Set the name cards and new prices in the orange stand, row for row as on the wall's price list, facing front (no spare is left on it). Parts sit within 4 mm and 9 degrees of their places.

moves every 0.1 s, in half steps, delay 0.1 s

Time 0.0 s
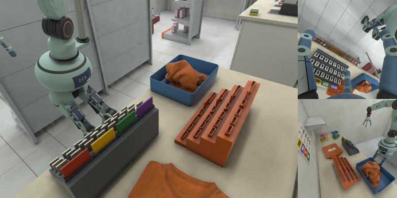C539 R358567402500600500549500587142t500418647i571541647m429541647e383489484

hold
B503500499
B511502497
B522503495
B532504492
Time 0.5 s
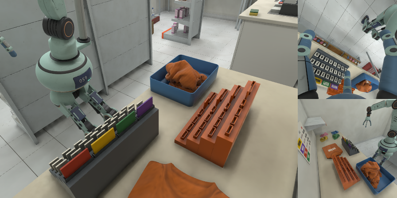C539 R360567401500600500549500587142t500418647i571541647m429541647e385489483

B542505489
B551507487
B557508485
B561508484
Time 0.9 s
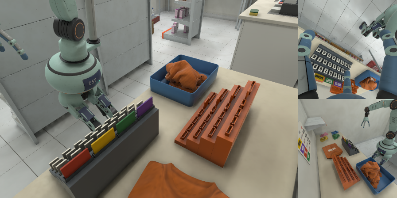C539 R375567395500600500552500585142t500418647i571541647m429541647e401489476

B565508483
B566508483
B566508483
B564508484
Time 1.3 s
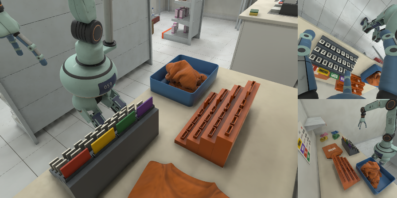C539 R396567384500600500556500583142t500418647i571541647m429541647e425489465

B559508485
B553507486
B546506488
B537505490
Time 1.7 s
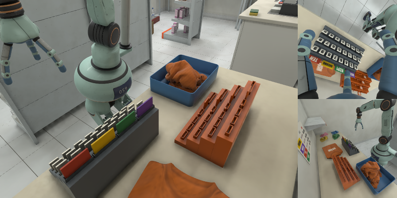C539 R414567375500600500560500580142t500418647i571541647m429541647e448489454

B527504493
B516502496
hold
hold
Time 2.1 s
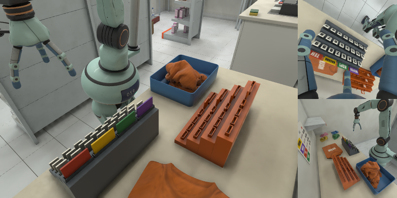C539 R422567370500600500561500579142t500418647i571541647m429541647e458489448

hold
hold
hold
hold
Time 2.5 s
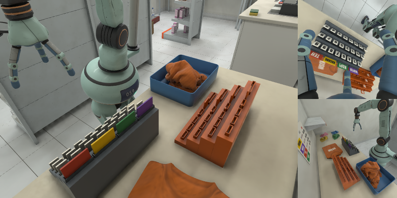C539 R421567370500600500561500579142t500418647i571541647m429541647e458489448

hold
R514506497500506500500t500507500i494497500m506497500
R529514491500514500500t500512500i490494500m510494500
R542520488500524500500t500511500i490494500m510494500
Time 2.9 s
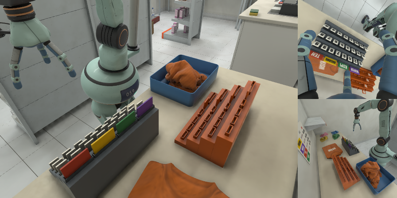C539 R423568370500600500564500577140t500422647i567539647m433539647e459489448

R550524487500532500500t500509499i491495499m509495499
R552524486500536500500t500506500i491495500m509495500
R550524485500538498500t500505500i490495500m510495500
R544520486500536498500t500505500i490494500m510494500
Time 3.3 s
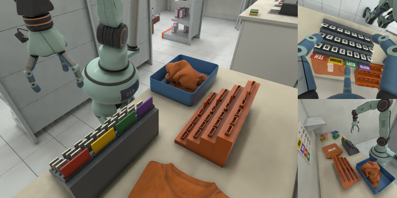C539 R434573367499600501581500559113t500434647i555532647m445532647e461489447

R541518489500536498500t500507500i490494500m510494500
R539518489500536500500t500508500i490494500m510494500
R539518489500538500500t500508500i490494500m510494500
R537518490500536498500t500508500i490494500m510494500
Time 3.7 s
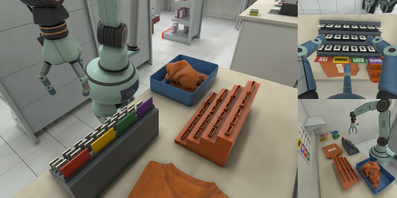C539 R443577364500600501594500534089t500442647i543525647m457525647e462490445

R535516490498536498500t500508500i490494500m510494500
R535514490498536500500t500509500i489494500m511494500
R537514490500536500500t500511500i489494500m511494500
R537516490500536498500t500512500i489494500m511494500
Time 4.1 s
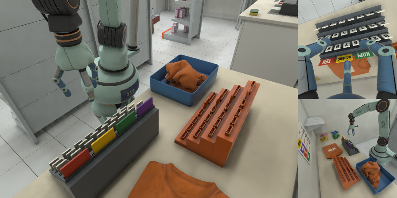C539 R451581362499600500600501507064t500452647i532518647m468518647e463491444

R537516490500536498500t500512500i489494500m511494500
R537516490500536500500t500512500i490494500m510494500
R537516490500536500500t500513500i495497500m505497500
R539518489500534498500t500513500i496497500m504497500
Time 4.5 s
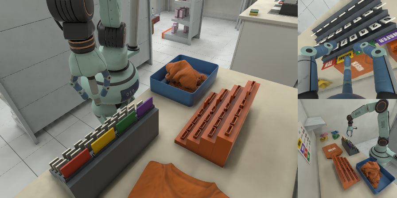C539 R459584359499600500598501480036t500467647i519511647m481511647e465492441

R541518489500534498500t500507500i498499499m502499499
R542518488500536500500t500507497i487493494m513493494
R544520488500536500500t500504500i499499500m501499500
R550524487500534498500t500509497i491495496m509495496
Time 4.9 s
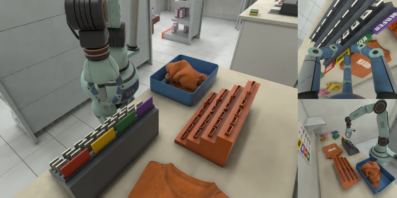C539 R468588357500600500589501454017t500479646i512507644m488507645e467493438

R550526485500532498500t500515493i485491490m515491490
R540526487500524500500t500500501i504502502m496502502
R527522492500514500500
R514512497500506498500
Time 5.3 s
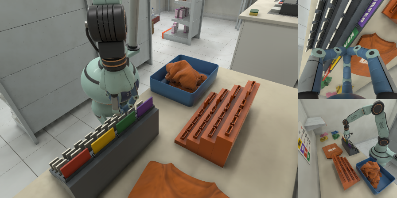C539 R477594354499600500578501437006t500487644i509504643m491504643e470496434

R504504499
hold
Rt500499500i501501500m499501500
R500502500
R500512502
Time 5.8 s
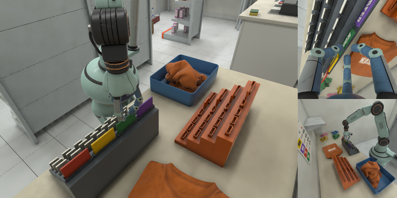C539 R478595354500600500577500436021t500481647i516509647m484509647e470496433

R501526504
R500536502
R500538500t500505500i495497500m505497500
R500528500
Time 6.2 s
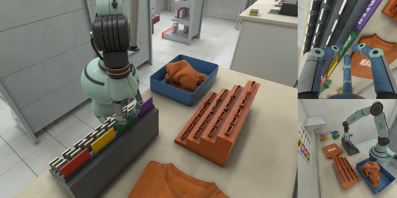C539 R478600354500600500577500436022t500481647i517509647m483509647e471497431

R500516500t500505500
Rt500505500i495497500m505497500
R502502500t500505500i495497500m505497500
Rt500503500i495497500m505497500
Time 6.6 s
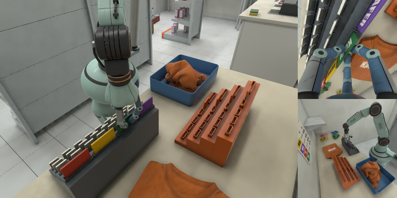C539 R478604354500600500577500436011t500487647i512507647m488507647e471498429

Rt500499499i500500499m506497499
R500498500t500502499i498498499
R500486500t500508497i492495495m507495495
R500468500t500513494i486492492m511492492
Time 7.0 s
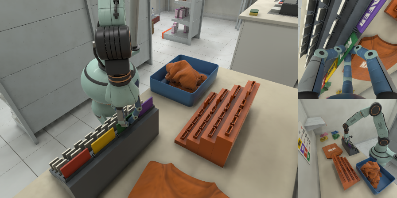C539 R478604354500600500577500436006t500486647i509506647m493505647e471498429

R500442502t500516492i483490489m515490489
R503422505m515490489
R515420513t500514493
R528434523
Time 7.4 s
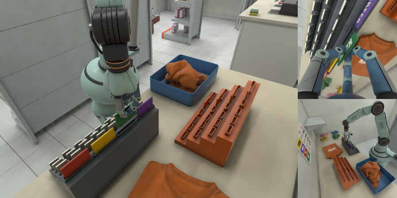C539 R479592354500600500577500436001t500489647i506505646m494505646e470495434

R549462536i486490490
R567494551500498500500
R577520561
R578532563502498500500
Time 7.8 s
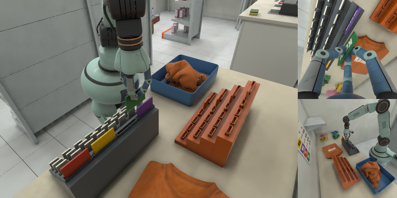C539 R489584362500600499577500436001t500489647i506505646m494505646e471492443

R580540564
R581540562
R579540562500498498500
R579540562
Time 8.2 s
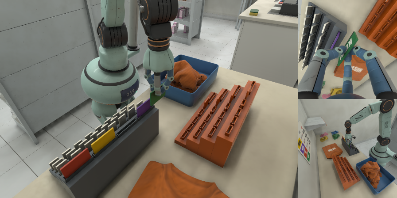C539 R506592376499600500578500437001t500489647i506505646m494505646e474491447

R580538564502498498500
R582538564
R582536564502498500500
R579534562
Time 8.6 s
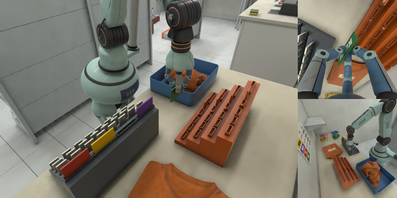C539 R524600389500600500579500438001t500489647i506505646m494505646e479492449

R582534564502498498500
R582534564
R582532564500498498500
R582530564
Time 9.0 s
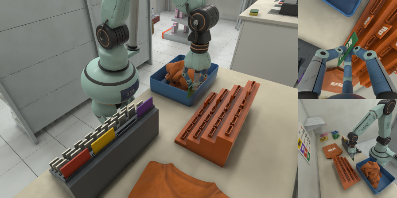C539 R542608403499600500579500439001t500489647i506505646m494505646e487495448

R584532565502498498500
R581532562
R574534557
R565534551502498500500
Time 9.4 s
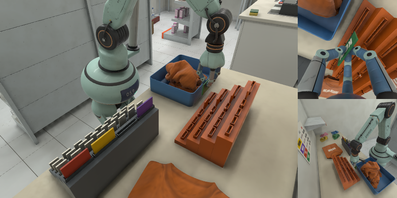C539 R560614417500600499580500440001t500489647i506505646m494505646e497500449

R544528533
R527522519
R510512508
R502504502
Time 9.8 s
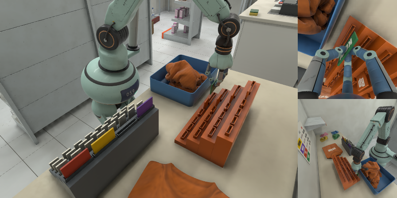C539 R570621425499600500581501441001t500489647i506505646m494505646e506505449

R500500498500500498500
R500500498
hold
R500504500
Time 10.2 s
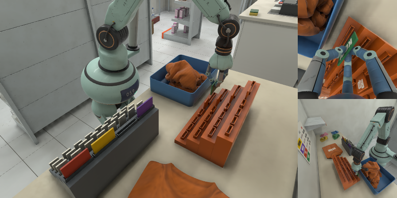C539 R571621425500600500581500441001t500489647i506505646m494505646e506505449

R498518498504500501500
R498534498507500503500
R497538497505500503500
R498536498
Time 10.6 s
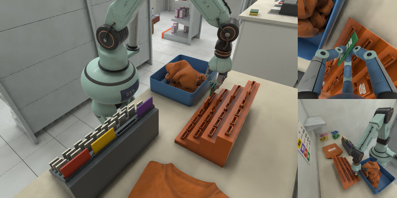C539 R570625425499600502581502441001t500489647i506505646m494505646e508507448

R500528500
R500524502
R500520500
R500520500
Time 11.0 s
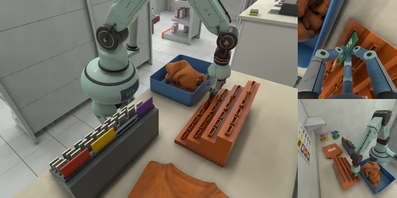C539 R570632425499600503581503441001t500489647i506505646m494505646e511510446

R500512500
hold
hold
Rt500511495i489492493m511492493
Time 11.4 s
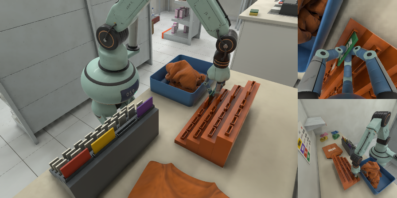C539 R570634425499600503581503441001t500489647i506505646m494505646e512511446

Rt500504498i496497498m504497498
Rt500499500i501501500m499501500
Rt500497500i503502500m497502500
Rt500495500i504502500m496502500
Rt500492499i508503500m491504500
hold
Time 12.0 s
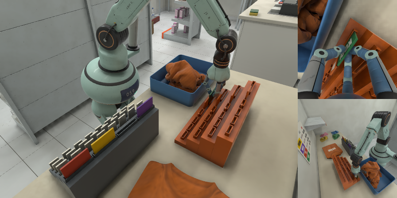C539 R570634425499600503581503441008t500486647i508507646m492507646e512511446

Rt500497499i506502500m494502500
hold
Rt500501500m497501500
R500498500
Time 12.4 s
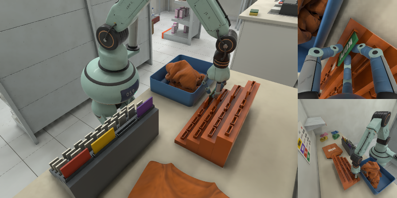C539 R570634425499600503581503441021t500480646i516509646m485509646e512511446

R500486500m498501501
R500468498
R492446494m500500501
R479430488m501500500
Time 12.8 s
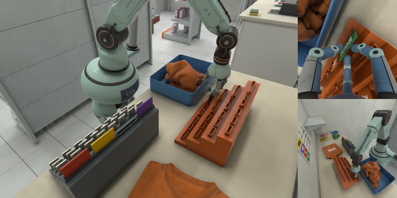C539 R570629424499600503581503441023t500481646i516509646m482510647e511510446

R457426475
R438428461
R426438451
R421448448
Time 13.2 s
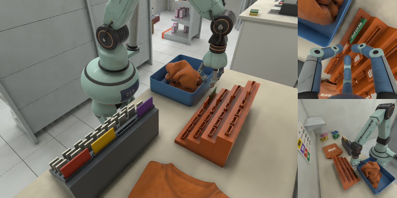C539 R560614418499600503581502441022t500481646i516509646m483510647e499501448

R416454445498502500500
R416458445
R414464445
R414470444
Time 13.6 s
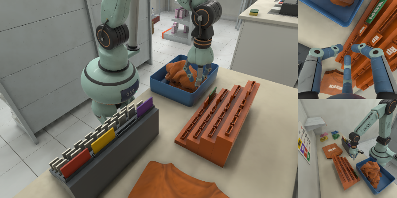C539 R541604406500600503580502440022t500481646i516509646m483510647e486494450

R413474442498502502500
R411476440
R411480440498502502500
R409484442
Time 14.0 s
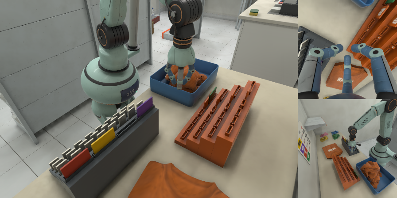C539 R522598394500600502580501439022t500481646i516509646m483510647e477491452

R409488440498502502500
R409490440
R409494440
R408496439498502500500
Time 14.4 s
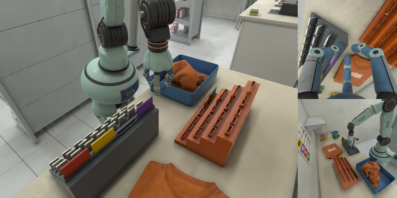C539 R502595382500600502579501439022t500481646i516509646m483510647e473490451

R408500439
R409504440
R406506439497502503500
R408508439
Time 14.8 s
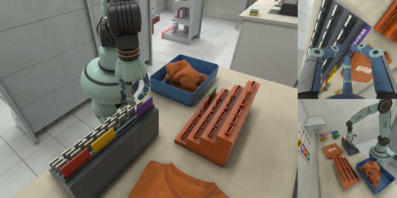C539 R482595369501600502578500438022t500481646i516509646m483510647e470491445

R408512439
R408516439
R409520440498502500500
R409524440
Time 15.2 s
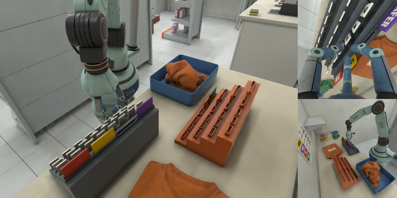C539 R462597356500600501578500437022t500481646i516509646m483510647e467495435

R409530440
R411536442
R423540450498502502500
R437540457
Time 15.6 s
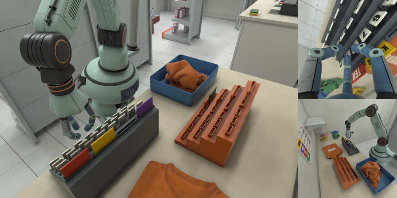C539 R442604344501600501577500436022t500481646i516509646m483510647e459501421

R457536471
R476530485
hold
R500504498
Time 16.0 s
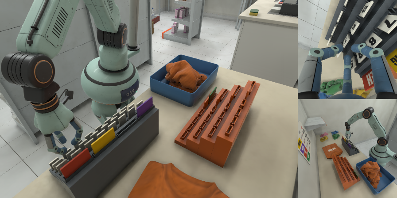C539 R434611339500600501577500436022t500481646i516509646m483510647e454508413

hold
R500502500
hold
hold
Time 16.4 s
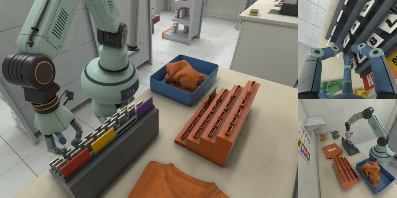C539 R434611338500600500577500436022t500481646i516509646m483510647e454508413

R502518500
R502538500
R502550498
R502550498t500504501i497498501m505497500
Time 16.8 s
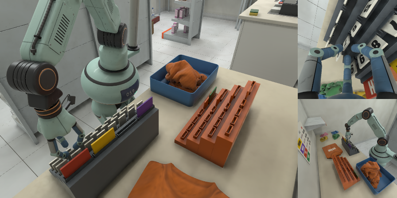C539 R434617338500600500577500436022t500481646i516509646m483510647e454509411

R500538500
R500522500t500505500i496498500
Rt500506500i495497500m505497500
Rt500506500i495497500m505497500
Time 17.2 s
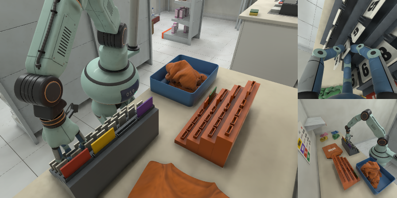C539 R434624338500600500577500436013t500485647i513508647m488507647e453512408

R500500500t500505500i495497500m505497500
Rt500500499i494497499m506496499
R500498500i494496499m506496499
R500486500t500504498i497498498m503497498
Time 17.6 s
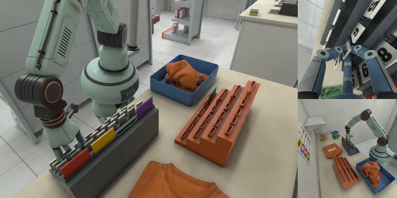C539 R434624338500600500577500436006t500487647i508506647m492505648e453512408

R500468500t500510496i494495495m507495495
R503444503t500515494i487492491m512492491
R510420506t500516492i484489488m516490488
R521410512i485489489m515489489
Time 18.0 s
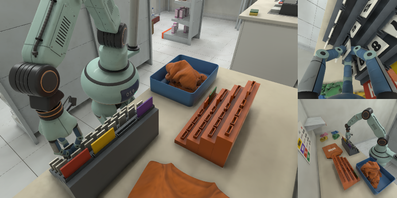C539 R435615339500600500577500436002t500489647i506505646m494505647e454509411

R535406519i485490489m516489488
R551412527i485490490m515489489
R565424535
R577438540502498500500
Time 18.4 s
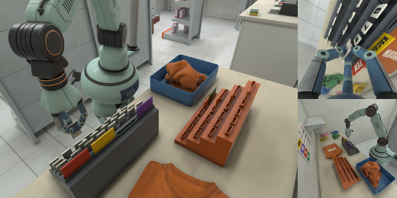C539 R444595343500600499577500436001t500489647i506505646m495505646e458501421

R584452545
R589464548
R593474551
R596484552502498500500
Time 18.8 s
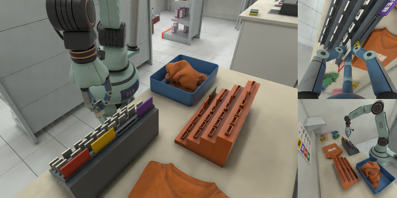C539 R462585353499600500577500436001t500489647i506505646m494505646e465495434

R596492552
R596500552502498500500
R595506550
R595512550502498498500
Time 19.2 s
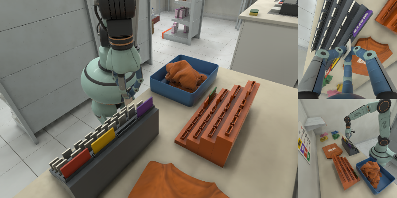C539 R483584364498600500578501437001t500489647i506505646m494505646e470492444

R595518550502498498500
R593522549502498500500
R593526551
R593530549
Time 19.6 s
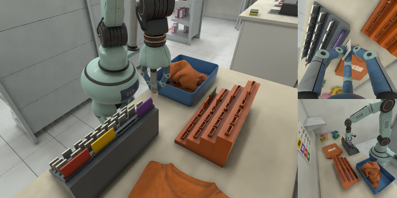C539 R504588375498600501579502439001t500489647i506505646m494505646e473491448

R591534547502498498500
R591540547
R587544548
R586548546500498500500
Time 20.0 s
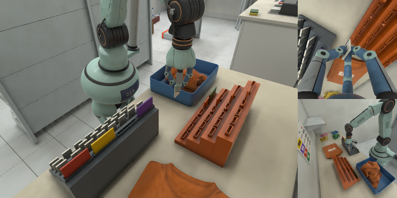C539 R524596385498600501579502439001t500489647i506505646m494505646e479492447

R584554545
R579558542502498498500
R577564540
R567566534
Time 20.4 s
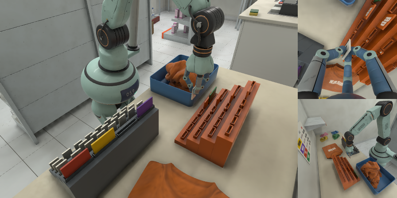C539 R542608395498600501580503440001t500489647i506505646m494505646e488497444

R555562527
R535550519
R519536510
R507516503
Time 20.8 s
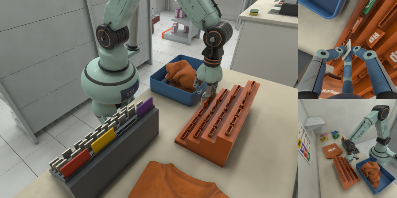C539 R552620400498600501580502441001t500489647i506505646m494505646e498503441

hold
hold
R500520502498500502500
R503540503497500505500
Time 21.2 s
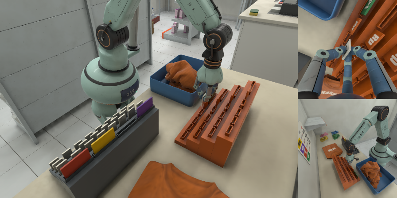C539 R552621401498600501580502440001t500489647i506505646m494505646e499504440

R502544502
R500538500
R500528500
R500524500
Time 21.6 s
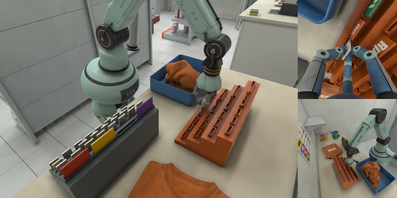C539 R553630401496600500580503440001t500489647i506505646m494505646e503508438

R500522500
R500520500
R500512500
hold
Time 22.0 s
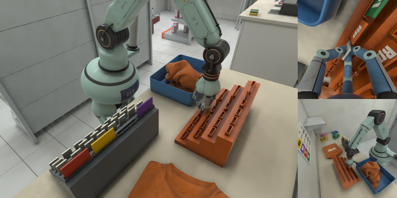C539 R553634401496600500580503440001t500489647i506505646m494505646e505510437

hold
Ri486490490m515490489
Rt500509495i491493493m509493493
Rt500499498i502500498m498500498
Rt500493500i510504501m490504500
Rt500492500i511505501m489505501
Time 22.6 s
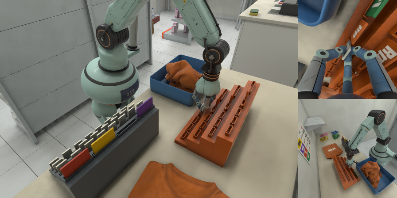C539 R553635401496600500580503440003t500488646i506505645m494505646e505510437

Rt500493501i511505502m489505502
Rt500497500i506503501m495502501
R502498500i505503501
Rm498501500
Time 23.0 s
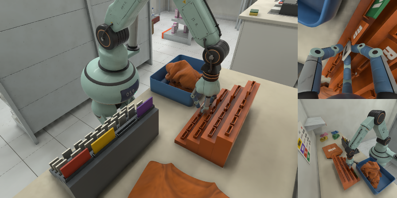C539 R552635401496600500580503440021t500480647i516508646m484509646e505510437

R502486500i503503501
R500470500m499502500
R493448497i500501501m500501500
R485430495i498499500m501500500
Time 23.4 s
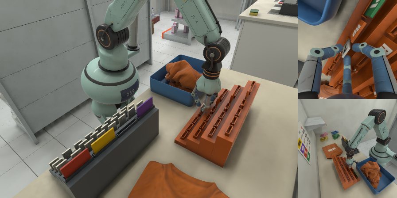C539 R553631401497600500580503441025t500481646i519511647m482510646e504508438

R466418487
R449420481
R433426474
R424436472500502502500
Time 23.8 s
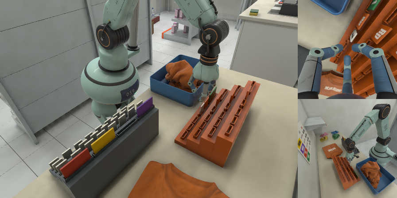C539 R546615398497600500580502440023t500481646i517510647m483510646e494500443

R417444467500502500500
R414452466500502500500
R412460464
R408466463500502502500
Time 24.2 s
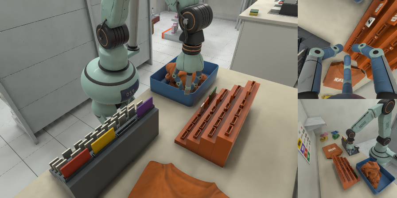C539 R528602392498600500580502440023t500481646i517510647m483510646e481493448

R408474463500502500500
R406480464500502500500
R401486463
R401494461498502500500
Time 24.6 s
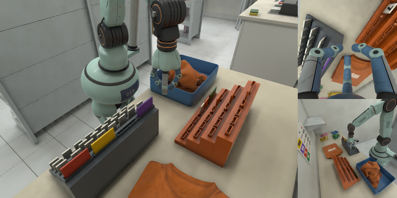C539 R508596384499600500579501438023t500481646i517510647m483510646e474490451

R401500461
R403508462500502500500
R403516460
R405522460498504502500
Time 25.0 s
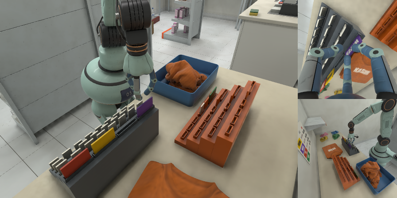C539 R487595376500600500578500438023t500481646i517510647m483510646e470490450

R408532463
R410540465
R424546470500500500500
R439548475
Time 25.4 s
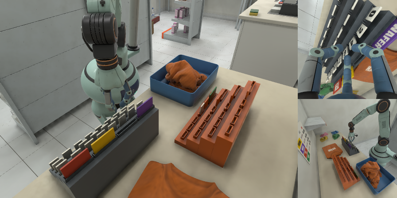C539 R466602369500600500577500436023t500481646i517510647m483510646e467492442

R462542484
R482532492
R493516497
R498506498
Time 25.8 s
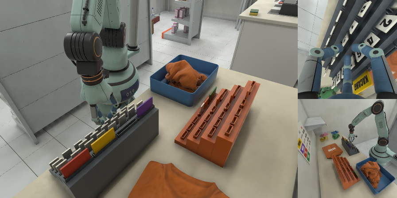C539 R457611365501600500577500436023t500481646i517510647m483510646e465495433

hold
hold
R500518500
R500538500
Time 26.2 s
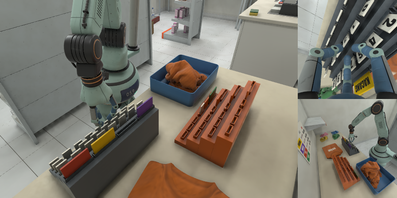C539 R456611365500600500577500436023t500481646i517510647m483510646e465495433

R500550500
R500550500t500504500i495497500m504498500
R498538500
R500522500t500504500m504498500
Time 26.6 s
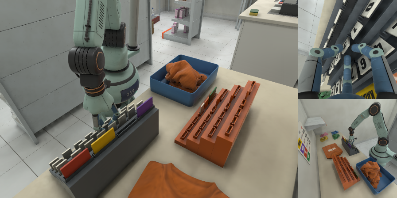C539 R456621365500600500577500436022t500481646i516509647m484510646e465498427

Rt500505500i495497500m504497500
Ri495497500m504497500
R500500500t500505500i495497500m504497500
Rt500499500i499499499m505497500
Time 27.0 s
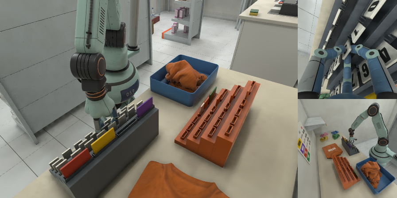C539 R456624365500600500577500436010t500487647i511506647m488507647e465499425

R500498500t500499500m505497500
R500486500m505497499
R500470500t500504499i497498499m503498498
R502446502t500509496i491494495m507495495
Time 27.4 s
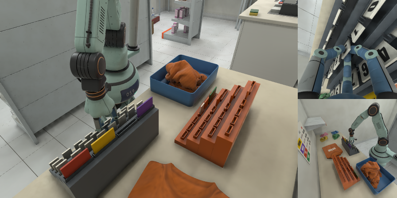C539 R456623365500600500577500436007t500486647i509506646m493505647e465499426

R507426503t500514493i485491491m512492491
R515410505t500514492i485490490m514491490
R526406508t500514493
R544408513i487491491m513491491
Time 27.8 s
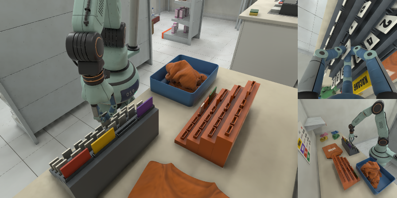C539 R458608365500600500577500436002t500488646i506504645m494504646e465494436

R559420517
R576436520
R587452524502498500500
R596470528
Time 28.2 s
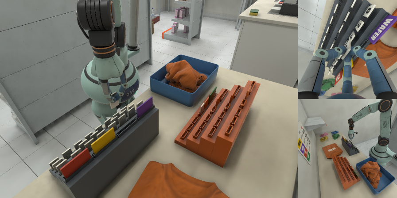C539 R470590369500600500577500436001t500488646i506504645m494504646e468490448

R599488529502498500500
R601504529502498500500
R600518527502498500500i488490491m512490491
R598530527502498500500
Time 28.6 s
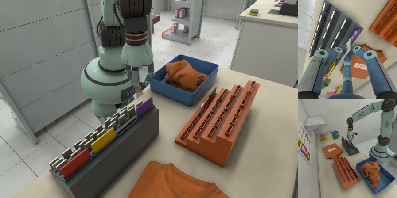C539 R492586375499600500578501437001t500488646i506504645m494504646e470489452

R594538526
R592546527502496498500
R590552527
R587558524
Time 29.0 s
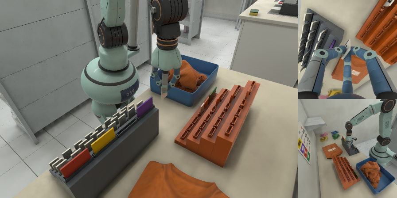C539 R512594380498600501579502439001t500488646i506504645m494504646e476492448

R585562524500498500500
R581566523
R577570522i488489491m511489491
R568568520
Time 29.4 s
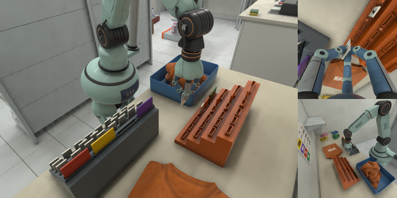C539 R531607385497600501580503440001t500488646i506504645m494504646e486497441

R554562514
R537548510
R522532505502498498500
R509516502
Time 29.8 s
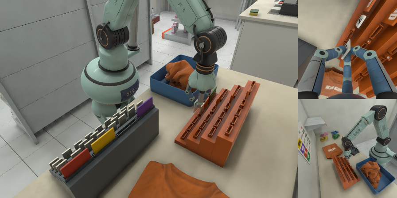C539 R543619389497600501580503440001t500488647i506504645m494503646e495504436

hold
hold
hold
R500518500502498502500t500514492i489489491m510489492
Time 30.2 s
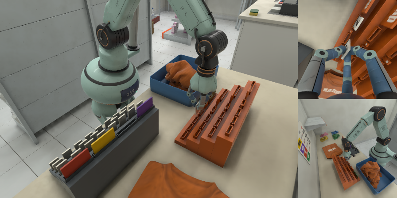C539 R544621389498600502580503441001t500488647i506504645m494503646e497505436

R502536498503494503500
R502540498
R502534500
R500528500500500500500
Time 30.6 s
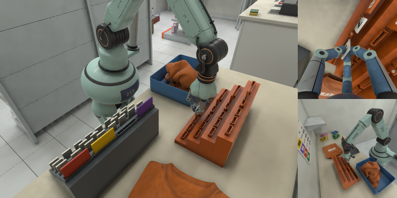C539 R544628389496600503582505443001t500488646i506503645m494503646e499508433

R500522500
R500522500
R500520500i490489492
R500512500
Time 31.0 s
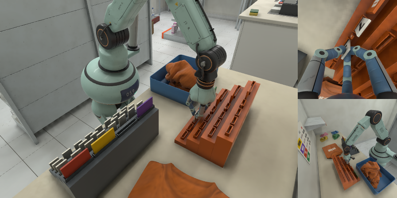C539 R544634389496600503582505443001t500488646i506503645m494503646e502510431

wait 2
Rt500508497i495494497m505495497
Rt500501500i499500500m501500500
Rt500498500i502501500m498501500
Rt500496500i504502500m496502500
Rt500493499i508504500m491505500
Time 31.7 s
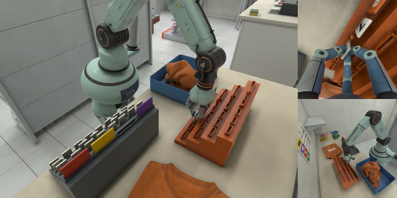C539 R544634389496600503582505443004t500486647i507505646m493504646e502511431

Rt500493499i509504500m490505500
Rt500497500i507504501m493504501
Rt500501500m494504501
R500492500m495504502
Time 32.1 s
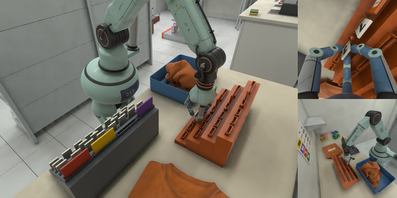C539 R544634389496600503582505443019t500479646i515508646m486507645e502511430

R500478500t500501500m495504502
R496460501
R486438501m501500500
R464428504
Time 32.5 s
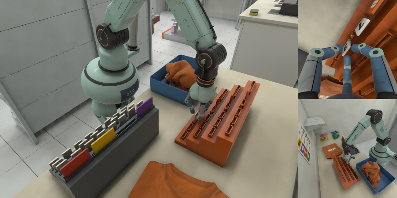C539 R544630389496600503582505443023t500481646i516509646m481510647e500509432

R436428508500502500500
R416440511
R406454511500502500500
R400462512498504500500
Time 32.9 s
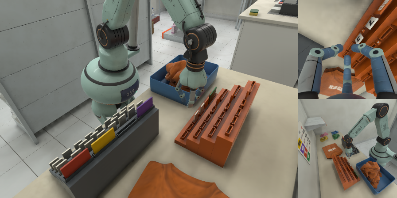C539 R532615391497600503581504442023t500481646i516510646m483510647e488498440

R396470513498504500500
R392478514500504500500
R392484514500504500500
R394492513498504500500
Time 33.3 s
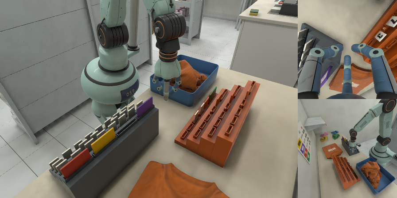C539 R509608394499600502580502440023t500481646i516510646m483510647e475491450

R394500513498506500500
R394510513
R394524511498504500500
R408538510
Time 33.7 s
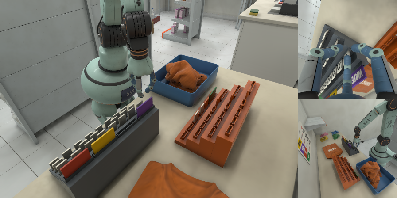C539 R486608397500600501578500437023t500481646i516510646m483510647e468488459

R426552508
R450556505
R474546502
R492526500
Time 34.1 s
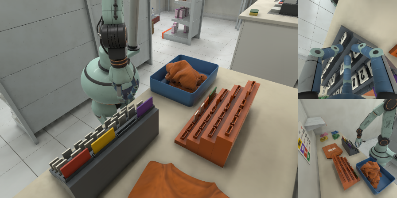C539 R470618399501600500577500436023t500481646i516510646m483510647e468488455

R498512500
hold
hold
hold
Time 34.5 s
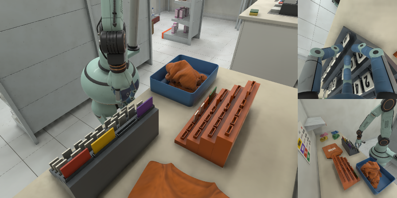C539 R469621399500600500577500436023t500481646i516510646m483510647e468489451

R500518500
R500538500
R500550500
R500550500t500505500i496498500m505497500
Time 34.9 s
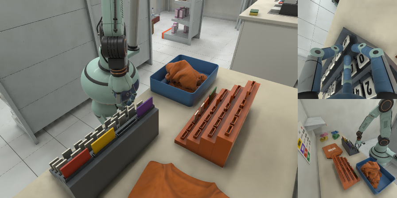C539 R469627399500600500577500436023t500481646i516510646m483510647e469490447

R500536500
R500522500t500505500i496498500m505497500
Rt500505500i496498500m505497500
Rt500505500i496498500m505497500
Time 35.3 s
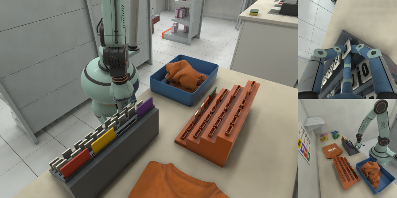C539 R469634399500600500577500436013t500486646i513508646m488507647e471494439

R500500500t500505500i496497500m505497500
Rt500499500i496497500m501499499
R500498500i495497500
R500486500t500499499i495496499
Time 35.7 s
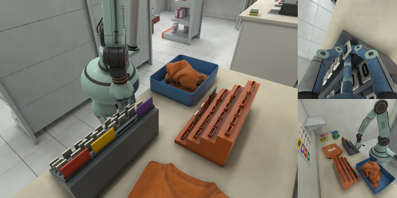C539 R469634399500600500577500436008t500487647i510506647m491506647e471494439

R500468500t500502499i496497499m501499499
R504440499t500508497i494496496m507496497
R510416498t500513494i489493492m513492492
R523404495t500515492i486490489m516490490
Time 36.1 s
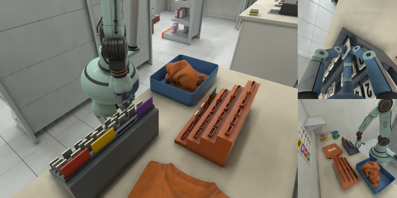C539 R470624399500600500577500436004t500488647i506505647m492505646e469491446

R537402490
R558410483m513491491
R575428479502498500500t500513493
R592450473
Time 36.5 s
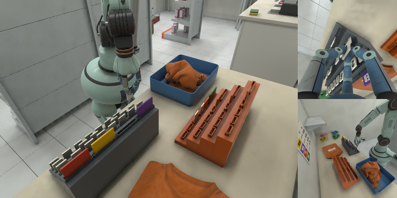C539 R479604396500600499577500436001t500489646i505504646m494505645e467487462

R602474471502496500500
R606500470
R608518470502496500500
R604532471502496500500
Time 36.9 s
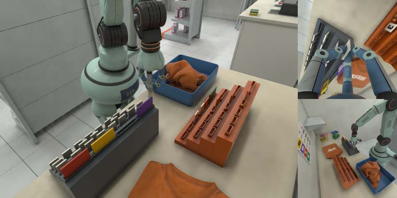C539 R501600390499600500579501438001t500489646i505504646m494505645e470488457

R604542471
R600552471500498500500i487489490m512490491
R595560475500496500500
R583560477
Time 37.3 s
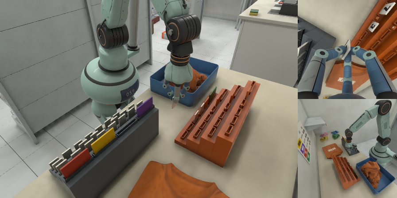C539 R523609383497600501580503440001t500489646i505504646m494504645e482495442

R571558480
R550546487
R531534493
R514518497
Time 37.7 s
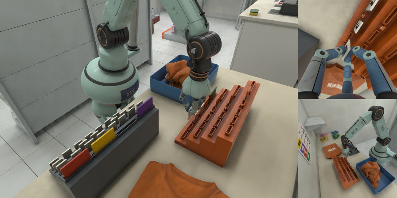C539 R536620379497600501580503441001t500488646i505504646m494504645e493504433

Ri488489491m512489492
R500502500
hold
R500504500
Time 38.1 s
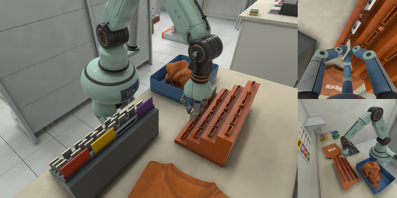C539 R537621379498600501580503441001t500488646i506504646m494504646e494506432

R500518500502502500500
R500534500504504499500
R500538498504502499500
R500536500
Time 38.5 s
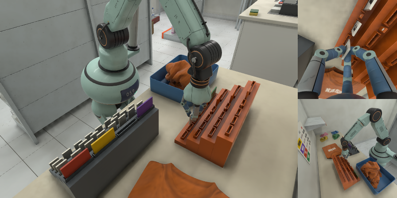C539 R537626379498600503579503439001t500488646i506504646m494504646e496507430

R500528500
R500522500
R500520500t500514493i489489491m511489491
R500520500
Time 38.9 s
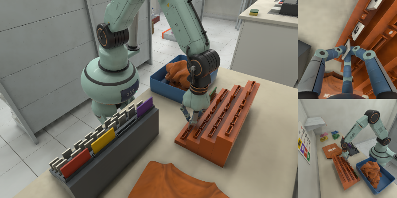C539 R537632379498600504580504439001t500488646i506504646m494504646e498510427

R500514500
hold
hold
Rt500508496i494494496m506494496
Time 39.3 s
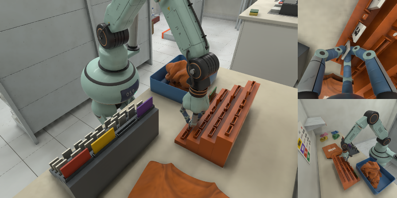C539 R537634379498600503580503439002t500487647i506503646m494504645e499512426

Rt500501500i499500500m501500500
R500500500t500498500i502501500m498501500
Rt500496500i504502500m496502500
Rt500492500i510505500m492504500
Rt500492499i510505500m492504500
Rt500497500i507504501m494503501
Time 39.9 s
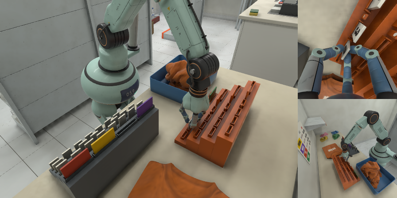C539 R537634379498600504580504439014t500481647i512507646m489507646e499512426

Rt500501500m496502501
R500492500
R500478500
R498456500
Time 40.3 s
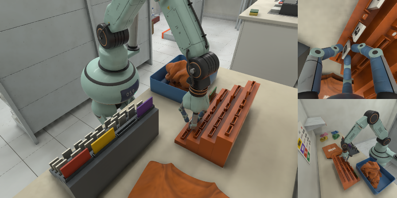C539 R537633379498600503580503439022t500481647i516509647m484509646e498511426

R492432502
R478414503
R458408505
R441412509500502500500
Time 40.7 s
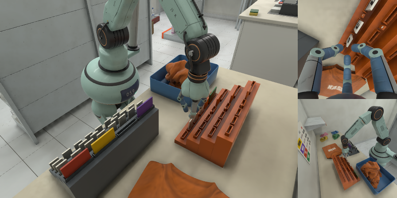C539 R533617380499600503579503439022t500481647i516509647m484509647e493504432

R426422510
R414434511
R408446512498500500500
R401456514498502500500
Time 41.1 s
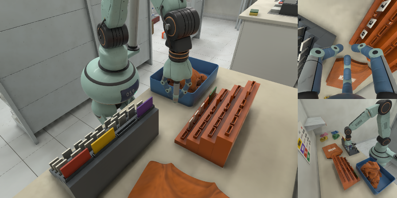C539 R517601382500600503579502439022t500481647i516509647m484509647e480495443

R397468515
R392482514500502502500
R390498514498502502500
R395516515498502502500
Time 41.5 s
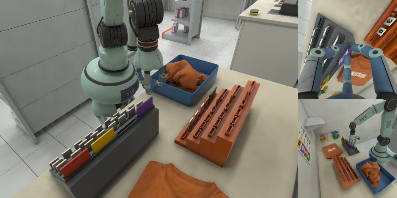C539 R494595385500600501578500437022t500481647i516509647m484509647e470489455

R397532515
R402550512498502500500
R412566509
R428576510
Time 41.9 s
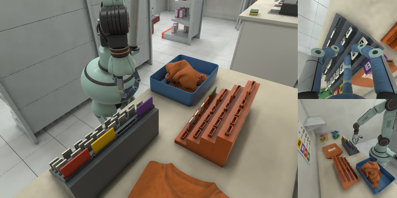C539 R473603389501600500577499436022t500481647i516509647m484509647e467488458

R446580506
R462572504
R480552502
R492528502
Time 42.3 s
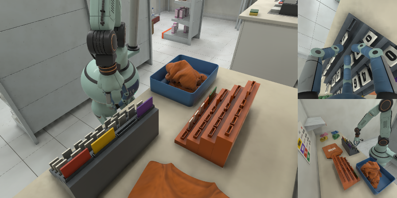C539 R462619390501600500577500436022t500481647i516509647m484509647e467490448

R498512500
hold
hold
hold
R500518502
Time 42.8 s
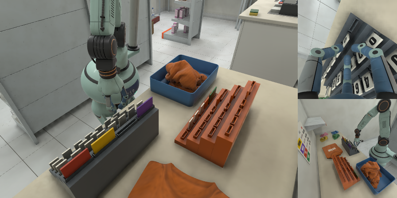C539 R462621390500600500577500436022t500481647i516509647m484509647e467491445

R500538502
R500548500
R500550500t500506500i495497500m504498500
R500538500
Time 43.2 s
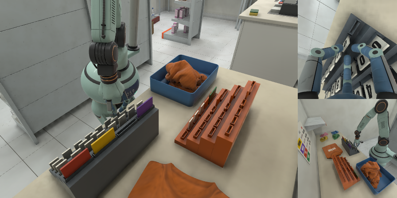C539 R462628390500600500577500436022t500481647i516509647m484509647e467493439

R500522500t500506500i495497500m504498500
Rt500506500i494497500m504497500
R500502500t500506500i495497500m504497500
Rt500501499i494496499m505497500
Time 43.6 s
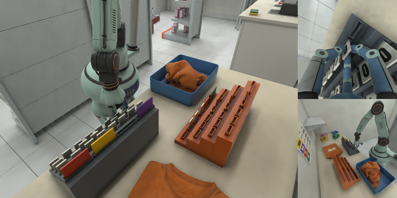C539 R462634390500600500577500436011t500488647i511507647m488507647e468496433

Rt500500499i494495499m500500499
R500498500t500508496i493495495m506496496
R500486500t500514494i489493492m511493493
R502470500t500518491i485490488m515490490
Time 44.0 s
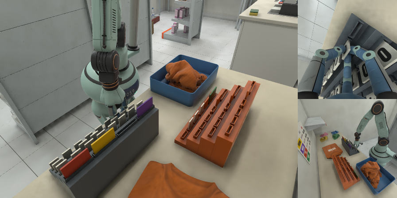C539 R462634390500600500577500436005t500487647i507505648m490506646e468495433

R506446499t500516492
R510424498i487488490m512490492
R521410493
R535406490
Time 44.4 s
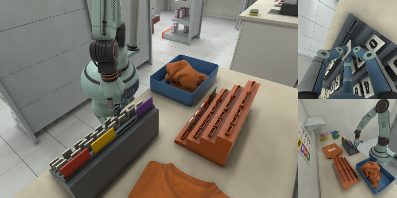C539 R463622390500600500577499436002t500490647i505506646m493506645e467491444

R548406485
R558416483
R569424478502498502500
R579432476i488488491
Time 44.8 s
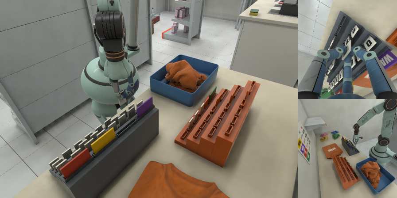C539 R473602387500600499577500436002t500490647i505506646m493506645e467488457

R587444474502498500500
R592456471502496500500
R598472470i488487491m510490493
R602488469502496500500
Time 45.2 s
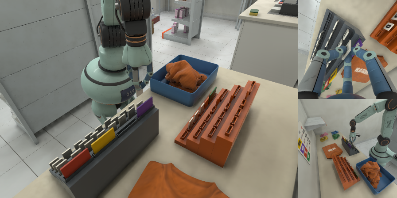C539 R491589382498600501578502438002t500490647i505506646m493505645e469488456

R598510472
R596528472
R588546474500498498500
R581564476t500516491i489487490
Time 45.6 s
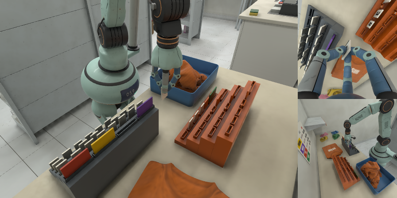C539 R512590375497600502579503439002t500490647i505505646m493505645e477493445

R565582479500498500500
R549592483
R532590489
R520582496
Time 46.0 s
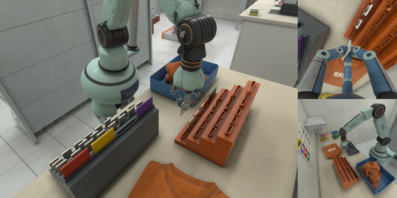C539 R527607370496600502580504440001t500490647i505505646m493505645e488502433

R508564498i490486491m509490493
R502540500
R500520500
hold
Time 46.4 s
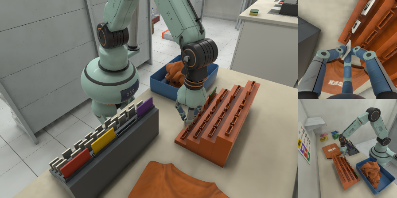C539 R530620370497600502580503440001t500490647i505505646m493505645e492507427

hold
hold
R502520500500498502500
R502538502503498505500
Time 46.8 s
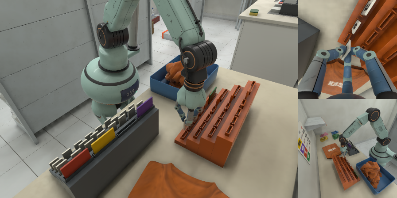C539 R530621370497600502580503441001t500490647i505505646m493505645e492507427

R502542502t500517490i491486491m508490494
R500536500500500502500
R498528500
R500522500
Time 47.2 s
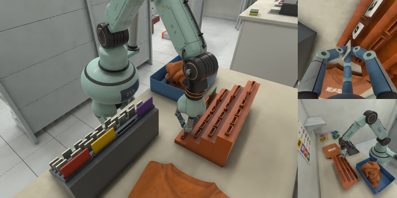C539 R530630370494600503581506441002t500490647i505505646m493505645e496511424

R500522502
R500520502
R500512500
hold
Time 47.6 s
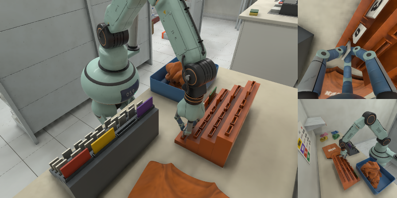C539 R530634370494600503581506441001t500490647i505505646m493505645e497514422

Rt500518490i492486492m507490495
hold
Rt500514493i494489494m506493496
Rt500505498i498496498m502497499
Rt500499500i501501500m499501500
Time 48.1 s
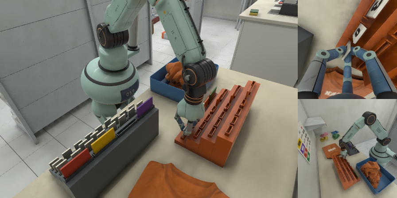C539 R530634370494600503581506441002t500490647i505505646m493505645e497514422

Rt500497500i503501500m497502500
R500502500t500495500i504502500m495502500
Rt500492499i511504500m490504500
Rm492503501
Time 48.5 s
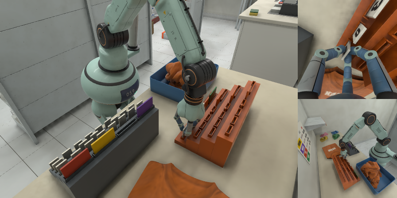C539 R530635370494600503581506441008t500486647i508506646m491507645e497514422

Rt500497499i507503500m496502501
R500498500i503501501m498501501
R502486500m499501501
R500468498i501501501
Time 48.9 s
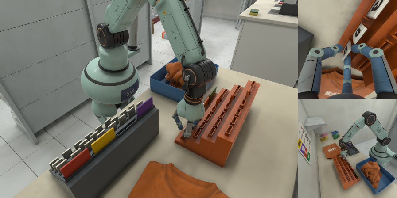C539 R530634370495600503581506441022t500480646i516509646m484509646e497514422

R490442494
R479424488
R459420474
R437430459500502500500
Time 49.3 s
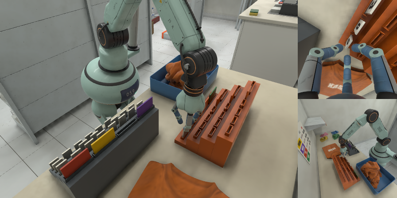C539 R528623369495600503581506441023t500481646i517510647m483510647e493508426

R425440449
R418450447500502500500
R414458445
R414462444498502498500
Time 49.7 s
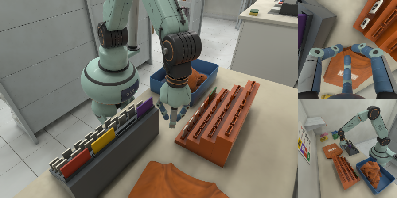C539 R512609359496600503580505440023t500481646i517510647m483510647e484504426

R411466442
R409470440498502498500
R409474440
R409476440498504498500
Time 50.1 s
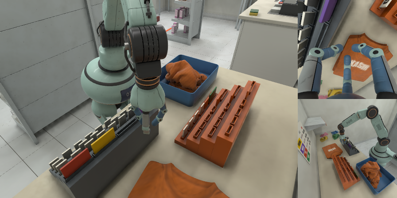C539 R493601346498600502579503439023t500481646i517510647m483510647e476504423

R407480441
R407482441
R407484441500502498500
R411488442
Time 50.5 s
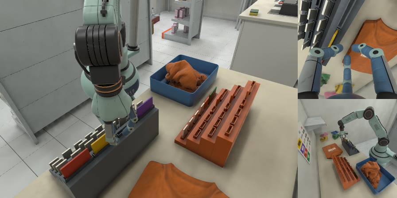C539 R472596333499600501578501438023t500481646i517510647m483510647e469507416

R414492444498502500500
R423496450498502500500
R445500465
R467504479
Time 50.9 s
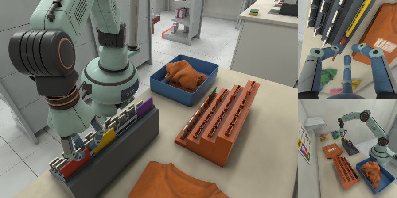C539 R454594322500600501577500436023t500481646i517510647m483510647e460514406

R485504489
R495502497
hold
hold
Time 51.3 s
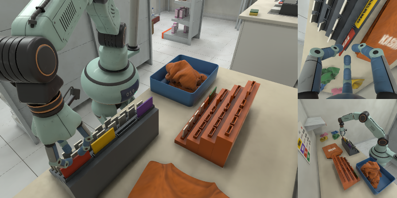C539 R449595319500600500577500436023t500481646i517510647m483510647e458517404

R500514500
R500528500500502500500
R500536500
R500536500t500505500i495497500m505497500
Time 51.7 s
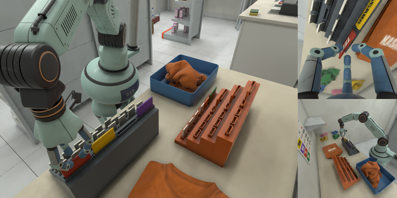C539 R449599319500600500577500436023t500481646i517510647m483510647e458517403

R500526500
R500516500m505497500
Rt500505500i495497499m505497499
Ri495497500m505497500
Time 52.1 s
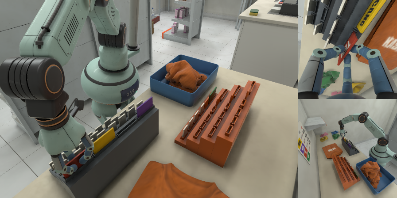C539 R449604319500600500577500436013t500485646i512507647m488507647e458519402

R500500500t500505500m505497500
Rt500499500i495497500m503498500
R500498500i495496499m500500499
R500486500t500504498i496497497m504497497
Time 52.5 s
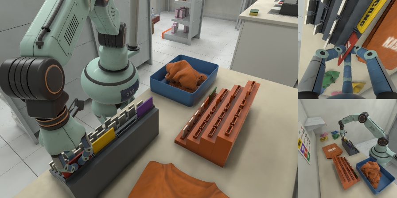C539 R449604319500600500577500436006t500487647i508505648m491506648e458519402

R500468500t500511496i491494494m510493494
R500440500t500515493i487492490m516490490
R503420503t500515492i485490489m516490489
R510408508m515490490
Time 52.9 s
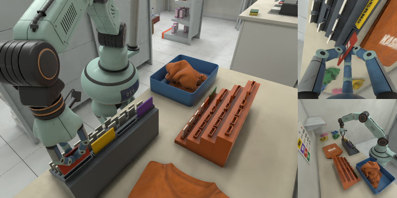C539 R449594319500600500577500436002t500488647i506504646m494505646e458517403

R520408516t500514493
R540434530
R557462545
R572494556500498500500
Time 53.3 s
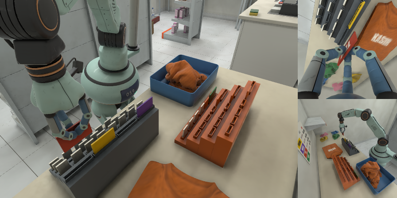C539 R456578324500600500576500436001t500489647i506504646m494505646e460511409

R581514562
R584526563
R582532564502500500500
R582534564
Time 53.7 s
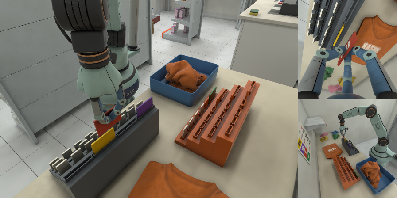C539 R473581337500600499577500436001t500489647i506504646m494505646e467503421

R582532564502498500500
R584532565i487490491
R584532565
R581530562502498500500
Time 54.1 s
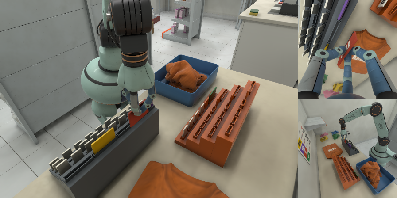C539 R491589351499600500578501437001t500489647i506504646m494505646e473498430

R584528563
R584528565
R585526567502498500500
R584524565
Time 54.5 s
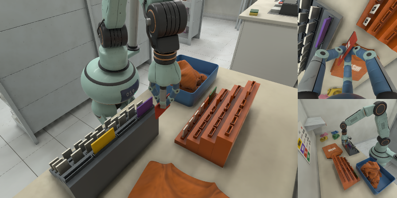C539 R510595365499600501578501438001t500489647i506504646m494505646e478497436

R584522565
R587522567
R586520565502498500500
R584520565
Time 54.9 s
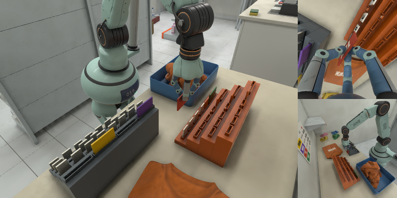C539 R529600379498600501579502438001t500489647i506504646m494505646e484497440

R585518567
R584516565
R586516565502498500500
R587514567
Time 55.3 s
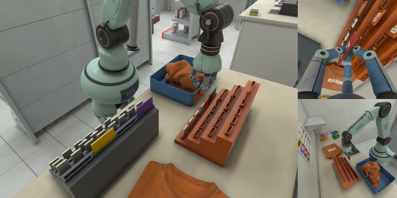C539 R547604393498600501579503439001t500489647i506504646m494505646e491499442

R586514565
R587514567
R584514565500498500500
R577514559t501515492i487490491m514489490
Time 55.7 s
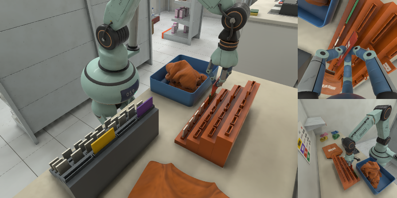C539 R567607407497600502580503440001t500489647i506504646m494505646e500503444

R567514551
R550516538502500498500
R530518522
R512510508
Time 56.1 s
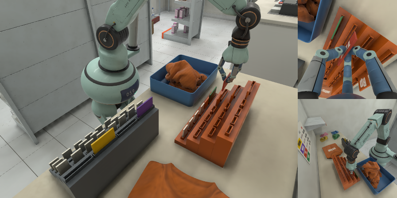C539 R579610417497600502580504440001t500489647i506504646m494504646e509508446

hold
hold
hold
R500500500
R500510500500500502500
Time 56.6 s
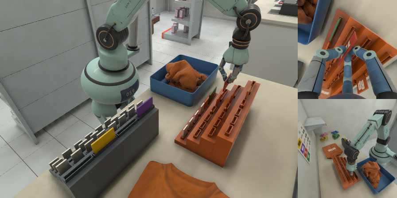C539 R580611418497600502580503440001t500489647i506504646m494504646e510509446

R500528500501502504500t501515492i488490492
R500538500501504506500
R500540500
R500532500
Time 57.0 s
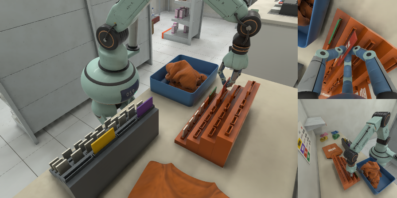C539 R580617418494600503579506439001t500489647i506504646m494504646e513512445

R498526500
R500522500
R500522500
R500516500
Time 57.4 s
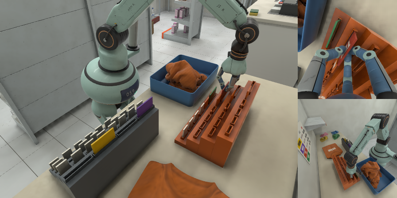C539 R580623418494600503579506439001t500489647i506504646m494504646e515514444

hold
R500502500
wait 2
Rt501508496i494495496m507494495
Rt500501500i499500500m501500500
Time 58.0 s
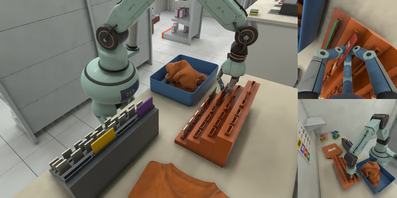C539 R580624418494600503579506439001t500489647i506504646m494504646e516515444

Rt500498500i502501500m498501500
Rt500496500i504502500m496502500
Rt500492499i509504500m492504500
Rt500491499i509504500m491504500
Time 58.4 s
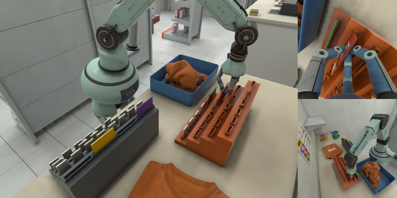C539 R580624418494600503579506439006t500486647i508506647m493506646e516515444

Rt500496499
Rt500501500
R502492500t500502500i504503501m498501501
R502478500i504503501m498501501
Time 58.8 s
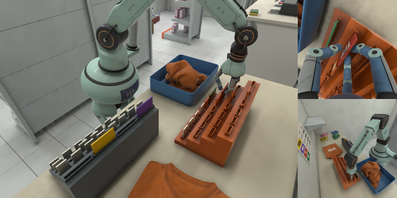C539 R580624418494600503579506439020t500480646i515508646m485509646e516515444

R495460497i502502501m499500501
R484442493i500500501
R464436484i499499500
R438440469
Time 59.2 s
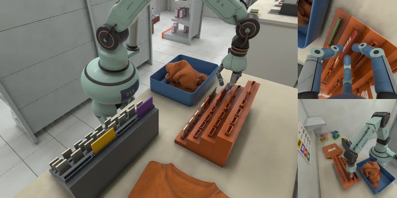C539 R579616417494600503579506439024t500481646i518510647m483510647e512511445

R417448459500500500500
R408458455498502498500
R408468455
R406472454
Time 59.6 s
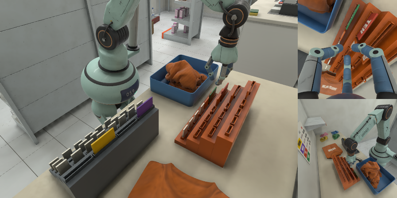C539 R562605409496600502579504439023t500481646i517509647m483510647e498501446

R406476454500500500500
R405478452
R403480450498502500500
R403484452
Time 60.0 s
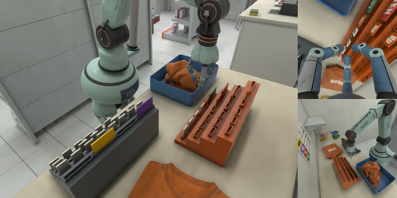C539 R542599399497600502579503438023t500481646i517509647m483510647e486495448

R403488452498502500500
R403490450
R403490452500502500500
R403494452
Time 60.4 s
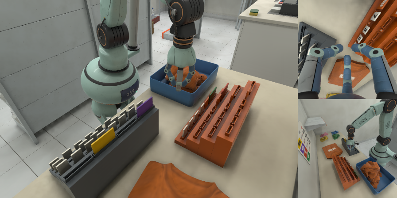C539 R520596389498600501578502437023t500481646i517509647m483510647e477491450

R403496452498500500500
R403500450498500500500
R401504450498502500500
R400508449498502500500
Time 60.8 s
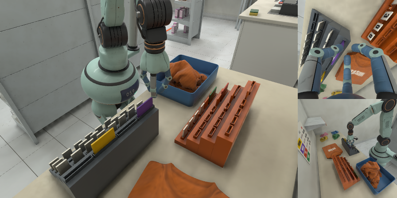C539 R499595379500600501577501437023t500481646i517509647m483510647e472490450

R407514451
R419520457
R433524466
R461524480
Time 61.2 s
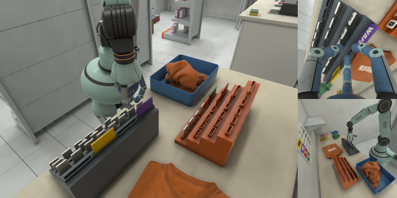C539 R479598369501600500577500436023t500481646i517509647m483510647e470492444

R481520490
R493510495
hold
hold
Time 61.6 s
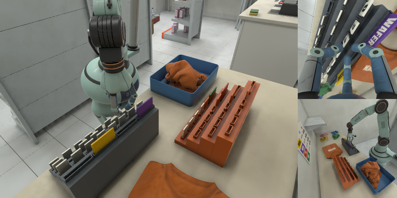C539 R473601366500600500577500436023t500481646i517509647m483510647e469493440

hold
R500518500
R500538500
R500548500
R500548500t500504501i495498500m505497500
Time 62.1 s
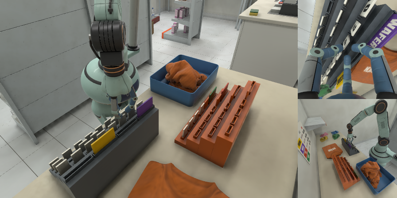C539 R473606366500600500577500436023t500481646i517509647m483510647e469494438

R500538500
R500522500t500505500i495497500m505497500
Rt500506500i495497500m506497500
Rt500506500i495497500m505497500
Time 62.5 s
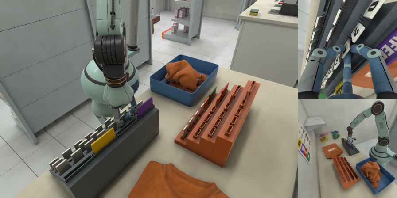C539 R473614366500600500577500436014t500485647i513508647m487507647e470496433

Rt500505500i495497500m506497500
Rt500500499i494496499m501499499
Ri494496499
R500488500t500508497i494495496m507495496
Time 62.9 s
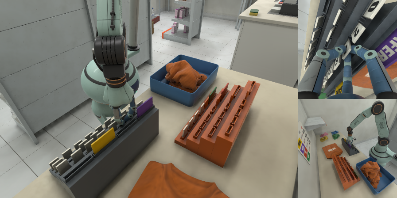C539 R473614366500600500577500436006t500488648i509506648m491506648e470496433

R500470500t500514494i490493493m513491492
R502446502t500518492i486491489m518489489
R509426502i486490489m516489489
R525414509m514489490
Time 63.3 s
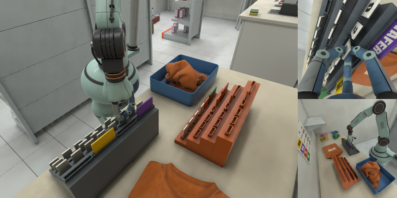C539 R473607366500600500577500436002t500489647i506505647m494505646e469494437

R542414513t500515492i487489490m514488490
R564432521
R584456526502498500500
R595480530
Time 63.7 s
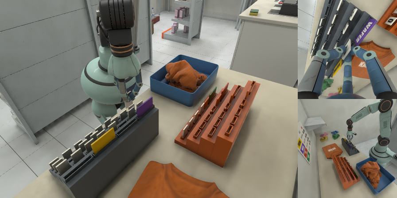C539 R482590369499600500577500436001t500489647i506505646m494505646e470491447

R599500531502498500500
R599514531502498500500m513487490
R601520531502498500500
R599526531502498500500
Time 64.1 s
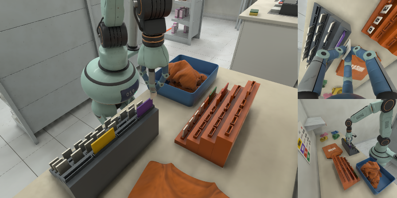C539 R503588375499600500578501437001t500489647i506505646m494505646e473491449

R597532532502498500500
R595534530502498500500
R597536530502498500500i488488490m512487490
R597538530502496500500
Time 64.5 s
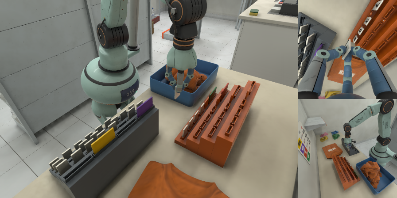C539 R524594382497600501579503438001t500489647i506505646m494505646e480494445

R595538530
R593538530
R591538529
R586540526500498500500
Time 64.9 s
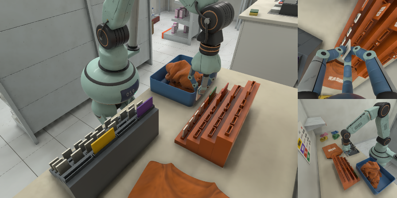C539 R545602388497600502580504440001t500489647i506505646m494505646e491500441

R573536523
R551530517t500516491i489488491m511487491
R529520510502500498500
R513510503
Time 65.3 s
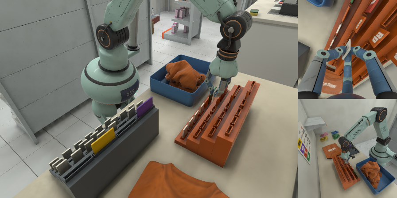C539 R560610393496600502580505440001t500489647i506504646m494505646e502506438

hold
hold
hold
R502520500498500500500
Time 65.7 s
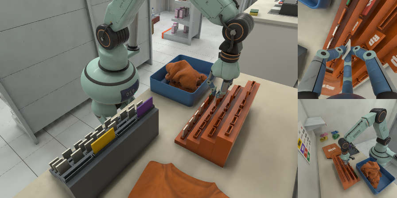C539 R562611394497600503580504440001t500489647i506504646m494504646e503507438

R504538499498502502500
R502542502
R500536500i490488491m510486492
R500528500
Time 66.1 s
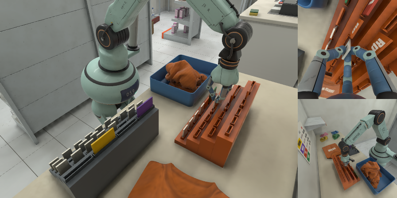C539 R562618394495600502580505440001t500489647i506504646m494504646e505510436

R500524500
R500522500
R500520500
hold
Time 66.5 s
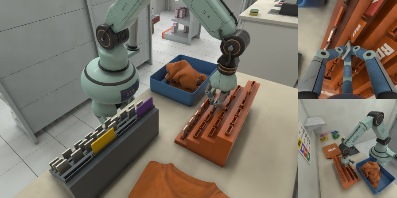C539 R562624394495600502580505440001t500489647i506504646m494504646e507512435

hold
R500504500
Rt500517490i491489492m509487492
Rt500513493i493492494m508492494
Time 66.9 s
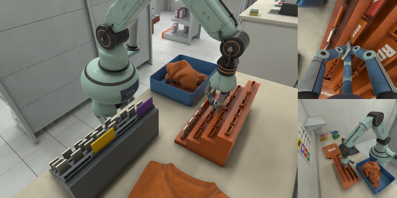C539 R562624394496600502580505440001t500489647i506504646m494504646e507512435

Rt500505498i498497498m502496498
R500502500t500499500i501500500m499500500
Rt500497500i503501500m497501500
Rt500495500i504502500m495502500
Rt500492499i510505500m489505500
Rt500493499m490505500
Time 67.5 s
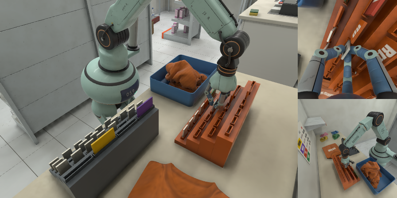C539 R563624393496600502580505440007t500485647i509505646m492505646e507512435

Rt500498499i506503500m494503500
Ri504503501
Ri503503501m499502501
R502498500
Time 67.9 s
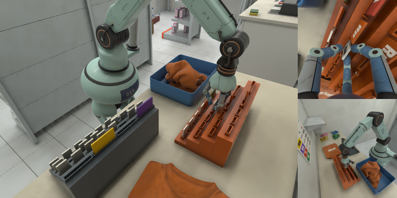C539 R562624394496600502580505440020t500480646i515508646m484509646e507512435

R502486500i504503502m498502501
R500470498i503503502
R488450494i501501501m499500500
R473438488i499499500m501500500
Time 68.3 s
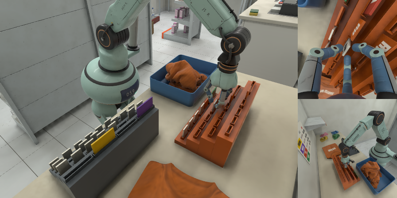C539 R562620393496600502580505440025t500480646i518511647m483510647e506511436

R447438473i498499499m501499500
R425448459
R413458452500502500500
R407464449
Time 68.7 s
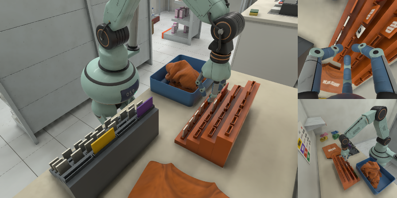C539 R549607387496600502580504440023t500480646i517510647m483510647e497504438

R404470448
R405474450498500500500
R405478450
R404480448498502500500
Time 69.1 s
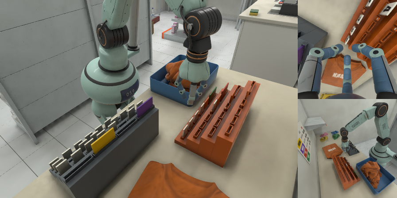C539 R528601376497600501579503439023t500480646i517510647m483509647e487499438

R404484448
R404484446
R402486446500502500500
R404490448
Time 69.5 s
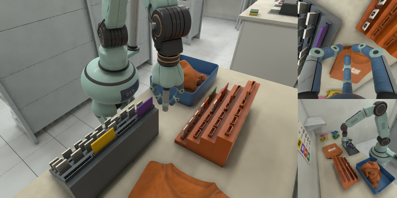C539 R507597364498600501579502438023t500480646i517510646m483509647e479497437

R402492446498502500500
R402492446
R400494447498502500500
R402498448
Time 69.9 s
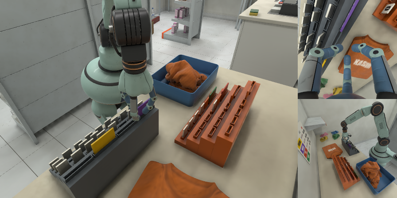C539 R486595353499600501578501437023t500480646i517510646m483509647e473497432

R404500446
R404504446498502500500
R402506448
R402510448
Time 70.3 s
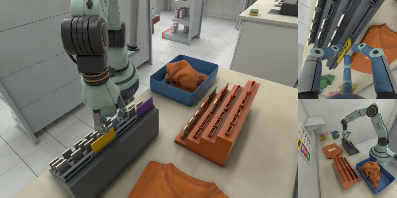C539 R464595342500600500577501436023t500480646i517510646m483509647e467501424

R411516452498500500500
R425522459
R446524471
R472520484
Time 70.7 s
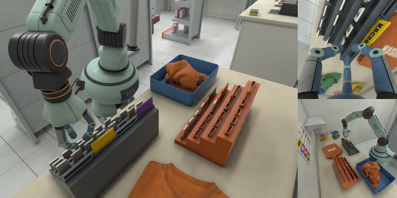C539 R446599332500600500577500436023t500480646i517510646m483509647e459507414

R488510492
R498504498500500500500
hold
hold
R502518500
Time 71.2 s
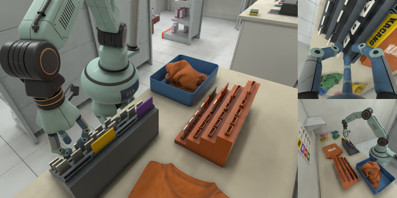C539 R443601331500600500577500436023t500480646i517510646m483509647e457509411

R504538501
R502550500
R500550500t500505500i496497500m505498500
R500538500
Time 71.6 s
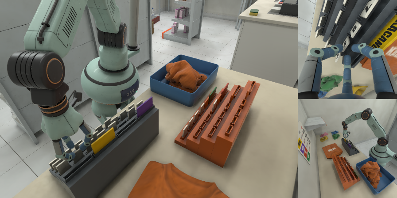C539 R444608331500600500577500436023t500480646i517510646m483509647e457511409

R500520500i496498500m505497500
R500510500t500505500i495498500m505497500
Ri496498500m505497500
Rt500505500i496497500m505497500
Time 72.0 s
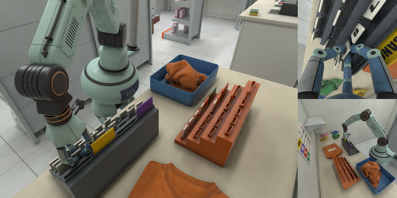C539 R444614331500600500577500436012t500486646i512507647m489507647e457513408

Rt500499500i495497500m501499499
R500498500i495497500
R500486500i494496499
R500468500t500505498i497497497m504497498
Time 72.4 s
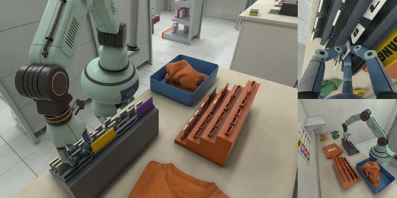C539 R444614331500600500577500436007t500486647i508505648m491506647e457513408

R503444503t500511495i492495494m511493494
R510422506t500515493i488492491m516491491
R525412513t500515492i486491490m515490490
R546412521t500514493
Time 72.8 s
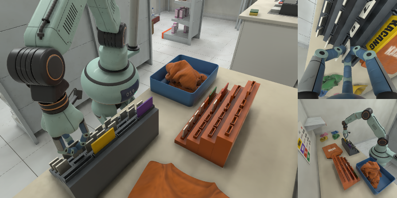C539 R445603331500600500577500436002t500488646i506504646m494505646e458509412

R566430530i486490490m513490491
R582454539
R592478543i487490490
R596494546502498502500
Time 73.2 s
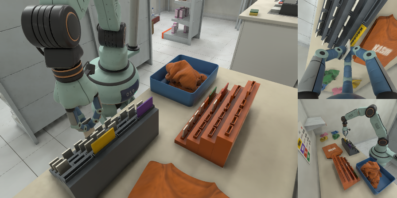C539 R458587337500600500577500436001t500489646i506504646m494505646e464502422

R596508546
R598516546502498500500
R596522546502498500500t500513493i487490491m513489491
R594526545502498500500
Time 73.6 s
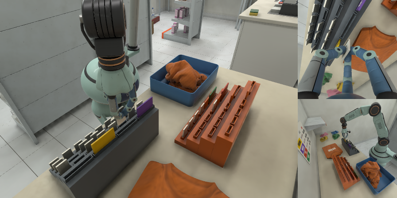C539 R479588347498600500578501437001t500488646i506504646m494504645e471498429

R594530545502498500500
R592530543
R592532543502498500500
R590532543i488490491m512488490
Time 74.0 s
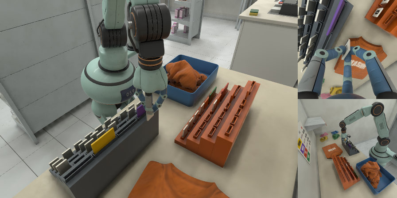C539 R500595357498600501578503438001t500488646i506504646m494504646e477498433

R592534545502498500500
R592534543502498500500
R591532541
R592532543500498500500
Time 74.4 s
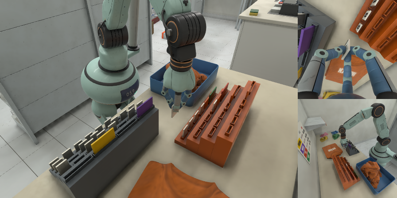C539 R520602366497600502579504439001t500488646i506504646m494504645e484500433

R594532545
R594528543502498500500
R585520540
R575514534
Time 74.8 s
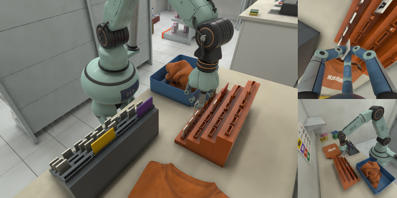C539 R541609376496600503580505440001t500488646i506504646m494504645e494505433

R555512527
R533510517t500514493i489490492m511487491
R516504507
hold
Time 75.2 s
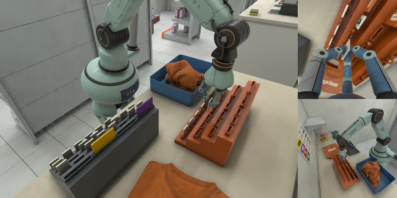C539 R553611381496600503580505440001t500488646i506504646m494504645e500508433

hold
hold
hold
R500518502498500500500
R500536502496502501500
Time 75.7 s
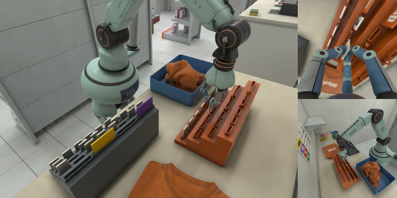C539 R554612382496600503580505440001t500488647i506503646m494503646e500508433

R500540502
R500534500
R500528500i490490492
R500524500
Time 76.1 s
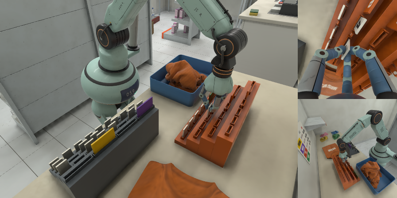C539 R554619382496600501580504440001t500488647i506503646m494503646e502511432

R500520500
R500518500
R500512500
Rt500515492i491490493m510487491
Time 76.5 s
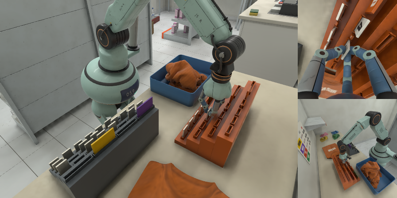C539 R554624382496600501580504440001t500488647i506503646m494503646e504512430

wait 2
Rt500508496i495495497m505493496
Rt500500501i499500500m501500500
Rt500498500i502501500m498501500
Rt500496500i504502500m496502500
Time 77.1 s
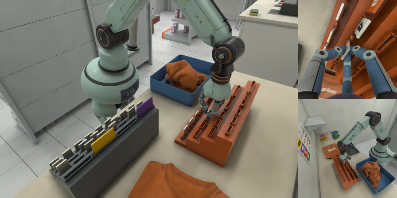C539 R554624382496600501580504440002t500487647i506504646m494504646e504513430

Rt500493499i509505500m492504500
Rt500492499i509505500m491505500
Rt500497499
Rt500501500m496502501
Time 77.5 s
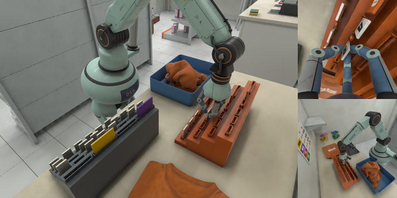C539 R554624382496600501580504440017t500480647i513507646m487507646e504513430

R502492500i503502501
R502478500i503502501
R494458499
R486436501i500501500
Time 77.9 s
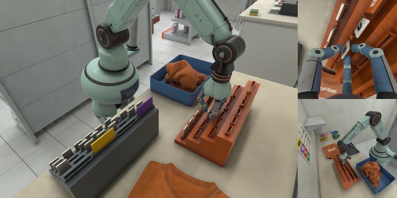C539 R554622382496600501580504440022t500481647i517509646m483509647e503512431

R464428504i499500500
R438432508
R418442510500502500500
R406452511
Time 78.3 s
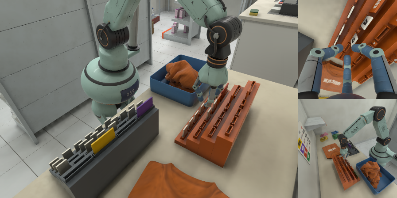C539 R546608383496600501580504440022t500481647i517510646m483509647e495503436

R400462512500502500500
R398470513500502498500
R396478511
R394484511500502500500
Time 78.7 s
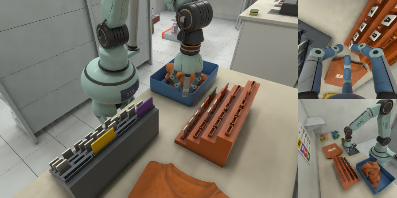C539 R525599386498600500579502438022t500481647i516510646m483509647e481493446

R394492511500504500500
R392498512500504500500
R392510512
R394524513500502500500
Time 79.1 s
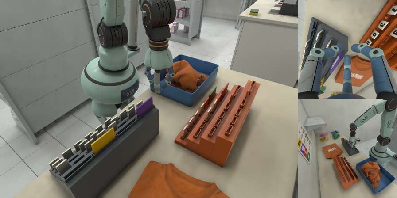C539 R502597388500600500577500437022t500481647i516510646m483509647e471489456

R408538510
R426552508
R452554505
R476544501
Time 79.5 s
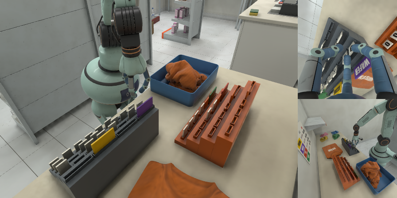C539 R482605391501600500577499436022t500481647i516510646m483509647e468488458

R492526502
R498510500
hold
hold
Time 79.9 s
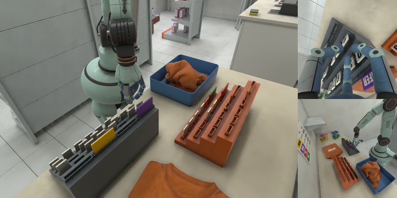C539 R479611392500600500577500436022t500481647i516510646m483509647e469489454

hold
R498520498
R496540499
R496550499
R500550500t500505500i496498500m505498500
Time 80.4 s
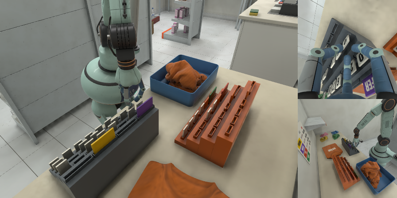C539 R478615391500600500577500436022t500481647i516510646m483509647e470490451

R500538500
R500522500t500505500i496497500m505497500
R500510500t500505500i496497500m505497500
Rt500505500i496497500m505497500
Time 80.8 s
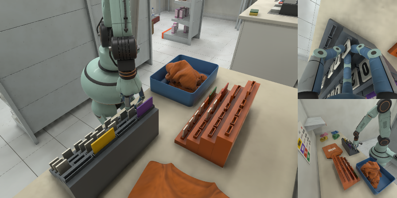C539 R478624391500600500577500436013t500486647i513508647m487508647e471492444

Rt500505500i496498500m505497500
Rt500500499i495497499m501499499
R500498500i495497499
R500486500i495496499
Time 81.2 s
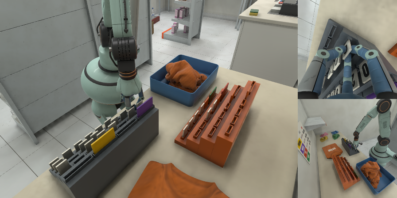C539 R478624391500600500577500436007t500488648i510506647m491506648e471492444

R500468500t500506498i497498498m505496498
R504440499t500512495i492495494m511493494
R510418498t500516493i488492491m516490490
R523404495t500515492i487490490m515490490
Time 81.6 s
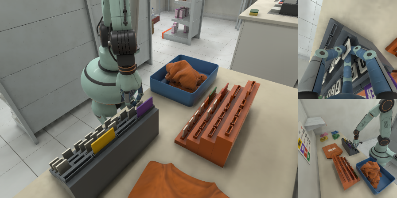C539 R479616391500600500577500436003t500488647i507505646m493505646e470490450

R537402492m514489490
R556412485
R575428479502498502500t500513493
R592452473
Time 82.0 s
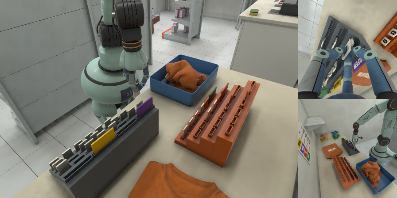C539 R487596389500600500577500436001t500489646i506505646m494505646e468487461

R604476471502496502500
R606500470
R608518470502496500500i488489491m513488490
R605532472502496500500
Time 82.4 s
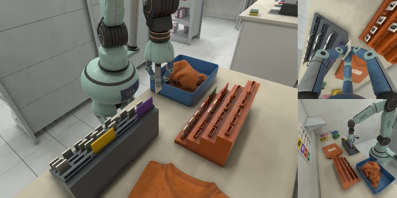C539 R508589383498600501578502438001t500489646i506505646m494505646e473490452

R605542472
R598552472502498500500
R594558473
R585562477500498500500
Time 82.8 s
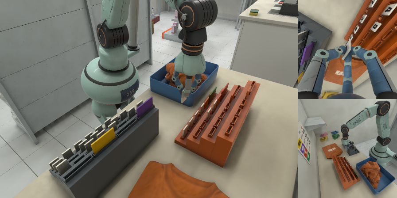C539 R529597377496600503579504439001t500489647i506505646m494505646e485498439

R570558482
R548546487500498498500t500514493i489489492m512488491
R529534491
R514518497
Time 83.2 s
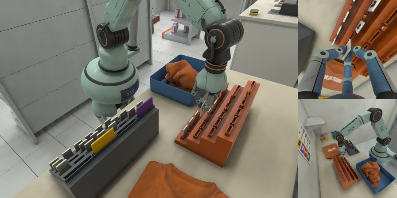C539 R545609373496600503580505440001t500489647i506505646m494505646e496508430

hold
hold
hold
hold
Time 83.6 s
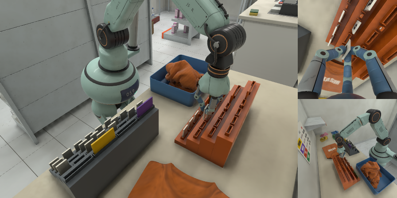C539 R546611372496600503580505441001t500489647i506504646m494504646e498509429

R500520500500502502500
R502538500i490489491m511487490
R502540500
R500536500
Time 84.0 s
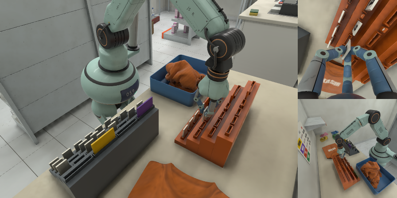C539 R546615372496600503580505440001t500489647i506504646m494504646e499511428

R498528500t500515492i491489492m511488491
R500524500
R500522500
R500520500
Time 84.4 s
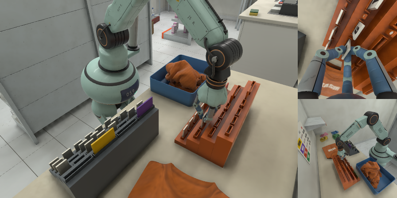C539 R546622372496600503580505440001t500488647i506504645m494504646e501513426

R500512500
hold
hold
Rt500508496i496494497m505493496
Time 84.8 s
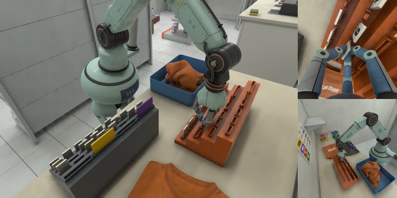C539 R546624372496600503580505440001t500489647i506504645m494504646e501514425

R500500500t500499500i499500500m501500500
Rt500498500i502501500m498501500
Rt500496500i504502500m496502500
Rt500493499i508504500m492504500
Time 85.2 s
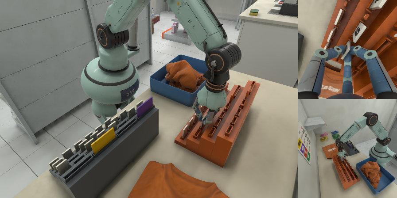C539 R546624372496600503580505440005t500486647i508505646m493505646e501514425

Rt500493499i508504500m490505500
Rt500497500i506503501m493503501
hold
R500492500i502501501m498501501
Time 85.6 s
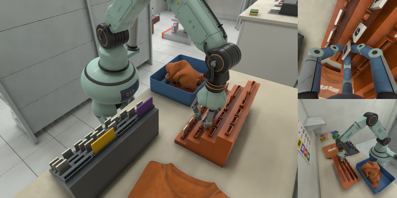C539 R546624372496600503580505440021t500480647i515508646m485509646e501514425

R500480500t500501500i502502501
R496462501i501501500
R486442501
R466428504
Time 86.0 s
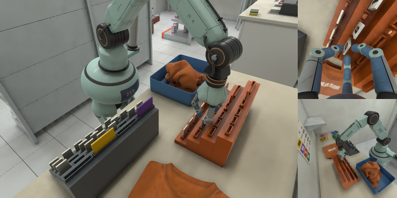C539 R546618372496600503580505440022t500481647i516510647m483509647e500512427

R444428504
R426434506500502500500
R416442509
R408450508500502500500
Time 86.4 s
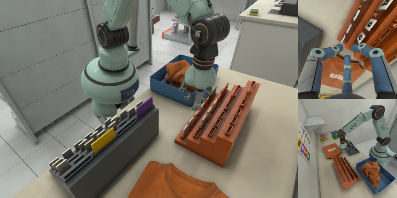C539 R533603373497600502579504439022t500481647i516510646m483509647e490502433

R400460510
R395470509498502500500
R397482509
R395492509500502500500
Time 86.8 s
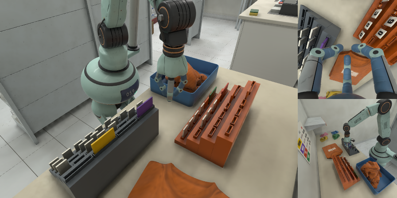C539 R511595376498600501579503438022t500481647i516510646m483509647e478494443

R395502509500502500500
R394512510500502500500
R395522509498502500500
R397534509498502500500
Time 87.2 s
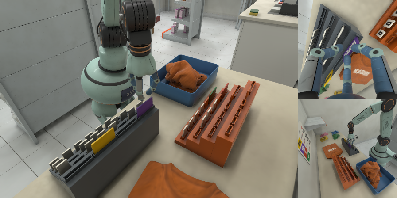C539 R488596378499600501578501437022t500481647i516510646m483509647e471490450

R401542508
R405552507500502500500
R412560508
R422566507
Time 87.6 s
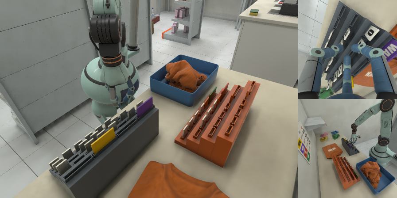C539 R467606380501600500577500436022t500481647i516510646m483509647e468490449

R436566506
R456558504498500502500
R476544501
R490526500
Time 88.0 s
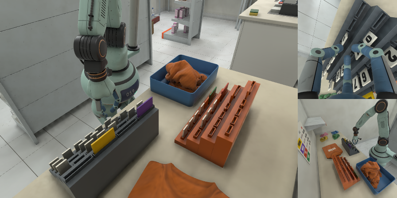C539 R455619381501600500577500436022t500481647i516510646m483509647e465492440

R496510501
hold
hold
hold
R502518500
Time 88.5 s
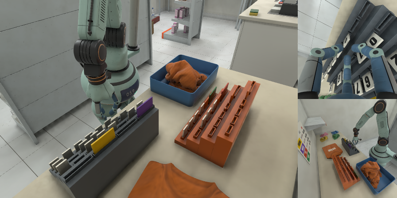C539 R454621382500600500577500436022t500481647i516510646m483509647e465493438

R502538500
R500548500
R500550500t500506500i496498500m505498500
R500538500
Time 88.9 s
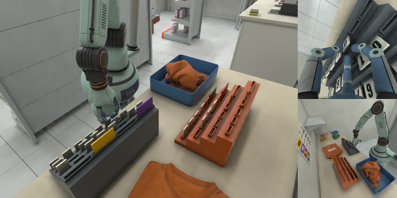C539 R454628381500600500577500436022t500481647i516510646m483509647e465495433

R500522500t500506500i496498500m505497500
Rt500506500i496497500m505497500
Rt500506500i496497500m505497500
R500500500t500501499i496497500m503498499
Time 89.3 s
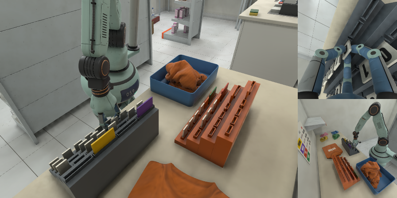C539 R454634381500600500577500436011t500488647i512507647m488507647e465498428

Ri495497500m500499499
R500498500i494496499
R500484500t500505498i497498498m504497498
R500468500t500510496i493495495m510493495
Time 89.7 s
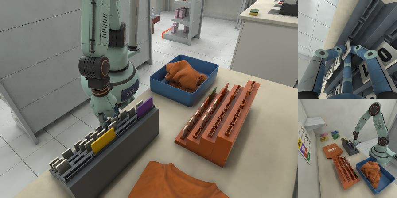C539 R454634381500600500577500436008t500487647i509506648m490507647e465498428

R506444499t500515493i488492491m516490491
R514420497t500515492i486490490m515490490
R528408496m512490491
R541404493t500514493i486490490m513490491
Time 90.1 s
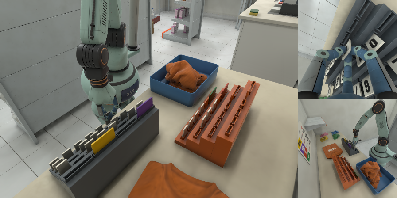C539 R456622381500600500577500436002t500490647i507506646m494505645e465493438

R555410488
R566414483502498500500
R576424483
R584436483502498500500
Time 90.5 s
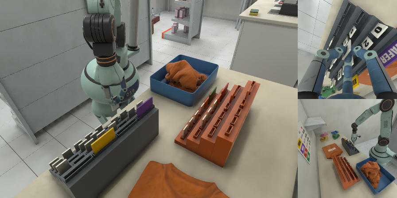C539 R467601379499600500577500437002t500490647i506505646m494505645e467489450

R594446479502498502500
R600458478
R601474477502498500500
R608486478502496500500
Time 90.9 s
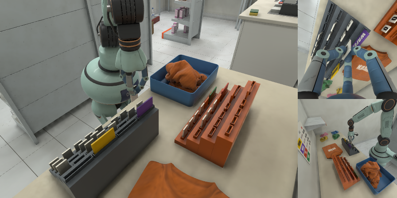C539 R486589374498600501578502437002t500490647i506505646m494505645e470490451

R609500476
R607514476502498500500
R603528477502498500500
R601540477502498500500
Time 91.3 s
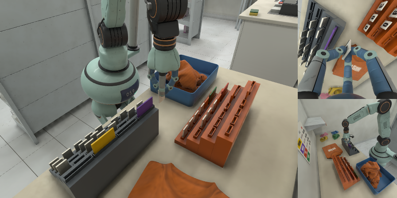C539 R509588369497600502579504439002t500490647i506505646m494505645e477494441

R592552479
R586562481500498498500
R574568483
R559568487
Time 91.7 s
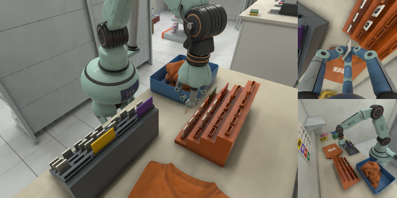C539 R530599364496600503580505440002t500490647i506505646m494505645e489504430

R535554492
R516536497
R506518499
R502508500500500500500
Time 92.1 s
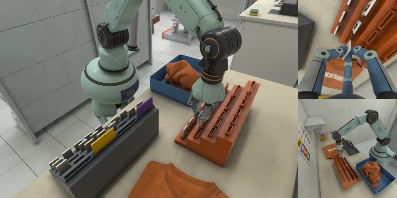C539 R539610363496600503580505440002t500490647i506505646m494505645e495511425

hold
hold
R500518500500500502500
R500536500501500506500
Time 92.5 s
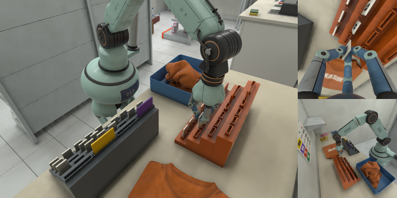C539 R539611362496600503580505440002t500490647i506505646m494505645e496511424

R500542500
R500538500
R500528500
R500522502
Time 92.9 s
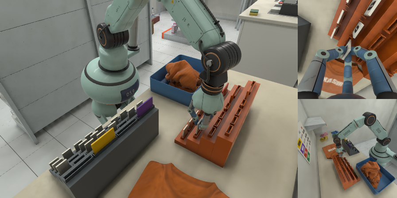C539 R539620362493600504580508440002t500490647i506505646m494505645e498515422

R500522500
R500520500
R500512500
hold
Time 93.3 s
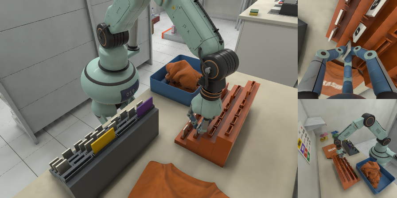C539 R539624363493600504580508440002t500490647i506505646m494505645e499517420

hold
Rt500507497i493495496m507495496
Rt500499500i499500500m501500500
Rt500498500i502501500m498501500
Rt500496500i504502500m496502500
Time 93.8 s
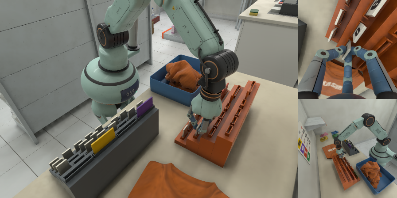C539 R539624363493600504580507440004t500488647i507506646m494506646e499517420

Rt500493499i507503500m493503500
Rt500492499i508503500m491503500
Rt500496500i508503501m493502501
Ri507503501m495502501
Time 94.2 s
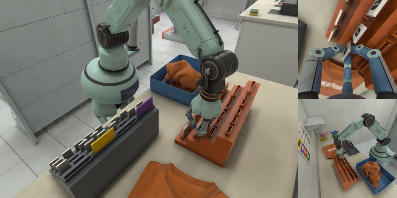C539 R539625363493600504580507440017t500481646i512508645m487508645e500517420

R500492500i506503501m496502501
R500478500i505503502
R494458501i502501501m499501501
R484438503i499500500
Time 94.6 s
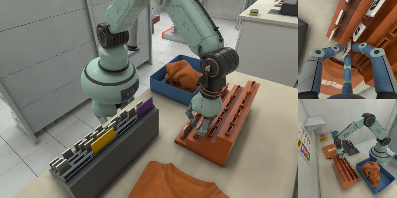C539 R539621363493600504580507440024t500481647i519510647m483510646e499516421

R464432506i498499500m501499500
R437432510500502498500i498499500
R415440515497502497500
R404446519497504497500
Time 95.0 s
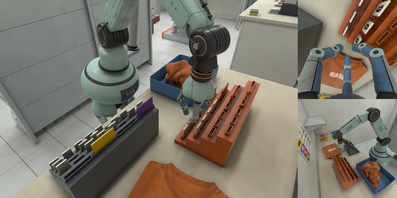C539 R529607364495600503580506440023t500481647i517510647m483510647e492507427

R402454520499504496500
R402460518499504496500
R403466518499504496500
R405472517498504498500
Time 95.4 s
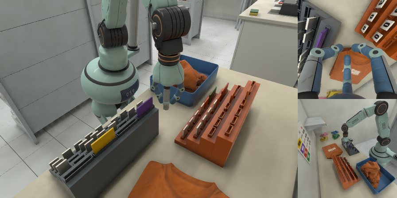C539 R508597369499600501578501437023t500481647i517510647m483509647e479496438

R425484515
R453496509500502500500
R474502504
R490502500
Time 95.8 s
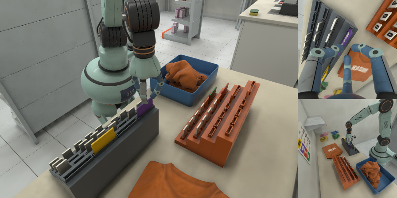C539 R494594372501600500577499436023t500481647i517510647m483509647e472491446

R498502500
hold
hold
R500514500
R500528500
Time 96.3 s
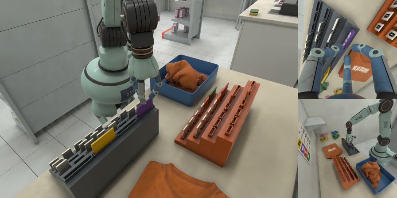C539 R493595372500600500577500436023t500481647i517510647m483509647e472491446

R500536500
R500536500t500506500i495497500m504498500
R500528500
R500516500t500506500i495497500m504498500
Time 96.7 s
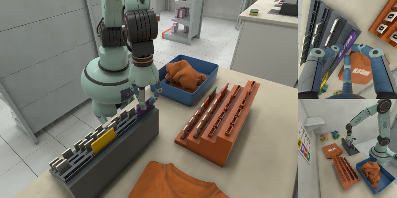C539 R493602372500600500577500436021t500482647i516509647m484509647e473493443

R500506500t500506500i495497500m505498500
R500502500t500506500i495497500m504498500
Rt500501499i499499499m505497500
Rm505497500
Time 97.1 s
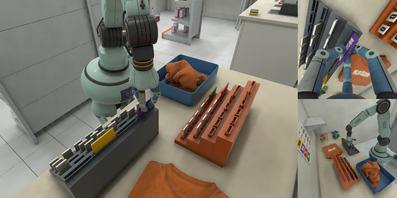C539 R493604372500600500577500436009t500489648i511507648m489507647e474493442

R500498500m505496499
R500488500m506496499
R502474500t500505498i495497498m505496497
R513466505t500510495i489494494m510493493
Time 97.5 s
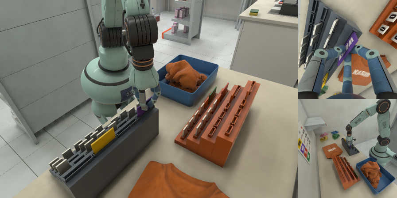C539 R493603372500600500577500436007t500487647i511506646m492505648e473493442

R530464514t500515492i484491490m514491489
R557470524i487491491m514490489
R579480532500498502500i489491492m513490490
R590490537502498502500
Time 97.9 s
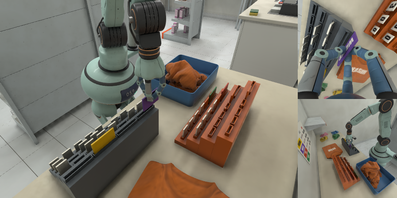C539 R500596375500600500577500436002t500489646i507505645m495505646e474491447

R593496539502498500500m512490491
R595498538502498500500i489491493
R595500540502498500500
R595504538502498500500
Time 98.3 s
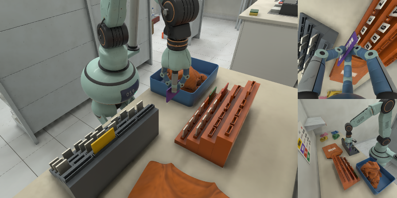C539 R520594383498600500578501437001t500489646i507505645m495504646e478492447

R595506538502498500500
R597506540502498500500
R595506538502498500500i490491493m511489491
R595506538502498500500
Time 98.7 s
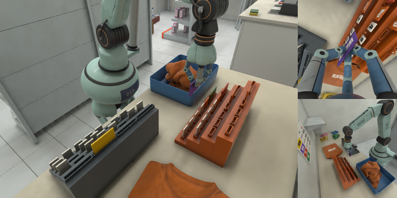C539 R541595391497600501579503438001t500489646i507505645m495504646e486496445

R595508538502498500500i487492492m514491490
R593510539502498500500
R593510539502498500500
R595510538
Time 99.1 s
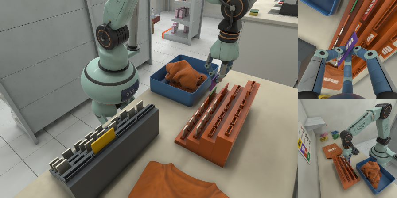C539 R562597399496600502579504439001t500489646i506505645m495505646e497502444

R592512537502498500500
R586514536
R573514531
R550514522
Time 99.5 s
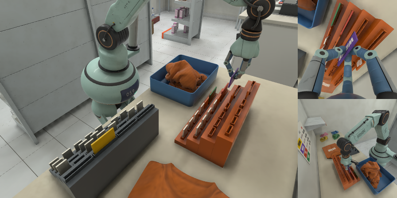C539 R582599407495600503580506440001t500489646i506505645m495505646e511511443

R529512512
R513506505
hold
R500500500
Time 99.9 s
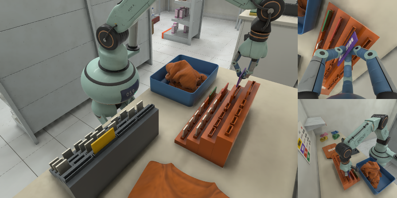C539 R590602411496600503580505440001t500489646i506505645m495505646e516516443

hold
R500504500
R498518500498500498500
R498534500
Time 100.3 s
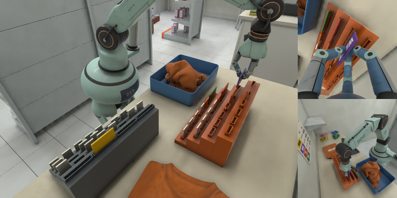C539 R590603411496600503580505440001t500489646i506505645m495505646e516515443

R500538500498500498500
R500538500
R500528500
R500524500
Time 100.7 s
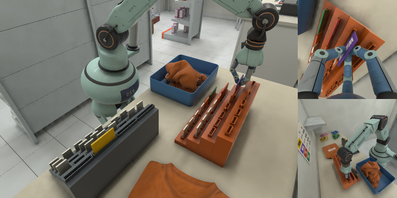C539 R590610411497600501580503440001t500489646i506505645m495505646e517517443

R500522500
R500520500
R500510500
hold
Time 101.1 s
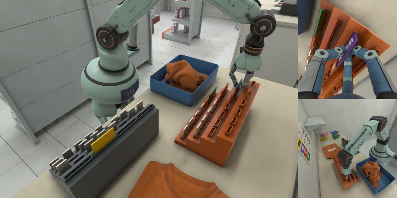C539 R590615411497600501580503440001t500489646i506505645m495505646e518518442

hold
Rt500510496i490494494m511493493
Rt500503499i497498498m504497498
Rt500499500i501500500m499501500
Rt500497500i503501500m497502500
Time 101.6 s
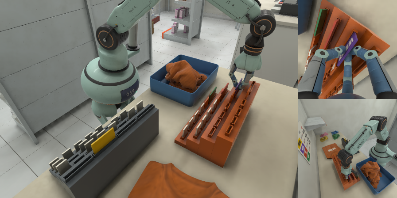C539 R590615411497600501580503440003t500488647i507505645m494505646e518518442

Rt500495500i504502500m496502500
Rt500492500i507503501m491504500
Rt500494500i507503501
Rt500498500
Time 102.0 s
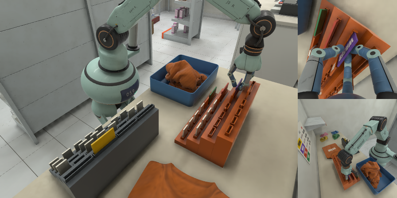C539 R590615411497600501580503440014t500481647i512507646m489508646e518518442

R500498498i504502501m495502501
R500486498i504502501m496502501
R500470498m496502501
R493458497i501501501m499501501
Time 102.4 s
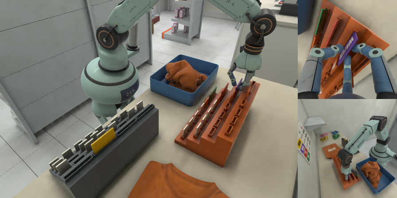C539 R590613411497600501580503440022t500481647i517509646m484510646e518518442

R482454492
R452464480i499500500m501499500
R425476468
R409486461
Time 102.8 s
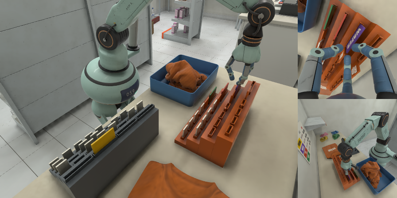C539 R582604407497600501580503440023t500481647i517510647m483510647e512512443

R402490456500502500500
R398494455
R398496455
R400498455
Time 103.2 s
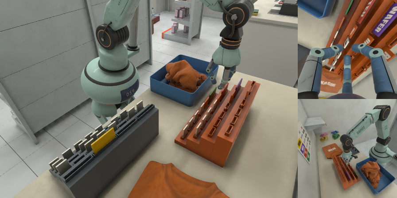C539 R561603398498600502580502440023t500481647i517510647m483509647e499503443

R400498455498502500500
R400498455
R398498455
R398498455500502500500
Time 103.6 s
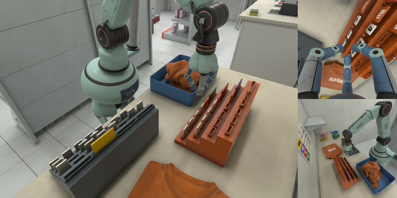C539 R538602389499600501579501439023t500481647i517510647m483509647e488497443

R400498455
R397498453498502502500
R400498457498502502500
R398496455498502500500
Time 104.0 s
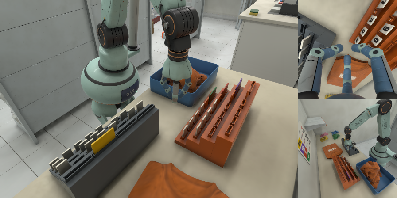C539 R516602379500600501578501438022t500481647i517510647m483509647e480494443

R400498455
R400498455
R398498455498502502500
R397496453
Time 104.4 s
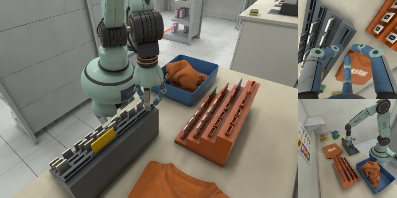C539 R494601370500600500578500437022t500481647i517510647m483509647e474493442

R399498453
R406500457500502500500
R418500463
R441504472
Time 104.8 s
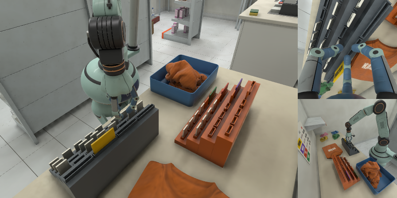C539 R472601360501600501577499436022t500481647i517510647m483509647e469494437

R463506482498500502500
R484504491
hold
R500500500
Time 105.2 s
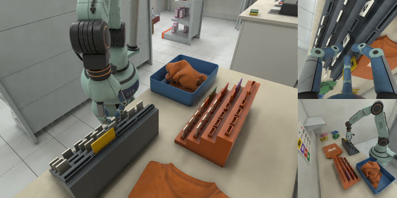C539 R465601357501600500577500436022t500481647i517510647m483509647e467496433

hold
R500504500
R502518500
R502536502
R502548500
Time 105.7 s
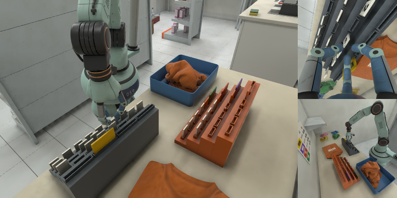C539 R465603357500600500577500436022t500481647i517510647m483509647e467496432

R500550500t500505500i495497500m505497500
R500536500
R500522502t500505500i495497500m505497500
R500510500t500505500i495497500m505497500
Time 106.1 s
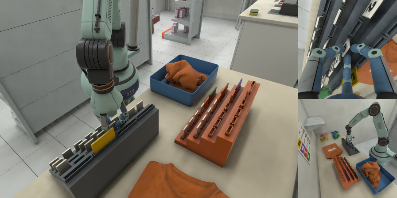C539 R466613357500600500577500436016t500484647i514508647m486508647e467499427

Rt500505500i495497500m505497500
R500500500t500503500i495497500m505497500
Rt500500499i494496499m501500499
R500498500t500503499i497498498m503498498
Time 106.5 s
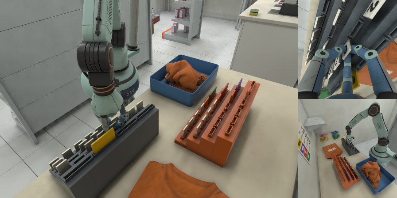C539 R466614357500600500577500436007t500488648i509506648m490506648e467499427

R500486500t500508497i492495495m509494495
R502470502t500513494i488492492m514491492
R515450505t500515492i484489489m517489489
R535438511
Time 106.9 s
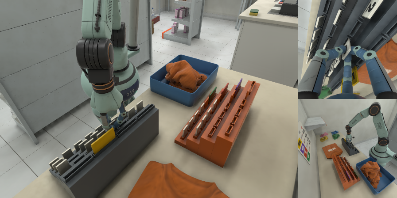C539 R466610357500600500577500436003t500488647i506505647m494505646e467498429

R564442519t500515492i485490489
R587456524502498502500
R596470528
R603478528
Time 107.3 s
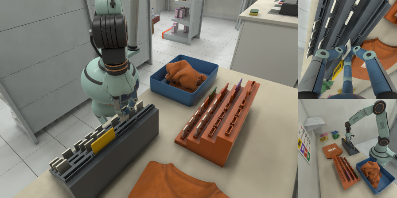C539 R479599361499600500577500436001t500489647i506505646m494505646e470494437

R603486528
R601490529502498500500
R603494530
R603498528502498500500
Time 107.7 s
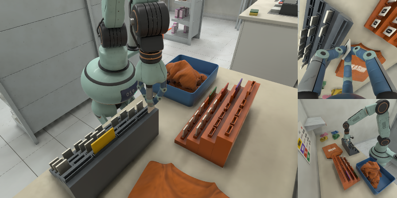C539 R501595367498600501578502437001t500489647i506505646m494505646e476494440

R605500530502498500500
R605502530502498500500
R603504528502498500500
R603506530502498500500
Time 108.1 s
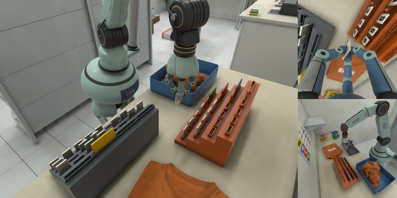C539 R524595373497600502579503438001t500489647i506505646m494505646e483497439

R605508530502498500500
R603510528502498500500
R605512530
R601514529500498500500
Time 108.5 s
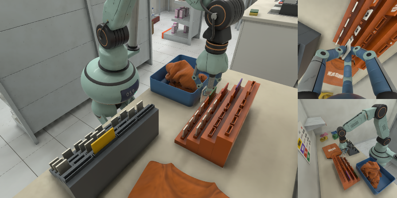C539 R547596380496600503579505439001t500489647i506505646m494505646e493502437

R594516526
R581516523
R559516517502498498500
R537514510
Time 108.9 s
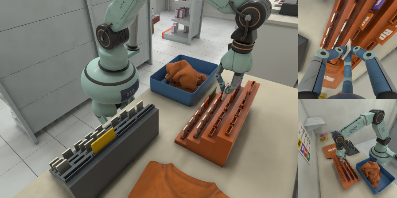C539 R567599385495600503580505440001t500489647i506505646m494505646e505510435

R515506505
R504502501
hold
hold
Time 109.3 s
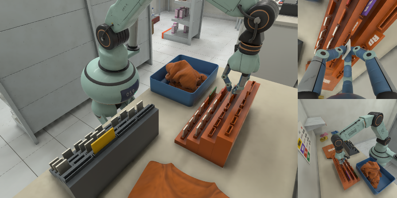C539 R572601387496600503580505441001t500489647i506505646m494505646e508513434

R500518500498500498500
R500538502494500499500
R500542502
R500536500
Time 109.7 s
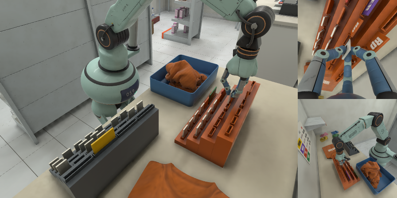C539 R572607387496600501580503441001t500489647i506505646m494505646e508513434

R500528500
R500524500
R500522500
R500520500
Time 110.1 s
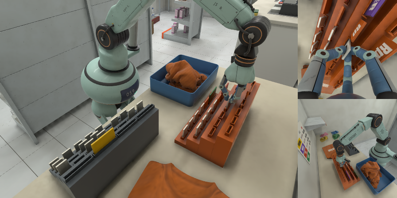C539 R572613387496600500580503441001t500489647i506505646m494505646e510515433

R500512500
hold
hold
Rt500507496i493495495m508494495
R500502500t500499500i499500500m501500500
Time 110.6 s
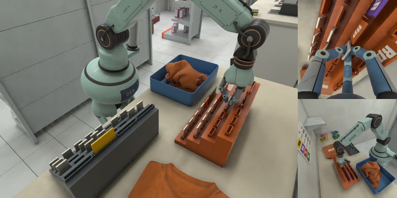C539 R572614387497600500580503441001t500489647i506505646m494505646e510516433

Rt500498500i502501500m498501500
Rt500496500i503502500m496502500
Rt500492500i508504500m491504500
Rt500492499i508504500
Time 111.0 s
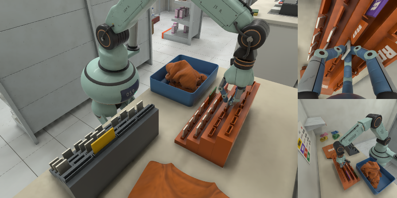C539 R572615387496600500580503441006t500486647i508506646m492506646e510516433

Rt500496499i507503500m493503500
Rt500500499i505502501
R500492500t500502500i504502501m497501500
R500480500i504502501m498501501
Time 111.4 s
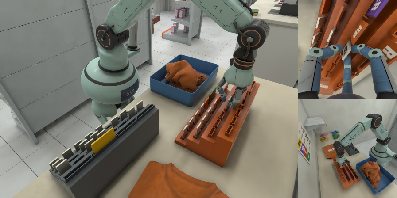C539 R572614387496600500580503441020t500480646i514509646m485509646e510516433

R496468499i502501500
R489458498i500499500
R469460497i499499500
R441470491m501500500
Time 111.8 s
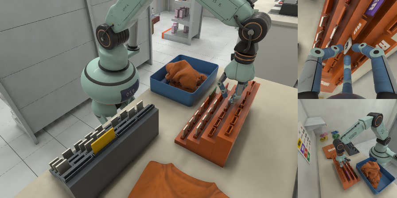C539 R571608386497600500580503441023t500481646i518510647m483510647e508513434

R415480488500502500500
R403488487500502498500
R397492486
R394494485500502500500
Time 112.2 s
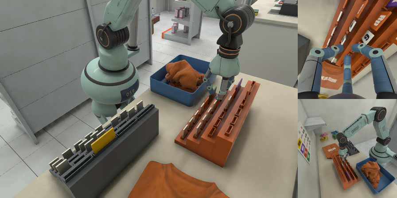C539 R554603384498600500580502440022t500481646i517509647m484510647e497504437

R396496484
R396496484500504500500
R397496486
R397498486500502500500
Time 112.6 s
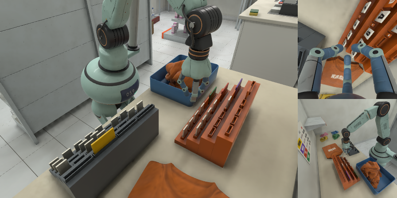C539 R531602381499600500579501439022t500481646i517509647m484510647e485497441

R394498485
R396496484500502502500
R394496485500504502500
R397496486
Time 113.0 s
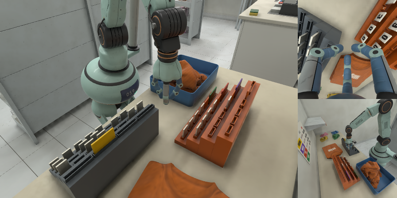C539 R508602378500600500578500438022t500481646i517509647m484510647e476493445

R400494485498502500500
R411494487
R428498489
R456504494500500502500
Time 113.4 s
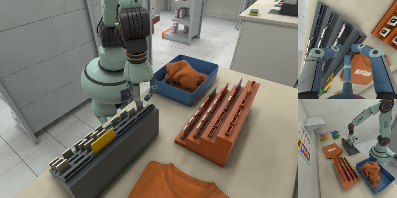C539 R487600376501600500577499436022t500481646i517509647m484510647e471491448

R479506497
hold
R498500500
hold
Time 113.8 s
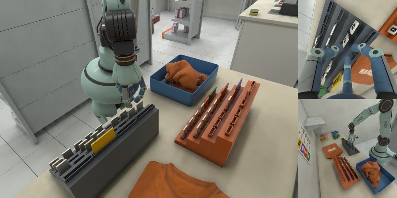C539 R480601375500600500577500436022t500481646i517509647m484510647e470491447

hold
R500520500
R500538500
R500548498
R500550500t500504500i495498500m505497500
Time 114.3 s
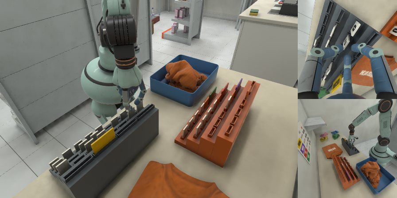C539 R480605375500600500577500436022t500481646i517509647m484510647e470491445

R500538500
R500524500t500504500i495498500m505497500
Rt500504500i495497499m505497499
Rt500504501i495497500m505497500
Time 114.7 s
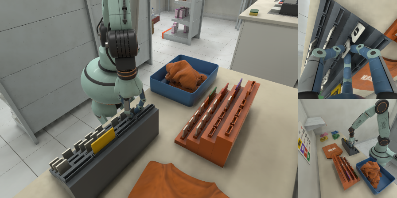C539 R480614375500600500577500436013t500485646i513508647m488507647e471493440

Rt500504500m505497500
Rt500499500i496497500m500499500
R500498500t500499499i495496499
R500486500t500504498i497497498m504497498
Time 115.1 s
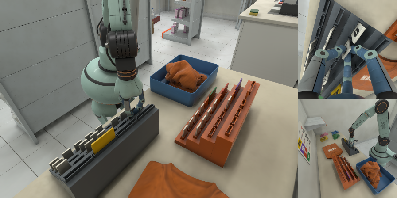C539 R480614375500600500577500436006t500487647i509506647m492506648e471493440

R502468500t500511496i493495495m511493495
R508442500t500516493i488493491m516491490
R518420500t500516492i486491490m516489489
R543420501
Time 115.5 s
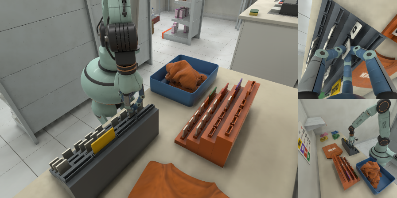C539 R481607375500600500577500436002t500488647i506505646m494505647e471492444

R570432501t500514493i486490490
R592458500502498502500
R607484501
R611504500502498502500
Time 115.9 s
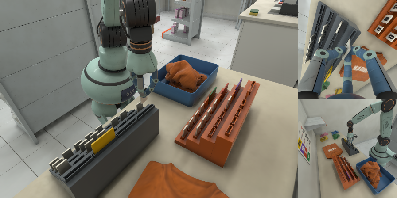C539 R495592375499600500577501436001t500489647i506505646m494505646e472490449

R609514500502496500500m513488490
R609520500502496500500
R611524500502498500500
R609526500502498500500
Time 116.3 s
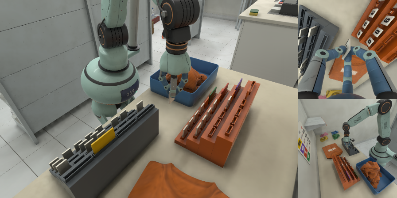C539 R519594375497600501579503438001t500489647i506504646m494505646e480495442

R611526500
R609524500500498500500i487490491m513487490
R609522500500496500500
R600514500
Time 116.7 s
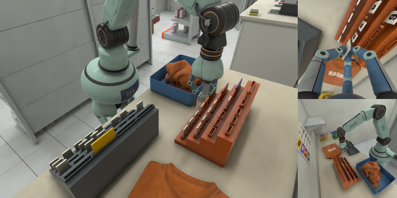C539 R543599375496600502579505439001t500489647i506504646m494504646e493503434

R586506499502498498500
R562504501
R535504500
Ri488489491m513487489
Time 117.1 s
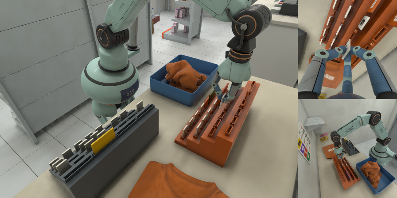C539 R561601375496600503580505441001t500489647i506504646m494504646e503512430

R504500499
hold
hold
R500518500498502502500
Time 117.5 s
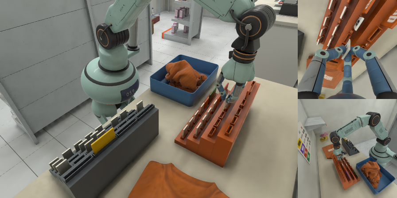C539 R563601375497600503580505441001t500488647i506504646m494504646e504513429

R502534500497502503500i489490492m512486490
R502540500
R500536500
R500528500
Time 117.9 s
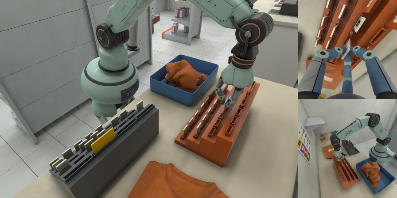C539 R564607375495600501580505440001t500488647i506504646m494504646e506515429

R500522500
R500520500
R500520500
R500512500
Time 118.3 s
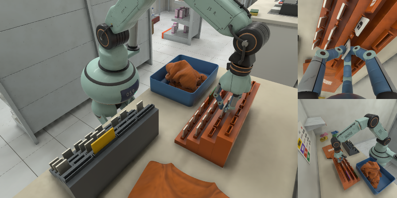C539 R564613375495600501580505440001t500488647i506504646m494504646e507517428

R500504500
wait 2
Rt500508496i495495496m506493495
Rt500499500i499500500m501500500
Rt500498500i502501500m498501500
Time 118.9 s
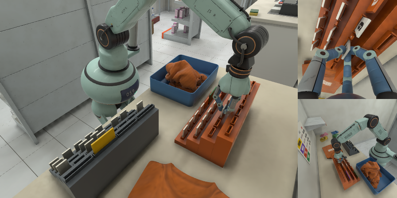C539 R563614375495600501580505440001t500488647i506504646m494504646e507517428

Rt500496500i504502500m496502500
Rt500492500i509505500m491505500
R500500500t500492499i509505500m491505500
Rt500497499m493503500
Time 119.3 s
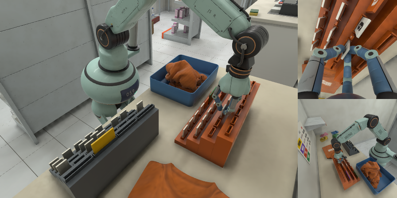C539 R564614375495600501580505440010t500483647i510506646m490506646e507517428

Rt500501499
R500492500i503502501
R500478500
R494464499
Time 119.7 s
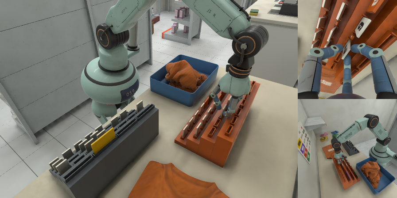C539 R563613375495600501580505440022t500480646i516509646m484509646e507517428

R483456496i500500501
R459454489i499500500
R430458481
R411466477500502500500
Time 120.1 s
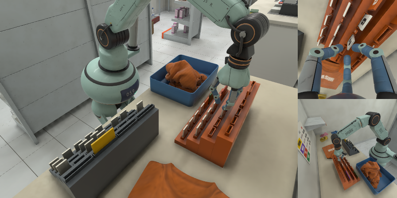C539 R559605373496600501580504440023t500481646i517510647m484509646e503512430

R398470474
R395474472
R397478472
R395482470500502500500
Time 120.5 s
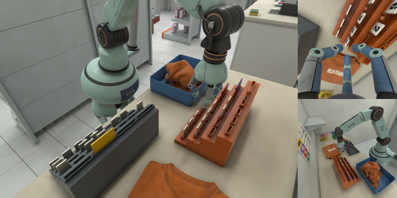C539 R538598368496600501579504439022t500481646i516510647m484509646e491504432

R397486472
R393488473
R395490472
R393494471498502500500
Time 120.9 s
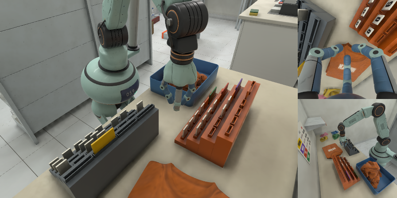C539 R515594362497600501579503439022t500481646i516510647m484509646e482499434

R395496472
R395500472
R395502472500502500500
R393506473
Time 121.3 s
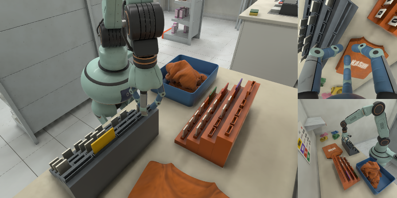C539 R491593356498600501578502438022t500481646i516510647m484509646e474497434

R391508471
R395512470498500500500
R397516472498502500500
R397520472
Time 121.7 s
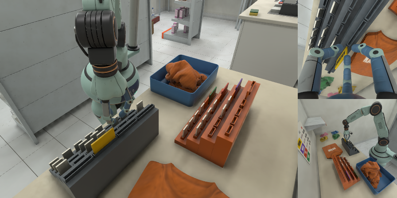C539 R468595350499600501578501437022t500481646i516510647m484509646e468497430

R398524474500500500500
R397530472
R400538473498502500500
R402544475
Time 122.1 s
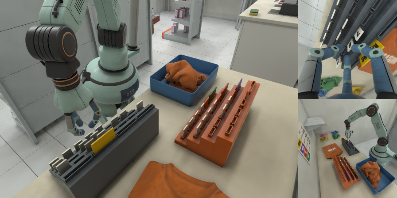C539 R446600345500600501578500437022t500481646i516510647m484509646e460501422

R406552476
R419558475
R432562480
R448558487
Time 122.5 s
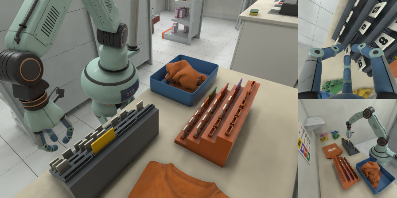C539 R425611339500600500577500436022t500481646i516510647m483509646e450508412

R472542492
R489524496
R498510500
R500502500
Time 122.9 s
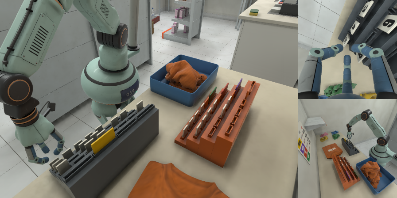C539 R418621337500600500577500436022t500481646i516510647m483509646e445514407

hold
hold
R502518500
R502538498
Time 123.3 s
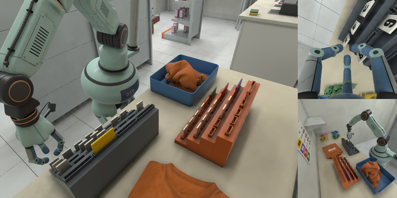C539 R418622337500600500577500436022t500481646i516510647m483509646e445514407

R502550498
R500550500t500504500i496497500m504498500
R500538502
R500524500t500504500i496497500
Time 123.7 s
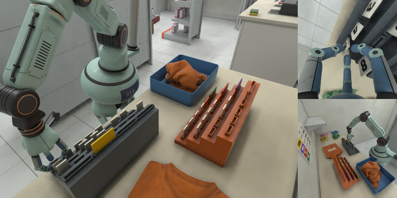C539 R418632337500600500577500436019t500482646i515509647m485508646e445518403

Rt500504500i496497500m504498500
R500502500t500504500i496497500m504498500
Rt500504500i495497500m504498500
Rt500499500i495497500m504498500
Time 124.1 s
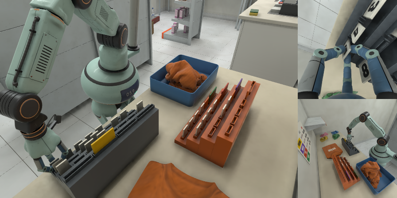C539 R418634337500600500577500436009t500487647i511506647m489506647e444519402

R500498500t500499500i500500499m504497500
R500486500m505497500
R500468500m505497500
R504442501t500504498i495497498m504498497
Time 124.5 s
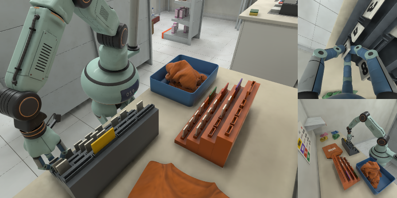C539 R418632337500600500577500436006t500485647i509506646m493504647e445519403

R511420502t500509496i488493495m508494494
R524410505t500514493i483490490m513491489
R539404508i484490490m514491490
R558410512m515491490
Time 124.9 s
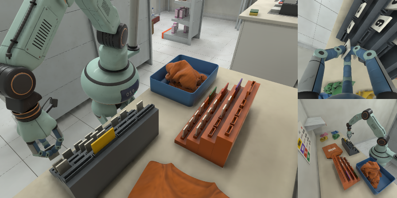C539 R422614338500600499577500436001t500487646i506504646m494503646e447511409

R571422515
R584434518502498500500
R588444519
R595454520
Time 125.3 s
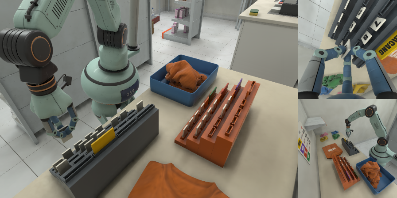C539 R438598341499600499577500437001t500487646i506504645m494503646e456503419

R599462521502500500500
R601470520502498500500
R603476522502498500500
R605482522502498500500
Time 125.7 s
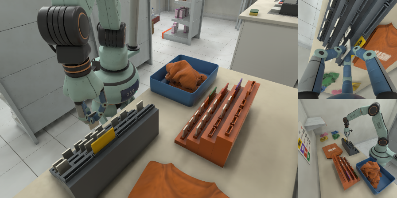C539 R459590345499600500578501437001t500487646i506504645m494503646e464499427

R608486523502498500500
R603492522
R607496521502498500500
R605498522
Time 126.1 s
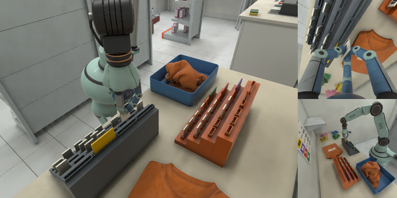C539 R483587350498600501579502438001t500487646i506504645m494503646e471497431

R606502523
R605504522502498500500
R607508521
R607512521
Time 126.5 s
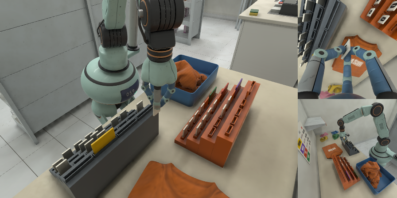C539 R506588355497600502579504439001t500487646i506504645m494503646e478499431

R603514522500498500500
R603516522
R605518522
R603522522502500500500
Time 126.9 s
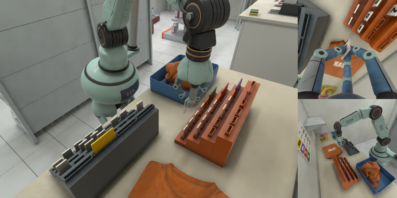C539 R529591359496600502580505440001t500487646i506504645m494503646e487503430

R599526523
R593532520502498498500
R579532515
R556530510
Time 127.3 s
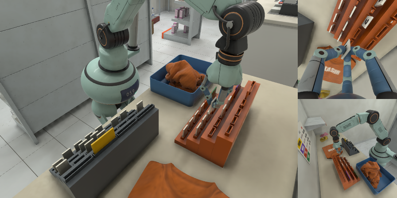C539 R550597364496600503580505441001t500487646i506504645m494503646e497511426

R530522506
R511512504
hold
hold
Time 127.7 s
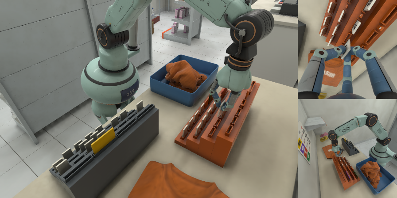C539 R556601365496600503580505441001t500487646i506504645m494503646e502515425

hold
R500518500498494498500
R500536502497490495500
R500542502
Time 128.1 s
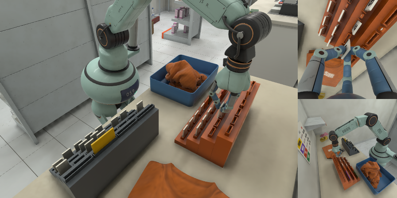C539 R556604365497600502582504443001t500487646i506504645m494503646e502515425

R500536500
R500528500
R500522500
R500520500
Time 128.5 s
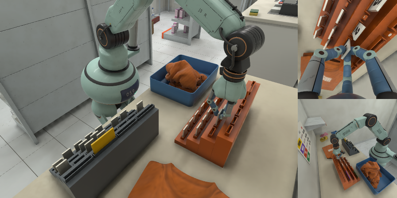C539 R556611365498600502583502444001t500487646i506504645m494503646e503516424

R500520500
R500514500
hold
hold
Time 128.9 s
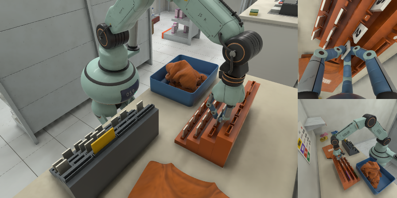C539 R556614365499600502583502444001t500487646i506504645m494503646e504517423

Rt500506497i492495495m508496495
R500502500t500499500i499500500m501500500
Rt500498500i502501500m498501500
Rt500496500i504502500m496502500
Rt500493500i508504500m491505500
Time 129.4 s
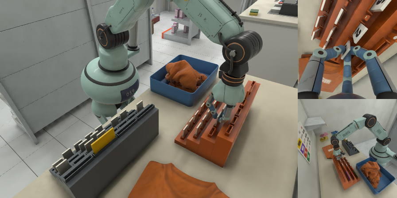C539 R556614365499600502583502444004t500485646i507505646m493504647e504517423

Rt500493500i508504500m491505500
Rt500498500i507503501
Rt500501500i504502501
R502492500m497503501
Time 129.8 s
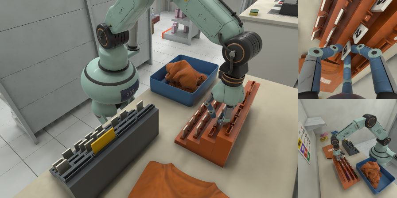C539 R556615365499600502583502444020t500479646i514508646m486507646e504517423

R502480500m497503501
R496468501m498502501
R488458503m500500501
R468454505
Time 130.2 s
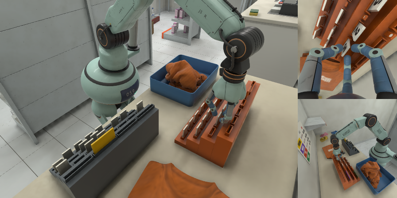C539 R556611365499600501583502444022t500481646i516509647m483510646e503516424

R441464511m501499500
R420472516500502500500
R406478519500504500500
R402484520
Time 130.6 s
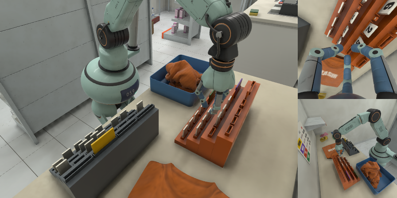C539 R545602367499600501583501444022t500481646i516509647m483510647e495507430

R402488518500504502500
R400492518
R400496520500504500500
R400500520500506500500
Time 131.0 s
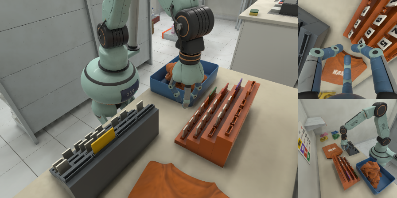C539 R523600372499600501581501442022t500481646i516509647m484509647e483497438

R400502518
R400506518498504502500
R400510518498504502500
R398516519500504500500
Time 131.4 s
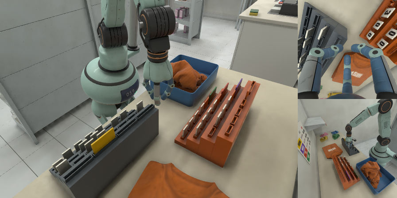C539 R501600376500600500579500439022t500481646i516509647m484509647e474492446

R400522520500504500500
R410526518
R423532515500502502500
R445532510
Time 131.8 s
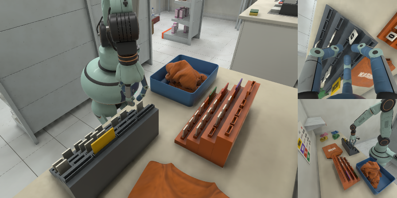C539 R480605381501600500578499437022t500481646i516509647m484509647e469490450

R464530506
R484520502
hold
R500502500
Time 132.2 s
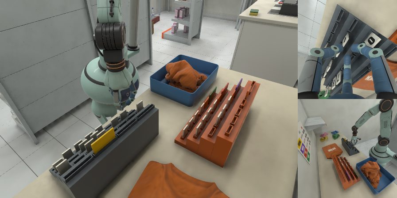C539 R471611383501600500577499436022t500481646i516509647m484509647e468490448

hold
hold
R500518500
R500538500
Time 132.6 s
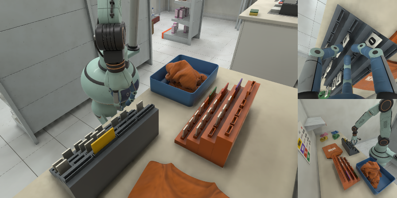C539 R471611383501600500577500436022t500481646i516509647m484509647e468490447

R500550500500502500500
R500552500t500505500i496498500m505497500
R500540500
R500522500i495497500m505497500
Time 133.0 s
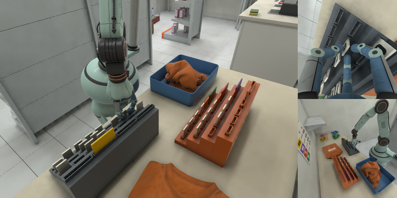C539 R471622383500600501577500436018t500483646i515509647m485508647e470493440

R500508500t500505500i495497500m505497499
Rt500505500i495497500m505497499
Ri495497500m505497500
Rt500499500i495497500m500499500
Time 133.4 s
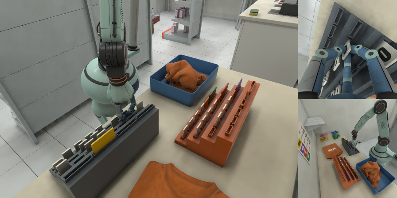C539 R471624383500600500577500436007t500488647i510506647m490506647e470494438

R500498500i494496499m499500499
R500488500t500507497i494496496m506496496
R500472500t500514494i490493492m513492492
R502448500t500517492i487491490m517490490
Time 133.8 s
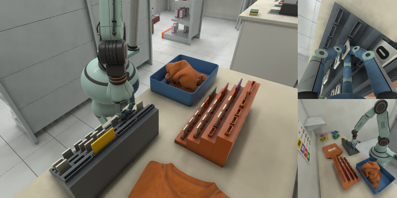C539 R471622383500600500577500436004t500487647i506504647m492505646e470493439

R508428498i487490490
R519416494m513490491
R536412488t500513493
R557428481500498502500m513489491
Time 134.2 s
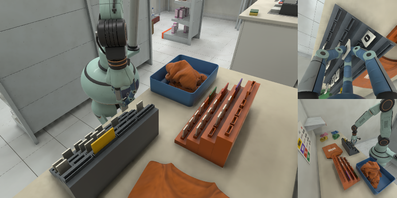C539 R474606382500600500577499436001t500489647i506505646m494505646e469490449

R578448474
R591470467502498502500
R595488466
R597502466502496500500t500514493i488489491m512489491
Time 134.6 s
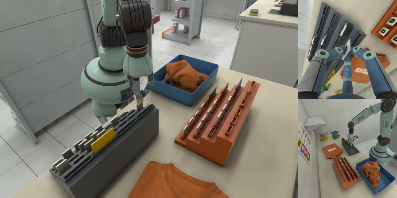C539 R491596376498600500577502437001t500489647i506504646m494505646e471490450

R599508468
R599510468502498500500
R597512468502498500500
R597514466500496500500
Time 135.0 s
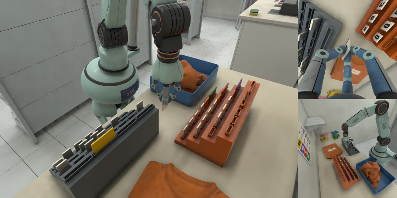C539 R512597368497600502578503438001t500489647i506504646m494504646e479495439

R597512466
R597510468500498500500t500514492m511488491
R593510469
R588510470502498500500
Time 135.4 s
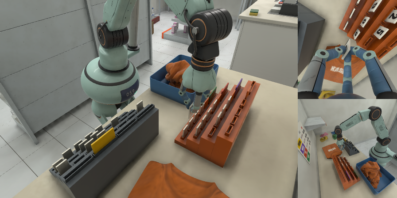C539 R533599361496600502580505440001t500488647i506504646m494504646e489505429

R576508473i489489491
R555508481
R532508489
R516506497
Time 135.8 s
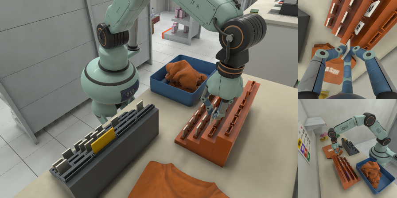C539 R548601356496600503580505440001t500488647i506504646m494504645e499516421

hold
hold
Rt500515492i490489492m510488492
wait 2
R500518498498500500500
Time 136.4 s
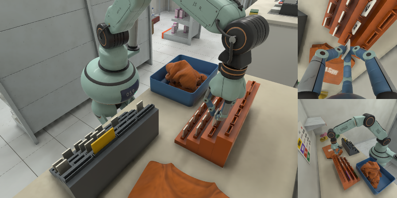C539 R549601356496600503580505440001t500488647i506504646m494504645e500517420

R502534498498502502500
R502540500
R502534500
R500528500i491489492
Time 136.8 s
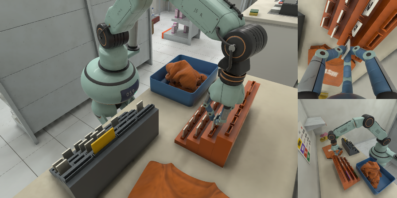C539 R549607355495600503580505440001t500488647i506504646m494504645e501519419

R500522500
R500520500
R500520500
Rt500516491m509487492
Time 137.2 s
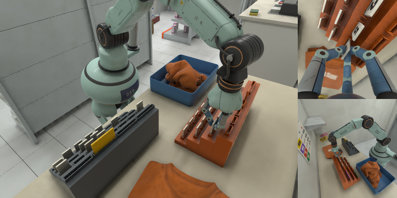C539 R549613355495600502580505440001t500488647i506503646m494504645e502520418

R500504500
Ri492489493
hold
Rt500512494i494493495m508492495
Rt500504498i498497498m502497498
R500500500t500499500i501500500m499500500
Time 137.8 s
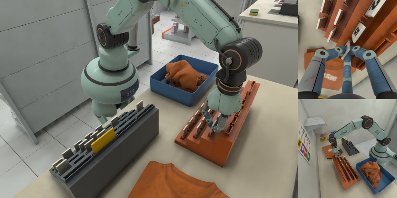C539 R549614355495600502580505440001t500488647i506503646m494504646e502521418

Rt500497500i503501500m497501500
Rt500495500i504502500m495502500
Rt500492499i510506500m491505500
hold
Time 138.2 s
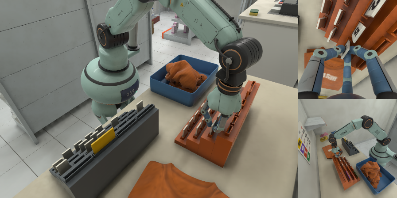C539 R549614355495600502580505440007t500484647i508505646m491505646e502521418

Rt500499500i506504501m494504501
R500498500
R500486500i502501501
R500470500i502501501
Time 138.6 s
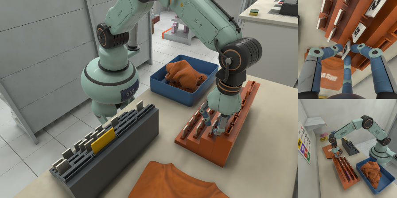C539 R549614355495600502580505440022t500480647i515509646m484509646e502521418

R489456498i501500500
R474452494
R444456486
R416466480
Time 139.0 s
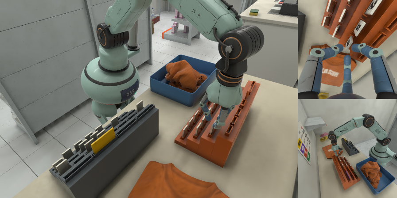C539 R547606355496600502580505440022t500481647i517509647m483510646e500517420

R399476478500502498500
R394482477
R392484475498502500500
R394486475498502500500
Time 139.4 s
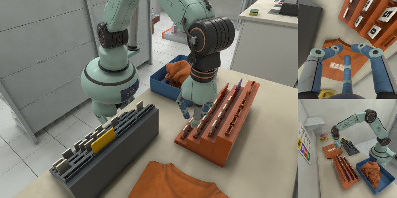C539 R526600350497600502579504439022t500481647i517509647m483510646e489509422

R392488475500502498500
R392488475500502498500
R394490475498502500500
R392488475498502500500
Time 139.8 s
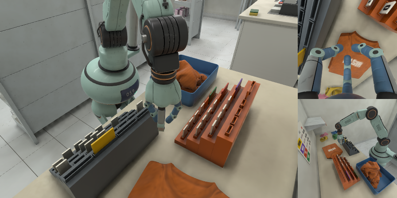C539 R503597345499600501578502438022t500481647i517509647m483510646e479505423

R392488475500502500500
R392490475500502500500
R401494477498502500500
R411496479498502500500
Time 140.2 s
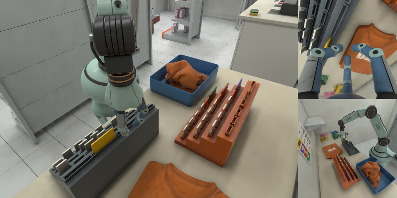C539 R479594340500600501577500437022t500481647i517509647m483510646e471503421

R435500484
R461506490
R483506496
R496502499
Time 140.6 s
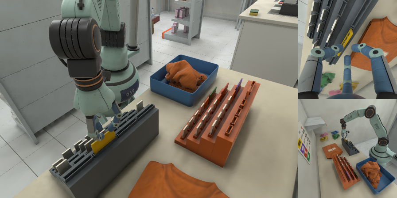C539 R464594336500600500577500436022t500481647i517509647m483510646e466504419

hold
hold
R500514500
R500528500
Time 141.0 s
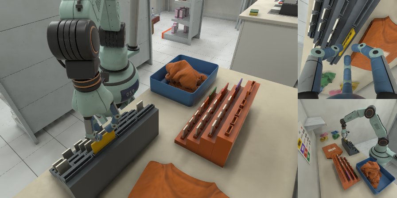C539 R464595336500600500577500436022t500481647i517509647m483510646e466504419

R500536500
R500536500t500506500i495498500m504498500
R500526500
R500516500t500506500i495497500m504498500
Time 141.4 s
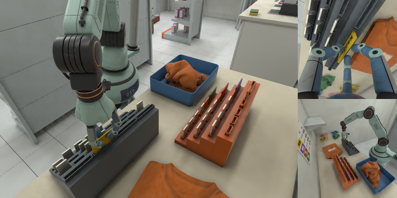C539 R464602336500600500577500436018t500484647i515509647m485509647e466505417

Rt500506500i495497500m504497500
Rt500506500i495497500m504497500
Rt500501499i495497499m504497500
Rt500500499i494496499m500500499
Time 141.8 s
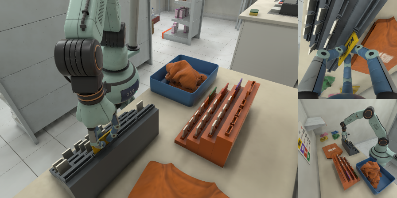C539 R464604336500600500577500436009t500489648i510507648m488507647e466506416

Ri494495499
R500486500t500503499i498498499m502498499
R504470501t500509496i494495495m509495496
R518458508t500514493i489492491m514491493
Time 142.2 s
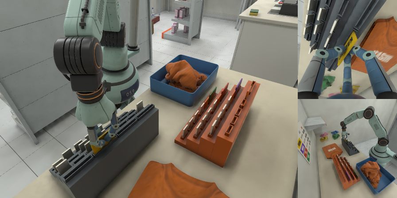C539 R464602336500600500577500436006t500487648i507505648m489506646e466506417

R537456518t500516492i485489489m515490491
R563462533m512491492
R581472541t500514492m513491491
R592480547502498500500
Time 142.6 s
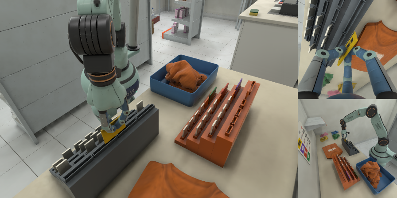C539 R474593341500600500577500436002t500489647i506505646m494505645e468502422

R595488548
R595492548
R595492548
R595494548502498500500
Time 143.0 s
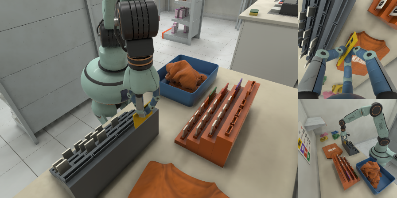C539 R495591352499600500577501437001t500489647i506505646m494505645e474498430

R595496548
R594496546502498500500
R595496548
R592498547
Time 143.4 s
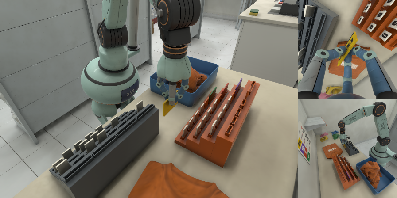C539 R516589362498600501578502438001t500489647i506505646m494505645e480498435

R595496548502498500500
R597496548502498502500
R597496548
R597496548
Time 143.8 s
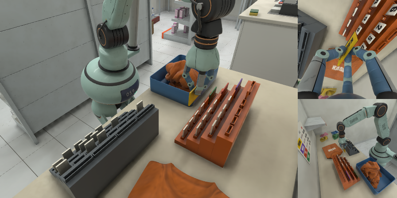C539 R537589372497600501579503439001t500489647i506505646m494505645e487499437

R595496548502498500500
R594496546
R594498546
R595496548502498500500
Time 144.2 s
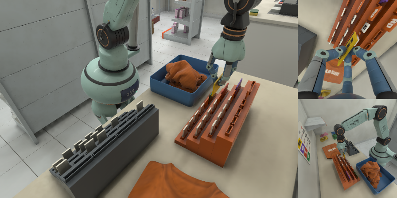C539 R558588383496600502579504439001t500489647i506505646m494505645e496503438

R595494550
R595496548
R595496548
R592498547502498500500
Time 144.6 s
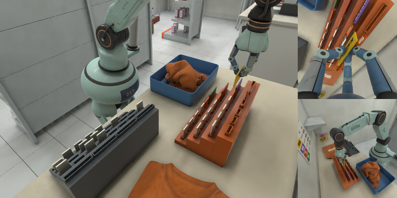C539 R579587393496600502580505440001t500489647i506505646m494505645e507511438

R590504545
R576520536
R556532529
R531536518
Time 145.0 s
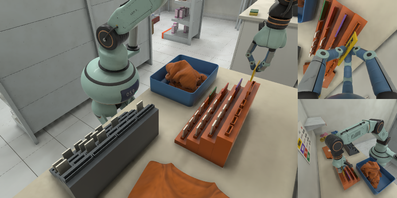C539 R597589402495600503580505441001t500489647i506505646m494505645e520523439

R512530506
R502518500
hold
hold
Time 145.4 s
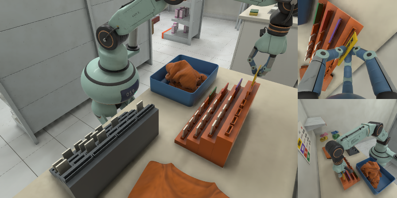C539 R600595403496600503580505441001t500489647i506505646m494505645e524527439

hold
R500522502498500502500
R498542502497502505500
R500540502
R500526502
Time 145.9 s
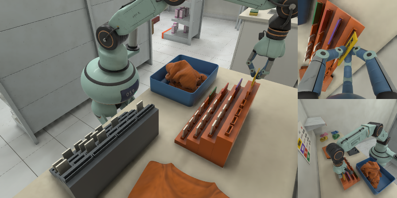C539 R599599404494600502580506440001t500489647i506505646m494505645e525528439

R500520500
R500520500
R503518503
R503512505
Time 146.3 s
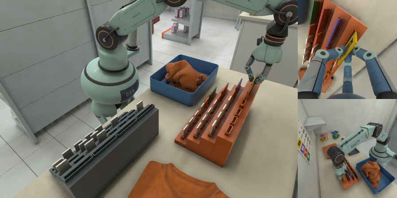C539 R599603403494600502580506440001t500490646i505505646m494505645e525528439

hold
hold
R503494505
R503476505
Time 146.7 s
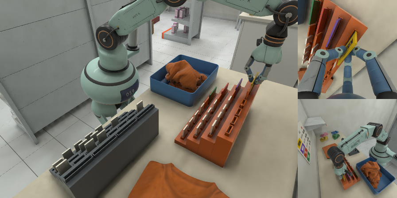C539 R599603403494600502580506440001t500489646i505505645m494505645e525528439

R503466503
R500464500
R500478498
hold
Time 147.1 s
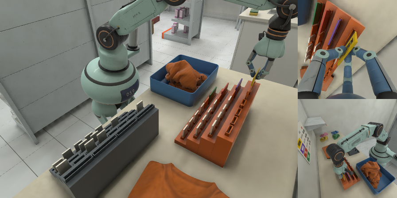C539 R600597404494600502580506440001t500489646i505505646m494505645e525527439

R500500500
hold
R500502500
R502514502493498506500
R503526503488498509500
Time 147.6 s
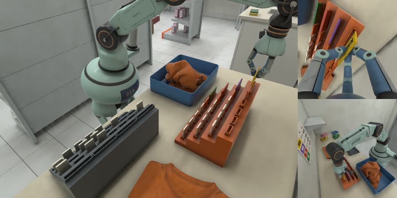C539 R599597404494600502580506440001t500489646i505505646m494505645e525527439

R503528503
R500526502497500503500
R498522498
R500520502
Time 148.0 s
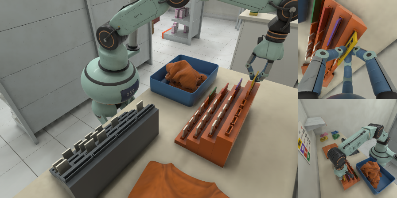C539 R600602404490599496580506440001t500489646i505505646m494505645e527530441

R503516503
hold
hold
R503494505
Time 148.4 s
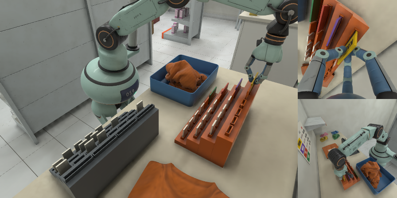C539 R599603403490599495580506440001t500489646i504505645m493505645e527530440

R503476505
R503466503
R500464500
R500478500
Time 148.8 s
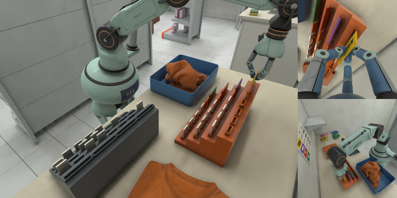C539 R600598404489599496580506440001t500489646i505505646m494505645e527529441

hold
R500500500
hold
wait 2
R500514502495500503500
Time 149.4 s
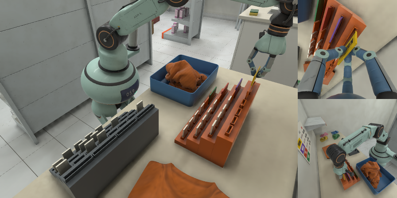C539 R600596404489599496580506440001t500489646i505505646m494505645e526529441

R502528502489498507500
R502528502491498506500
R500524500
R498522500
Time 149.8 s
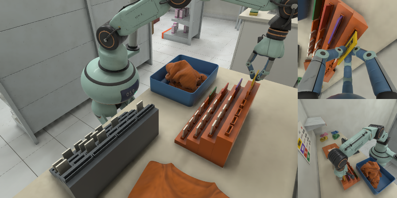C539 R600601404486599491580506441001t500489646i505505646m494505645e528531442

R500520500
R500512500
hold
R500502500
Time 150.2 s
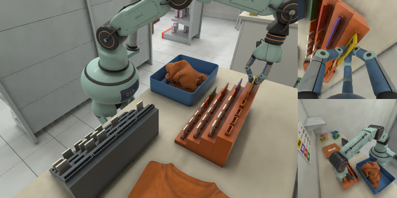C539 R600605404486599490580506441001t500489646i505505646m494505645e528531442

hold
Rt500510495i490492493m510493494
Rt500503499i496497498m503498498
Rt500499500i501501500m499501500
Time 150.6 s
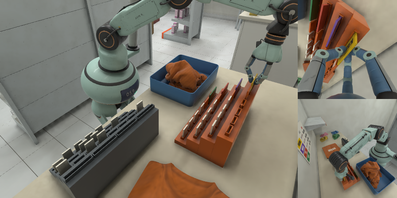C539 R600605404486599490580506441001t500489646i505505646m494505645e528531442

Rt500497500i503502500m497502500
R500502500t500495500i504502500m496502500
Rt500492499i509504500m494503500
Rt500494500i509503501m494502501
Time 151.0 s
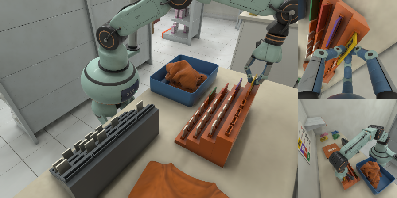C539 R600605404486599490580506441008t500486647i507507646m491507645e528531442

Rt500497500m495502501
R500496500m496501501
R500486500t500501500
R500474500i501500500
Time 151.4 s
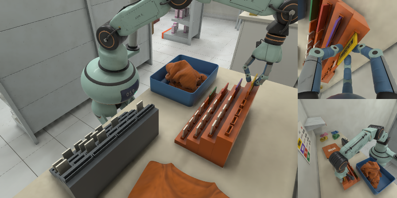C539 R600604404486599490580506441021t500480647i515510647m485509646e528531442

R493464497
R484460493
R459468481
R432480470502502500500
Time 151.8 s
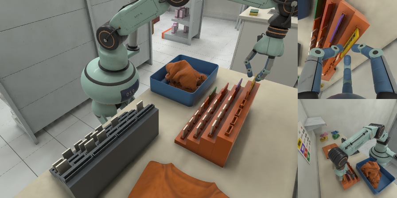C539 R598598403486599490580505441022t500481647i516510647m484509646e526528442

R414490462502502498500
R406496457
R402498456502500498500
R404498458
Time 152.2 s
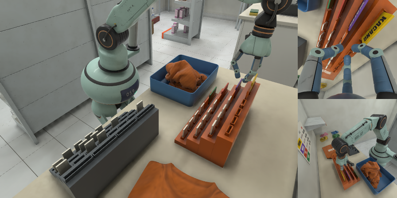C539 R581595396487599491580505440022t500481647i516510647m484509646e513514441

R402500456502502500500
R404502456502502498500
R404502456502502498500
R402502456502502498500
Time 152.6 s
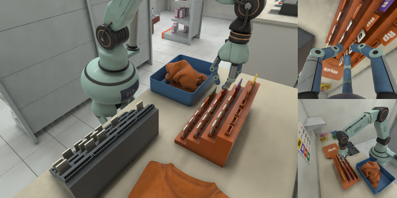C539 R559595387490599493579504439022t500481647i516510647m484509646e500504440

R402504456
R404504458502500500500
R404504458502502498500
R404504456502502498500
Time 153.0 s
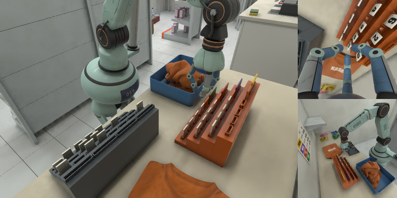C539 R538596377492599494579503439022t500481647i516510647m484509646e489499440

R404506456502502498500
R404506458502502498500
R402504456
R402504456502500500500
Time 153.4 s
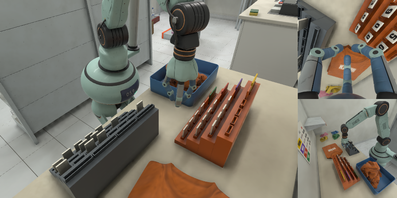C539 R517597368495600496578501438022t500481647i516510647m484509646e481496439

R404504456502500498500
R404506456502502498500
R402506456502502500500
R402504456502502500500
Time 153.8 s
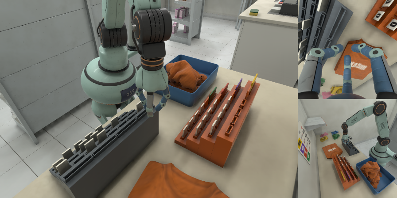C539 R496598359497600497578501437022t500481647i516510647m484509646e476496435

R404504458
R406504457500500498500
R406504457502500498500
R406504457502502500500
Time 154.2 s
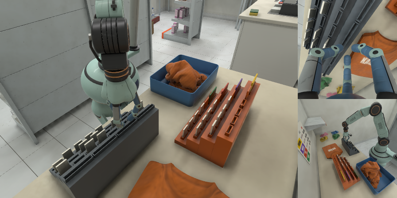C539 R474599350499600499577500437022t500481647i516510647m484509646e470498429

R411506460
R425506468500500500500
R445508475
R468508485
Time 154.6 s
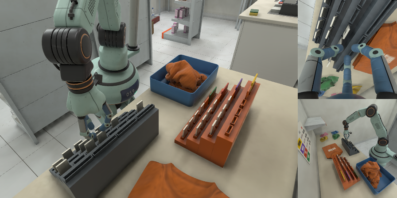C539 R455600342500600500577500436022t500481647i516510647m484509646e463502421

R486506493
hold
R500500500
hold
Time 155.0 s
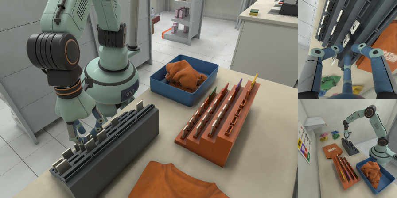C539 R451601340500600500577500436022t500481647i516510647m484509646e461504419

R500502500
R500518502
R502536502
R502548500
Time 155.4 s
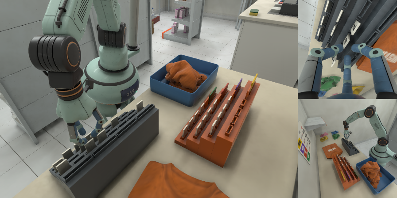C539 R451604340500600500577500436022t500481647i516510647m484509646e461504418

R500550500t500505500i496497500m504498500
R500540502
R500522500t500505500i496497500
R500508500t500505500i495497500m504498500
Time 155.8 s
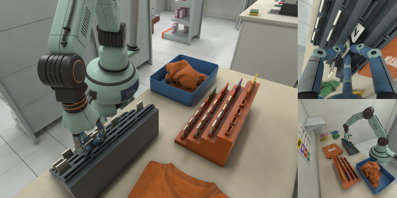C539 R451613340500600500577500436015t500485647i513508647m486508646e461507415

R500502500500502500500t500505500i495497500m504498500
Rt500505500i495497500m504498500
Rt500499499i499500499m504497500
R500498500t500499499m504497500
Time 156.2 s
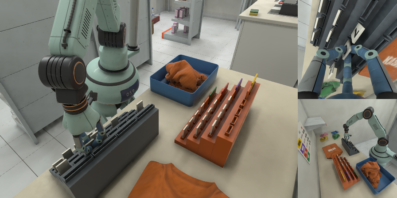C539 R451614340500600500577500436008t500489648i510506648m490507647e461507414

R500488500m505496500
R500470500t500504498i496497498m503498498
R504446501t500510496i490493495m508495494
R513426503t500514493i485490491m512492490
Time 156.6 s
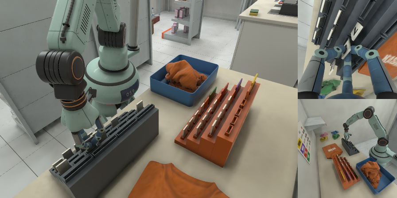C539 R451609340500600500577500436005t500487647i509506646m493505647e461506415

R533420511t500514493i486490491m513490490
R557426518
R579446525500498500500
R592466528i488491492
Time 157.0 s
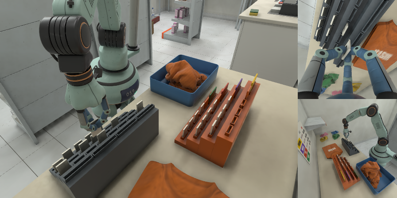C539 R461593342500600499577500436002t500489646i506505645m494505645e464501423

R597482530502498500500
R599490531
R602496533502498500500
R602498533
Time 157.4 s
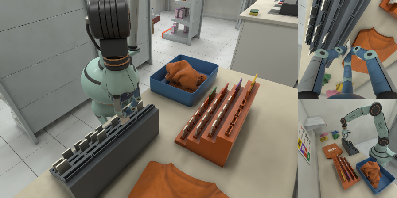C539 R482589349499600500578501437001t500489646i506505645m494505645e470498430

R599500531502498500500i489490492m511490492
R602500533
R604502532502498500500
R601504531
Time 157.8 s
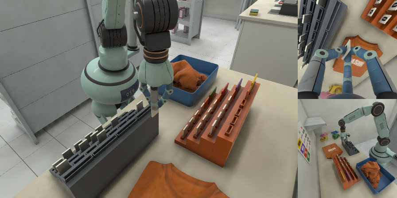C539 R504589356498600501578502438002t500489646i506505645m494504645e477498433

R601504531502498500500
R602504533
R602506533
R601506531500498500500i489489492m511489492
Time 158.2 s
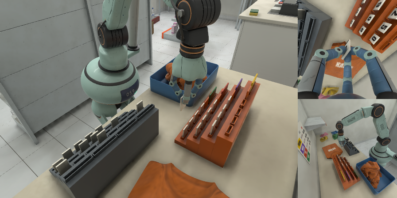C539 R526590363498600502579503439001t500489646i506505645m494504645e484500433

R599506531502498502500
R601506531
R599506531
R599506531500498500500
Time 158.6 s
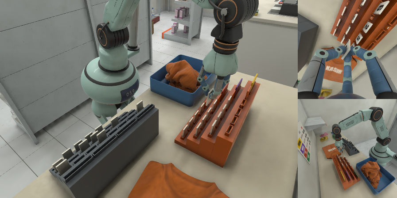C539 R548591369496600503579505439001t500488646i506504645m494504646e494506431

R602506533
R599508531i491489492m509489492
R590510527502498498500
R579510525
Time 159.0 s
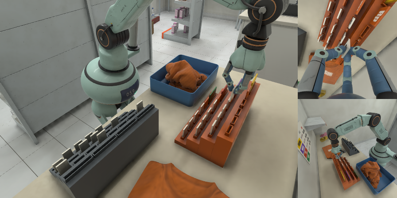C539 R570593376495600502580505440001t500488647i505503645m494503645e506514430

R557510518
R535508511
R515504505
hold
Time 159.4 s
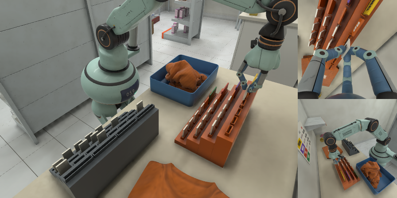C539 R581595379496600503580505441001t500488647i505503645m494503645e514522429

hold
Rt500515492i492489493m508490493
hold
R502510500
R504526499502498502500
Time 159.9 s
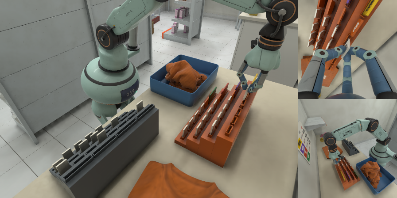C539 R581595379496600503580505441001t500488647i505503645m494503645e514523429

R504532499502496502500
R502528500
R500522500
R500520500i493489493
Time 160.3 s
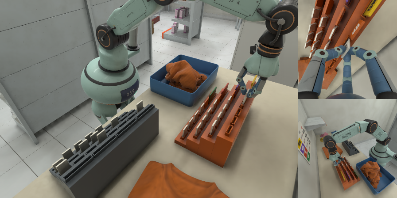C539 R582600379496600504581506442001t500488647i505503645m494503645e516525428

R500518500
hold
hold
Rt499516491i494489494m507489493
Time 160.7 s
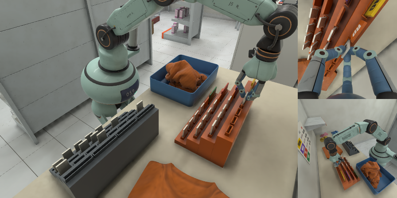C539 R582603379496600504581506442001t500488647i505503645m494503645e516525428

hold
Rt500508496i497495497m504495497
Rt500500501i499500500m501500500
Rt500498500i502501500m498501500
Rt500496500i504502500m496502500
R500502500t500493499i508504500m492504500
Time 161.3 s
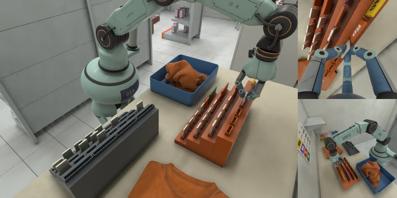C539 R582603379496600504581506442004t500486648i506504645m493504646e516525428

Rt500493499i509504501m492505501
Rt500497499
Rt500501500i504502501
R500492500
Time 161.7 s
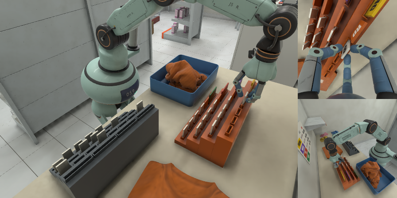C539 R582604379496600504581506442020t500479646i515508646m485508646e516525428

R500480500
R496468499
R487462497
R468468493
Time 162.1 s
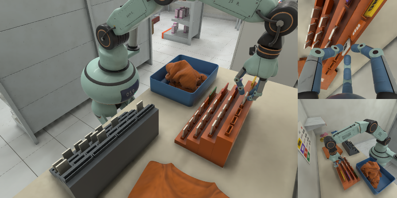C539 R582600379496600504581506442021t500481647i516509646m484509646e515524428

R441484484500502500500
R419494479
R405502476
R398506474500502500500
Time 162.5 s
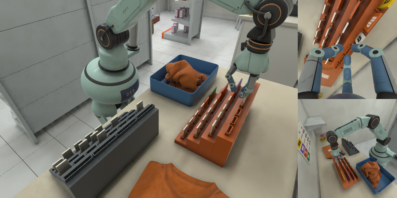C539 R570595376496600504581505441021t500481647i516509646m484509646e507516430

R398508474
R398508474498502500500
R398510474
R400510473498502500500
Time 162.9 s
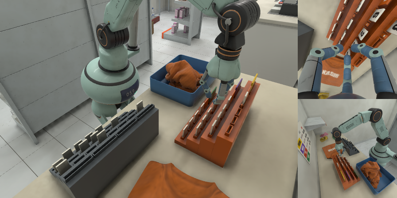C539 R548597371497600503580504440021t500481647i516509646m484509646e495506431

R400508473
R398508474498502500500
R395510472498502498500
R400508473
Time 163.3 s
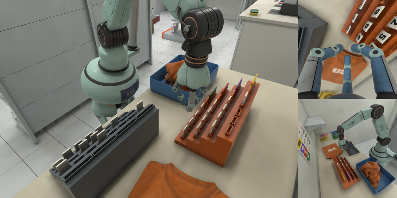C539 R525599365498600502579503439021t500481647i516509646m484509646e486501432

R398508474498502500500
R398508474498504500500
R400506473
R398504474
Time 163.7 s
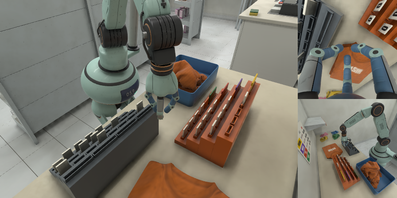C539 R503601360500600501578501438021t500481647i516509646m484509646e478498432

R396504474498502500500
R398502474
R397498472
R402496475500502502500
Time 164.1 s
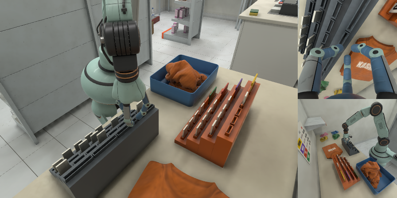C539 R480602354500600500578500437021t500481647i516509646m484509646e471498430

R413496478
R433496482498502500500
R456500487
R476502493
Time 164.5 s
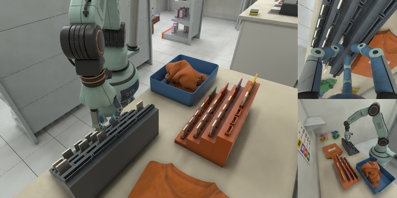C539 R462601349501600500577500436021t500481647i516509646m484509646e466499427

R491502498
hold
R500500500
hold
R500510500
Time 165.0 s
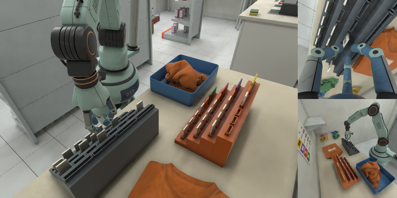C539 R458601349500600500577500436021t500481647i516509646m484509646e464499426

R500528500
R498544500
R498552500
R500546500t500505500i497499501m504498500
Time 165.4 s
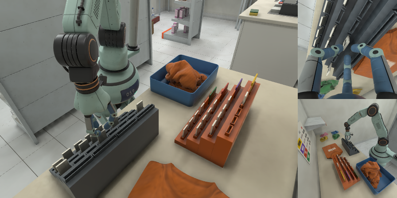C539 R458606349500600500577500436021t500481647i516509646m484509646e464500424

R500530500
R500516500t500505500i496498500m504498500
Rt500505500i495497500m504497500
Rt500505500i495497500m504497500
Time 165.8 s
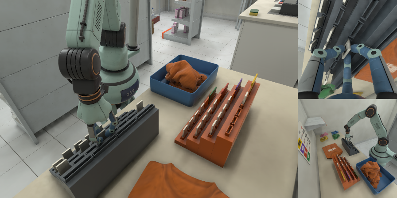C539 R458614349500600500577500436014t500486647i514508647m487508647e465502421

Rt500505500i495497500m504497500
Rt500500499i494497499m500500499
R500494500i494496499m500500499
R500480500t500503499i497498499m502498499
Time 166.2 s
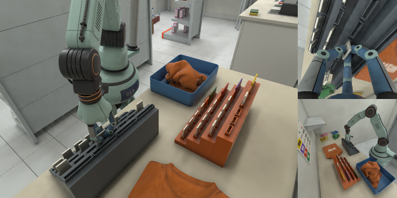C539 R458614349500600500577500436008t500488648i509506648m490506647e465502421

R509462502t500509497i494496496m508494496
R521444503t500515494i489492492m514491492
R545440508t500516492i485489489m516490490
R571446513
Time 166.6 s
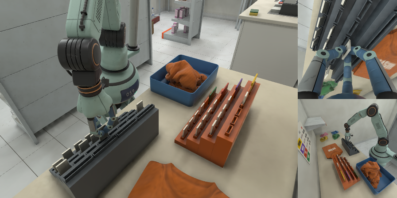C539 R460606349500600500577500436003t500489647i506506647m492505646e465500425

R589458515i487488490m513490491
R598468517502498502500
R600478517
R600482517502498500500
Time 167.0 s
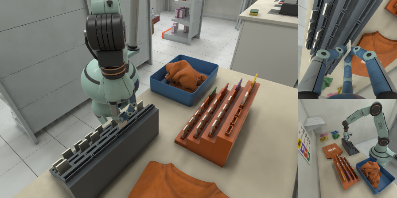C539 R478596352499600500577501436002t500490647i506505646m494505645e471497431

R600486518
R602488518502498500500
R604492518
R604494518502498500500i488487490m512489491
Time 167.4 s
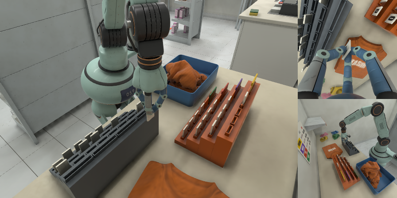C539 R500593356498600501578502437002t500490647i506505646m494505645e477498432

R602496518
R600496518500498500500
R600498518500498500500
R600500518502498500500
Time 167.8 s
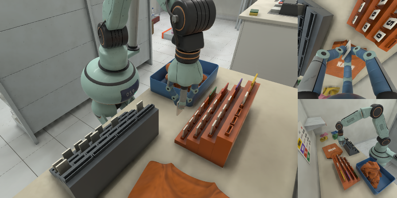C539 R523592359497600501579503438001t500490647i506505646m494505645e485502431

R602500516502498500500
R604502518502498500500t500515492i489487491m511489492
R602504518502498500500
R600504517
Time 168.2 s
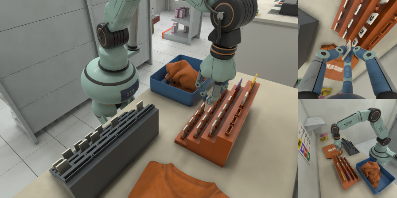C539 R546592363496600503580505440001t500489647i506505646m494505645e495508428

R598506517500498500500
R589510515
R568512511
R545512508
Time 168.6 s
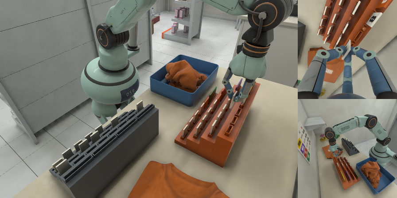C539 R566593366495600503580506441001t500489647i506505646m494505646e507519425

R524508505i490486491m510489492
hold
hold
R500500500
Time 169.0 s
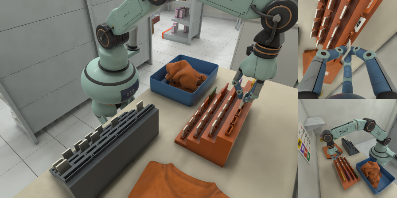C539 R573595368496600503580505441001t500489647i506505646m494505645e511524424

hold
R500512500i485490489m514491490
R500530500502500502500
R500538500
R502532500
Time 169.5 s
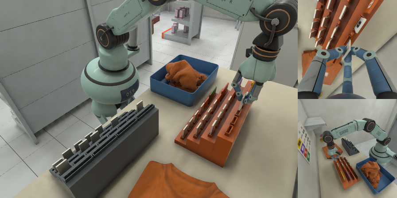C539 R573598368495600503580506441001t500490647i505505646m494505645e512525423

R500522500
R500520500
R500516500
R500508500
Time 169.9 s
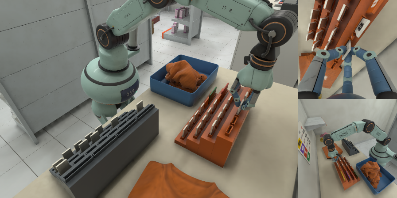C539 R573604368495600504580506441001t500490647i505505646m494505645e513526423

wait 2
Rt500507496i493495495m507495495
Rt500500501i499500500m501500500
Rt500498500i502501500m498501500
Rt500496500i503502500m496502500
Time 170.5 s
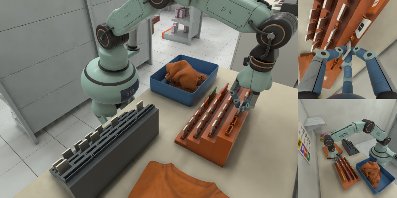C539 R573604368495600504580506441003t500489647i506506646m493506645e513526423

Rt500492499i509504500m493504500
Rt500492499i509503500m492503501
Rt500495499
Rt500499500
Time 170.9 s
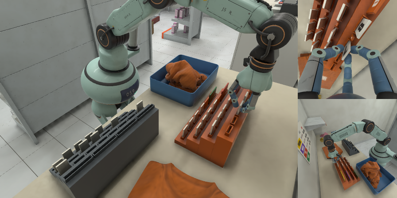C539 R573605368495600504580506441017t500481647i512509646m488509646e513526423

R500492500t500501500
R500480500
R496468499m499500500
R489460498
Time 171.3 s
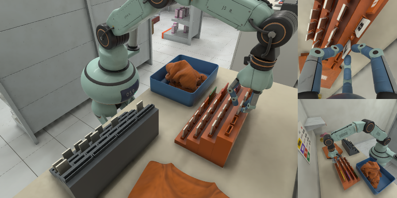C539 R573603368495600504580506441022t500480647i516510646m484509646e512526423

R470464496
R441476495
R416488492
R402496491
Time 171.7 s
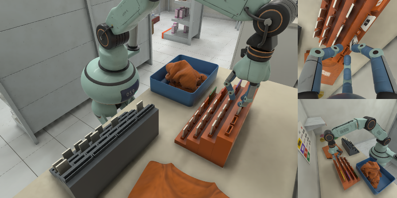C539 R566596367495600504580506441022t500481647i516510646m484509646e507520425

R397500490500502500500
R395502489
R395506489498502500500
R397508490498502500500
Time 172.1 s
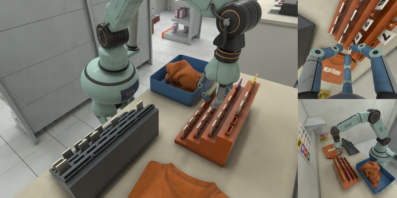C539 R544595365496600504580505440022t500481647i516510646m484509646e495508428

R395508491
R395510489500502500500
R395512489498502498500
R397512490
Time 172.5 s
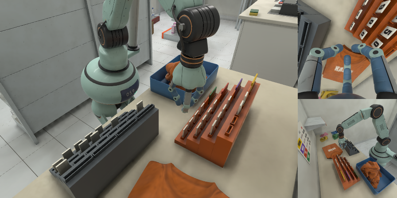C539 R521597363497600503579504439022t500481647i516510646m484509646e485501432

R397512490498502500500
R399512488
R397512488500502500500
R395514489500502500500
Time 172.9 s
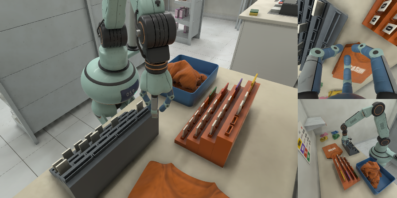C539 R499600361499600501578502438022t500481647i516510646m484509646e477497434

R397516490498502500500
R399518490498502500500
R399518490498502500500
R399518490
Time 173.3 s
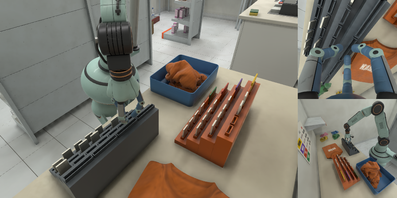C539 R476604359500600501577501437022t500481647i516510646m484509646e470496433

R404520491
R414522491498502500500
R433522493
R456522496
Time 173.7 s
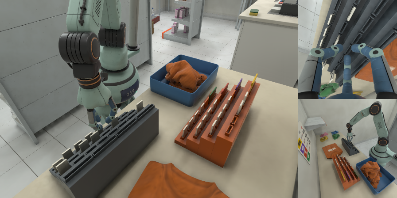C539 R455608357501600500577500436022t500481647i516510646m484509646e464497429

R479516497
hold
hold
hold
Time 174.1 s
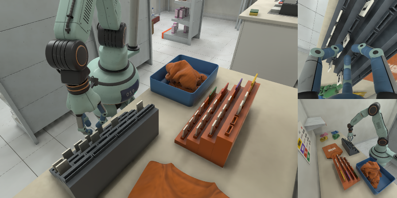C539 R449611356500600500577499436022t500481647i516510646m484509646e462498426

R500518500
R500538498
R500550498
R500552500t500505500i496497500m504498500
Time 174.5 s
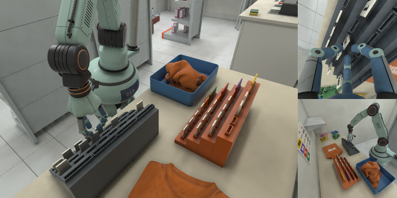C539 R449615356500600500577500436022t500481647i516510646m484509646e462500424

R500538500
R500522500t500505500m504498500
R500510500t500505500i496498500m504497500
Rt500505500i496498500m504498500
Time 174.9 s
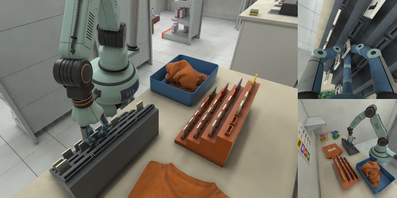C539 R449624356500600500577500436014t500485647i513507646m487508647e461503420

Rt500505500i496498500m504497500
Rt500500499i500499500m505497500
R500498500t500499499m505496499
R500486500i501500499m506496499
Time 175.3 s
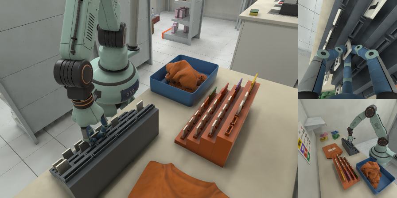C539 R449624356500600500577500436008t500488648i510507647m490506648e461503420

R502470500t500506498i495497498m504497498
R514446499t500512495i489494494m508495494
R531430501t500516492i484491490m513492490
R556426502502498500500i486490491m513490490
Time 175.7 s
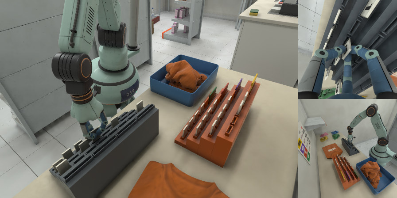C539 R450618356500600500577499436004t500488647i508506646m494505647e462500423

R579434503t500514493i488490492m513489490
R591444502500498502500
R595452503t500513493i489490492
R599460502
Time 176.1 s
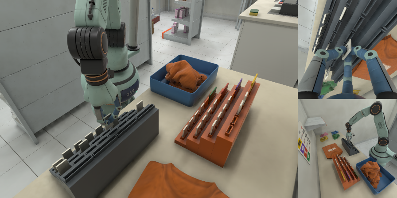C539 R465603356499600500577501437002t500489646i506505645m494505646e467496432

R601466502502498500500m512489491
R603472502
R603476502502498500500
R607478503502498500500i490489492m511488491
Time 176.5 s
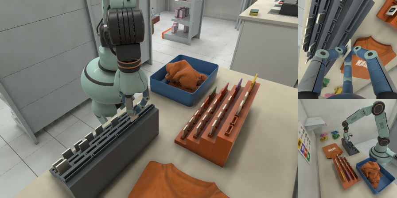C539 R487595357498600500578502437002t500489646i506505645m494505646e473496434

R607482503502498500500
R607488503502498500500
R605490503
R605492503502498500500
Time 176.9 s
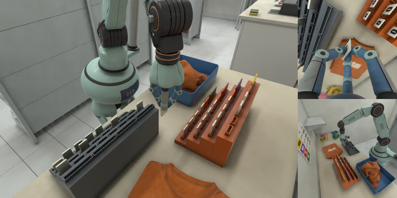C539 R511591357497600502579503438002t500489647i506505645m494504646e481500432

R605496501
R607500503
R607502503500498500500
R605506503i491488492m510488491
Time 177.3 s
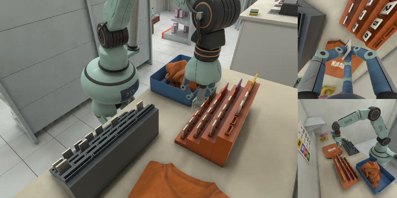C539 R534590357496600502579504439002t500489647i506505645m494504646e491506427

R605510503502498500500
R597514501
R582518500
R560518501
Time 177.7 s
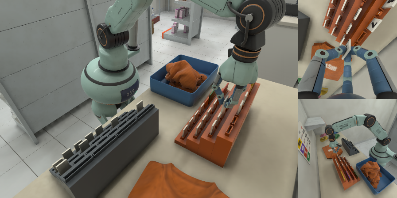C539 R557592358495600503580506440001t500488647i507504645m494504646e503519421

R537516502t500515492i491489493m509488492
R516508500
hold
hold
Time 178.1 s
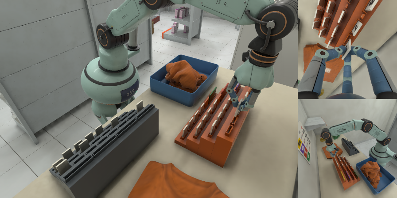C539 R566595358496600503580505440001t500489647i507504645m494504646e509526419

hold
Ri492488493m508488492
R500504500
R500522500498498502500
R500538500
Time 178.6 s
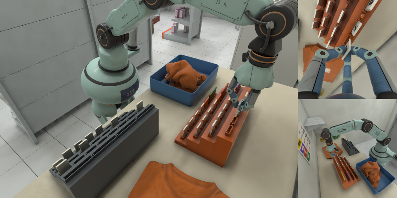C539 R566596358496600503580505440001t500488647i507504645m494504646e509526419

R500538500498500502500
R500526500i493488494m507488493
R500520500
R500518500
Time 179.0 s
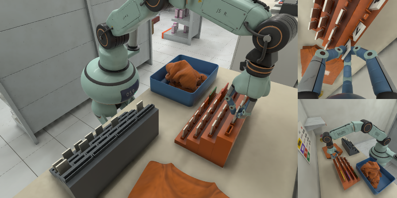C539 R566603358494600502580506441002t500488647i507504645m494504646e510527419

R500512498
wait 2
Rt500512494i494493495m506493495
Rt500504498i498497498m502497498
Rt500499500i501500500m499500500
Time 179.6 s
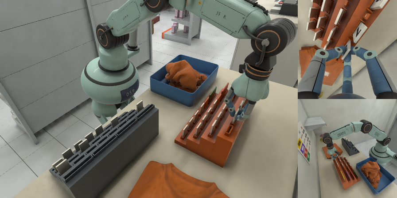C539 R566605358494600502580506441002t500488647i507504645m494504646e510528418

Rt500497500i503501500m497501500
Rt500495500i505502500m495502500
Rt500493499i509505501m490505500
hold
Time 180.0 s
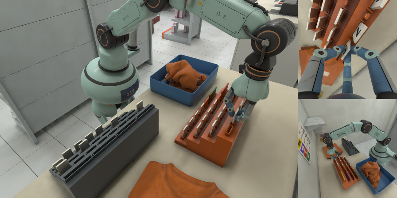C539 R566605358494600502580506441008t500485647i509505645m492505646e510528418

Rt500498500m494503501
R500496500
R500484500
R498472502t500501500
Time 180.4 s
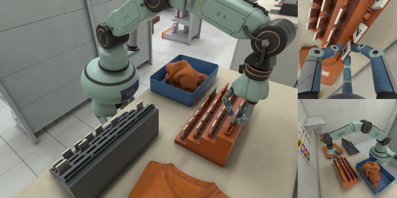C539 R566605358494600502580506441022t500480647i516509646m483509646e510528418

R493462504
R483460506
R456476514
R429492522
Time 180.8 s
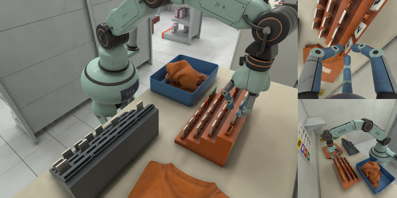C539 R564597358494600502580506441022t500481647i516510646m483509647e508524420

R410502528500502498500
R398510531
R397514533500502498500
R397514533500502498500
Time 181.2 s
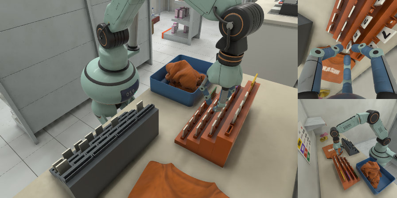C539 R546598364496600502580504440022t500481647i516510646m483509647e496509428

R397514533500504498500
R397512533
R397510533500502500500
R397510533500504498500
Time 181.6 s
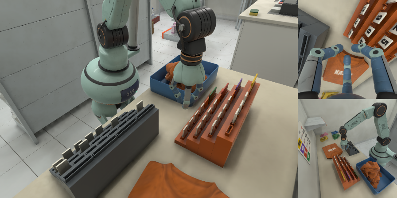C539 R523601372498600501579502438022t500481647i516510646m483509647e484498437

R395506534
R396502531500502500500
R408496529
R422494526500502500500
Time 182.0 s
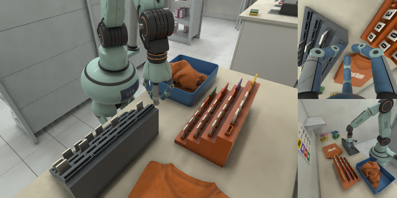C539 R501602379500600500577500437022t500481647i516510646m483509647e474491447

R445496519
R465500510
R484502503
hold
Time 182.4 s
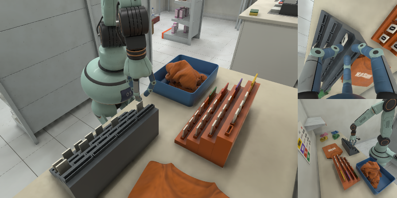C539 R488601384501600500577499436022t500481647i516510646m483509647e470489453

hold
hold
R502518500
R502536500
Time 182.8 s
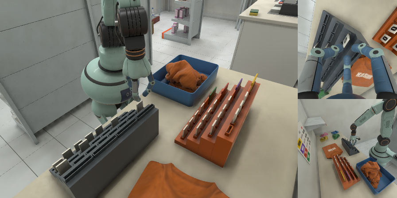C539 R487601384501600500577500436022t500481647i516510646m483509647e470489453

R500548500
R500550502t500505500i496498500m505498500
R500540502
R500522500t500505500i496498500m505498500
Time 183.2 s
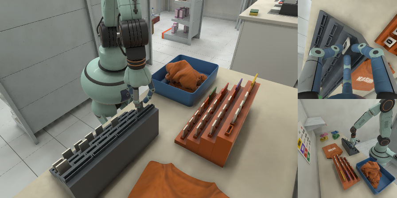C539 R488611384500600500577500436021t500482647i516509646m484509647e472491447

R500508500t500505500i496497500m505497500
Rt500505500i496497500m505497500
R500500500t500505500i496497500m505497500
Rt500500499i495497500m501499500
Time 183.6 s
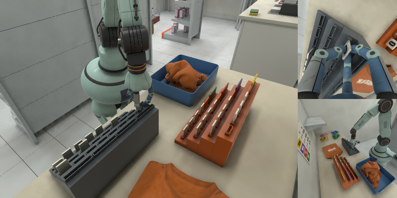C539 R488614384500600500577500436009t500488647i511507647m489507647e472492445

R500498500i495497499m500499499
R500488500i494496499
R502472500t500505498i497497498m505496497
R507450496t500511496i492495495m512493494
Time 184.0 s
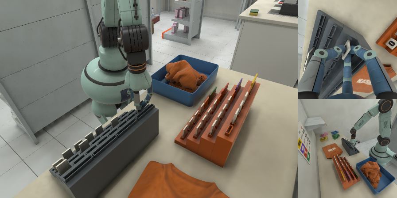C539 R488613384500600500577500436007t500486647i507505647m490506647e472491446

R518432490t500515493i487492490m516490490
R542432478t500515492i486490489m515490490
R566442467500500502500
R585460460502498502500m513490491
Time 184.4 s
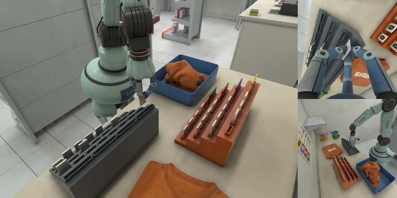C539 R492600381500600500577499436002t500489647i506505646m494505646e471490451

R590474455t500513493i487490491m513489491
R592486455500498502500
R592492455500498502500
R594498454502496500500
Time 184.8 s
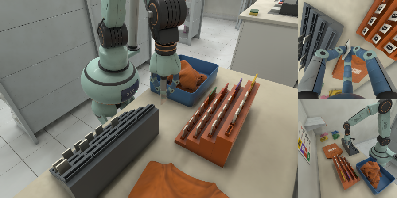C539 R511593372498600501578502437001t500489646i506505646m494505646e478494442

R594502454502496500500i488489490m512489491
R594502454
R592504455500498500500
R592504455500496500500
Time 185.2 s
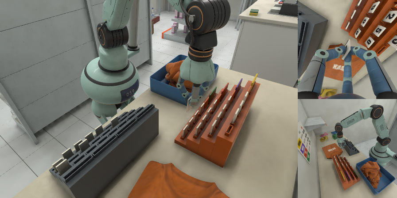C539 R532593362497600502579504439001t500489647i506504646m494504646e489504430

R592504455
R583504459500498500500
R572504463t500514493i489489491m511488491
R550506475
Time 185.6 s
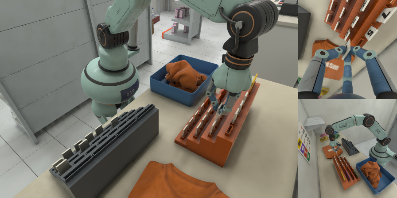C539 R551593352496600503580505440001t500489647i506504646m494504646e501519418

R529510485
hold
hold
hold
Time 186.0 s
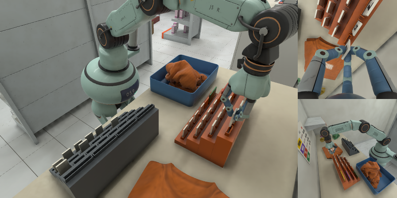C539 R559595348496600503580505440001t500488647i506504646m494504646e506529414

R500500498
hold
Rt500515492i490489492
R500502500
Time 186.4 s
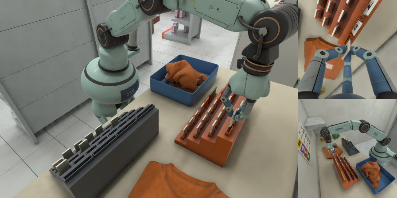C539 R559595348496600503580505440001t500488647i506504646m494504646e506529414

R502520502m510488492
R502536502502502500500
R502536500
R500526500500500500500
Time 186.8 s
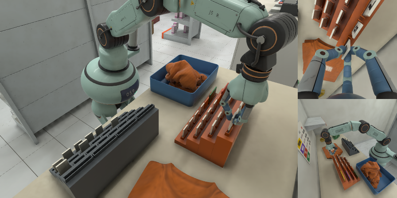C539 R559600348496600504580505440001t500488647i506504646m494504646e507530413

R500520500
R500520500
hold
R500504500i491488492m509487492
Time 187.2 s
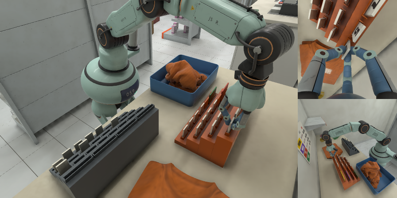C539 R559604348496600503580505440001t500488647i506504646m494504646e507531413

hold
hold
Rt500508496i495494496m505494496
Rt500501500i499500500m501500500
Rt500498500i502501500m498501500
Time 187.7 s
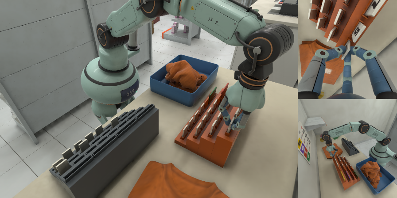C539 R559604348496600503580505440002t500488647i506504646m494504646e507531413

Rt500496500i504502500m496502500
Rt500492499i509504500m491504500
Rt500492499i510505500m489505500
Rt500497500i507504501m493504501
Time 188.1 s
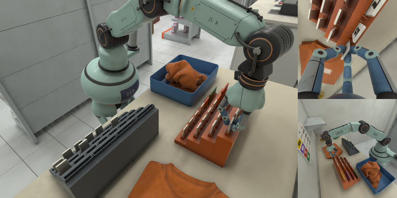C539 R559605348496600503580505440010t500483647i510506646m490506646e507531413

Rm497502501
R500492500t500502500
R500478500
R498456502500498500500t500494500i506503500m494503500
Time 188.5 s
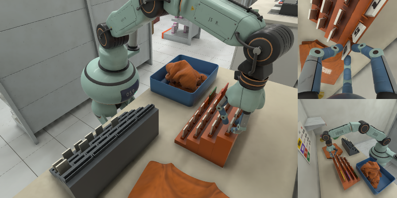C539 R559604348496600503580505440023t500480647i517510647m483510647e507531413

R497432505500496500500
R490424512500488500500
R482434520500476498500
R477454526502468498500
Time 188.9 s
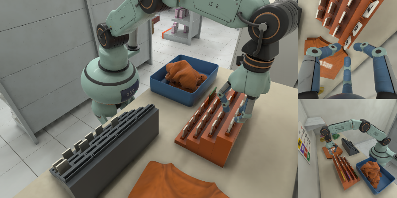C539 R558591349496600503582505444034t500475647i522512647m478512647e505527415

R477470528502464498500
R481482525500464498500
R482488522500464498500
R482492522500464500500
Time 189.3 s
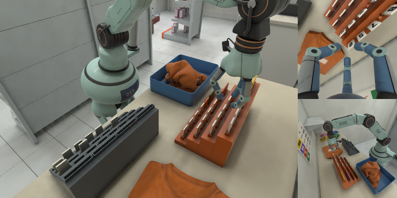C539 R553584355498600502594503466036t500474647i523513647m478513647e500516421

R482494520500464500500
R484494520500462498500
R484496520500464498500
R482498522500464498500
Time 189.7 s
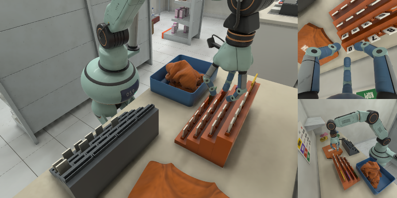C539 R550582360498600501600502494036t500474647i523513647m477513647e497510426

R482498522500464498500
R482500522500466500500
R481502523500466500500
R481502525500468498500
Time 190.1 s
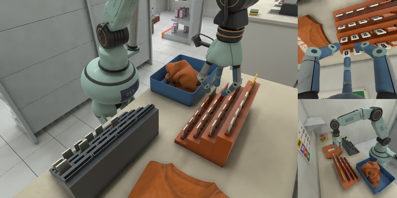C539 R546582365499600501598501520036t500474647i523513647m477513647e493505431

R481502525498472498500
R485504518498482500500
R492502508
hold
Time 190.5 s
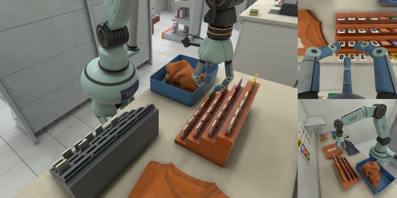C539 R542583369500600499592500540036t500474647i523513647m477513647e489501436

hold
hold
hold
hold
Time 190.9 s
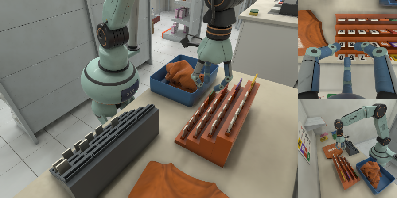C539 R542583369500600500592500540036t500474647i523513647m477513647e489501436

hold
hold
hold
hold
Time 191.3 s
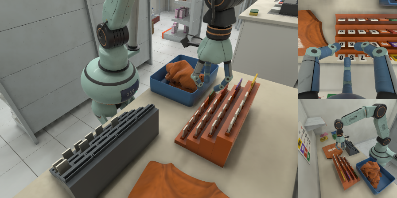C539 R542583369500600500592500540036t500474647i523513647m477513647e489501436

done
